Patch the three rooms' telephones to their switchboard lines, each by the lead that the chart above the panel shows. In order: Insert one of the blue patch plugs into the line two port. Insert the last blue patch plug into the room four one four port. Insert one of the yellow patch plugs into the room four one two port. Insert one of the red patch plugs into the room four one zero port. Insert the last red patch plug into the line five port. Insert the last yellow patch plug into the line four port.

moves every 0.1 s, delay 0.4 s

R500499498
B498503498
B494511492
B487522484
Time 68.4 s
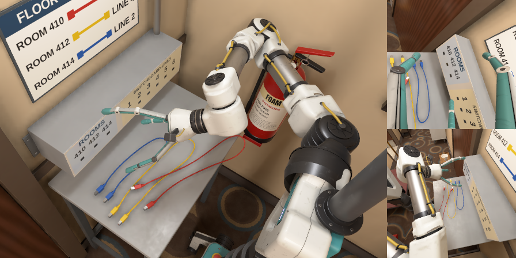C554 R479675364416553510486461591175t500404700i583548700m417548700e571643439

B481534476
B476544470
B472551465
B469556460
B468558458
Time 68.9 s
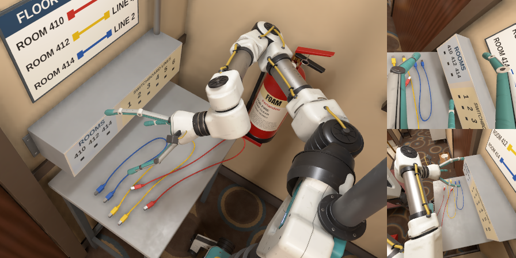C554 R483675359417553514491461592175t500404700i583548700m417548700e575643430

R502499500 B468559457
B468557459
B470554461
B474547466
B479539472
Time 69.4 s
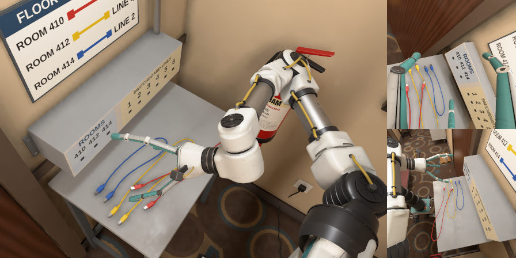C554 R488675340419553525502461592175t500404700i583548700m417548700e590642398

B484529479
B489518487
B495507494
hold
hold
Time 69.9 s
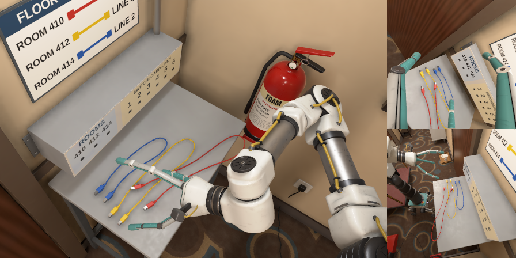C554 R492675325423554534513461591175t500404700i583548700m417548700e603643371

hold
hold
hold
hold
hold
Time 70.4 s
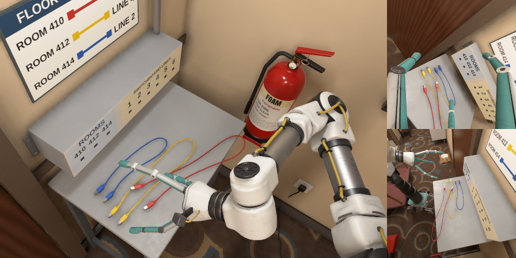C554 R494675325423553535514461591175t500404700i583548700m417548700e605643368

hold
hold
hold
R499499499499500500500t500506500i495497500m505497500
R498499499497501500500t500512500i490494500m510494500
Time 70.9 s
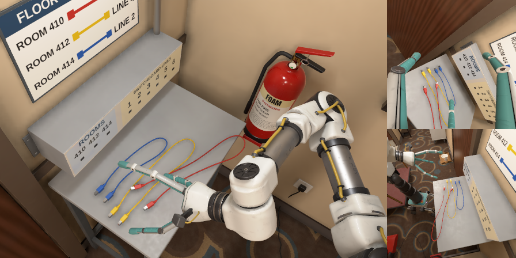C554 R493675324423553535514461591175t500404700i583548700m417548700e603643368

R496500500495502500500t500512500i490494500m510494500
R494501500492502499500t500511500i491495500m509495500
R492501501489503499500t500511500i490495500m510495500
R491502501487503499500t500511500i490495500m510495500
R490503502486504499500t500511500i491495500m509495500
R491505503486504498500t500511500i491494500m509494500
R490506503486504498500t500511500i491494500m509494500
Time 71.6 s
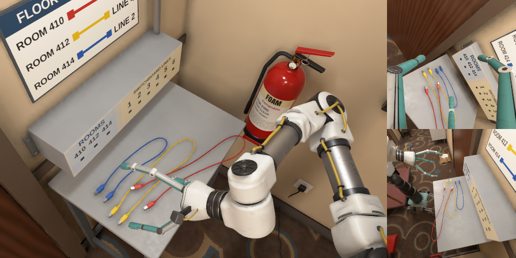C554 R492675324424556533515466593149t500420700i570540700m430540700e603644368

R491507504486505497500t500511500i490494500m510494500
R491508503486505497500t500511500i490495500m510494500
R491509504486505497500t500511500i490494500m510494500
R492510504486505496500t500511500i490494500m510494500
R493512505486505496500t500512500i490494500m510494500
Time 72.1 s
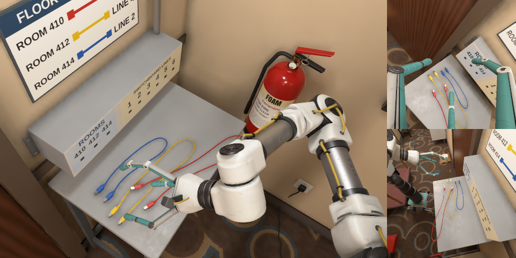C554 R488678326426563525520484597112t500439700i555531700m445531700e604647368

R494514506486505495500t500512500i490494500m510494500
R494516507487505495500t500512500i490494500m511494500
R495518507487505495500t500512500i489494500m511494500
R496519508487504494500t500513500i489494500m511494500
R497521510487504494500t500513500i489494500m511494500
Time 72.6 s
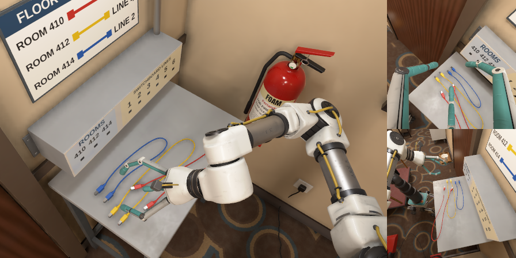C554 R486682327431570517526502596075t500457700i539522700m461522700e603651368

R498522512487504494500t500506500i490494500m505497500
R498523514487504494500t500504500i495497500m505497500
R497523516486504494500t500504499i496498499m505497499
R496522518486503495500t500511497i490494496m513493496
R496521520486502496500t500499500i499500500m501499500
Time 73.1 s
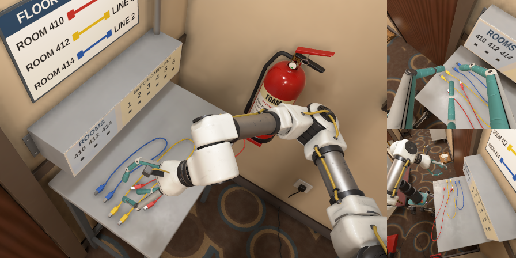C554 R484691331437578508533517593036t500478700i522513700m478513700e604656368

R495520521486502497500t500496501i502501501
R495518521486501497500
R493517521485501498500
R492515521485501498500
R492515520485501499500
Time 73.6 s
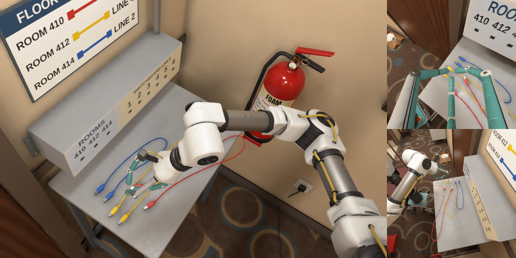C554 R484700337443582495539532586020t500483699i514508698m486508698e607661367

R492514519485501499500
R492514517485501499500
R491513516485501499500
R490514515485501499500
R490514514485501499500
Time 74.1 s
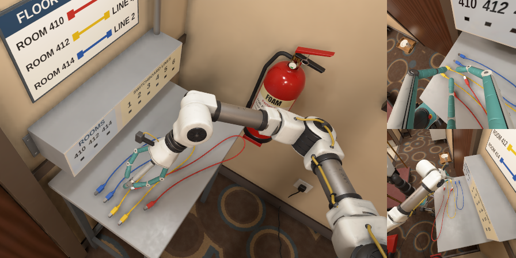C554 R481707345445581479541548578028t500480700i517510699m482510700e608668365

R490514513485500499500
R490514512485501499500
R491515510486501499500
R491516507487501498500
R491515505488501498500
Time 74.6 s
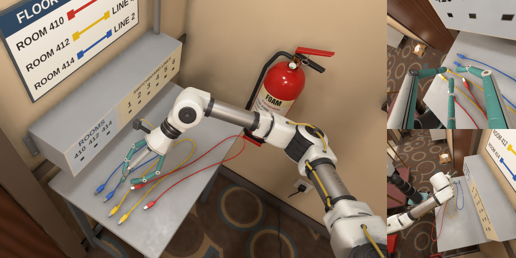C554 R478713350446575463542563565028t500480700i517510699m482510700e603674363

R492515503490500499500
R493513501492500499500
R495511500495500499500
R496508498497500499500
R497505498498501500500
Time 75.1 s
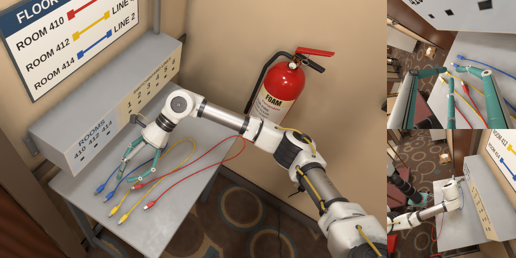C554 R474718354447568449544573552028t500480700i517510699m482510700e596679361

hold
hold
R500499499500500500500
hold
hold
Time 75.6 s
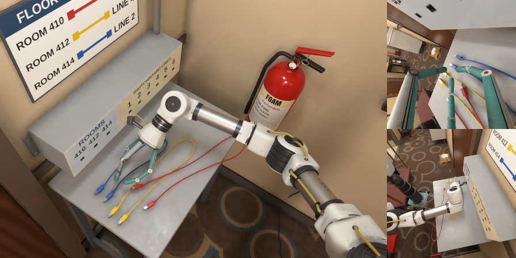C554 R473722354447565445544576547028t500480700i517510699m482510700e594682359

hold
hold
hold
R500498497
R500497496
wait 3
R498502497
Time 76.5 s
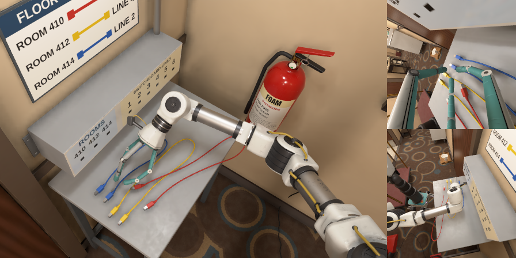C554 R472722354447564445544577546028t500480700i517510699m482510700e593682359

R495505494
R491511490
R487516486
R485520484
R485521483
R487520485
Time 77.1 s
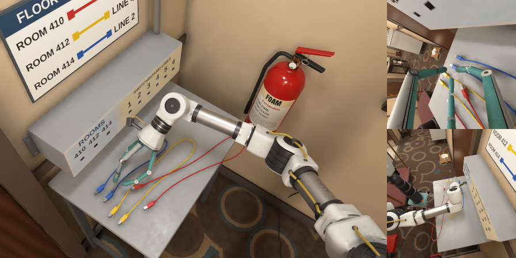C554 R471724352447564445544577546028t500480700i517510699m482510700e593682359

R490517487
R493514490
R494512491
R496509493
R498506495
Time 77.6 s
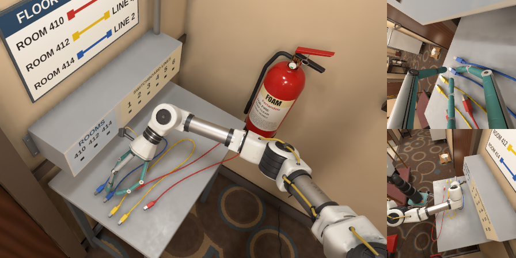C554 R466732347447564445545577546028t500480700i517510699m482510700e588686356

R499503497
hold
hold
Rm500501500
hold
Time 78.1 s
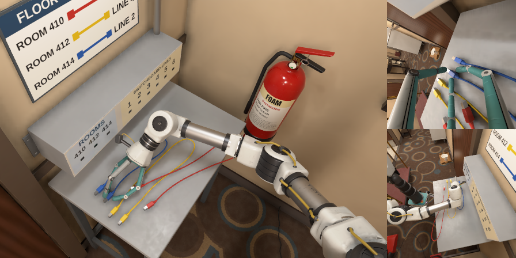C554 R464736345447564445544577546028t500480700i517510699m482510700e587688355

Rt500510500i479488492m522489492
hold
Rm517490493
Rt500504500i486498495m514497495
Rt500505499i486499495
Rt500507498
Rt500508497
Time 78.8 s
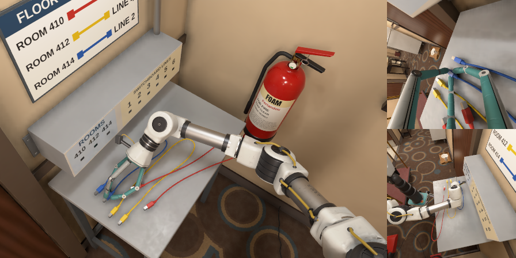C554 R464736345447564445545577546010t500487700i511502697m490503697e587688355

Rt500508497i486497495
Rt500506497m514495495
hold
hold
R502495499499501500500
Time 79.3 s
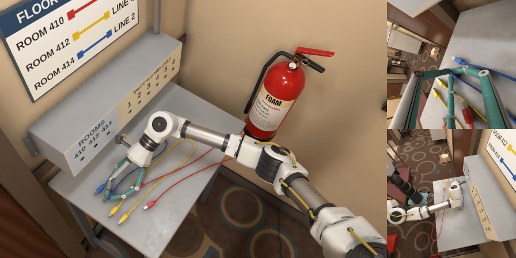C554 R464736345447564445544577546009t500490699i511504697m490504697e587688355

R505492500496503500500
R511487502491507499500
R516485505486511499500
R522484508480516498500
R526485510475519497500
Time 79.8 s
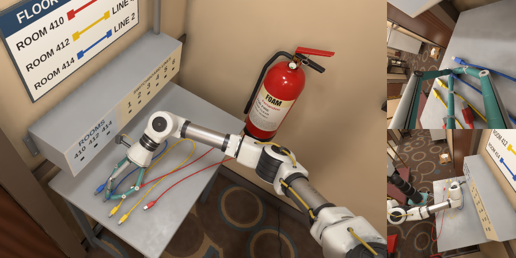C554 R464735345447564445545577546008t500492698i510504697m489504697e588688355

R528487515470522496500
R527489520468522495500e540515494
R525488528466522494500
R523485535465521493500
R521480544465520493500
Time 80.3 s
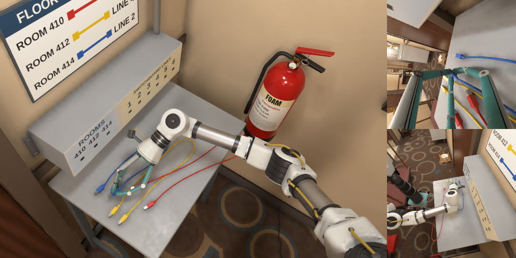C554 R471729347438552442552583518008t500492698i510504697m489504697e601693355

R519476551465520492500
R518470557465520492500
R517467561465520492500
R518465562465521492500
R519465560466522493500
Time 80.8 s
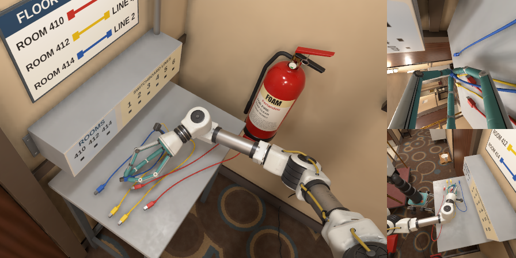C554 R480722360423530443556575464008t500492698i510504697m489504697e611696353

R520467555467523494500
R520470549469525495500
R518473541470526496500
R515478534471527497500
R510482527475525498500
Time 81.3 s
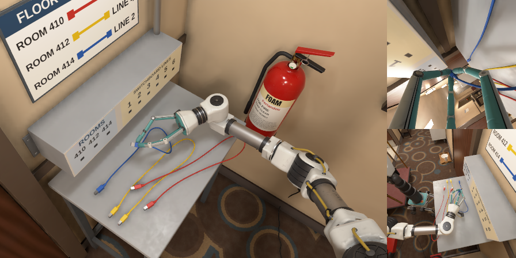C554 R486709385411514456545541421008t500492698i510504697m489504697e617693354

R505486521479522499500
R500490514485517499500
R498493509490512500500
hold
hold
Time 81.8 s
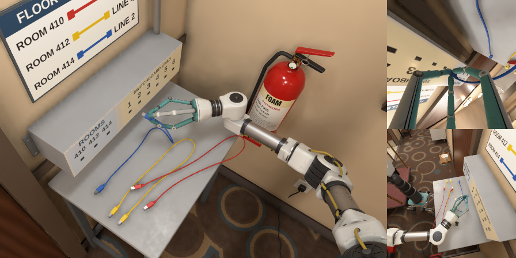C554 R492700403401506485515504401008t500492698i510504697m489504697e631693351

R499498499
hold
hold
hold
R498499500
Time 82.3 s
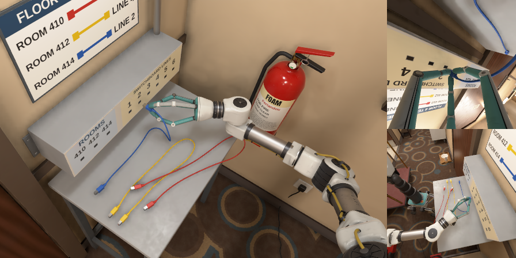C554 R492698407400505498502492400008t500492698i510504697m489504697e633694350

R496499502
R494500504501500500500
R494500504
hold
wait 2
R500498499
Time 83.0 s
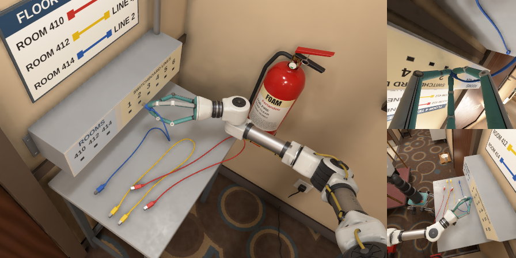C554 R491698408400505498502493400008t500492698i510504697m489504697e631694350

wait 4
R499499499501499501500
R498498499
R496498499
R495497499501499501500
R495498499
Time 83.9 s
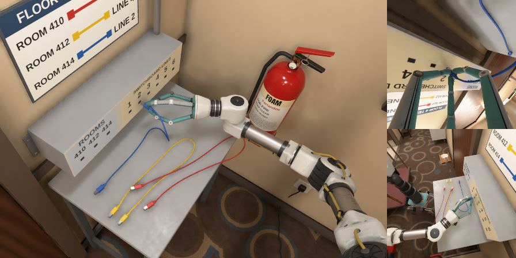C554 R490698409400505498502493400008t500492698i510504697m489504697e630694351

R495498500
R495498500500500500500
R495498501
R495498501
R494498502
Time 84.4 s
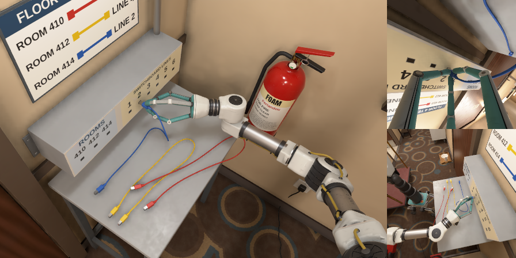C554 R488698409400504497503494400008t500492698i510504697m489504697e628695351

R493499502
R493499502
hold
R500498498
hold
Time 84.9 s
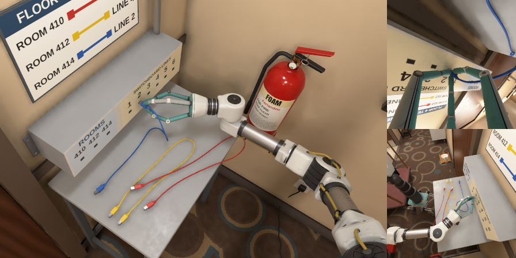C554 R487698410400504497503494400008t500493698i511505697m490505697e626695352

hold
R499498498
hold
hold
R499498498t500497501i489497496m510495496
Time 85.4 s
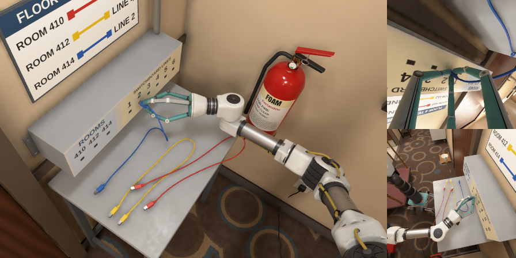C554 R487698410400504497503494400008t500493698i511504697m490505697e626695352

R499498497t500499501i496499499m504498499
Rt500500499i500501500m500501500
R499498497t500500499i501501500m499501500
R499498496500503500500t500499499i501502500m498502500
R500498494501506500500t500498500i502502500
R502498491502513501500t500493501i504504501m496503501
R504498488502519501500t500490501i505504501m496503501
R505498486503524501500t500491502i503503502
R506497486503527501500t500496501m498502501
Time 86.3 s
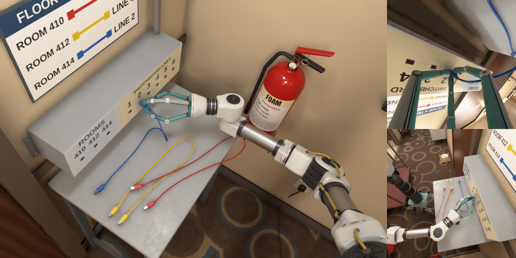C554 R487698410400504498502494400013t500490697i513505697m488506697e627695351

R505497486503529501500i500501501
R505498486503528502500m499501501
R505497488503525502500
R505498491502520501500
R503497494502513501500
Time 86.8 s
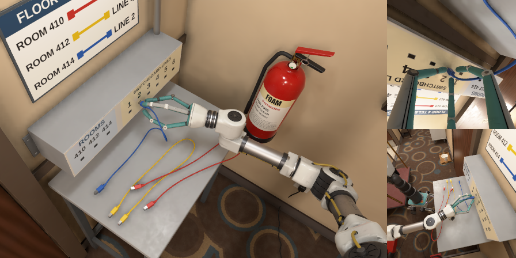C554 R488697408403503525475498403027t500479699i518509699m483509699e636703343

hold
hold
R500498499500501500500
hold
hold
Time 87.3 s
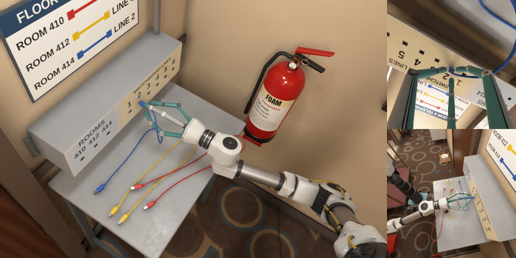C554 R490697406414500551449500414028t500479699i517510699m482510700e635710336

hold
R500499499t500505500i495498500m505497500
R500500499t500510500i491495500m510494500
Rt500503500i499499500m501499500
R499500499t500505499i493496498m507496498
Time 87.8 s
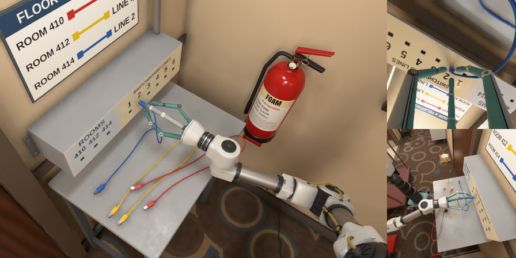C554 R490697406415500553447500415028t500479699i517510699m482510700e635710336

Rt500502500i498499500m502499500
R499499499t500504500i497498500m504498500
R499498499t500503501i498499501
Rt500505498i493496497m507496497
R498498500t500511496i485491494m515491494
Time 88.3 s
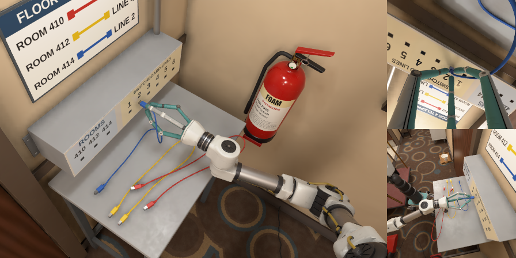C554 R490698406415500553447500415009t500488699i509505698m491505699e634711336

R496498501t500508497i487493495m513493495
R494499502t500508498
R492499503t500509497i487493495m513493495
R491499504t500510496i485492494m514492494
R490499505t500511496i484491494m515491494
R490499505t500512495i483490493m517491493
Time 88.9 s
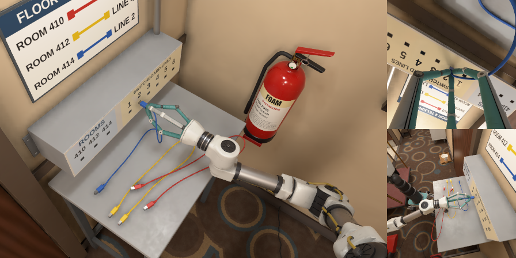C554 R490697406415500553447500415003t500492698i508504698m494503698e634711336

R489499505t500513495i482490492m518490492
R492499504t500514495i481489492m519490492
hold
hold
hold
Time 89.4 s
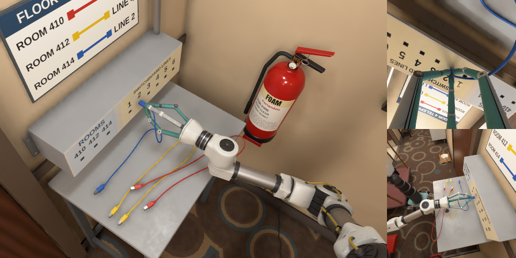C554 R489697407415500553447500415003t500492698i507504698m494503698e632711337

R495498501t500512495i483491493m516491493
R499497497498501500500t500502499i494497498m505498498
R504494491494501500500t500492501i506504501m493505501
R509491484488502500500t500488502i510507502m488508502
R512487477481503499500t500488501i511508502m487509502
R513488473474505498500t500494500i509506501m493504501
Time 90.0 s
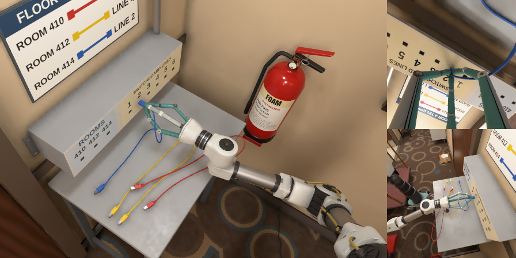C554 R489697407415500553447500415003t500492698i507503698m494503698e632710337

R506490474468506497500t500499500i506504501
R499494475464507496500t500501500m501499500
R493497476463507495500i501502500
R489500477462507494500
R487503477462507493500i499501500
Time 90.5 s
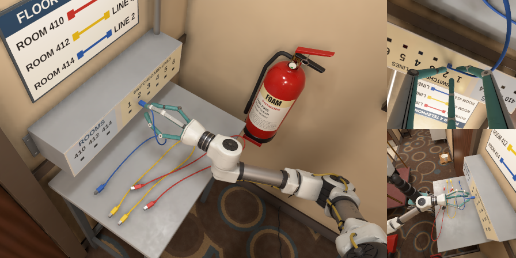C554 R492694400417514555444478420032t500478699i520511700m481511699e639699345

R485505476461508493500t500505498i494497498m506497498
R483509474461508493500t500511497i486492496m513493496
R482512473462509493500t500516495i480488493m519489493
R482515472462509492500t500495502i504502502m494503502
R482518471462510492500i513507504
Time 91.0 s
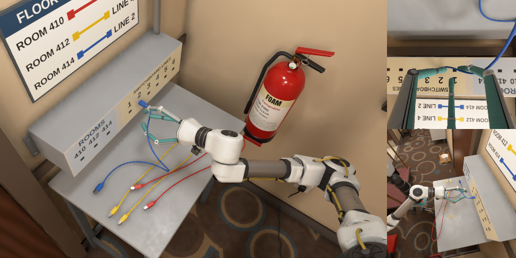C554 R489696393424542549435449443031t500479699i520512700m482510699e629691353

R483521470462510493500i516510505
R482524469462510494500i510506503
R483525469462509495500i505504501
R482525470462507496500i499500500
R482524472462505497500i497498499
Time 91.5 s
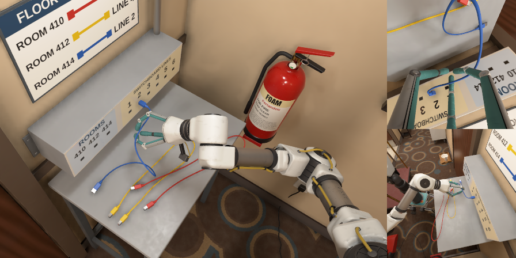C554 R482704382433569528426435484025t500481699i516509699m484509699e613690356

R481522474461504498500i496497499
R480521478462503499500
R480520480463501500500
R481520484467500501500
R483518487472500501500
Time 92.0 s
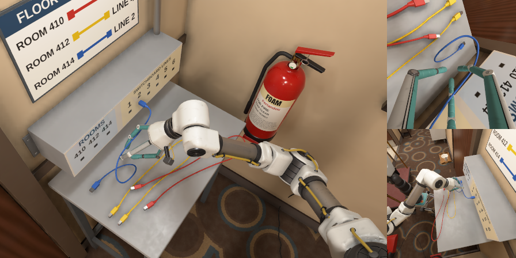C554 R475715369438579496423441525030t500479700i520511700m482510699e602693354

R487515490480500501500
R491510494488500501500
R496506496494500500500
hold
R499500498499500500500
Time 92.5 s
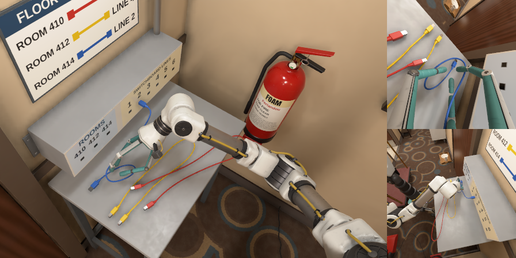C554 R467723360437567460424459551028t500479700i518510700m482510699e594697351

hold
hold
hold
hold
hold
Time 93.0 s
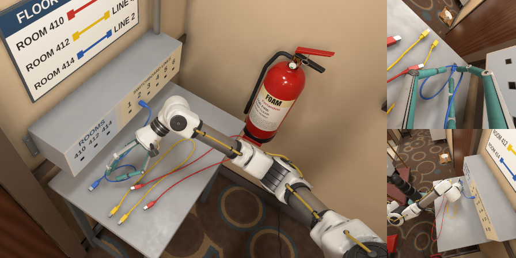C554 R466725359437564456424462553028t500479700i518510700m482510699e592698350

R501499499
hold
hold
R503496500t500495500i504503500m495503500
R505493501501500499500t500489500i509506500m490506500
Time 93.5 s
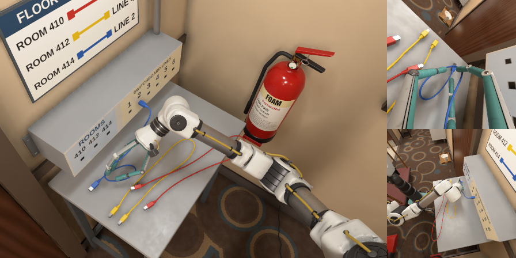C554 R466725359437564457424462553028t500479700i518510700m482510699e592698350

R509485502503500497500t500488500i511506500m489507500
R512476502505500495500
R516467502509501491500m497502500
R518462502512502488500i501501500
R517460502516503486500
R515464501518504485500
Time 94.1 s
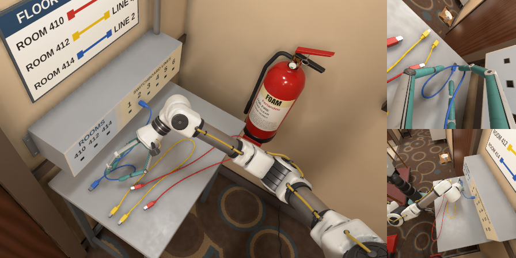C554 R468723360438566457424462553051t500468700i527516700m472516700e594696352

R513471501519506485500
R511479500520508485500
R508489499520509486500
R505496499521510488500
R503503500521511490500
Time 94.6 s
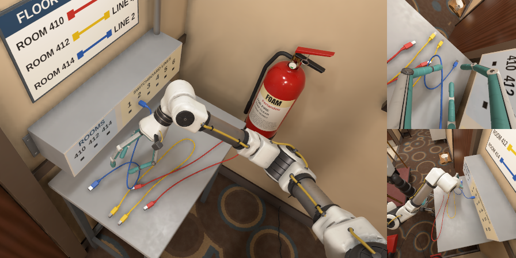C554 R475710362449582473420466549055t500466700i529517700m471517700e593685357

R502506501521512492500
R501506500519511494500
R499504500516510496500
R499500499512507497500
R500498500508505498500
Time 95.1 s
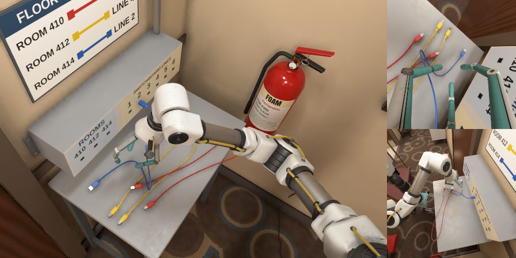C554 R479708364463593502420467551055t500466700i529517700m471517700e587680359

hold
hold
R500499498
hold
hold
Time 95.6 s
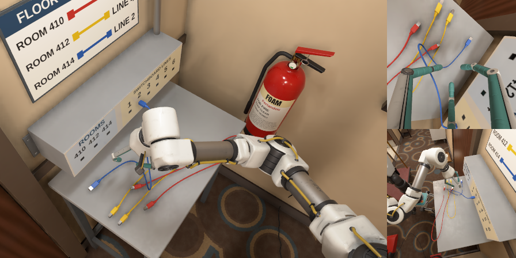C554 R479709366470593523424462553055t500466700i529517700m471517700e583680358

hold
R499497497498498502500t500503500i497499500m503499500
R499495495496496503500t500509500i492496500m507496500
R498494492491492506500t500512500i489494500m510494500
R496495489487488508500t500502499i498498499m502498499
R492501489481486511500t500507498i491494497m510494497
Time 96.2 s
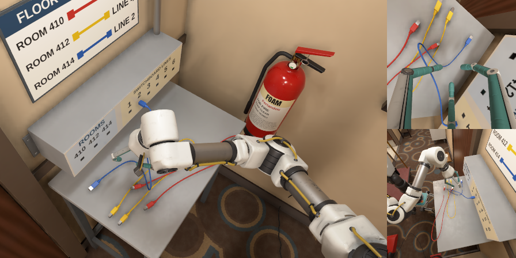C554 R479709366470592524424462553054t500467700i529517700m471517700e583680358

R488509491476486512500t500503500i497498500m503498500
R483518496472488514500t500504499i495497499m505497499
R478525503471490516500t500509498i489494497m510494497
R475530510472492517500t500501500i499499500m501499500
R473532513474492517500t500505499i494497499m506497499
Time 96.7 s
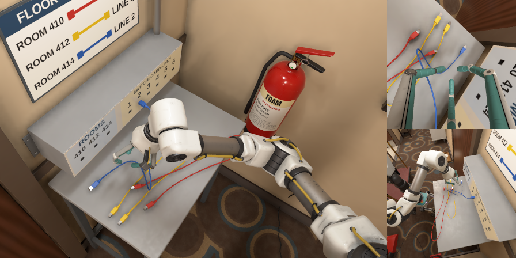C554 R476709361458591502421463549027t500479698i517509698m483510698e589683358

R475530512479493516500t500495502i507504503m493504503
R478526508484493513500m495503502
R484520503491495509500
R490513500495497506500
R495507498
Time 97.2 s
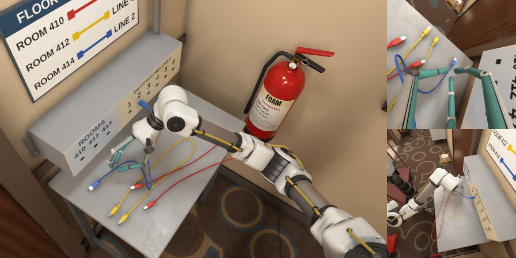C554 R466719362442573464423464552016t500484698i512507697m488507697e589691354

hold
hold
hold
R497501496
R494504494500499499500
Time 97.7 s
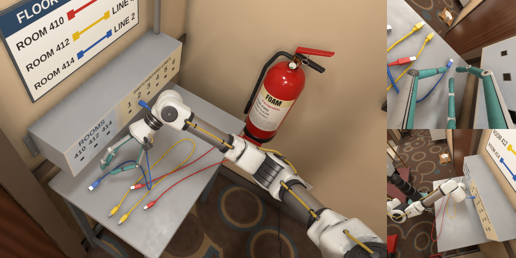C554 R461725363438564455424462552027t500480699i517510699m483510699e586694351

R488508489499499498500
R483511485499499498500
R480514482499499498500
R481516482499499498500e481499493
R484516484
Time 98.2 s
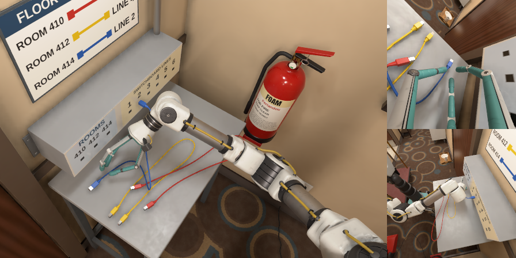C554 R460726362438564455423462551027t500480699i517510699m483510699e584694351

R488514487
R491513489
R494511491
R496509493
R498506495
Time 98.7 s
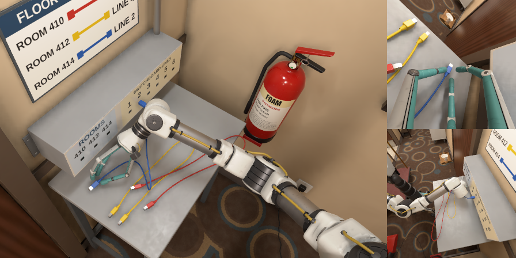C554 R453732356440565453421465551027t500480699i517510699m483510699e578695348

hold
hold
R500501498
hold
Rt500499501
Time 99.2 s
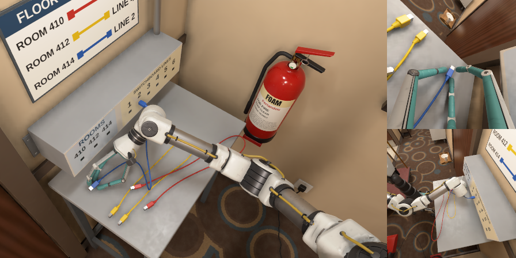C554 R451736354440565453422465551027t500480699i517510699m483510699e576696346

Rm498499501
R500501498502500502500t500500501i498499500m500499500
R501502497506500507500t500514495i481489493m518488493
R502502497507500510500t500528488i465480483m535479483
R502500497506499508500t500529487i464480481m536479481
Rt500518494i484490493m523483489
Rt500509498i497497500m511486494
R500502499501500500500t500499501i507504504m497493500
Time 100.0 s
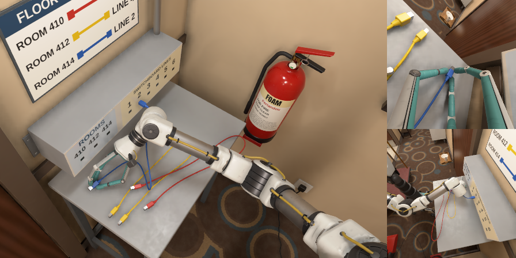C554 R451736354437564455423459549008t500488697i505503695m490508697e579698346

R500502499t500491503i514509506m487500503
Rt500491503
Rt500509501i504505504m497495504
Rt500517496m512486493
Rt500519495m515482489
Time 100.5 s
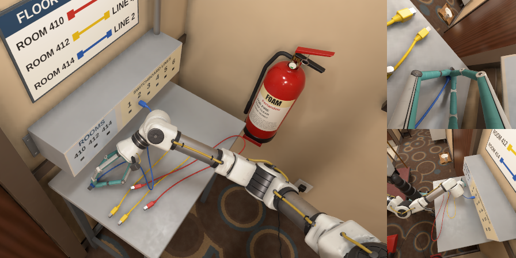C554 R451736354435562457425454548004t500489697i505501695m498508696e581700346

Rt500522491m512484489
Rt500519493
Rt500515495
Rt500510496
Rt500509496
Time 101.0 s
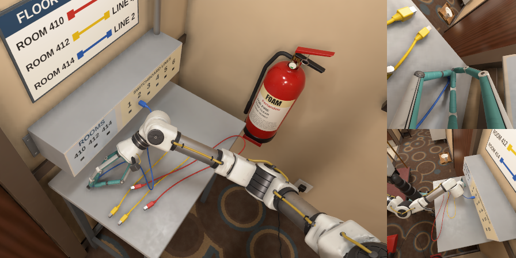C554 R451736354435563457425454548004t500497697i513507701m507502690e581700345

Rm501489498
hold
hold
R501497499t500483504i502500500m472511514
R502496500499501500500t500478504i507503500m467514514
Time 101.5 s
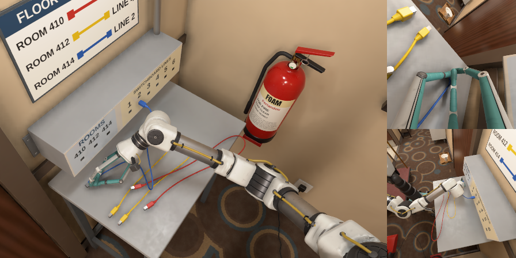C554 R451736354435563457425455548008t500503695i510507700m515496686e581700345

R504493501498502500500t500479504i507504500
R505491502497502500500t500491501m483508504
R506489503497502501500m495502501
R505488505496503501500m499500500
R503490507496503501500
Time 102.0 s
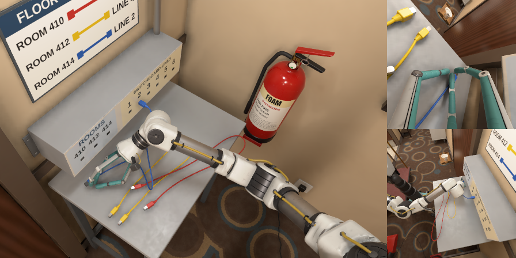C554 R451735354435562457425455549022t500482699i516509700m486508699e582700346

R501492510496503500500
R499494511496503500500
R498496512497503500500
R498497510497502500500
R498498507
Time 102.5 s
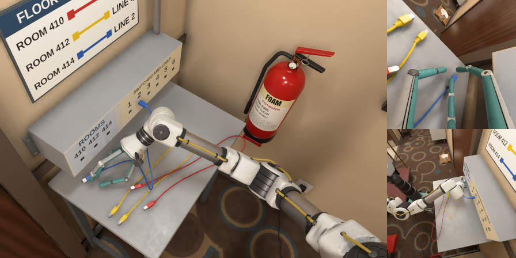C554 R453732357432559456427457554028t500479700i517510700m482510700e584700347

R498498504499501500500
hold
R500498500
hold
hold
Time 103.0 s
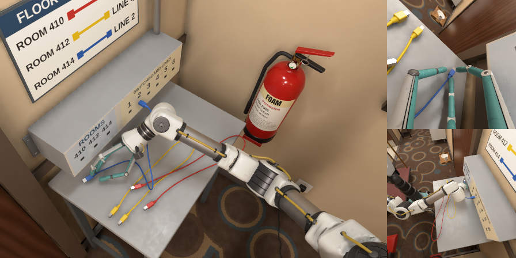C554 R452731361431558456429459557028t500479700i517510700m482510700e582698347

hold
R499501499499502500500
R497504499498505500500
R493507499498507499500
R490509497498508499500
R488510495498507499500
R487510493
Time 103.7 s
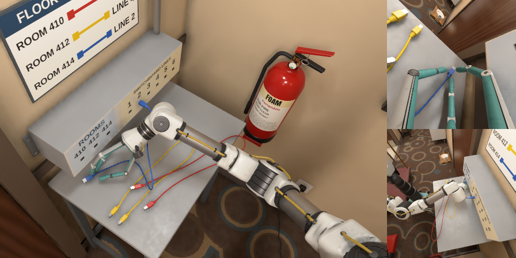C554 R452731361430557457430460559028t500479700i517510700m482510700e582699347

R489507493
R491504494
hold
hold
hold
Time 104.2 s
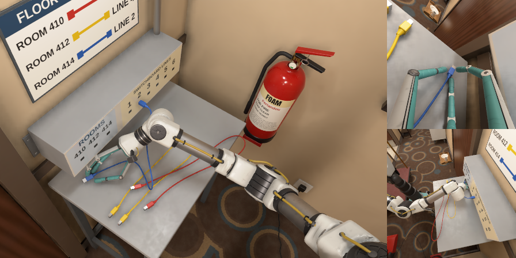C554 R447735360428557461435462566028t500479700i517510700m482510700e581701344

hold
Rt500512501i492495500m511493501
hold
hold
R500499499m505493499
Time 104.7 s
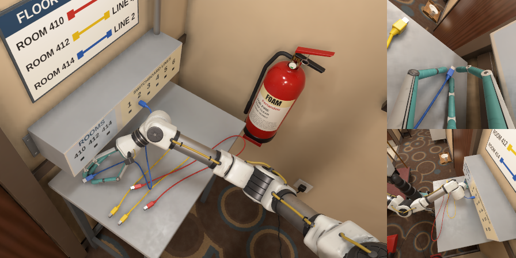C554 R446736360427557461435462566027t500480700i517510700m484510699e580701344

Rm505495499
Rm505495498
hold
Rm505494498
hold
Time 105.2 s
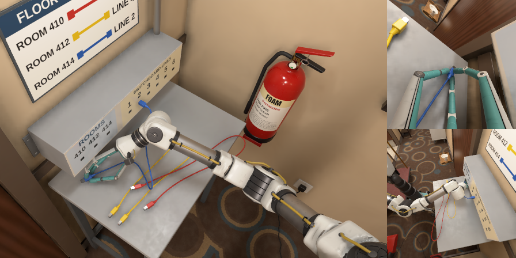C554 R446736360428557461435462566012t500488702i510506700m489508702e580701344

hold
Rt500511496i496498500m509491495
Rt500516493m510490494
Rt500520492i495497499
Rt500522491i492494498
Rt500522491i490491496m511488495
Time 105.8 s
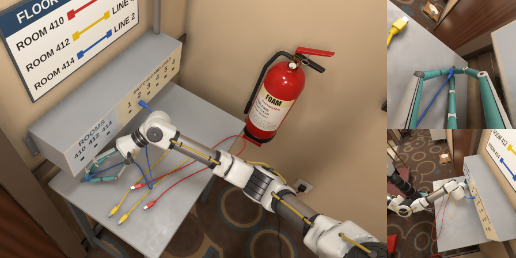C554 R446736360428557461435462566013t500488702i510506700m489509702e580701344

Rt500520493i488487495
hold
hold
Rt500497501i498493497
Rt500495502i497490496
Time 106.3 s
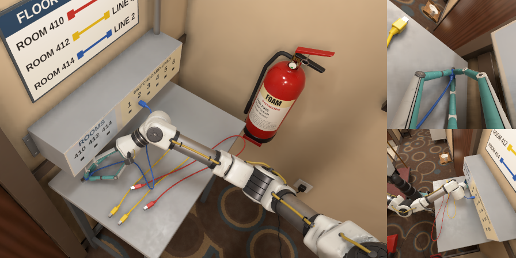C554 R446736360427557461435462566010t500495698i507508701m486513702e580701344

Rt500496502i496487495
Rt500504499i493490494
Rt500511497i490495496
Rt500518493i487502497
hold
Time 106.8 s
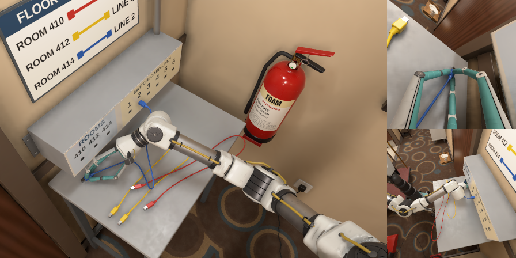C554 R446736360427557461435462566011t500487702i508501699m489508701e580701344

R502498498
R506496499500501501500t500505498i499502502
R514492498499503502500t500507498i499503503
R524487497498506505500t500509498i499503504
R535481494497510507500t500512497i497501502
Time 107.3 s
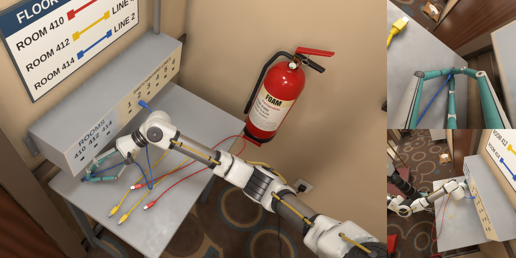C554 R446736360428557461435462566008t500491700i506502698m487510702e580701344

R546476490495515510500t500515496i495497499
R550469487493520512500t500516495i494494495
R550463485490525514500
R542456488489528513500
R531449494487529511500
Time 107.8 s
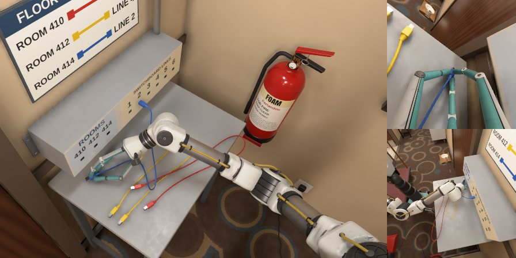C554 R453732359422553466442460571011t500492701i507507703m487510702e595708343

R519443504487530506500
R509441514487530501500
R503444522488531496500
R501452526489532493500
R501463525491532492500
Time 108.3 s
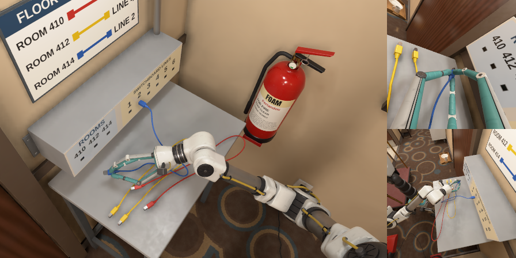C554 R469716357407536490477464590010t500494700i506507700m486511702e617720330

R501475520494529492500
R500486514496524494500
R499493508498517496500
R499497504499510498500
R499498501500505499500
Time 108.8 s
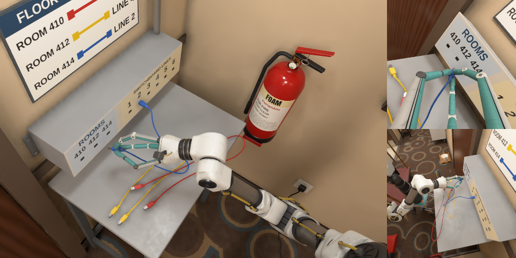C554 R471697368412543523514479597010t500494700i506507700m486511702e599723326

hold
R500499499
hold
hold
R499499497503501499500
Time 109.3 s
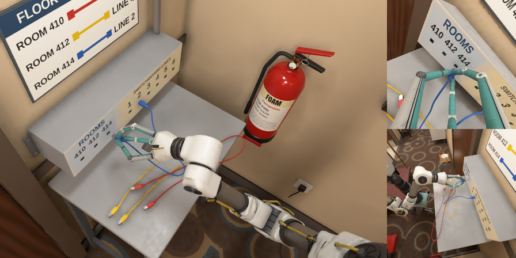C554 R472695372420547537532480593010t500494700i506507700m486511702e592723324

R499500496507502498500
R498500493512502496500
R498501492516503494500
R497501491519503494500
R497501491520504493500
R498501492517503494500
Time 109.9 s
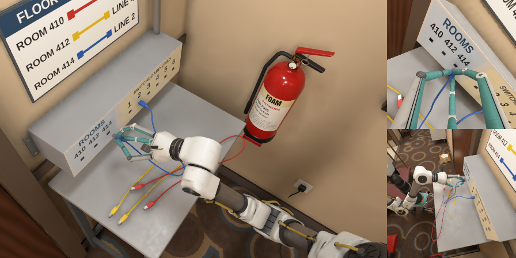C554 R472696372421547540533476591010t500494700i506507700m486511702e592724323

R498500493514503496500
R499500495509502497500
hold
hold
hold
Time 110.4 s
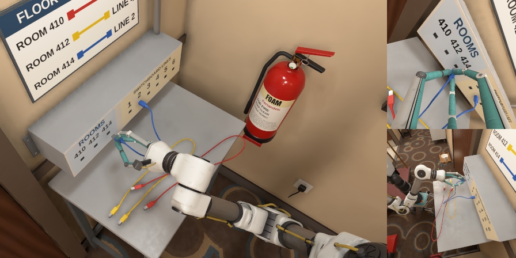C554 R471696371427543554533453582010t500494700i506507700m486511702e591724321

hold
R498498500500499501500
R496497502e501497507
R494497504
R493497504499499501500
hold
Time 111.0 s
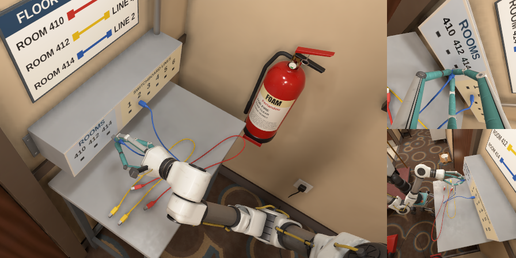C554 R471696370429541557533447578010t500494700i506507700m486511702e591725321

R497497500500499500500
R499498499
hold
hold
hold
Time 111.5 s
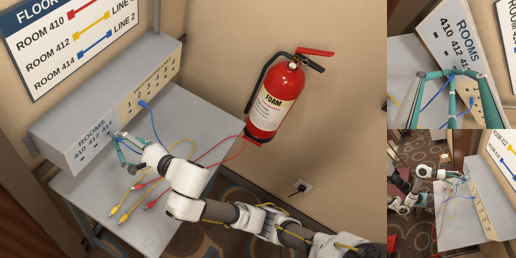C554 R469696372428540556533449579010t500494700i506507700m486511702e590724323

hold
R499500499
R498501500
R497501500500500499500
R497501501
R497500501
R497500501
R496499501
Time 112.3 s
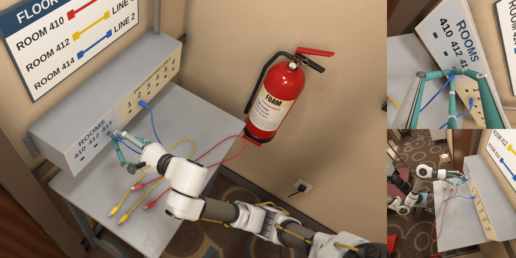C554 R468696372428540556532448579010t500494700i506507700m486511702e590724323

R495498501
R495498501t500500499i499495499
R495499501t500499498i498492498
R495499502t500500497i498489497
R494499501t500506496i496490497
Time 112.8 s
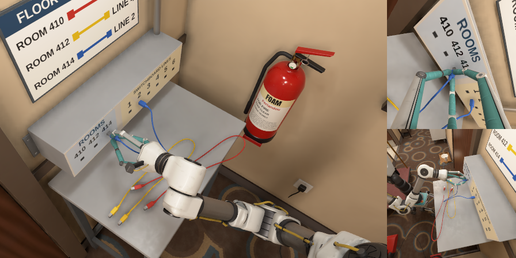C554 R467696373428541556532448579010t500494700i506507700m485511702e589723323

R494499501t500511495
R494499500t500517496i495495498
hold
R499499499
R500499499t500505500i500502501
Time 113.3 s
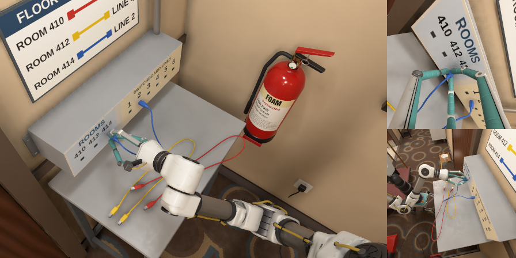C554 R466696374428541556532448579010t500488699i506501699m486506701e588723324

Rt500507499
Rt500510498i500502501
Rt500513497i499501501
Rt500516495i498499500
R499499500t500517494i497497499
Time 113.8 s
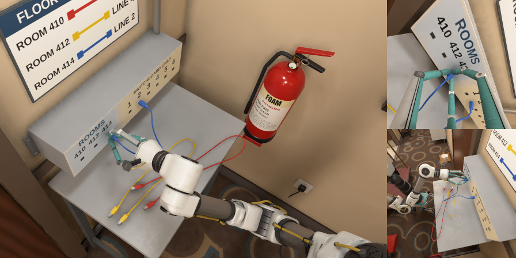C554 R466696374428541556532448579010t500490701i506504700m486509701e587722324

hold
hold
Rt500500499i499497499
R499500500i499498499m507493497
Rt500501500i499500500m501500500
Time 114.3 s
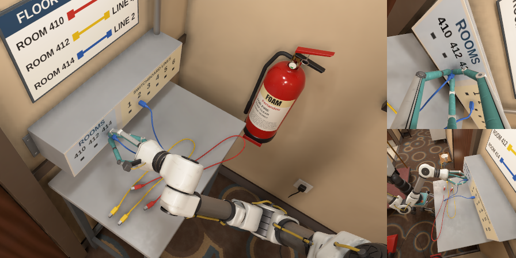C554 R466696374428541556532448579009t500494700i506506701m486511702e588723324

Rt500502500i500502500m499502500
R500500499t500501500i502502500m498502500
R501501500501500501500t500499499i503502500m498501499
R503502500502500504500t500498499i503502500m498501500
R505503500503499508500t500491499i507503500m495502499
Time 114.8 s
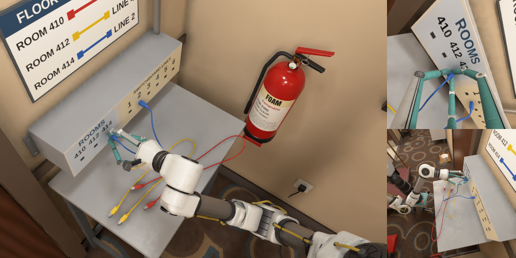C554 R465696374428541556532448579012t500491701i506506700m485511702e588723324

R508504499506497515500t500486499i509504499m494502499
R510506498508495520500t500489499i507503499m497500498
R512507497510494524500t500497500i504501500m501498499
R512506496511494524500t500502500m503497499
R510506496509495521500i500499500m503498500
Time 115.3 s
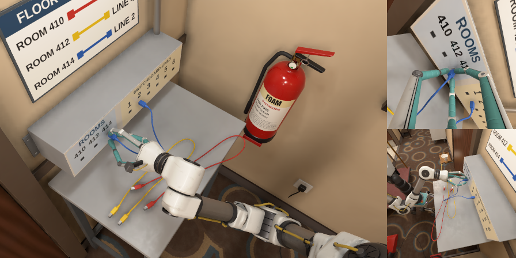C554 R466697374425534556535448578027t500482700i514510700m480513701e593725321

R507505496507496516500t500501500
Rm501499500
hold
hold
hold
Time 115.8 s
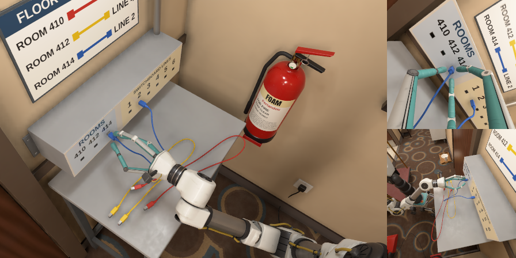C554 R470698374415504553544450574029t500479699i518510700m482511700e607734306

hold
Rt500502500i498499500m502499500
R499499497t500507500i493496500m507496500
Rt500508500i494497500
R498500497t500504499i494496498m507496498
Rt500501500i499499500m502499500
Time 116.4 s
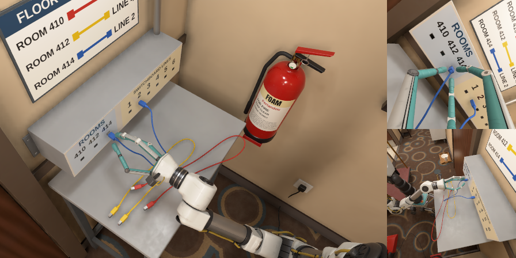C554 R470698373415500552545450574029t500479699i518510700m482510700e607735303

Rt500504500i496498500m503498500
Rt500503501i498499501
R499498499t500504500i497499500
Rt500503498i493496497m507496497
R497499500t500508496i487492494m512493494
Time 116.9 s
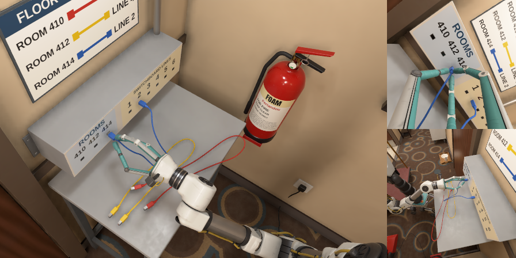C554 R470698373415500552545450574012t500487699i510506699m490506699e607735302

R495499501t500509496i487492494m513493494
R494498502i486492494m514493494
R492498502t500511496i484491493m517491493
R491499503t500513495i482490492m519490492
R490499503i481489491
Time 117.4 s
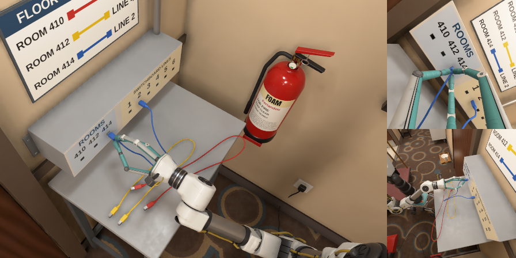C554 R469698373415500552545450574005t500491698i508504698m492504698e606735303

R490499503
R490499503i481489492
hold
hold
hold
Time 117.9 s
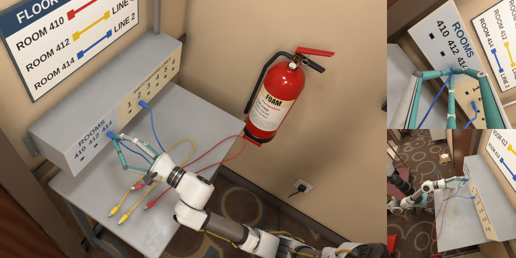C554 R468698374415500553546450574005t500492697i508504698m492504698e605735303

R494498500t500510497i483490493m518490493
R498496497501499500500t500502499i493495496m508496496
R506493493501496500500t500491502i505502500m496503500
R514489487502493500500t500487502i510505501m491506501
R522487483504486500500t500487503i511505502m490506502
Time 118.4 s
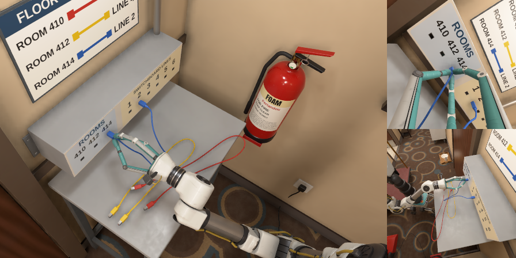C554 R468698374415500553546450574004t500493697i507505698m492505698e604735303

R525488483505480502500t500494501m493504501
R519493486507473503500t500499500i502501500m498501500
R511498489507468505500
R505503492507465505500
R502507493506464504500
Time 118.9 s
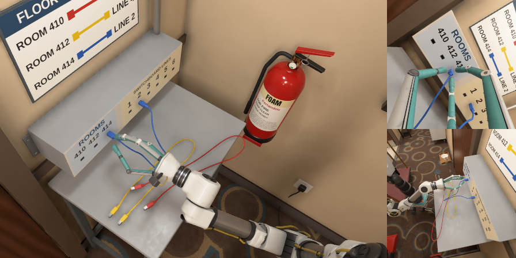C554 R473694369408498539534447578030t500479700i518510700m482511700e616731311

R504511493505464500500e515417578
R507515491505465495500
R509518488506467488500
R510520485507468483500
R509520483509470478500
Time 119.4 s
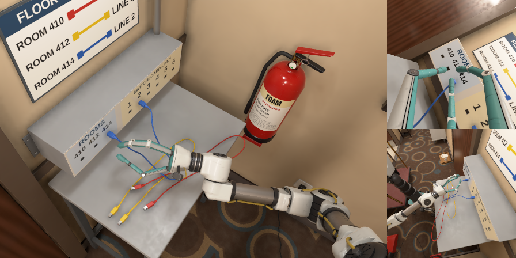C554 R474696362400491498504442581029t500479699i518510699m482511699e633708339

R507521482511471474500
R504523483513472472500
R500524483514473471500
R496526484516474471500
R492527484517476472500
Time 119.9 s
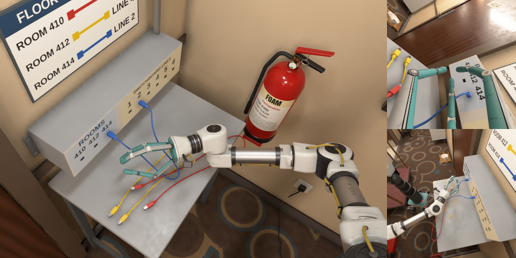C554 R477705354410513457459440568029t500479699i518510699m482511699e628678360

R491526486516479476500
R490524487514483480500
R492519490511488486500
R494514492507493491500
R497508495504496495500
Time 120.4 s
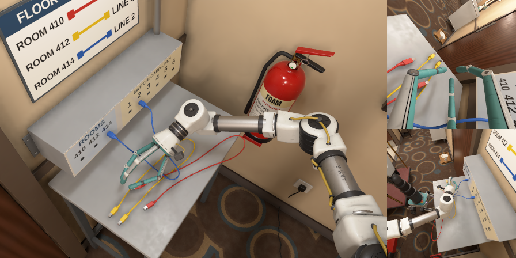C554 R478718347441551438420453537029t500479699i518510699m482511699e605659367

hold
hold
hold
hold
R498502494
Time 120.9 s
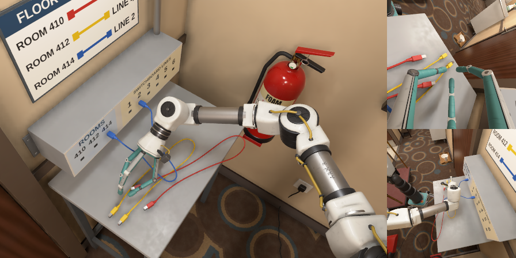C554 R477725344456564437411461523029t500479699i518510699m482511699e593655367

R496505490500500499500
R492511482499500498500
R488515477499500497500
R487518475
R487519477499499498500
R490518482
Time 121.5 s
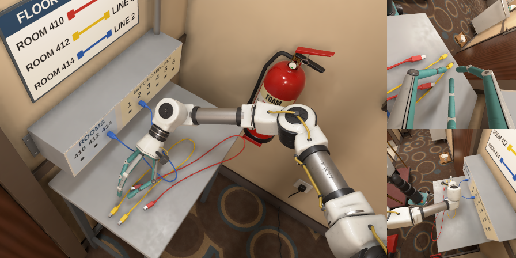C554 R475726342457565437410462523029t500479699i518510699m482511699e591656366

R493516486
R495512490
R497508493
hold
hold
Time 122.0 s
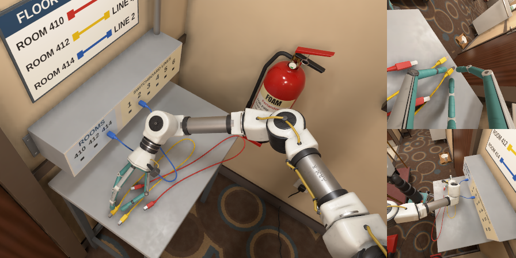C554 R471734334459565436409465523029t500479699i518510699m482511699e585660364

R500501498
Rm499499501
hold
Rt500499501
Rt500516498i492495501m521487492
Rt500517497
Ri493496500
Ri495498499m507489495
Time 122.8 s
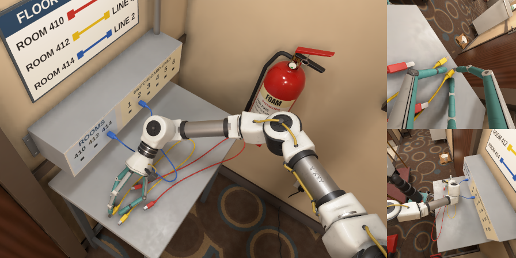C554 R470736333459565435409465523027t500480699i518510699m484510699e584661364

Ri492497498m505488496
Ri489496496
Ri487495495
Rt500510497i487494495
Ri488492495
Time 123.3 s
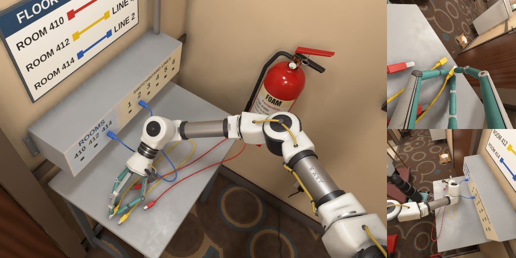C554 R470736333459565435409465523011t500488699i512507700m494508697e584661364

hold
hold
R500495499500501501500
R501489500501501502500
R501481501504501506500
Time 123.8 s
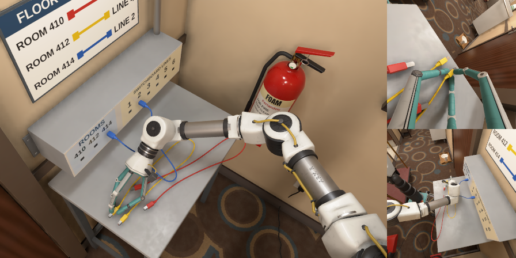C554 R470736333459565436409465523010t500487699i508507699m491506697e584661364

R501474501507501511500
R500471502511501519500
R500469502514502525500
R500472502517503530500
R500475503519505533500
R500478503520506535500
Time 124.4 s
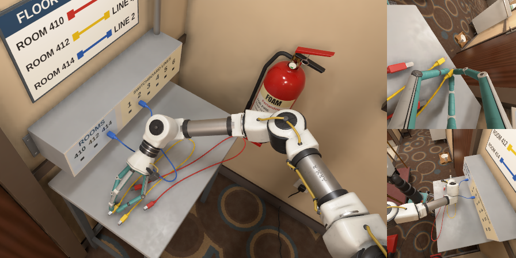C554 R470731334454564439412458522010t500487699i508507699m491506697e591658366

R501480505520508535500
R501481506520510535500
R502482508520513534500
R503482509519516531500
R503483509518518528500
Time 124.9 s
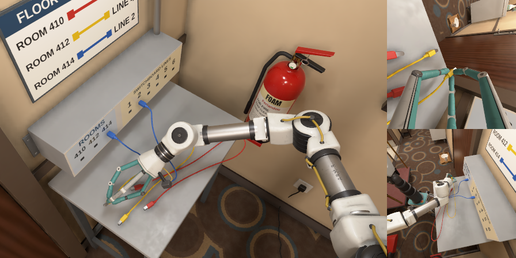C554 R468720336427553457438422511010t500487699i508507699m491505697e611664366

R503483510517522526500
R502483510516526524500
R503483512516530521500e512574447
R503482512514533517500e500561453
R502481510513536513500e486548462
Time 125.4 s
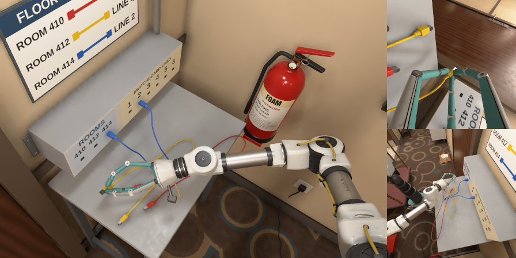C554 R467712342405525484476403494010t500487699i508507699m491505697e626688356

R500481507511537509500
R498483505509538504500
R496485504507539500500
R494486504505540495500
R492488503503540492500e420530457
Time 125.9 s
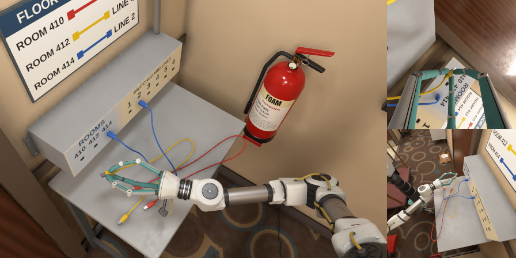C554 R468704350404500526494402479010t500487699i508507699m491505697e625710340

R488490502501539489500e410521455
R483492502499538487500e405510454
R480492502498534486500
R479493502497530487500
R482495502497522490500
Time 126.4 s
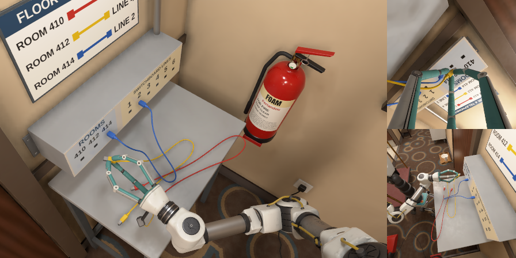C554 R468698356430498571479405477010t500487699i508507699m491505697e598724325

R486496502498515493500
R491498502
R496498501499504498500
hold
hold
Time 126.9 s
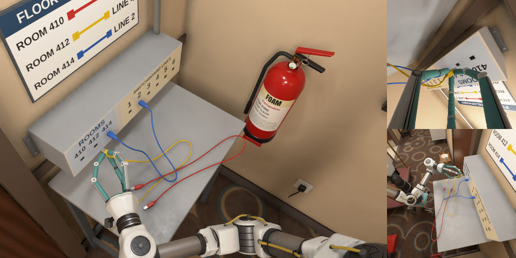C554 R463697359465509593457410493010t500487699i508507699m491505697e568722311

hold
R497498498501500500500
R494499498501500499500
R492499498501501499500
R492500499501501499500
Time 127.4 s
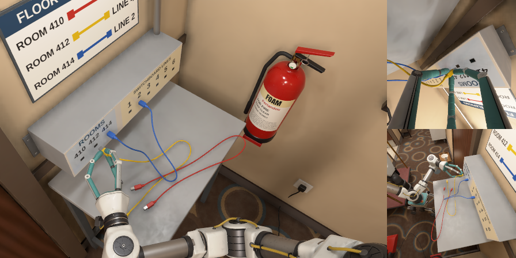C554 R462697360470511595454411496010t500487699i508507699m491505697e565721310

R494499499501501499500
hold
hold
hold
hold
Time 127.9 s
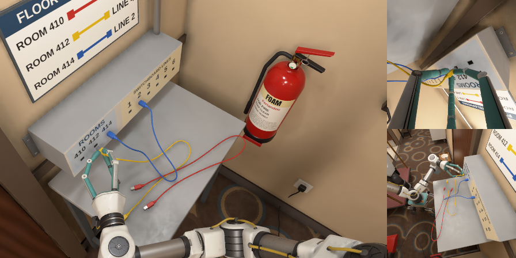C554 R459697360471510595453412496010t500487699i508507699m491505697e562720309

R500499499
R500499500
R499499501
R499499502499500500500
R498498503
R498498503
R497498502
R496499502
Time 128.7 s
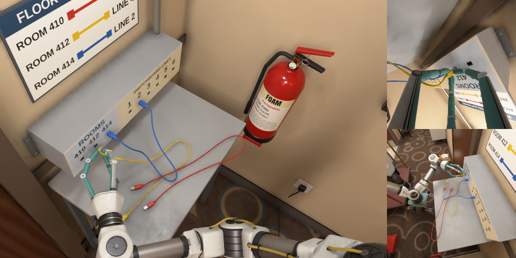C554 R459697361472511595453412496010t500487699i508507699m491505697e562720310

R496499501
R496499501
R495499502
R495499503
R494499503
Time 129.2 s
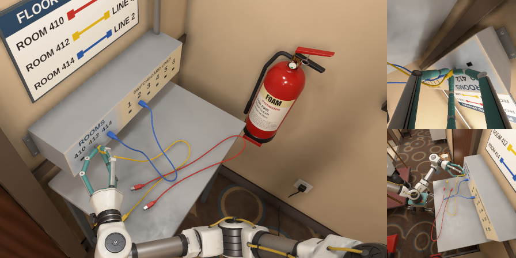C554 R458697362472511595453412497010t500487699i507506699m490505697e561719310

R495499504
R500499499
R502499500
hold
hold
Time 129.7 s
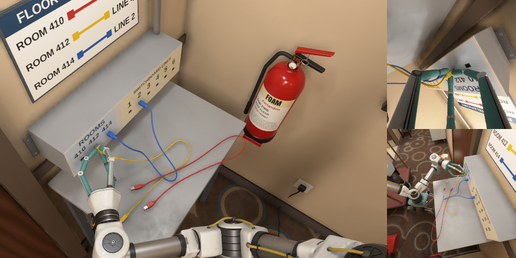C554 R457697362472511595453412496008t500486699i504504697m489504697e560719309

hold
hold
R502498501t500509497i504501501m508493496
R502499502t500503499i501500501m503497499
R503499502t500499500i499500500m499500500
R503499502501499500500i499500499
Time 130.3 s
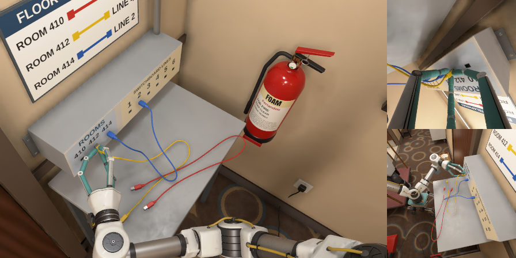C554 R457697362471511595453412496008t500487699i505504698m489505697e561719309

R505499502501495500500t500498500i500501499m498500500
R508499502502489501500t500498500i501501500m498501500
R512500502503480501500t500495499i505504500m495503500
R515500502505473501500t500495500i510506501m494504501
R517500502506469502500t500497500i511506501e578502547
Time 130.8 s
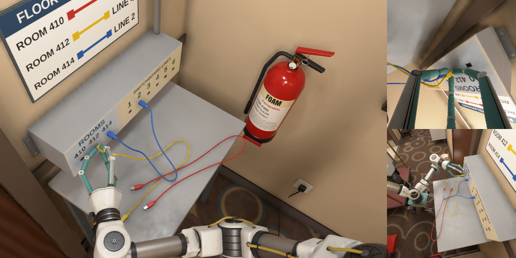C554 R458697363471511595453412496012t500485700i507505698m488506697e562719311

R517500501506467502500i507503501m499502501e582493550
R516500500506467502500i502500501m501500501e583484551
R515500500505467501500m501500501
R513500500505471501500i499499500
R510499500504477501500i499499500
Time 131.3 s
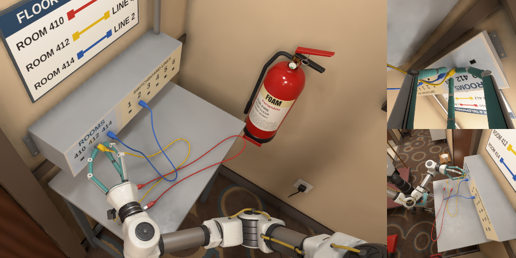C554 R461697364444506583458412478029t500480699i518511699m482510698e587722324

R506499499503485501500
hold
hold
hold
hold
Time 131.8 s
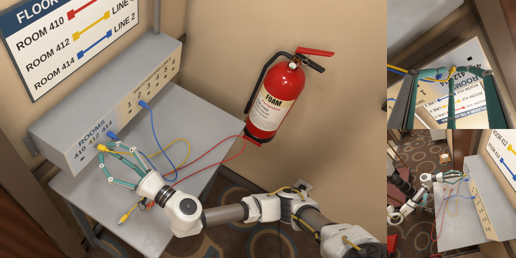C554 R464697362416500554473413458028t500480699i518510699m483510699e612714337

hold
R500500499t500505500i495497500m504498500
R500501499t500511500i491495500m509495500
R499502499t500503499i496498499m504498499
Rt500508497i489494496m511494496
R499500499t500503500i497498500m502499500
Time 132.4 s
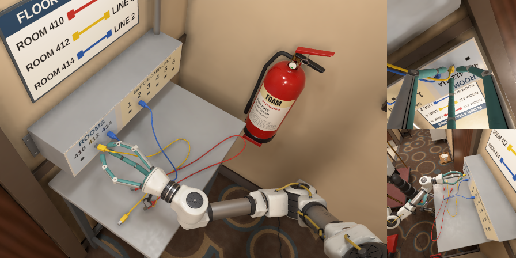C554 R464697362414499552475414457026t500481699i517510699m483510699e613714338

R499500500t500502500i497498500m503498500
R499499500t500506498i493496497m508495497
R498499500t500512495i486492493m515491493
R497499500t500509497i490494496m512493495
R496499501m511493496
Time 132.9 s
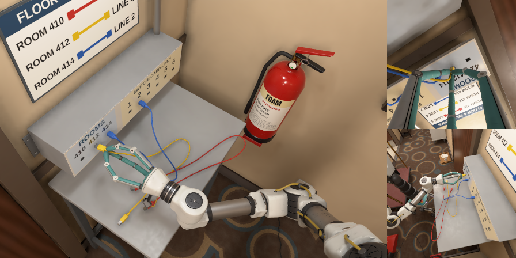C554 R464698362414499552475414457006t500490698i507504698m492505698e613714338

R494499502t500509497i490494496m512493495
R492499503t500511497i488493495m514491495
R491499503t500512496i486492494m516490493
R490499504t500513496i485491494m517490493
R489499505
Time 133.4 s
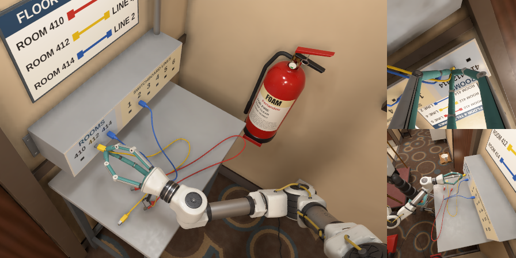C554 R464698363414499552475414457002t500491697i505503697m494504697e613714338

R488499505
R488499506
hold
hold
R488500506
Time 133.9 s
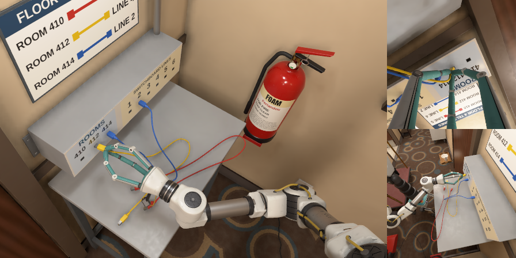C554 R463698363414499552475413457002t500491698i504503696m493504697e611714337

R487500506
R486500507
R485500508
R484500509
hold
R483500510
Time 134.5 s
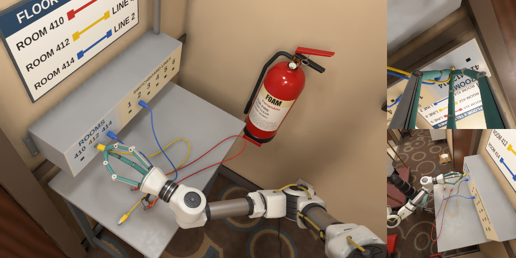C554 R463698363414499552475413457002t500491698i503502695m493504697e611714337

R483500510
hold
hold
hold
R482500511
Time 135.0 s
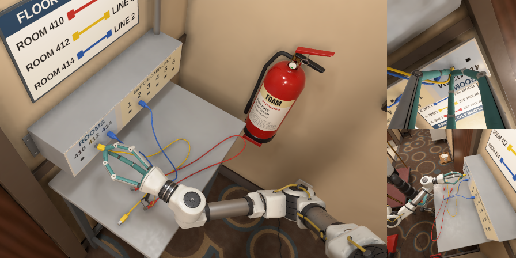C554 R463698363414499552475413457002t500490698i503502695m492503696e610714337

R481500511
R480501512
hold
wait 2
R481501512
R484501510
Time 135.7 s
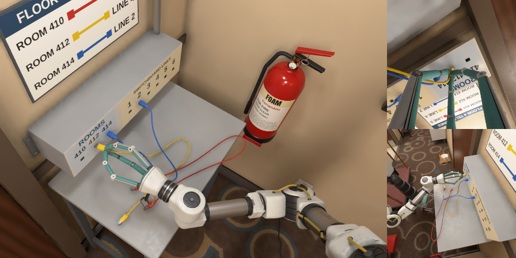C554 R463697363414499552475414457002t500490698i503501694m492503696e610715337

R488501508
R491501506
R495501504
R498500502
R501500500
hold
R500499500500501500500
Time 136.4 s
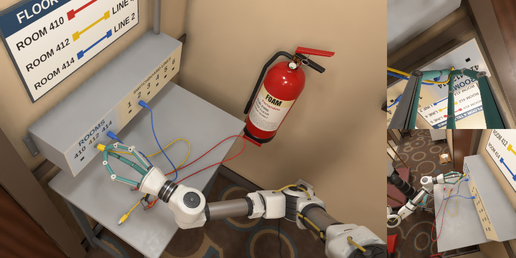C554 R463698362414499552475413457002t500490698i502501695m492503696e610715337

hold
hold
hold
hold
R499499502
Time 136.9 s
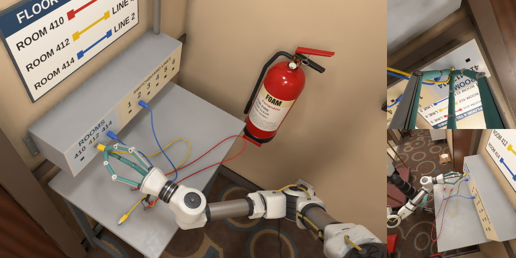C554 R463698362415499552475413457001t500491698i502502696m493505697e611715337

R497499503
R495499504
R493499504
R492500505500500499500
R490500506
R489500508
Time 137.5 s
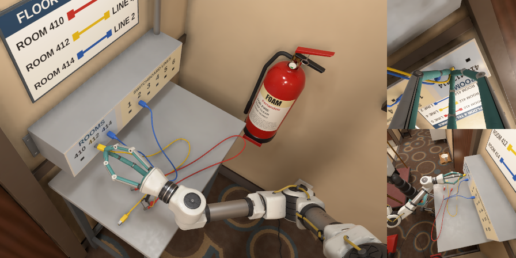C554 R463698362415499552475413457000t500491698i502502696m494505697e612715337

R487500508
R486500509
R484500510500500500500
R483500511
hold
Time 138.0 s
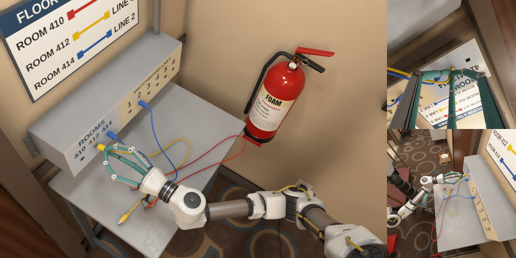C554 R463698362415499552474413457000t500491698i502501695m494505696e611715337

R484501511
hold
hold
R486501510
R489501508
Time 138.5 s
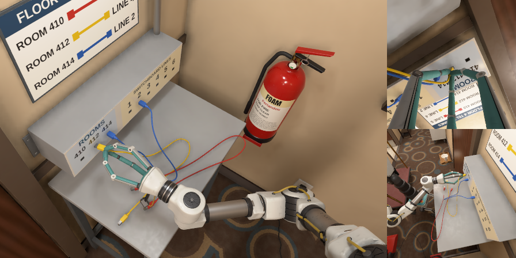C554 R463697362415499552475413457000t500490698i502501695m494504696e610715336

R492501507
R494501505
R497501503
R500500501
R501500500
hold
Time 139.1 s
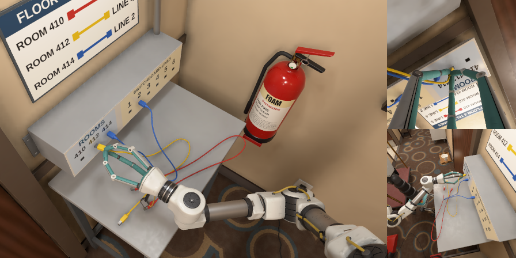C554 R463698362415499552475413457000t500490698i502501695m494505696e610715336

hold
hold
hold
R498499502
R497499503t500514494m517488492
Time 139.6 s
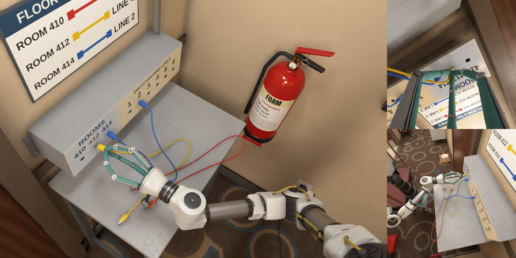C554 R463698362415499552475413457000t500491698i502502696m494505697e612716336

R495499503
R494499504
R492499505
R491500506
R490500506
R489500507
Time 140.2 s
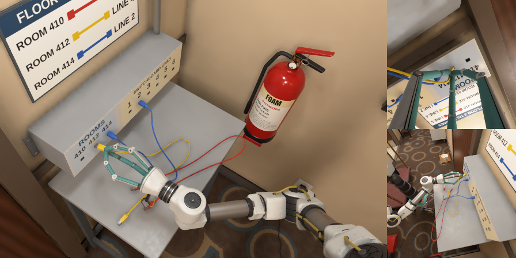C554 R463698362415499552475413457000t500492698i502502696m494506697e612716336

R488500508
R487500509
hold
R487500509
hold
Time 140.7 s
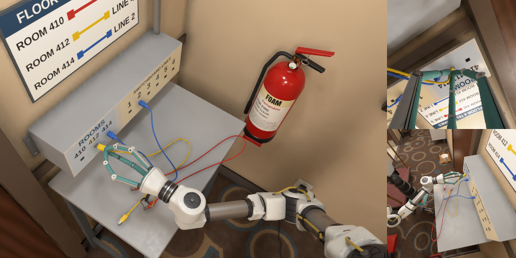C554 R463698362415499552475413457000t500491697i502501695m494505696e611716336

hold
R486500509
R485500509
R484500510
R483501511
R483501512
R482501512500500500500
R481501513
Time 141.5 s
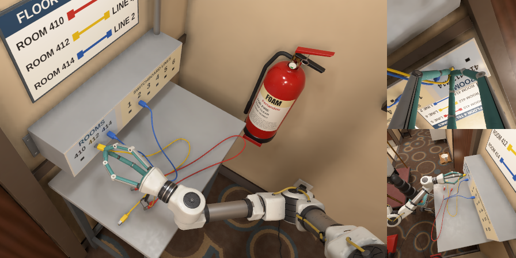C554 R463697362415499552475413457000t500490697i501500695m494505696e610716336

hold
hold
hold
R482501512
R485501511
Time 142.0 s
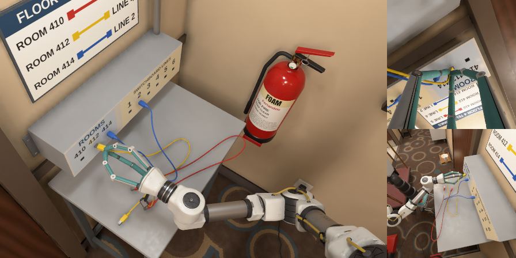C554 R462697362415498552475413457000t500490697i501500694m493504695e609716335

R489501509
R492501507
R496501504
R499501502
R501500501
R501500500
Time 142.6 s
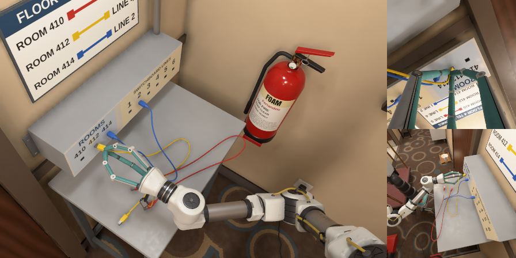C554 R462697362415498552475413457000t500491697i501500694m493505695e610716335

hold
hold
hold
R499499502
R497499503
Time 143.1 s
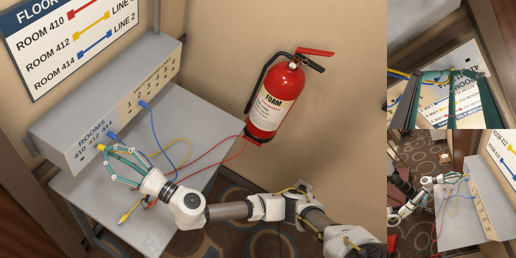C554 R463698362415499552475413457000t500492697i501502696m493506697e611717335

R495499504501500500500
R494499505
R492499506
R491499507500500500500
R489499507
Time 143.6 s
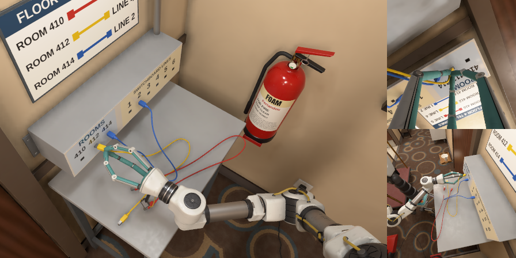C554 R463698362415498552475413457000t500493697i500502696m493506697e612717335

R488499508
R486499509
R484499510
R484499511
hold
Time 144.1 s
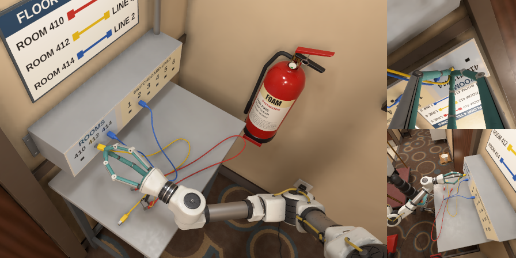C554 R463698362414498552476413457000t500493697i501501695m493505697e611717334

hold
hold
R486499510
R489500508
R492500506
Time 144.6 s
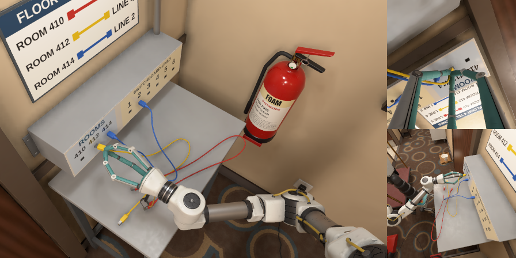C554 R463698362415498552476413457000t500492696i501501695m493505696e610717334

R496500504
R499500502
R502500500
R503500499
hold
hold
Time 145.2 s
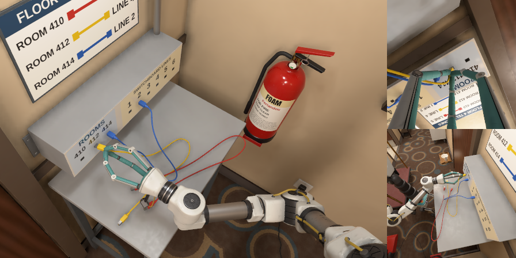C554 R463698362415498552476413457000t500493697i500502695m493505697e611717334

hold
Rt500510497
R502498500t500505498i496496497m511491495
Rt500496501i507502501m499497499
Rt500490502i514507503m491502501
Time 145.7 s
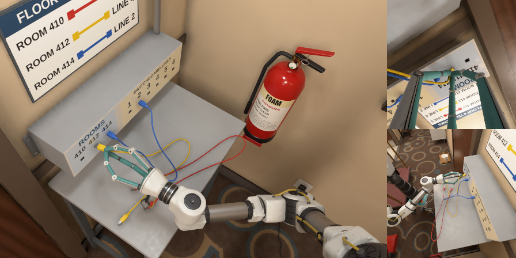C554 R463698362414498552476413457000t500494696i500502696m494506698e612717334

Rt500490503i514507504m490502502
Rt500492502m491503502
Rt500497501i503502501m497502501
R500499498
R501499499
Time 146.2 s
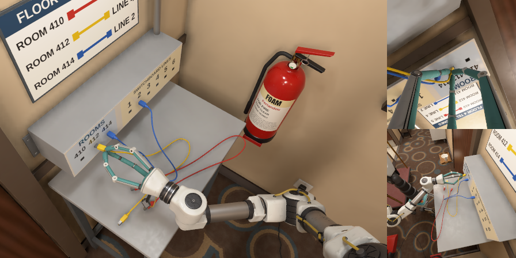C554 R464698362415498552476413457017t500485699i512507699m487507699e613717334

R502498501
R503498502
R503498503
R502498503
hold
hold
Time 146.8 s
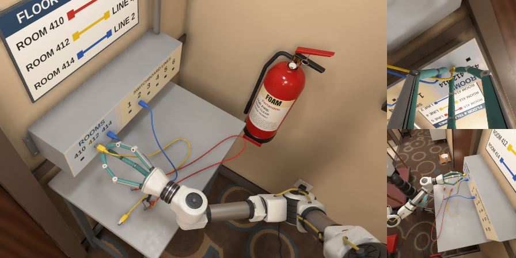C554 R464698363414498552476413457024t500482700i515509700m484509700e613717334

hold
hold
R500499497
R499500496
R498500494
R497501494
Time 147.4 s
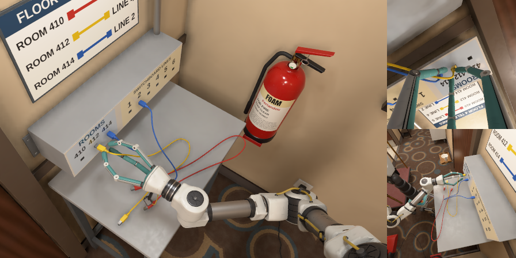C554 R465698364414498552476413457024t500482700i515509700m484509700e614716335

hold
hold
hold
hold
Rt500506500i496497500m504497500
hold
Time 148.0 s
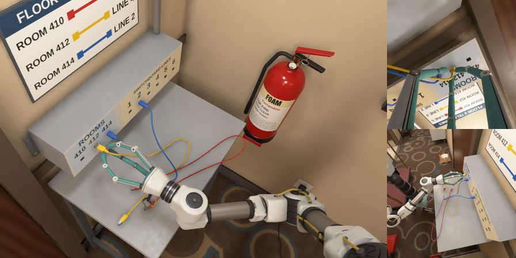C554 R464698362415498552476413457024t500482700i515509700m484509700e613717334

Rt500506500i496497500m504497500
Rt500505500i495498500m505498500
Rt500503499i496499499m503498499
Rt500509497i490495496m510494496
Rt500503499i498499499m502499499
R500498498t500506498i493496498m506496498
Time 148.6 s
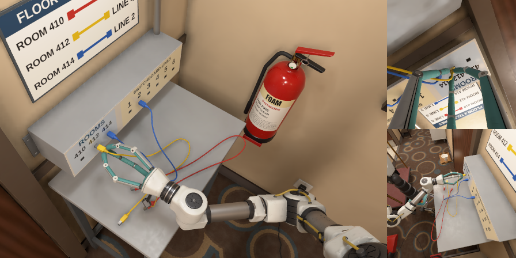C554 R464698362414498552476413457011t500489700i510506700m489506700e613717334

Rt500509497i488493496m511494496
R499498497t500511496i486491494m514492494
R498498497i487492494m513493495
R497497496t500509497i488493495m511494496
Rt500508497i490494496m510494496
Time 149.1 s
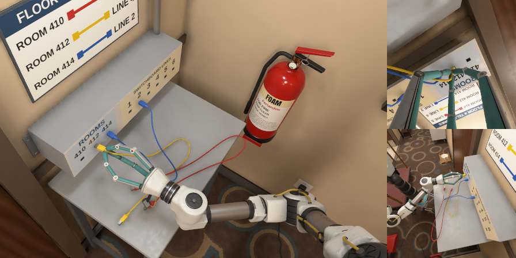C554 R464698362414498552476413457004t500492699i508505699m493504699e613717334

R496497497
R496498499t500509497i489493496m511494496
R495498500t500510497i488493495m512493495
R496499501
Rt500509497m511493496
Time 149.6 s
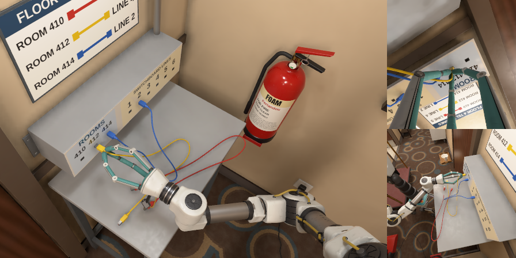C554 R463698361414498552476413457003t500493699i507504699m493504698e612717334

R497499501t500508497i489493495m510494496
Ri490494496
Rt500507497i491494496m509494496
Rt500508497i489493495m510494496
Rt500510497i487492495m513492495
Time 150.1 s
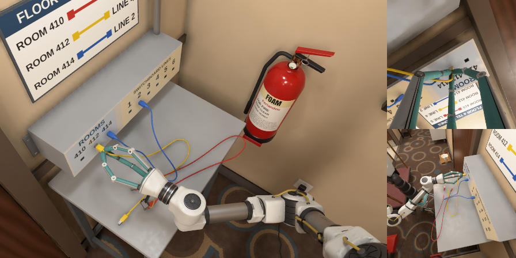C554 R463698362414498552476413457003t500493698i507504699m493504698e611718334

R496499501t500514495i483490492m517490493
R494499502t500515495i481489492m519489492
R492499503i482489492m518489492
R492498504t500514495i483490492m517490492
R491498505
R490499505t500512495i484490492m516490493
R492499504
R492499504t500514495i482489492m518489492
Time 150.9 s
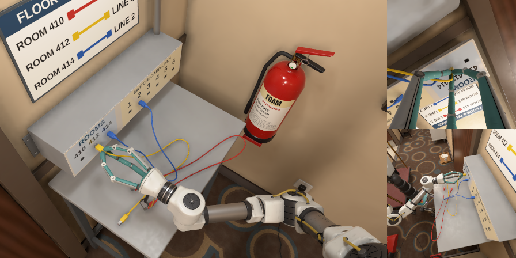C554 R462698362414498552476413457002t500493698i507504699m493504698e610718334

R492499504t500515495i481489492
Rm519489492
hold
hold
R496498502t500512496i484490493m516491493
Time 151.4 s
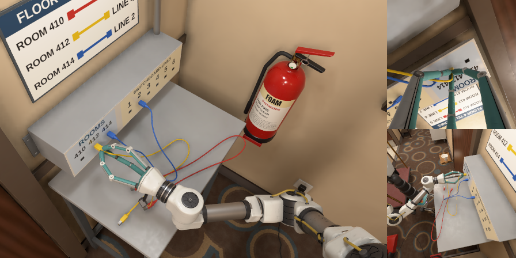C554 R461698362414498552476413457002t500493698i507504698m493504698e609718334

R501497499t500502499i495497498m506497498
R511494494499500500500t500491501i507504501m494504501
R524492487498500499500t500487502i511506502m489506502
R539489481493499498500t500487502i511507502m488507502e536492506
R550489478488499496500t500494501i506504501m493504501e544486510
R553490480480498494500m498501500e545478516
R551493483474497492500e543472520
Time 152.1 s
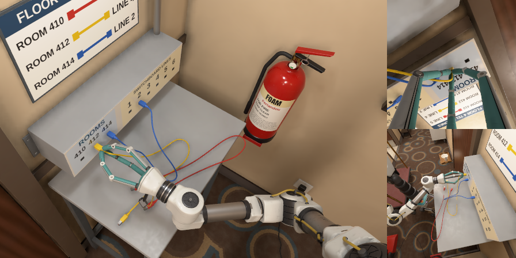C554 R462697362414499552475413457010t500488698i510505698m491505698e612718334

R544497489469496491500e538466524
R536501494466496489500
R528505498465496489500
R522508501465496489500
R517512504466496489500
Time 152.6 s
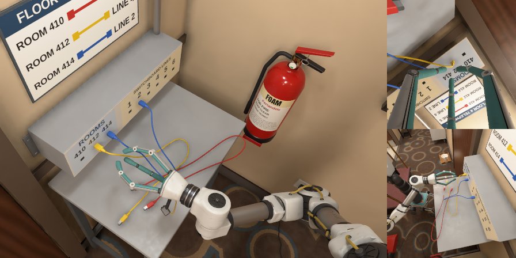C554 R481695355414515548471407477029t500479700i518511700m482511700e628710339

R514514506466495489500
R511515508467495489500
R510518509467496490500
R508520510468496490500
R506523510468496490500
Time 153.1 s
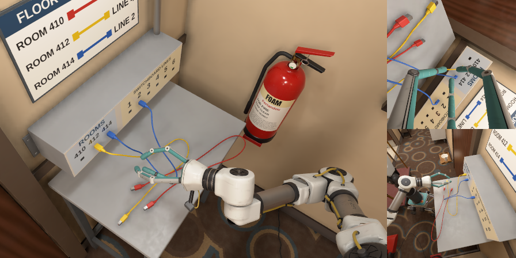C554 R491700354415545529459411519029t500479700i518511700m482510700e638694348

R505526510469496490500
R504528509469496490500
R503529508472497492500
R502527506476497493500
R501522503482498495500
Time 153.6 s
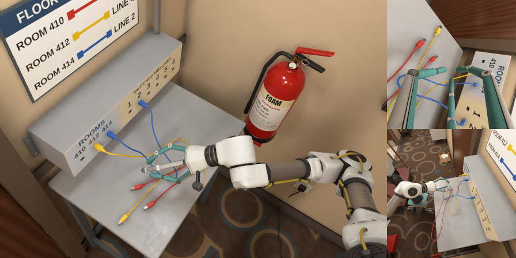C554 R495709356421562500447432551029t500479700i518511700m482510700e642682354

R500515501488498496500
R500509499
hold
hold
hold
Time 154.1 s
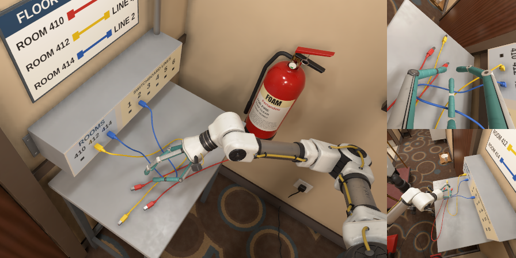C554 R497721358427564475440458568029t500479700i518511700m482510700e638681355

hold
R497503497500502500500
R493507495499503500500
R486515492498506499500e493508498
R481521490497507499500
R479524490497508499500
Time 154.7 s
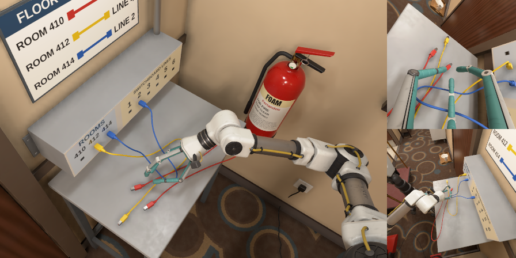C554 R497723358429564473439461569029t500479700i518511700m482510700e637681356

R480524490498507499500
R484521491
R488518493
R492513495
R495509496500501500500
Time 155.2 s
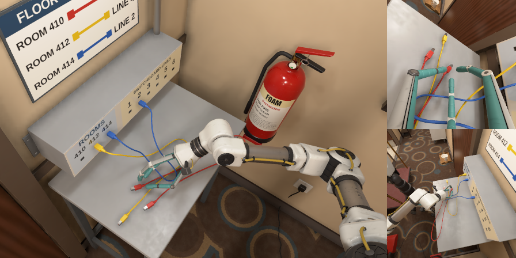C554 R490730355427564476445465575029t500479700i518511700m482510700e633687354

hold
Rm500499500
hold
Rt500499500
Rm498499500
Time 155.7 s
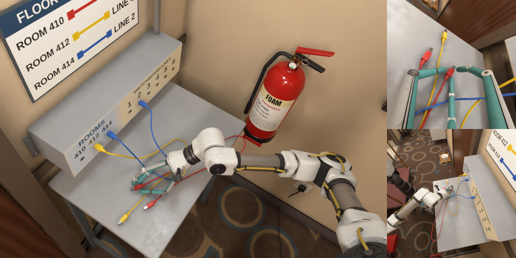C554 R486736354427564478446465577028t500480699i518511700m483511699e630690353

hold
Rt500518497i491495500m520487492
Rt500519496
R499500499
Rt500510497i495497499m509488495
Ri493495498m508487495
Ri490493496
Ri488492495m508488495
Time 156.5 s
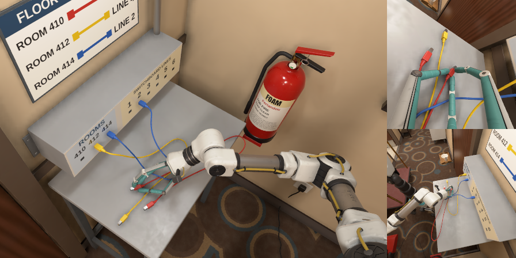C554 R486736354427564478446465577012t500489699i513508701m493509697e630691353

Rt500511496i487492494
hold
hold
R501495499501501500500
R502491499502502501500
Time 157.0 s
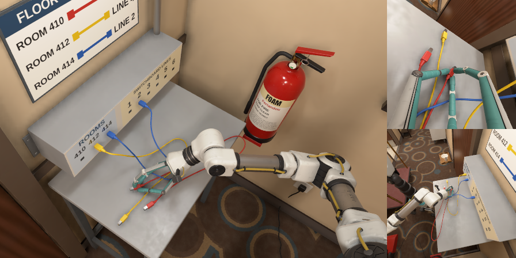C554 R486736354427564478446465577010t500489699i509505699m491507697e630691353

R502486498506504502500
R502482496509505503500
R500481495514507504500
R498482493518508506500
R496484492522509507500
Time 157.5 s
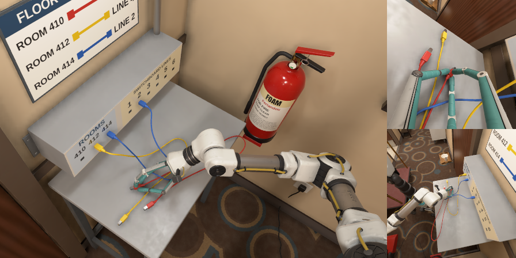C554 R486735354426564480447464577008t500489699i506504698m490507697e631690353

R493487490525509508500
R490488489528509508500
R487489488530509507500
R484487487532509507500
R480485486535508507500
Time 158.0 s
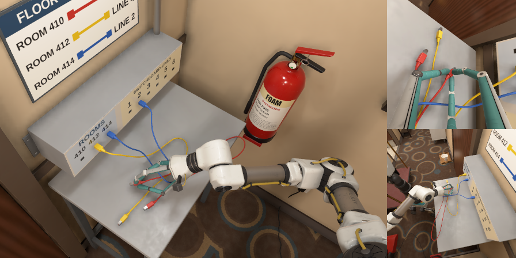C554 R486729354422562500457445572008t500489699i506504698m489506697e633697348

R475480483537508507500e466540467
R470475481539508506500
R465467477539510503500
R462461476539512501500
R461457476537517498500
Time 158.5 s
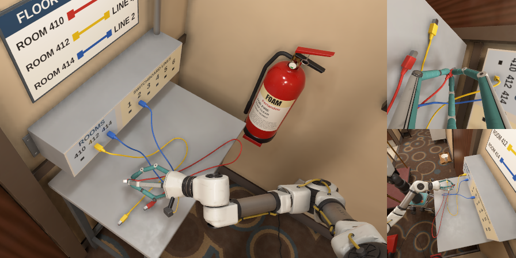C554 R480724352419548533469417547008t500489699i506504698m489506697e623714336

R462457479534522496500
R466462484530527495500e410502466
R470468490526530495500
R475477496521529497500
R479485500517525498500
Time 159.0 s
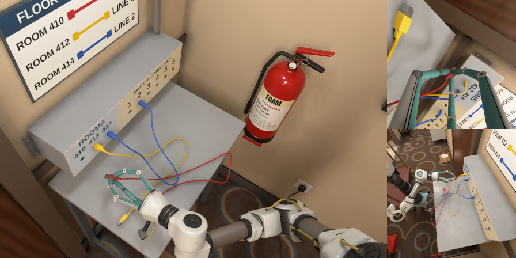C554 R466709347426523564473404504008t500489699i506504698m489506697e596724324

R484491503511519499500
R488495503507512500500
hold
R497499501
R499499500501501500500
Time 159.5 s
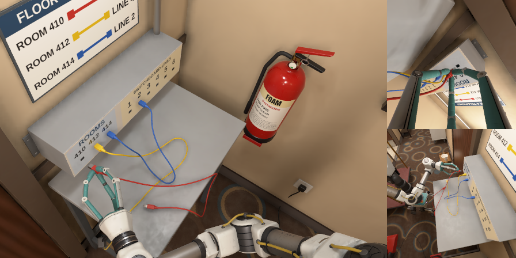C554 R457698346456502590465408485008t500489699i506504698m489506697e567721312

hold
hold
hold
hold
hold
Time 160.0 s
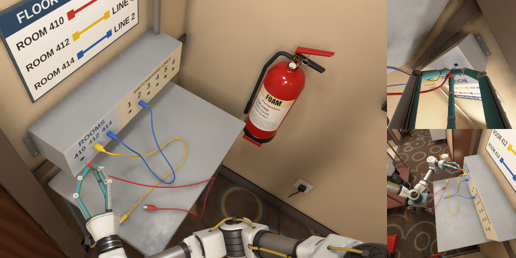C554 R455697348464497593464408483008t500489699i506504698m489506697e563720311

hold
hold
hold
hold
hold
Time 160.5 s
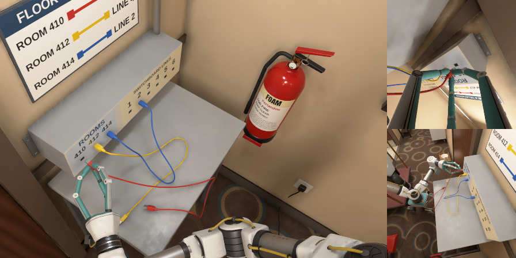C554 R455697348464497593463408483008t500489699i506504698m489506697e563720310

hold
hold
hold
hold
R499499499500498497500
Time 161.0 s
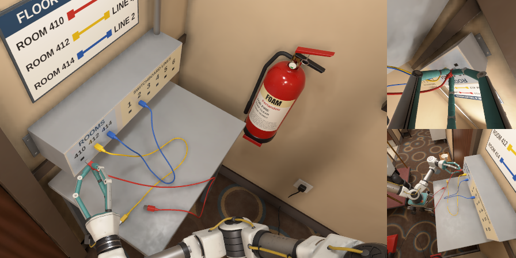C554 R455697348464497593464408483008t500489699i506504698m489506697e562720310

R497500500501497494500
R495500500502495491500
R495501501502495491500
R496500500
R498500499501498496500
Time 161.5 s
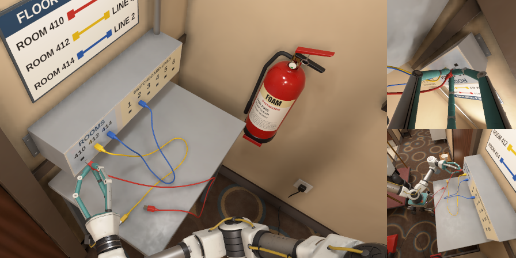C554 R455697348463498593462409483008t500489699i506504698m489506697e563720311

hold
hold
hold
R500498499
R499498500
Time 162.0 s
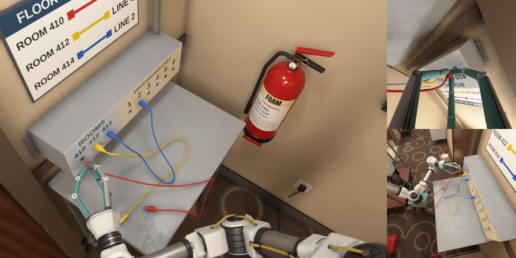C554 R453698348458500591455413480008t500489699i506504698m489506697e564719313

R499498501
R498498501
R498498502499501501500
R498498502
R498498502
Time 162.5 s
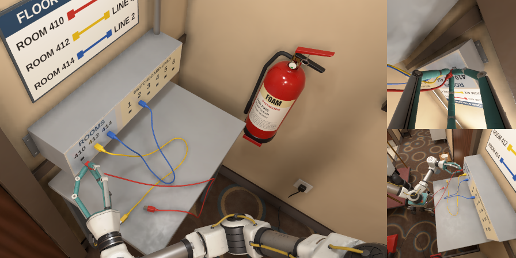C554 R453698348458500591455413479008t500489699i506504698m489506697e564719313

R497498502500500500500
R497498502
R496498502
R495499502
R494499502
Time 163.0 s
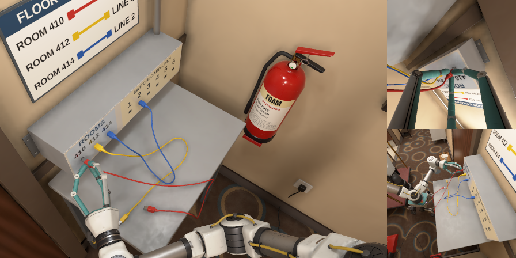C554 R452698350459501591455413481008t500489699i506504698m489506697e563719313

R494499503e496495504
R494499503
R494499504
R501499499
hold
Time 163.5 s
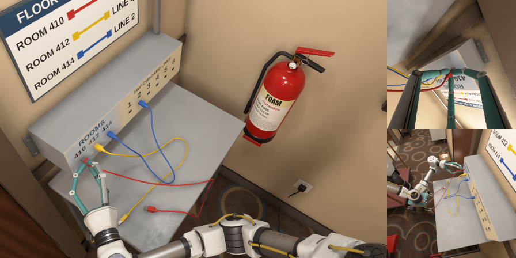C554 R451697350459501591455413480008t500488699i505503697m489505697e562718313

hold
hold
hold
hold
hold
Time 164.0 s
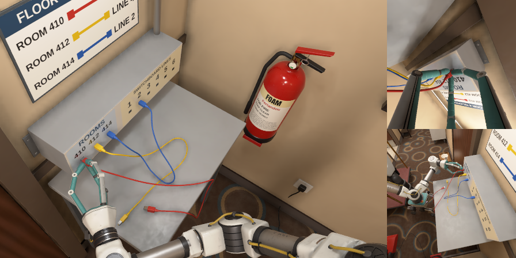C554 R450698350459501591455413480008t500488699i505503697m489505697e562718314

hold
hold
R501499499t500509497i503502502m509493496
R502499500t500503499i501501501m503498499
Rt500499500i500500499m499500500
R502498501t500498500i500500499m498500500
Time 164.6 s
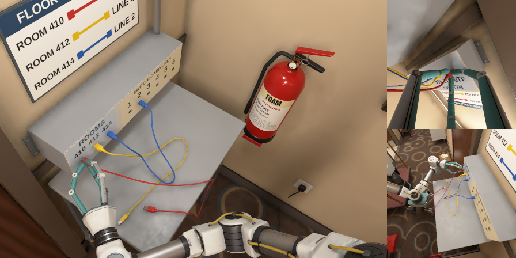C554 R450698350459501591455413480008t500488699i505503697m489506697e562718314

R503498501500498500500t500498500i501500499m498500500
R505499501500494500500t500498500i502501500m498500500
R508499501501487500500t500495500i506503501m496502501
R511499502501480500500t500495500i510506502m495503501
R514499502501475500500i511506502m496503501
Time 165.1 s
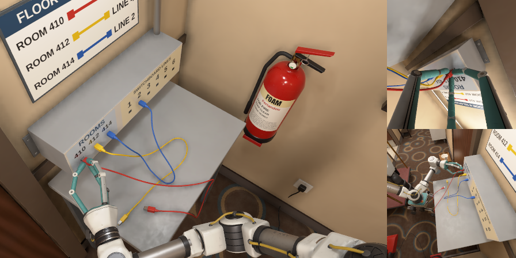C554 R451697351459501591455413480012t500486699i507504697m487507697e563718314

R515499501501472499500i506503501m499501501
R515498501501471499500i501501500
R514498501501471500500i499500500
R512499500501475500500
R510499500500480500500m500501501e544480531
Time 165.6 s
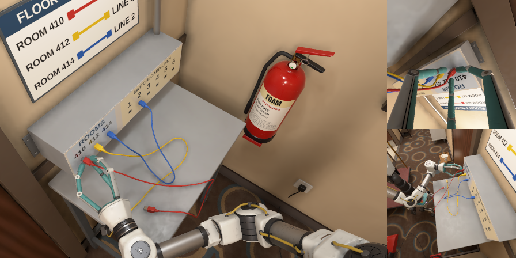C554 R454698351437500578461413469029t500480699i519510699m482510698e580719326

R506499499501487500500
Rt500499500
R500499498
hold
hold
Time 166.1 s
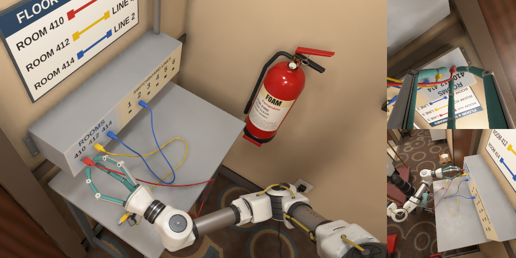C554 R457697350416500555473413458028t500480699i518510699m482510700e601712339

hold
R500499499t500505501i496498501m505497500
Rt500510501i491495501m510494500
R500499500t500507500i494497500m505497500
Rt500506498i492495497m508495497
Rt500503500i497498500m502498500
Rt500504499i495497499m505497499
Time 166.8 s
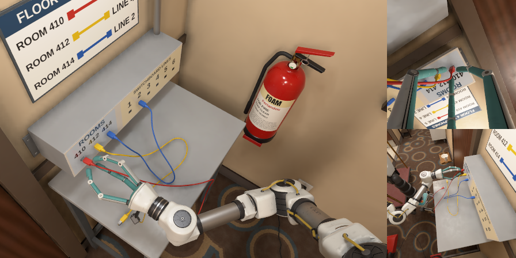C554 R457697350415500552474414457024t500482700i516509700m485509700e602712340

Rt500509497i489494496m510494496
Rt500510496i487493494m513493494
Rt500510497i487492495
Rt500510497i487492495m512493495
R500499498
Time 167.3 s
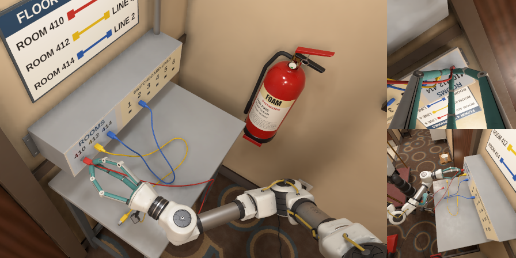C554 R457697350415500552474414457003t500492698i507504699m494503698e602712340

R498499498
R496499498t500509497i488493495
R495499498t500508497i489493495m511494495
R494499499t500509497
R494499501t500510497i487492495m512493495
R494499501t500513495i484490493m516491493
Rt500514495i482489492m518490492
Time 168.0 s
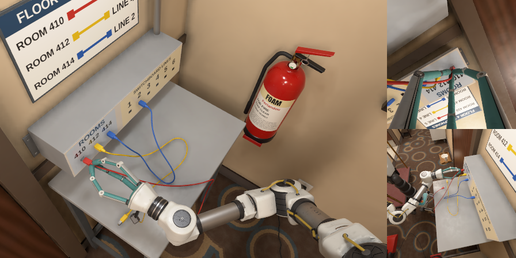C554 R457697350415500552474414457002t500492698i507504699m494503698e602712340

hold
hold
hold
R494498503
R492498504
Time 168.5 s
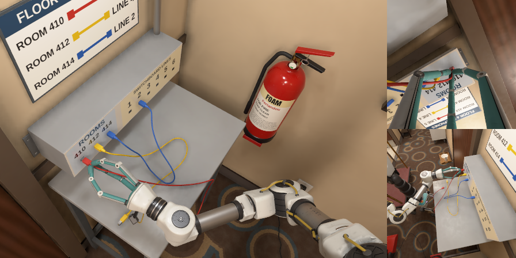C554 R456698350415500552474414457002t500493698i507504698m495503698e601712339

R490498505
R489499505
R488499506
R488499506
hold
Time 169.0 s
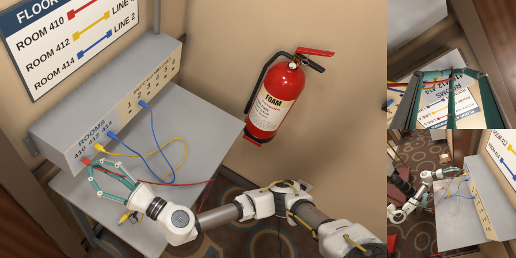C554 R456697350415500552474414457002t500493698i507504698m495503698e600712339

R489500506
hold
hold
hold
R494499503t500512496i484490493m515491494
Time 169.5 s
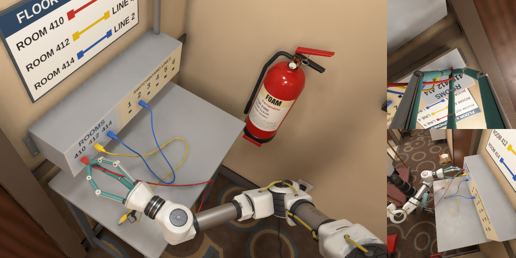C554 R455697351415499552474414457002t500493698i507504698m495503698e599712339

R499498500t500502498i494496497m504497498
R510497495498500500500t500491501i506503501m492504501
R524496488496500500500t500487501i511506501m488507502
R543496481491499500500t500487502i512507502m487508502e538501502
R558495476486498501500t500494501i507504501m493504501e550499502
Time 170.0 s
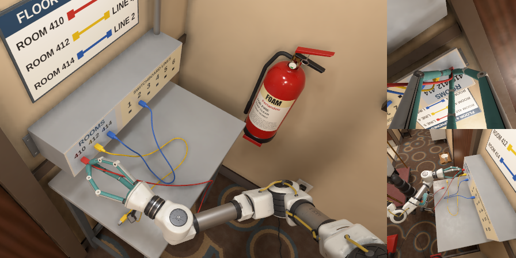C554 R455697351415500552474414457002t500492698i507504698m495503697e599712339

R566499477478498502500t500499500i501501500e559497501
R566502479471498502500t500501500e563494499
R563506482465498502500e563491498
R558509485462499502500e561487498
R550512488461500501500m501500500
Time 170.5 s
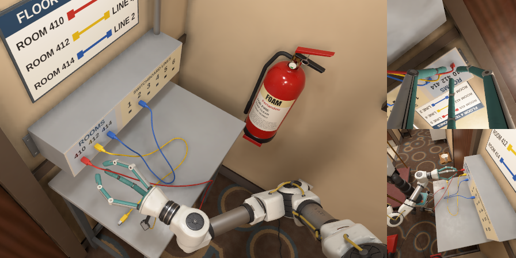C554 R470697344414506551475408469030t500478700i519511700m482511699e613712339

R543514491461501501500
R536514493463501500500
R529514493467501499500e538458519
R521512494473501499500e525435538
R515510495479502499500e513419550
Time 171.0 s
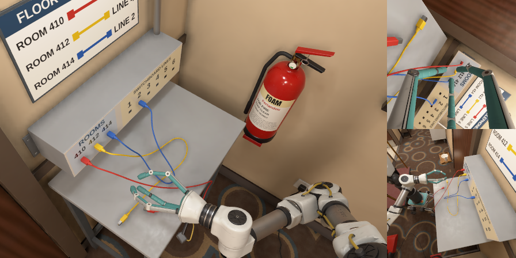C554 R492702338413526541479404517029t500479699i518511699m482511699e636708338

R513510499482503498500e506416547
R513511499481503498500e503421537
R514512499480504497500e505432527
R514516499477504497500e509445516
R515521498472505496500e514462505
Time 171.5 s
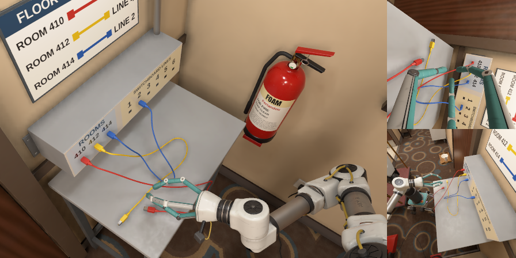C554 R500708335413539530480416551029t500479699i518511699m483511699e644687350

R514525497470506495500
R512527496470506495500
R509524496475506496500
R506519497482504497500
R503513498489503498500
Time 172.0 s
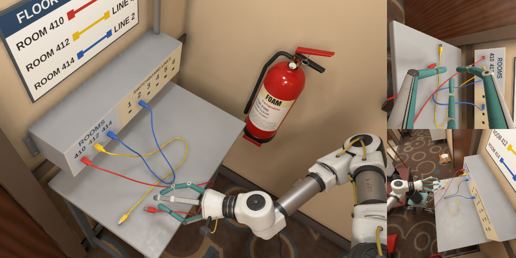C554 R506716334416550521482438576029t500479699i518511699m483511699e647667357

R502507498
R500503498
hold
hold
hold
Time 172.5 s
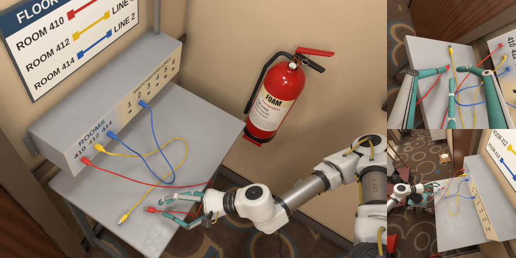C554 R509724333419557513485459590029t500479699i518511699m483511699e650666355

R497502499
R493505499499500500500
R486512501
R481517502498500500500
R480519502
R482519501
R486517500
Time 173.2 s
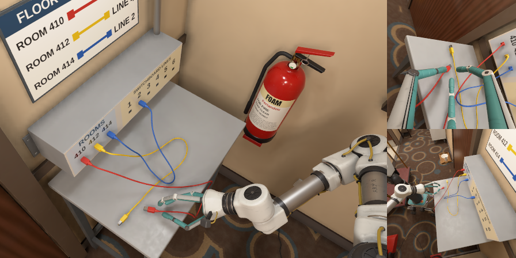C554 R508726333419557512485460590029t500479699i518511699m483511699e648668356

R489514500e491507501
R492511500e494504501
R495508500
hold
R499501499500500500500
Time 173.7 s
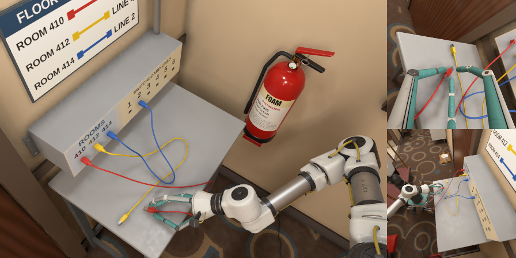C554 R501734334419558511485461591029t500479699i518511699m483511699e641673357

Rm499499500
hold
hold
Rt500510502i492495501m509493502
Ri492495500
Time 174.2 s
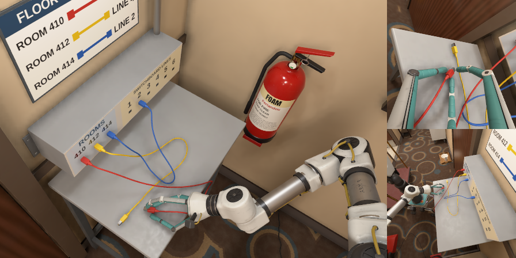C554 R499736334419557511485462591028t500480699i518511699m483511699e640674357

Rt500507502m506495502
Rm504494499
hold
hold
hold
hold
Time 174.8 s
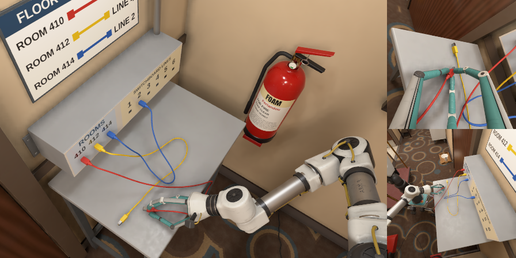C554 R499736334419558511485462591014t500487702i510506699m488509703e640674357

hold
Ri495497500
hold
hold
hold
hold
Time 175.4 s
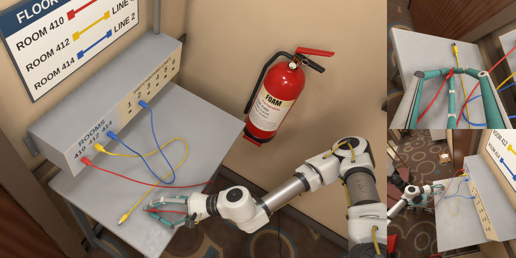C554 R499736334419558511485462591013t500487702i510506699m488508702e640674357

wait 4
R501496500
R503490503
R509479509
R514468517
R521459528
R527455539500501500500
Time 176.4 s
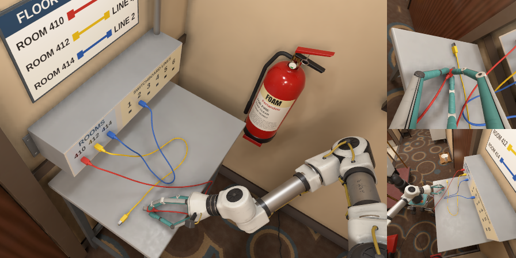C554 R500736335419558511485462591011t500486703i506503700m488508702e640673357

R530454551501502500500i499499500
R531456559502504500500
R530461566502506499500i498499500
R527464570503508499500
R524468573504509499500
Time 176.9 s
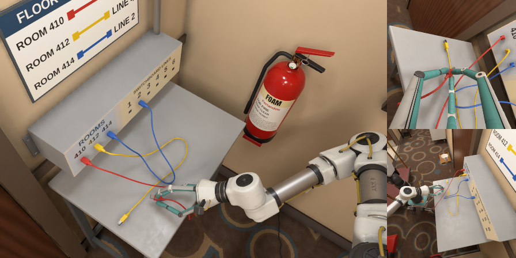C554 R507723344419558511485462591011t500486703i506503700m488508702e653660355

R520471575504510499500
R515474577504511498500
R511475578504512498500
R505477579505513498500e490492508
R500479579505513498500
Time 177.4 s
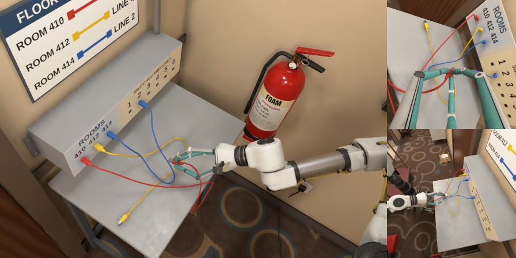C554 R519708375421558521494458591010t500486703i505503700m488507702e665650349

R492481578505513498500
R485483576505512498500
R478486570505512498500
R473488562505511498500
R472491549504509499500
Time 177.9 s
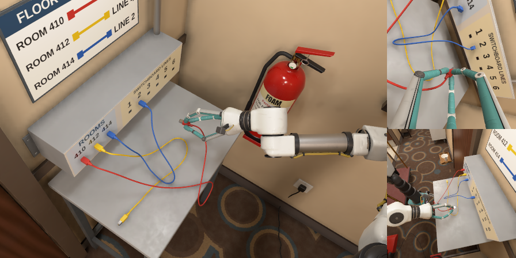C554 R523700404427558535506454588010t500486703i505503700m488507702e661647352

R473493537503507499500
R479496524e472499511
R485496514
R492497507
hold
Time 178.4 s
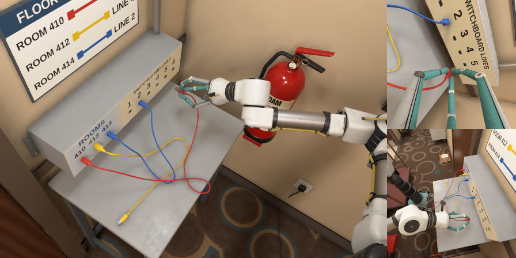C554 R515696431434558548517449584010t500486703i505503700m488507702e645647361

hold
hold
hold
R498498499501499500500
R496497500501497500500
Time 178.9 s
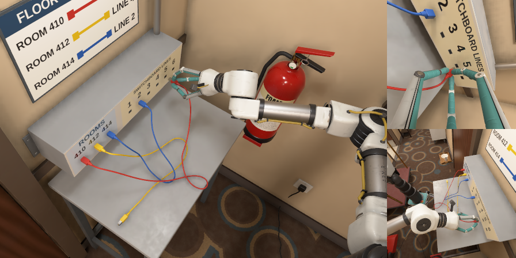C554 R510695437436558551519448583010t500486703i505503700m488507702e640647362

R494496501501496500500
R494496502500496499500
R495496500
hold
hold
R500498499
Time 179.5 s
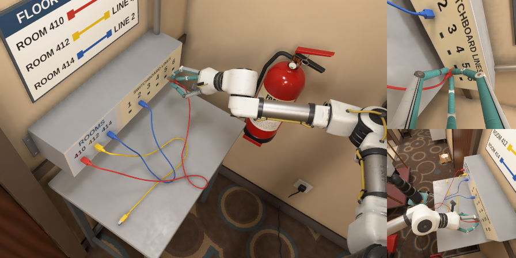C554 R509695438434558549516447584010t500486703i505503700m488507702e639646363

hold
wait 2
R499499499500499500500
R499500500
R498500501
R498501502
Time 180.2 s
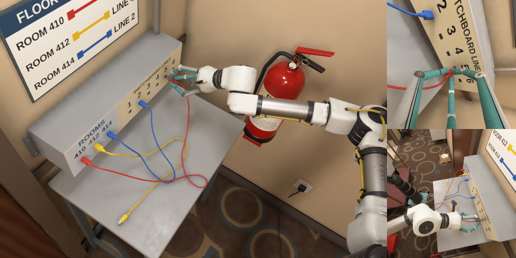C554 R508694438434558548515448584010t500486703i505503700m488507702e639646363

R498501502
R497500502
R496499501
R495498501
R495498501
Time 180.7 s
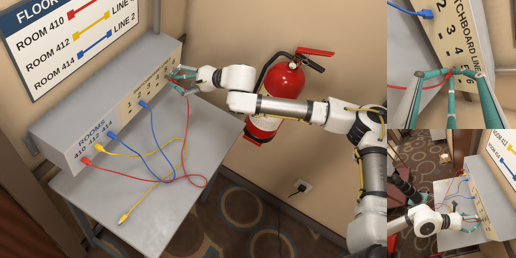C554 R508695439434558547514448584010t500486703i505503700m488507702e638646363

R495498501
R494498501
R494498501
R494498501
hold
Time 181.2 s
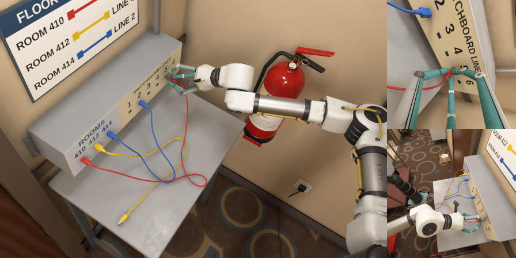C554 R506695440434558547514448584010t500486703i505503700m487506702e636646364

hold
hold
hold
R498499499t500502499i501500500m503498499
Rt500501500i500500501m501500500
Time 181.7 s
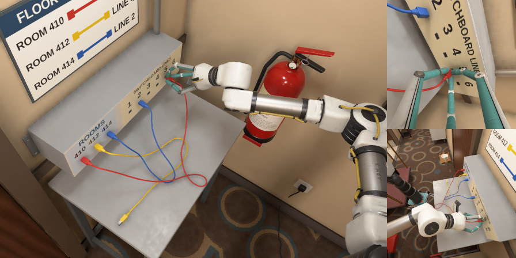C554 R505695441434558547514448584010t500486703i504502700m487506702e634646365

R499501498t500499500i501501500m499501500
R500502498500500501500t500498500i502501500m498501500
R502503498501500504500t500497500m498501500
R503504497502500507500t500497500i503501500m497501500
R506505496505500513500t500496499i509505500m496503499
R508506495506500519500t500494498i514508500m495504498
R509506494507499521500t500497498i511506500m498502498
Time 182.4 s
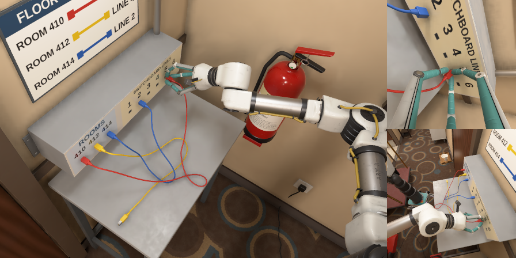C554 R505695441433557547515448584015t500483703i506504700m485507702e635647364

R508505492506498520500t500500498i504502500m500501498
R506504492506498518500
R506504493505499516500m501500499
R506505494505499516500
R507505495505499516500
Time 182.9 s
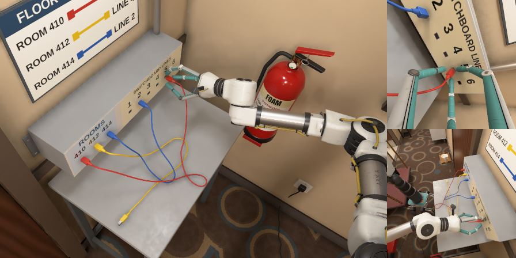C554 R506697440423538551526446580031t500478700i519511700m481511700e642660360

R508505497506500517500
R509506498506500517500
R510506498506501517500
R510506499504501514500
R507503499503501509500
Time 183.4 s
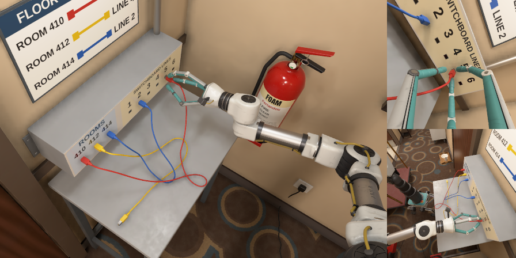C554 R507697438416517551536447577029t500479700i518510700m482511699e644684351

hold
hold
hold
hold
hold
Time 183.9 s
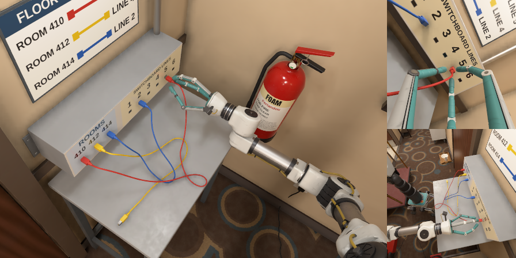C554 R510698438414500552545450574029t500479700i518510700m482511699e639705339

hold
hold
R499497498
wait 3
Rt500503500i497499500m501499500
R500499498t500508500i493496500m506496500
R500500498t500511500i490494500m510494500
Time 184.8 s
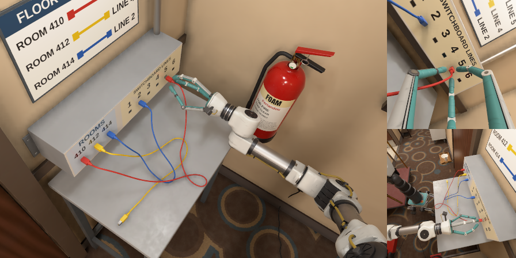C554 R510698438415500552545450574029t500479700i518510700m482511699e638706339

Rt500506500i495497500
Rt500504500i496498500m504498500
R499498499t500504499i496497498m503499499
R498497500t500509497i489494496m508495497
R498497501t500501500i499499500m501500500
R497497502t500499500m499500501
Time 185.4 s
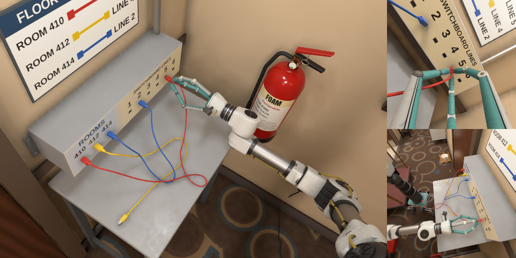C554 R510698437415500552545450574009t500489700i510506700m491505699e638706339

R496497502
R494498503
R493498502t500501500i499499500
R491498502
R491497502i498499499
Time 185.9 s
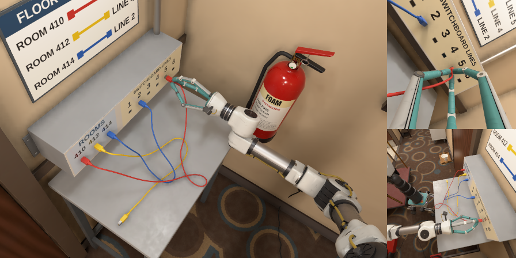C554 R510698438415500552545450574006t500490699i509505700m492504699e638706339

R490497503m499501502
R491498503
R490498503t500502500
Rt500504499i494497498m502499500
Rt500509497i488494495m509495497
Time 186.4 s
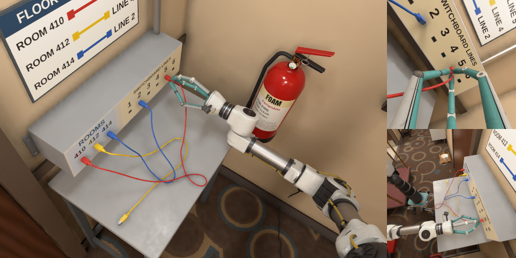C554 R508698439415500552545450574006t500490699i509505700m493504698e636705340

Rt500514495i482490492m515491494
Rt500515494i479488490m517490493
Rt500515494m517489493
hold
R493498502t500514495i482489492m515490494
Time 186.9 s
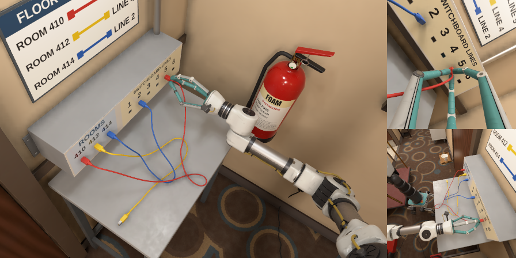C554 R508698439415500552545450574004t500492699i507505699m494504697e636705341

R496497499t500504498i492495496m506496498
R501496492t500493501i505502500m493503502
R510495483t500488502i511506501m488506503
R518494468t500487502i512506501m487507503
R527492454t500494500i507504501
R529493442t500499500m498501500
R524495432
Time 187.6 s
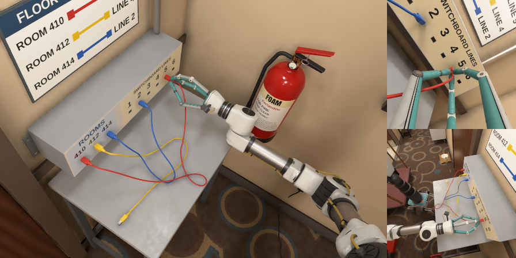C554 R508698439415500552545450574009t500488698i509506698m491505698e637705340

R517497425501497499500m502499499
R509498420501494498500
R501500419502490496500i499500500
R493503419502485494500
R487505421502480491500
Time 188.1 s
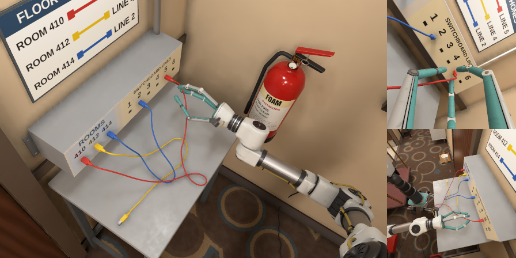C554 R517696419415500552545450574030t500479700i518511700m481511700e652708328

R481507424502475489500m502499500
R478508428502473488500
R476508436503472488500
R477508445503474488500
R480508456502477489500
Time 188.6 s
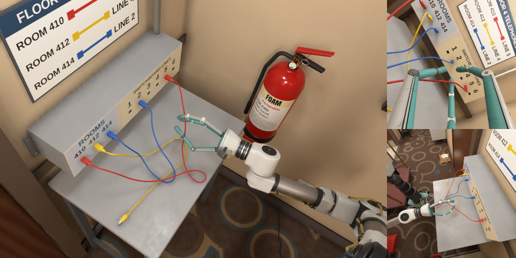C554 R514698387407506537528445579029t500479700i518511699m482510699e665700326

R483507465502480490500e483453537
R485507471501482491500
R485507475502482491500
R484507475502481491500
R481508475502479490500
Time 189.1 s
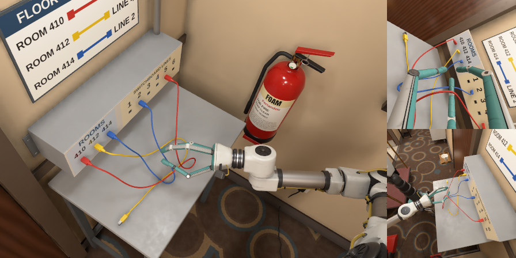C554 R504702362402520504491441581028t500479700i517511699m483510700e662678343

R478509473502477489500m500499500
R473512472503473487500m499500500
R470515471504469485500
R468520473504466483500
R468523476504465483500
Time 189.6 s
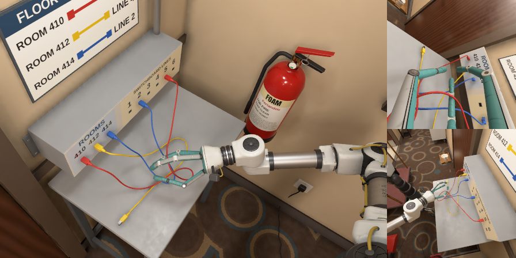C554 R498706351407531480465442574028t500479700i517511699m483510699e651667355

R472524481504468484500
R477523485504473487500
R485518489503480490500m501500500
R491513492502487494500
R496507495
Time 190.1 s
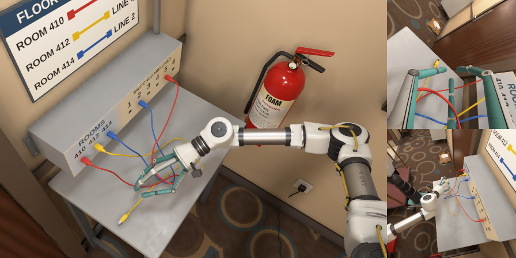C554 R487715339431549447428451549029t500479700i517511699m482510700e621665365

hold
hold
R500499499
hold
hold
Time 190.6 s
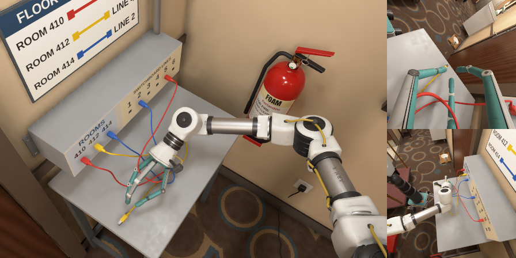C554 R483722335450557435414458529028t500479700i517511699m482510700e606665366

hold
hold
R500500498
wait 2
R503498501502499499500t500495500i505502500m495504500
R506495504505498499500t500489500i510505500m489507500
R511490510509496498500t500488500i511506500m485509500
R515486515513494498500m491505500
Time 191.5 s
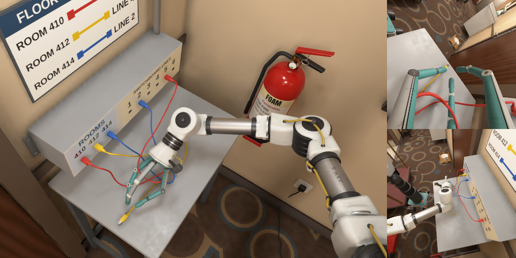C554 R483722335450557435414458529028t500479700i517511699m482510700e606665366

R520483521517492497500m498501500
R524480525520491496500
R527478527522490495500
R528478527524491495500m501499500
R528478527525491495500
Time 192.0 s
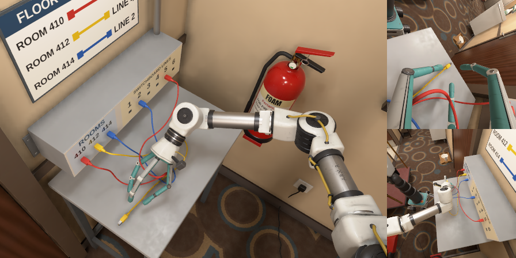C554 R488720340455566439412457519056t500466700i529517700m469518700e608659367

R528478527526491495500
R528479527526491495500
R528479526527492495500
R527479525526492495500
R525477523524493495500
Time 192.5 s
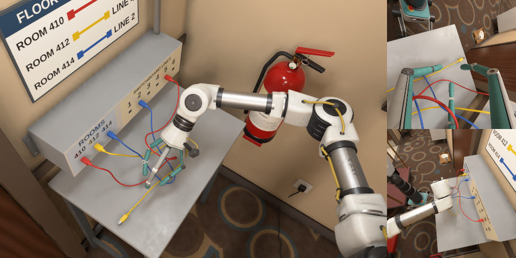C554 R500713352466585458408461495055t500466700i529517700m471517700e612645368

R522475520519494496500
R517471515515495497500
R513468510510497497500
R509464507
R506462504503499498500
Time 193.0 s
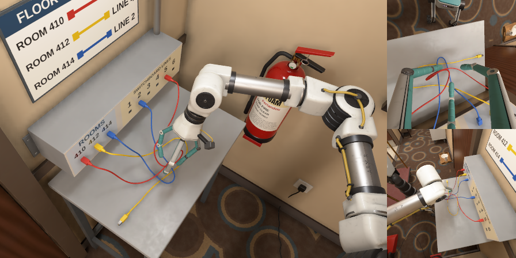C554 R511706364475596486407472474055t500466700i529517700m471517700e617633367

R505462503501499498500
R504464502501499498500e498483497
R503468502e500485497
R502475501e500490498
R502482500500500499500e500495499
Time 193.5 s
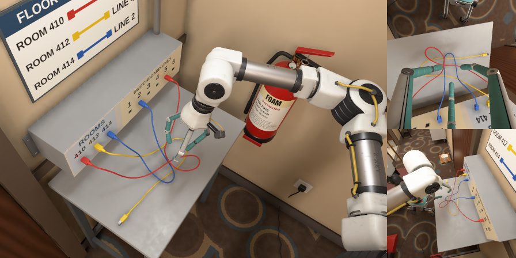C554 R515691368479598494408478469055t500466700i529517700m471517700e619627366

R501489500
hold
hold
hold
hold
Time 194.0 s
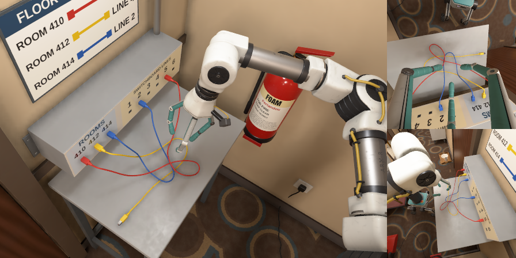C554 R516684369480598494407479469055t500466700i529517700m471517700e619623365

R497502495499500500500t500506500i495497500m505497500
R494506492497500501500t500512500i490494500m510494500
R488514487493500502500t500512500i489494500m511494500
R482521482488500504500t500504499i495497499m505497499
R476529477483501505500t500510497i489493496m512493496
R472535473478503506500t500503499i498499499m502499499
R470539471475505507500t500508498i492496498m508495498
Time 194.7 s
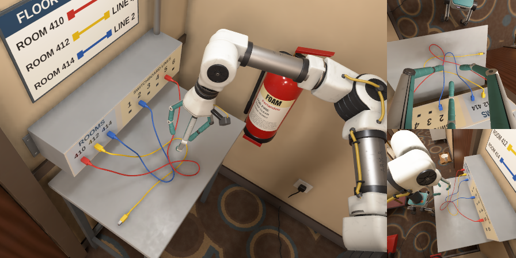C554 R515684368480598492407479469039t500475700i522513700m477513700e618623366

R469542470473507507500t500496502i504503503m495503503
R470542471472509506500i504502502m496502502
R472543472472511506500
R474543473472512504500
R476544474473513503500
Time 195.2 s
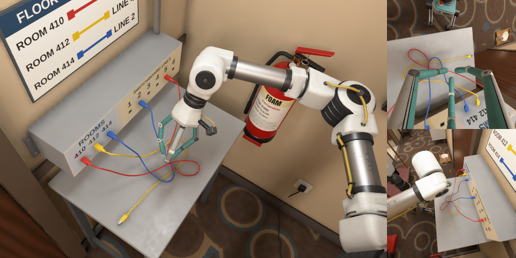C554 R505696358472591469409465479017t500485698i513507697m487507697e613636368

R478543475475513502500
R480542477478513502500
R485537481483511501500
R489530484488508501500
R492521489493505500500
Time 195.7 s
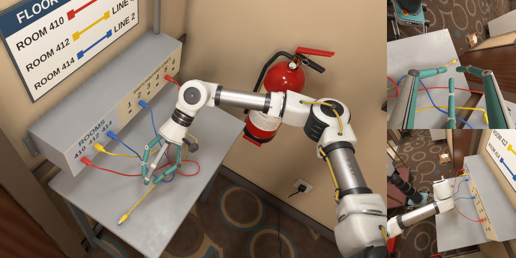C554 R493712346460572443410457508028t500480700i518510699m482510700e609654368

R495513492496503500500
R497507496
R499503497
hold
hold
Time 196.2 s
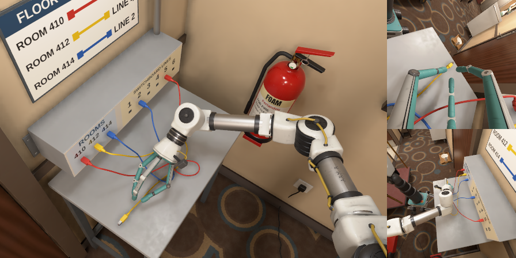C554 R487725339452558435413459528028t500480700i518510699m482510700e607665366

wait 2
R498500495
R494503490499500499500
R489508482
R485512477498499498500
R484515475
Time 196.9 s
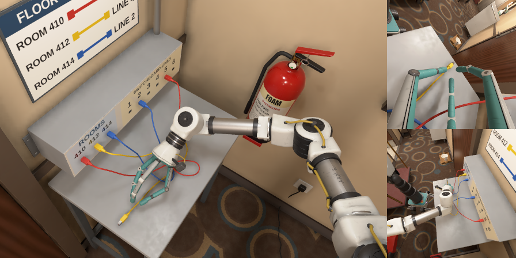C554 R486726339451558434413459528028t500480700i518510699m482510700e607666366

R485516477e483508497
R488516481
R492514486
R494511490
R497508494
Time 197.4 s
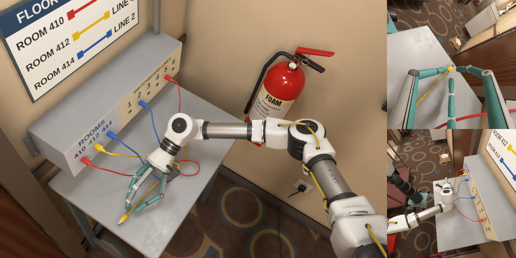C554 R482730332453557433412461528028t500480700i518510699m482510700e601669365

R498505496
hold
hold
R500500498500500499500t500499500
hold
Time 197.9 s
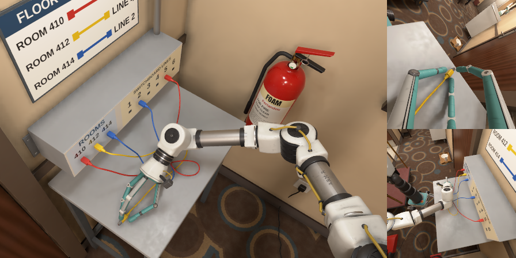C554 R479735328453557433412461528028t500480700i518510699m482510700e599671364

hold
R500500498500500500500m498500500
Rt500518496i492495500m521487491
Rt500520495
Rt500516496i493496500m517490493
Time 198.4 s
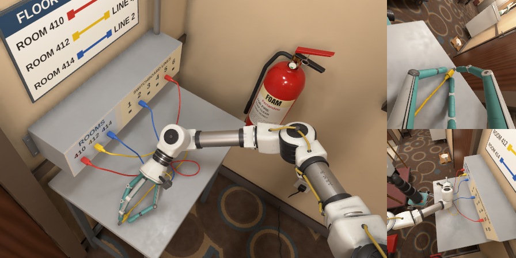C554 R478736328453557433412462529027t500480699i518510699m484510699e598671364

Rt500510497m507488496
Ri495498499m505486496
Ri493498498
Rt500510497i492497498m505487497
Ri492497498
Rt500511496i494497498m507488496
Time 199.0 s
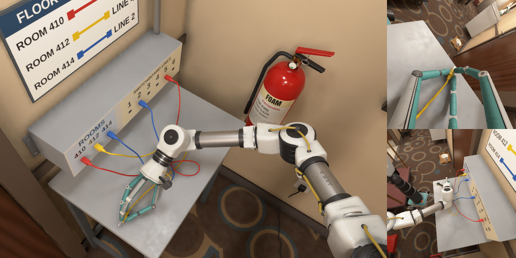C554 R478736327453557433412462529010t500489698i511506700m494509696e598671364

hold
hold
Re501506498
Re503516495
Re504525492
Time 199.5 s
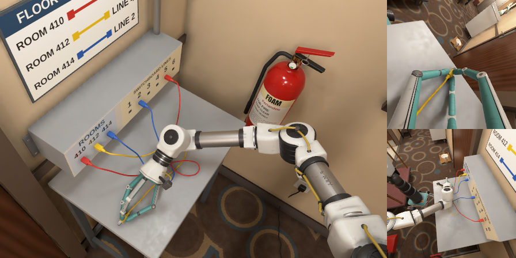C554 R478736327453557433412462529009t500489698i507505699m490507697e598671364

Re504530489
Re503532488
Re502532486
Re501533485
Re499533484
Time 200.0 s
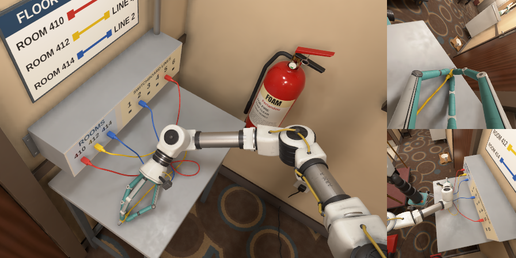C554 R478736327453557433412462529008t500489698i507505699m490507697e599677362

Re498533482
Re496532481
R501498499e497529482
R504495498e500519488
R508490498
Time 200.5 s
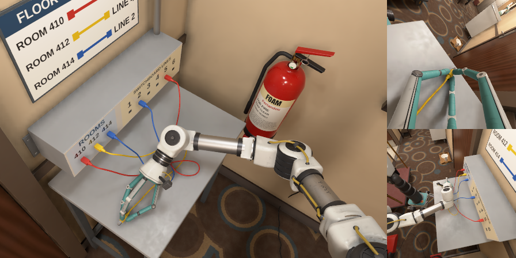C554 R478736327453557433412462529008t500489698i507505699m490507697e600690356

R517483497501501501500
R528476499502502502500
R540469503505505505500
R550464510507507508500
R558463518511511512500
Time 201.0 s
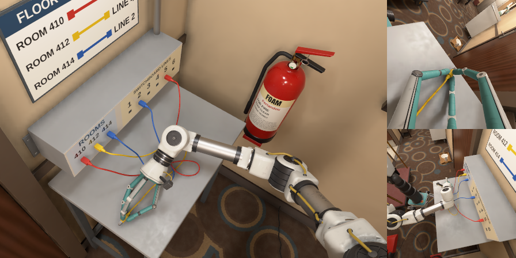C554 R480734327453557433412462529008t500489698i507505699m490507697e601696352

R561463526514513515500
R560465534516515516500
R557467541518516516500
R551469547519517516500
R546471552521519516500
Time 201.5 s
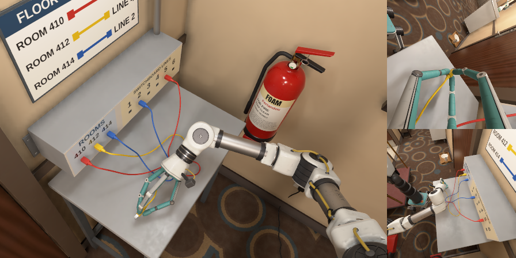C554 R498721333439558446421449533008t500489698i507505699m490507697e629690354

R540472556523520515500
R533474556523520513500
R523478551521518510500
R515482543518516508500
R509484538516514507500
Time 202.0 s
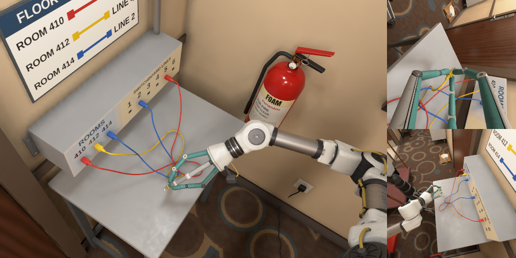C554 R517710351420554475440427533008t500489698i506505699m490507697e664670346

R506488534515513506500
R503491531514513504500
R500493529512512503500
R498491527512512504500e500501499
R497490526512511504500e502515499
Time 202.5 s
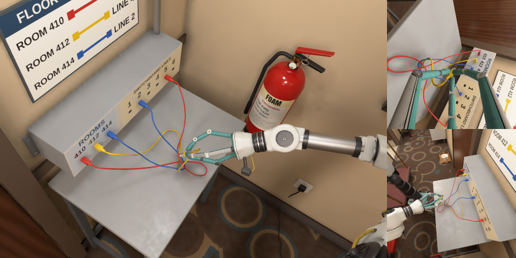C554 R525702372411545507457413524009t500489698i506505699m490507697e674648342

R497492526512512503500e503530495
R497496526512512501500e501542495
R495498525511512501500
R492497525512512501500
R491496525512513501500
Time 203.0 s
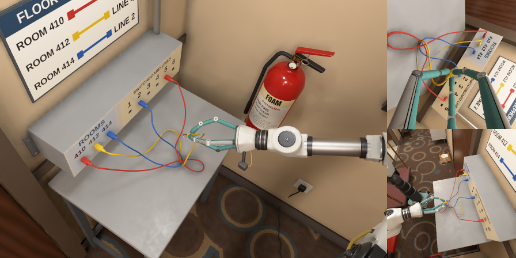C554 R526697386412537530465407513008t500489698i506505699m490507697e674647342

R486496531516517500500
R479497539520521500500
R469499543523525499500
R461501544523527498500
R456503539522526497500e411582499
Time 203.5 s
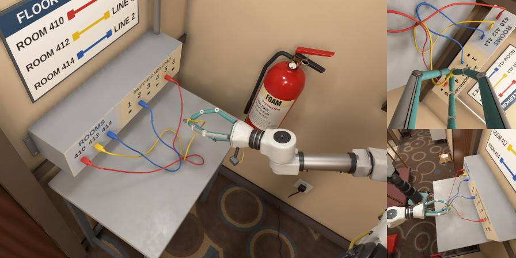C554 R525696397418531548468406505008t500489698i506505699m490507697e671666341

R454504534519524496500e409565497
R458504526516520496500e419546496
R464503519512515497500e433531496
R473501513508510498500
R482500508
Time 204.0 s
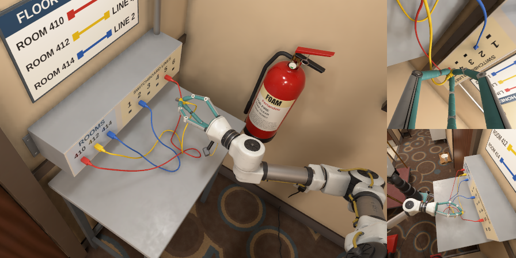C554 R513696418442513580463408488008t500489698i506505699m490507697e642700342

R490499504
hold
hold
hold
R498500500502499499500
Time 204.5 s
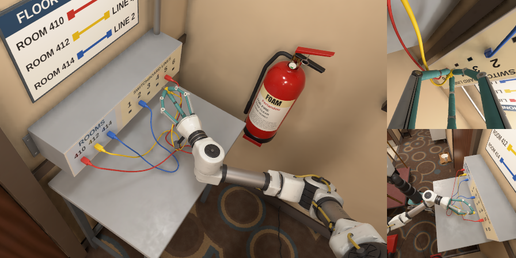C554 R504697425454505589458411484008t500489698i506505699m490507697e623708342

R496501501503499498500
R494502502504498497500
R494501501504498497500
R495500500504498498500
hold
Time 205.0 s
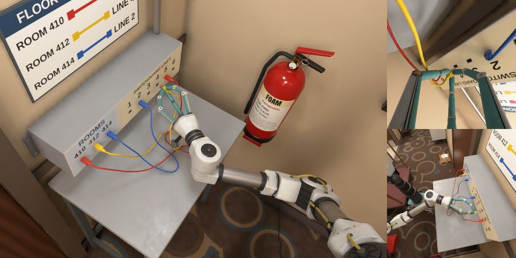C554 R502697426454504589457411482008t500489698i506505699m490507697e622709342

hold
hold
hold
hold
R500498499
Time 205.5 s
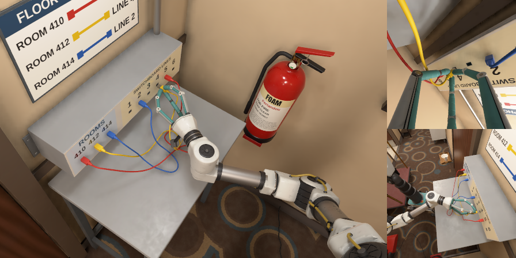C554 R501698426452502588455413477008t500489698i506505699m490507697e622708342

R500497499
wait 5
R499498499499500500500
R498498500
R497497502
R497497503
R496498503
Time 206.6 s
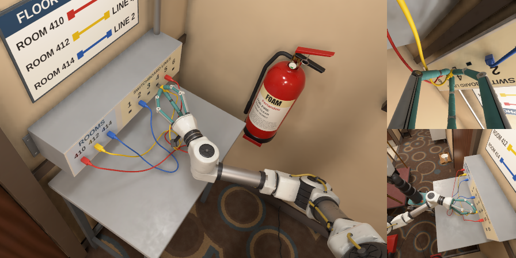C554 R501698427452502588455413478008t500489698i506505699m490507697e622708342

R496498502
R495499501
R494498501
R494499502
R493498503
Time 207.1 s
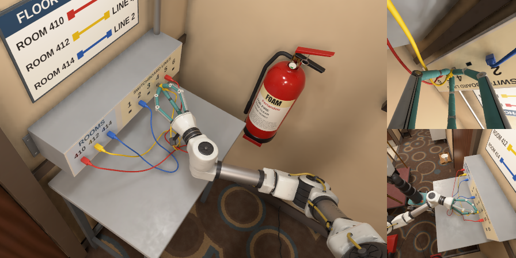C554 R499698428452503588455413478008t500489698i506505699m490507697e620708342

R493499503
R501498498
hold
hold
hold
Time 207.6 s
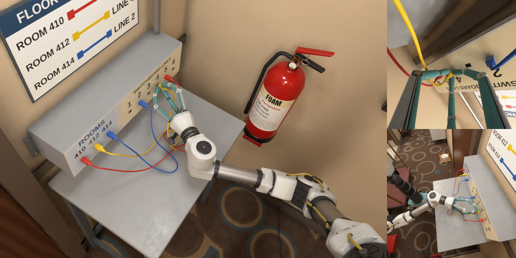C554 R498698429452503588455413478008t500489698i505505698m489506697e618708342

hold
hold
Rt500490502i513505501m493503503
R501498499t500487502i516507501m491505503
R502498499t500487502i515507501m490505503
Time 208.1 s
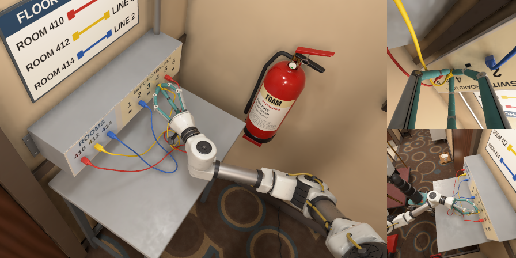C554 R498698428452503588455413478008t500489698i506505699m489507697e619708342

R502499500500499500500t500496500i504502500m496503501
R504499500500495500500t500502500i498499500m501500500
R507499500501490501500t500503499m502499499
R511498501501482501500
R514498501502475501500
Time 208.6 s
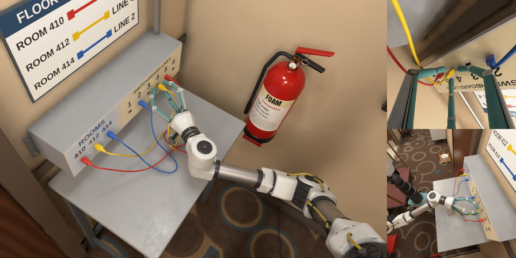C554 R499697429452503587455413478034t500477700i521512700m480511700e620708342

R515497502502470501500
R515498500502469501500
R513500500501472500500
R512503500501478499500
R509503500500486499500t500500501
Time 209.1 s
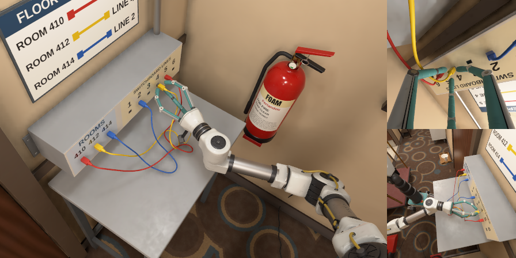C554 R501697429433500574463413467029t500480699i518510700m482510700e634703343

R505501499
hold
Rt500499500
hold
hold
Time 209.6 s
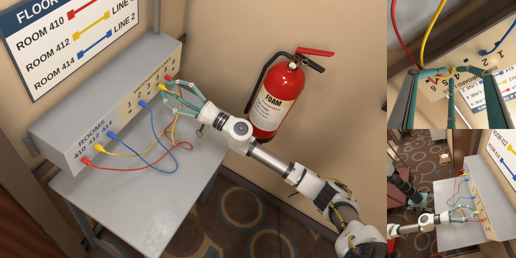C554 R504698428415500553474413458028t500480700i518510700m482510700e638708337

Rt500507500i495497500m505497500
R500499498t500511500i490494500m510494500
R500500498t500504499i495497499m505497499
Rt500509497i488493496m512493496
R499498499t500502500i497499500m503498500
R498497499t500504499i496498499m504498499
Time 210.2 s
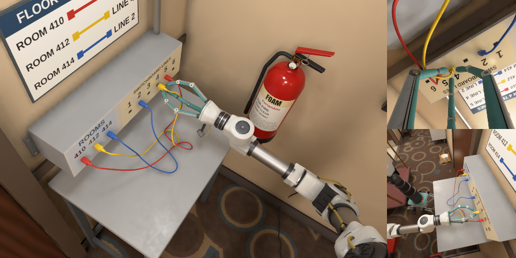C554 R504698427415500552474413458017t500487700i514508700m487508700e637709336

R497497499t500508497i490494496m510494496
R495496500t500516494i481489491m519489491
R494497501
R493497502
R491498503
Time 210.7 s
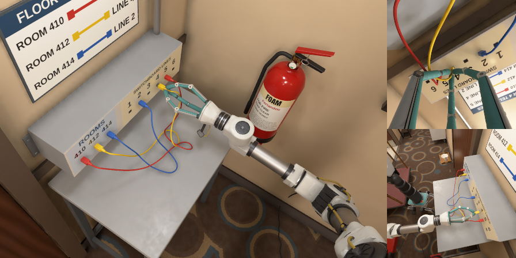C554 R504698427415500552474413458003t500492698i507504698m493504698e637709336

R490498503
R489498503
R488498504
R487497504
R488497504
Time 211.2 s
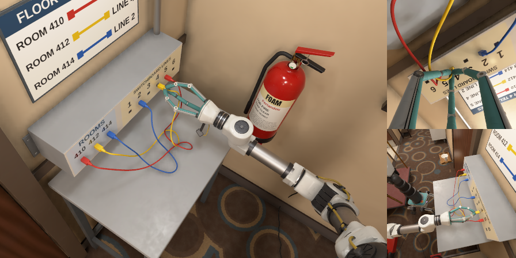C554 R503698428415500552474413458002t500493698i507503698m494504697e636709337

hold
hold
R490498504
hold
hold
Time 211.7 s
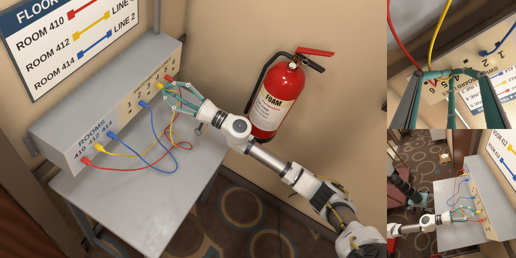C554 R502697428415500552474413458002t500492698i507503697m494504697e634708338

R491498503t500510496i485493495m513492495
R493498502t500493500i502502500m496502500
R497499500t500473502i522513503m477513503
R502499497500500499500t500467502i529517503m471517503
R514499490499500498500t500470501i526515502m467519505
R524497485499500496500t500481499i512507500m483510501
R532498479497499495500t500488500i503502500m496502500
R536498477497499494500t500493500m502499500
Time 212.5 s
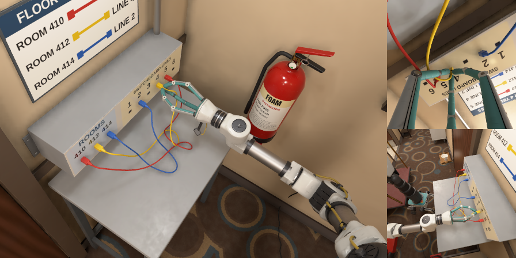C554 R501698429415500552474413458027t500476699i518510699m488507696e634708338

R536498475496498493500t500498500
R535495476495497491500t500502500m502499500
R532492477494494489500t500504500
R529489480493492488500t500505500
R525486483492488487500t500503500
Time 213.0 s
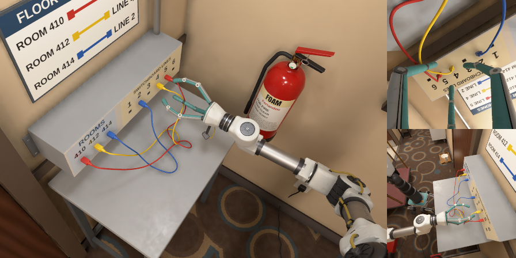C554 R511698423415506552469414460077t500450699i536521700m463521700e652694340

R523483485491486485500t500502500
R521480487490484484500
R520479488489483484500
R520480489489483484500
R520481489490483484500
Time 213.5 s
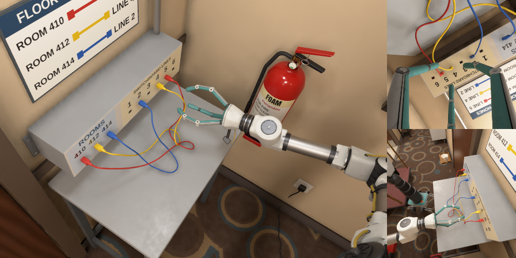C554 R523696414412523542461415464072t500456699i536521700m464521700e667667344

R518483490491485485500
R516485491492486486500
R512488492493489489500
R509490494495492492500
R505494495
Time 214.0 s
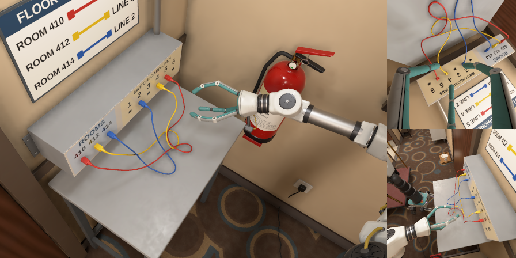C554 R531690407413548515450420466071t500458699i536521700m464521700e668653346

hold
R501498498499499499500
R500498498
hold
hold
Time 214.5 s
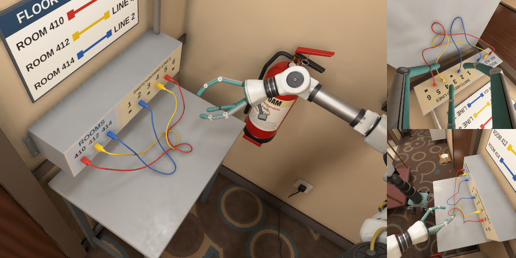C554 R535688405418557503446423466071t500458699i536521700m464521700e666654348

hold
hold
hold
hold
hold
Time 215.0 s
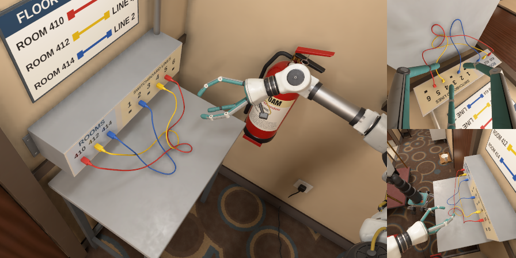C554 R535688405418557502446423467071t500458699i536521700m464521700e665654349

hold
hold
hold
hold
hold
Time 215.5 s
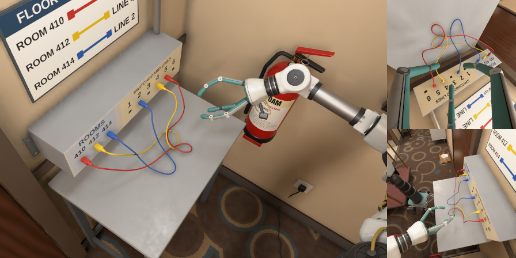C554 R535688405418557502446423467071t500458699i536521700m464521700e665654349

done
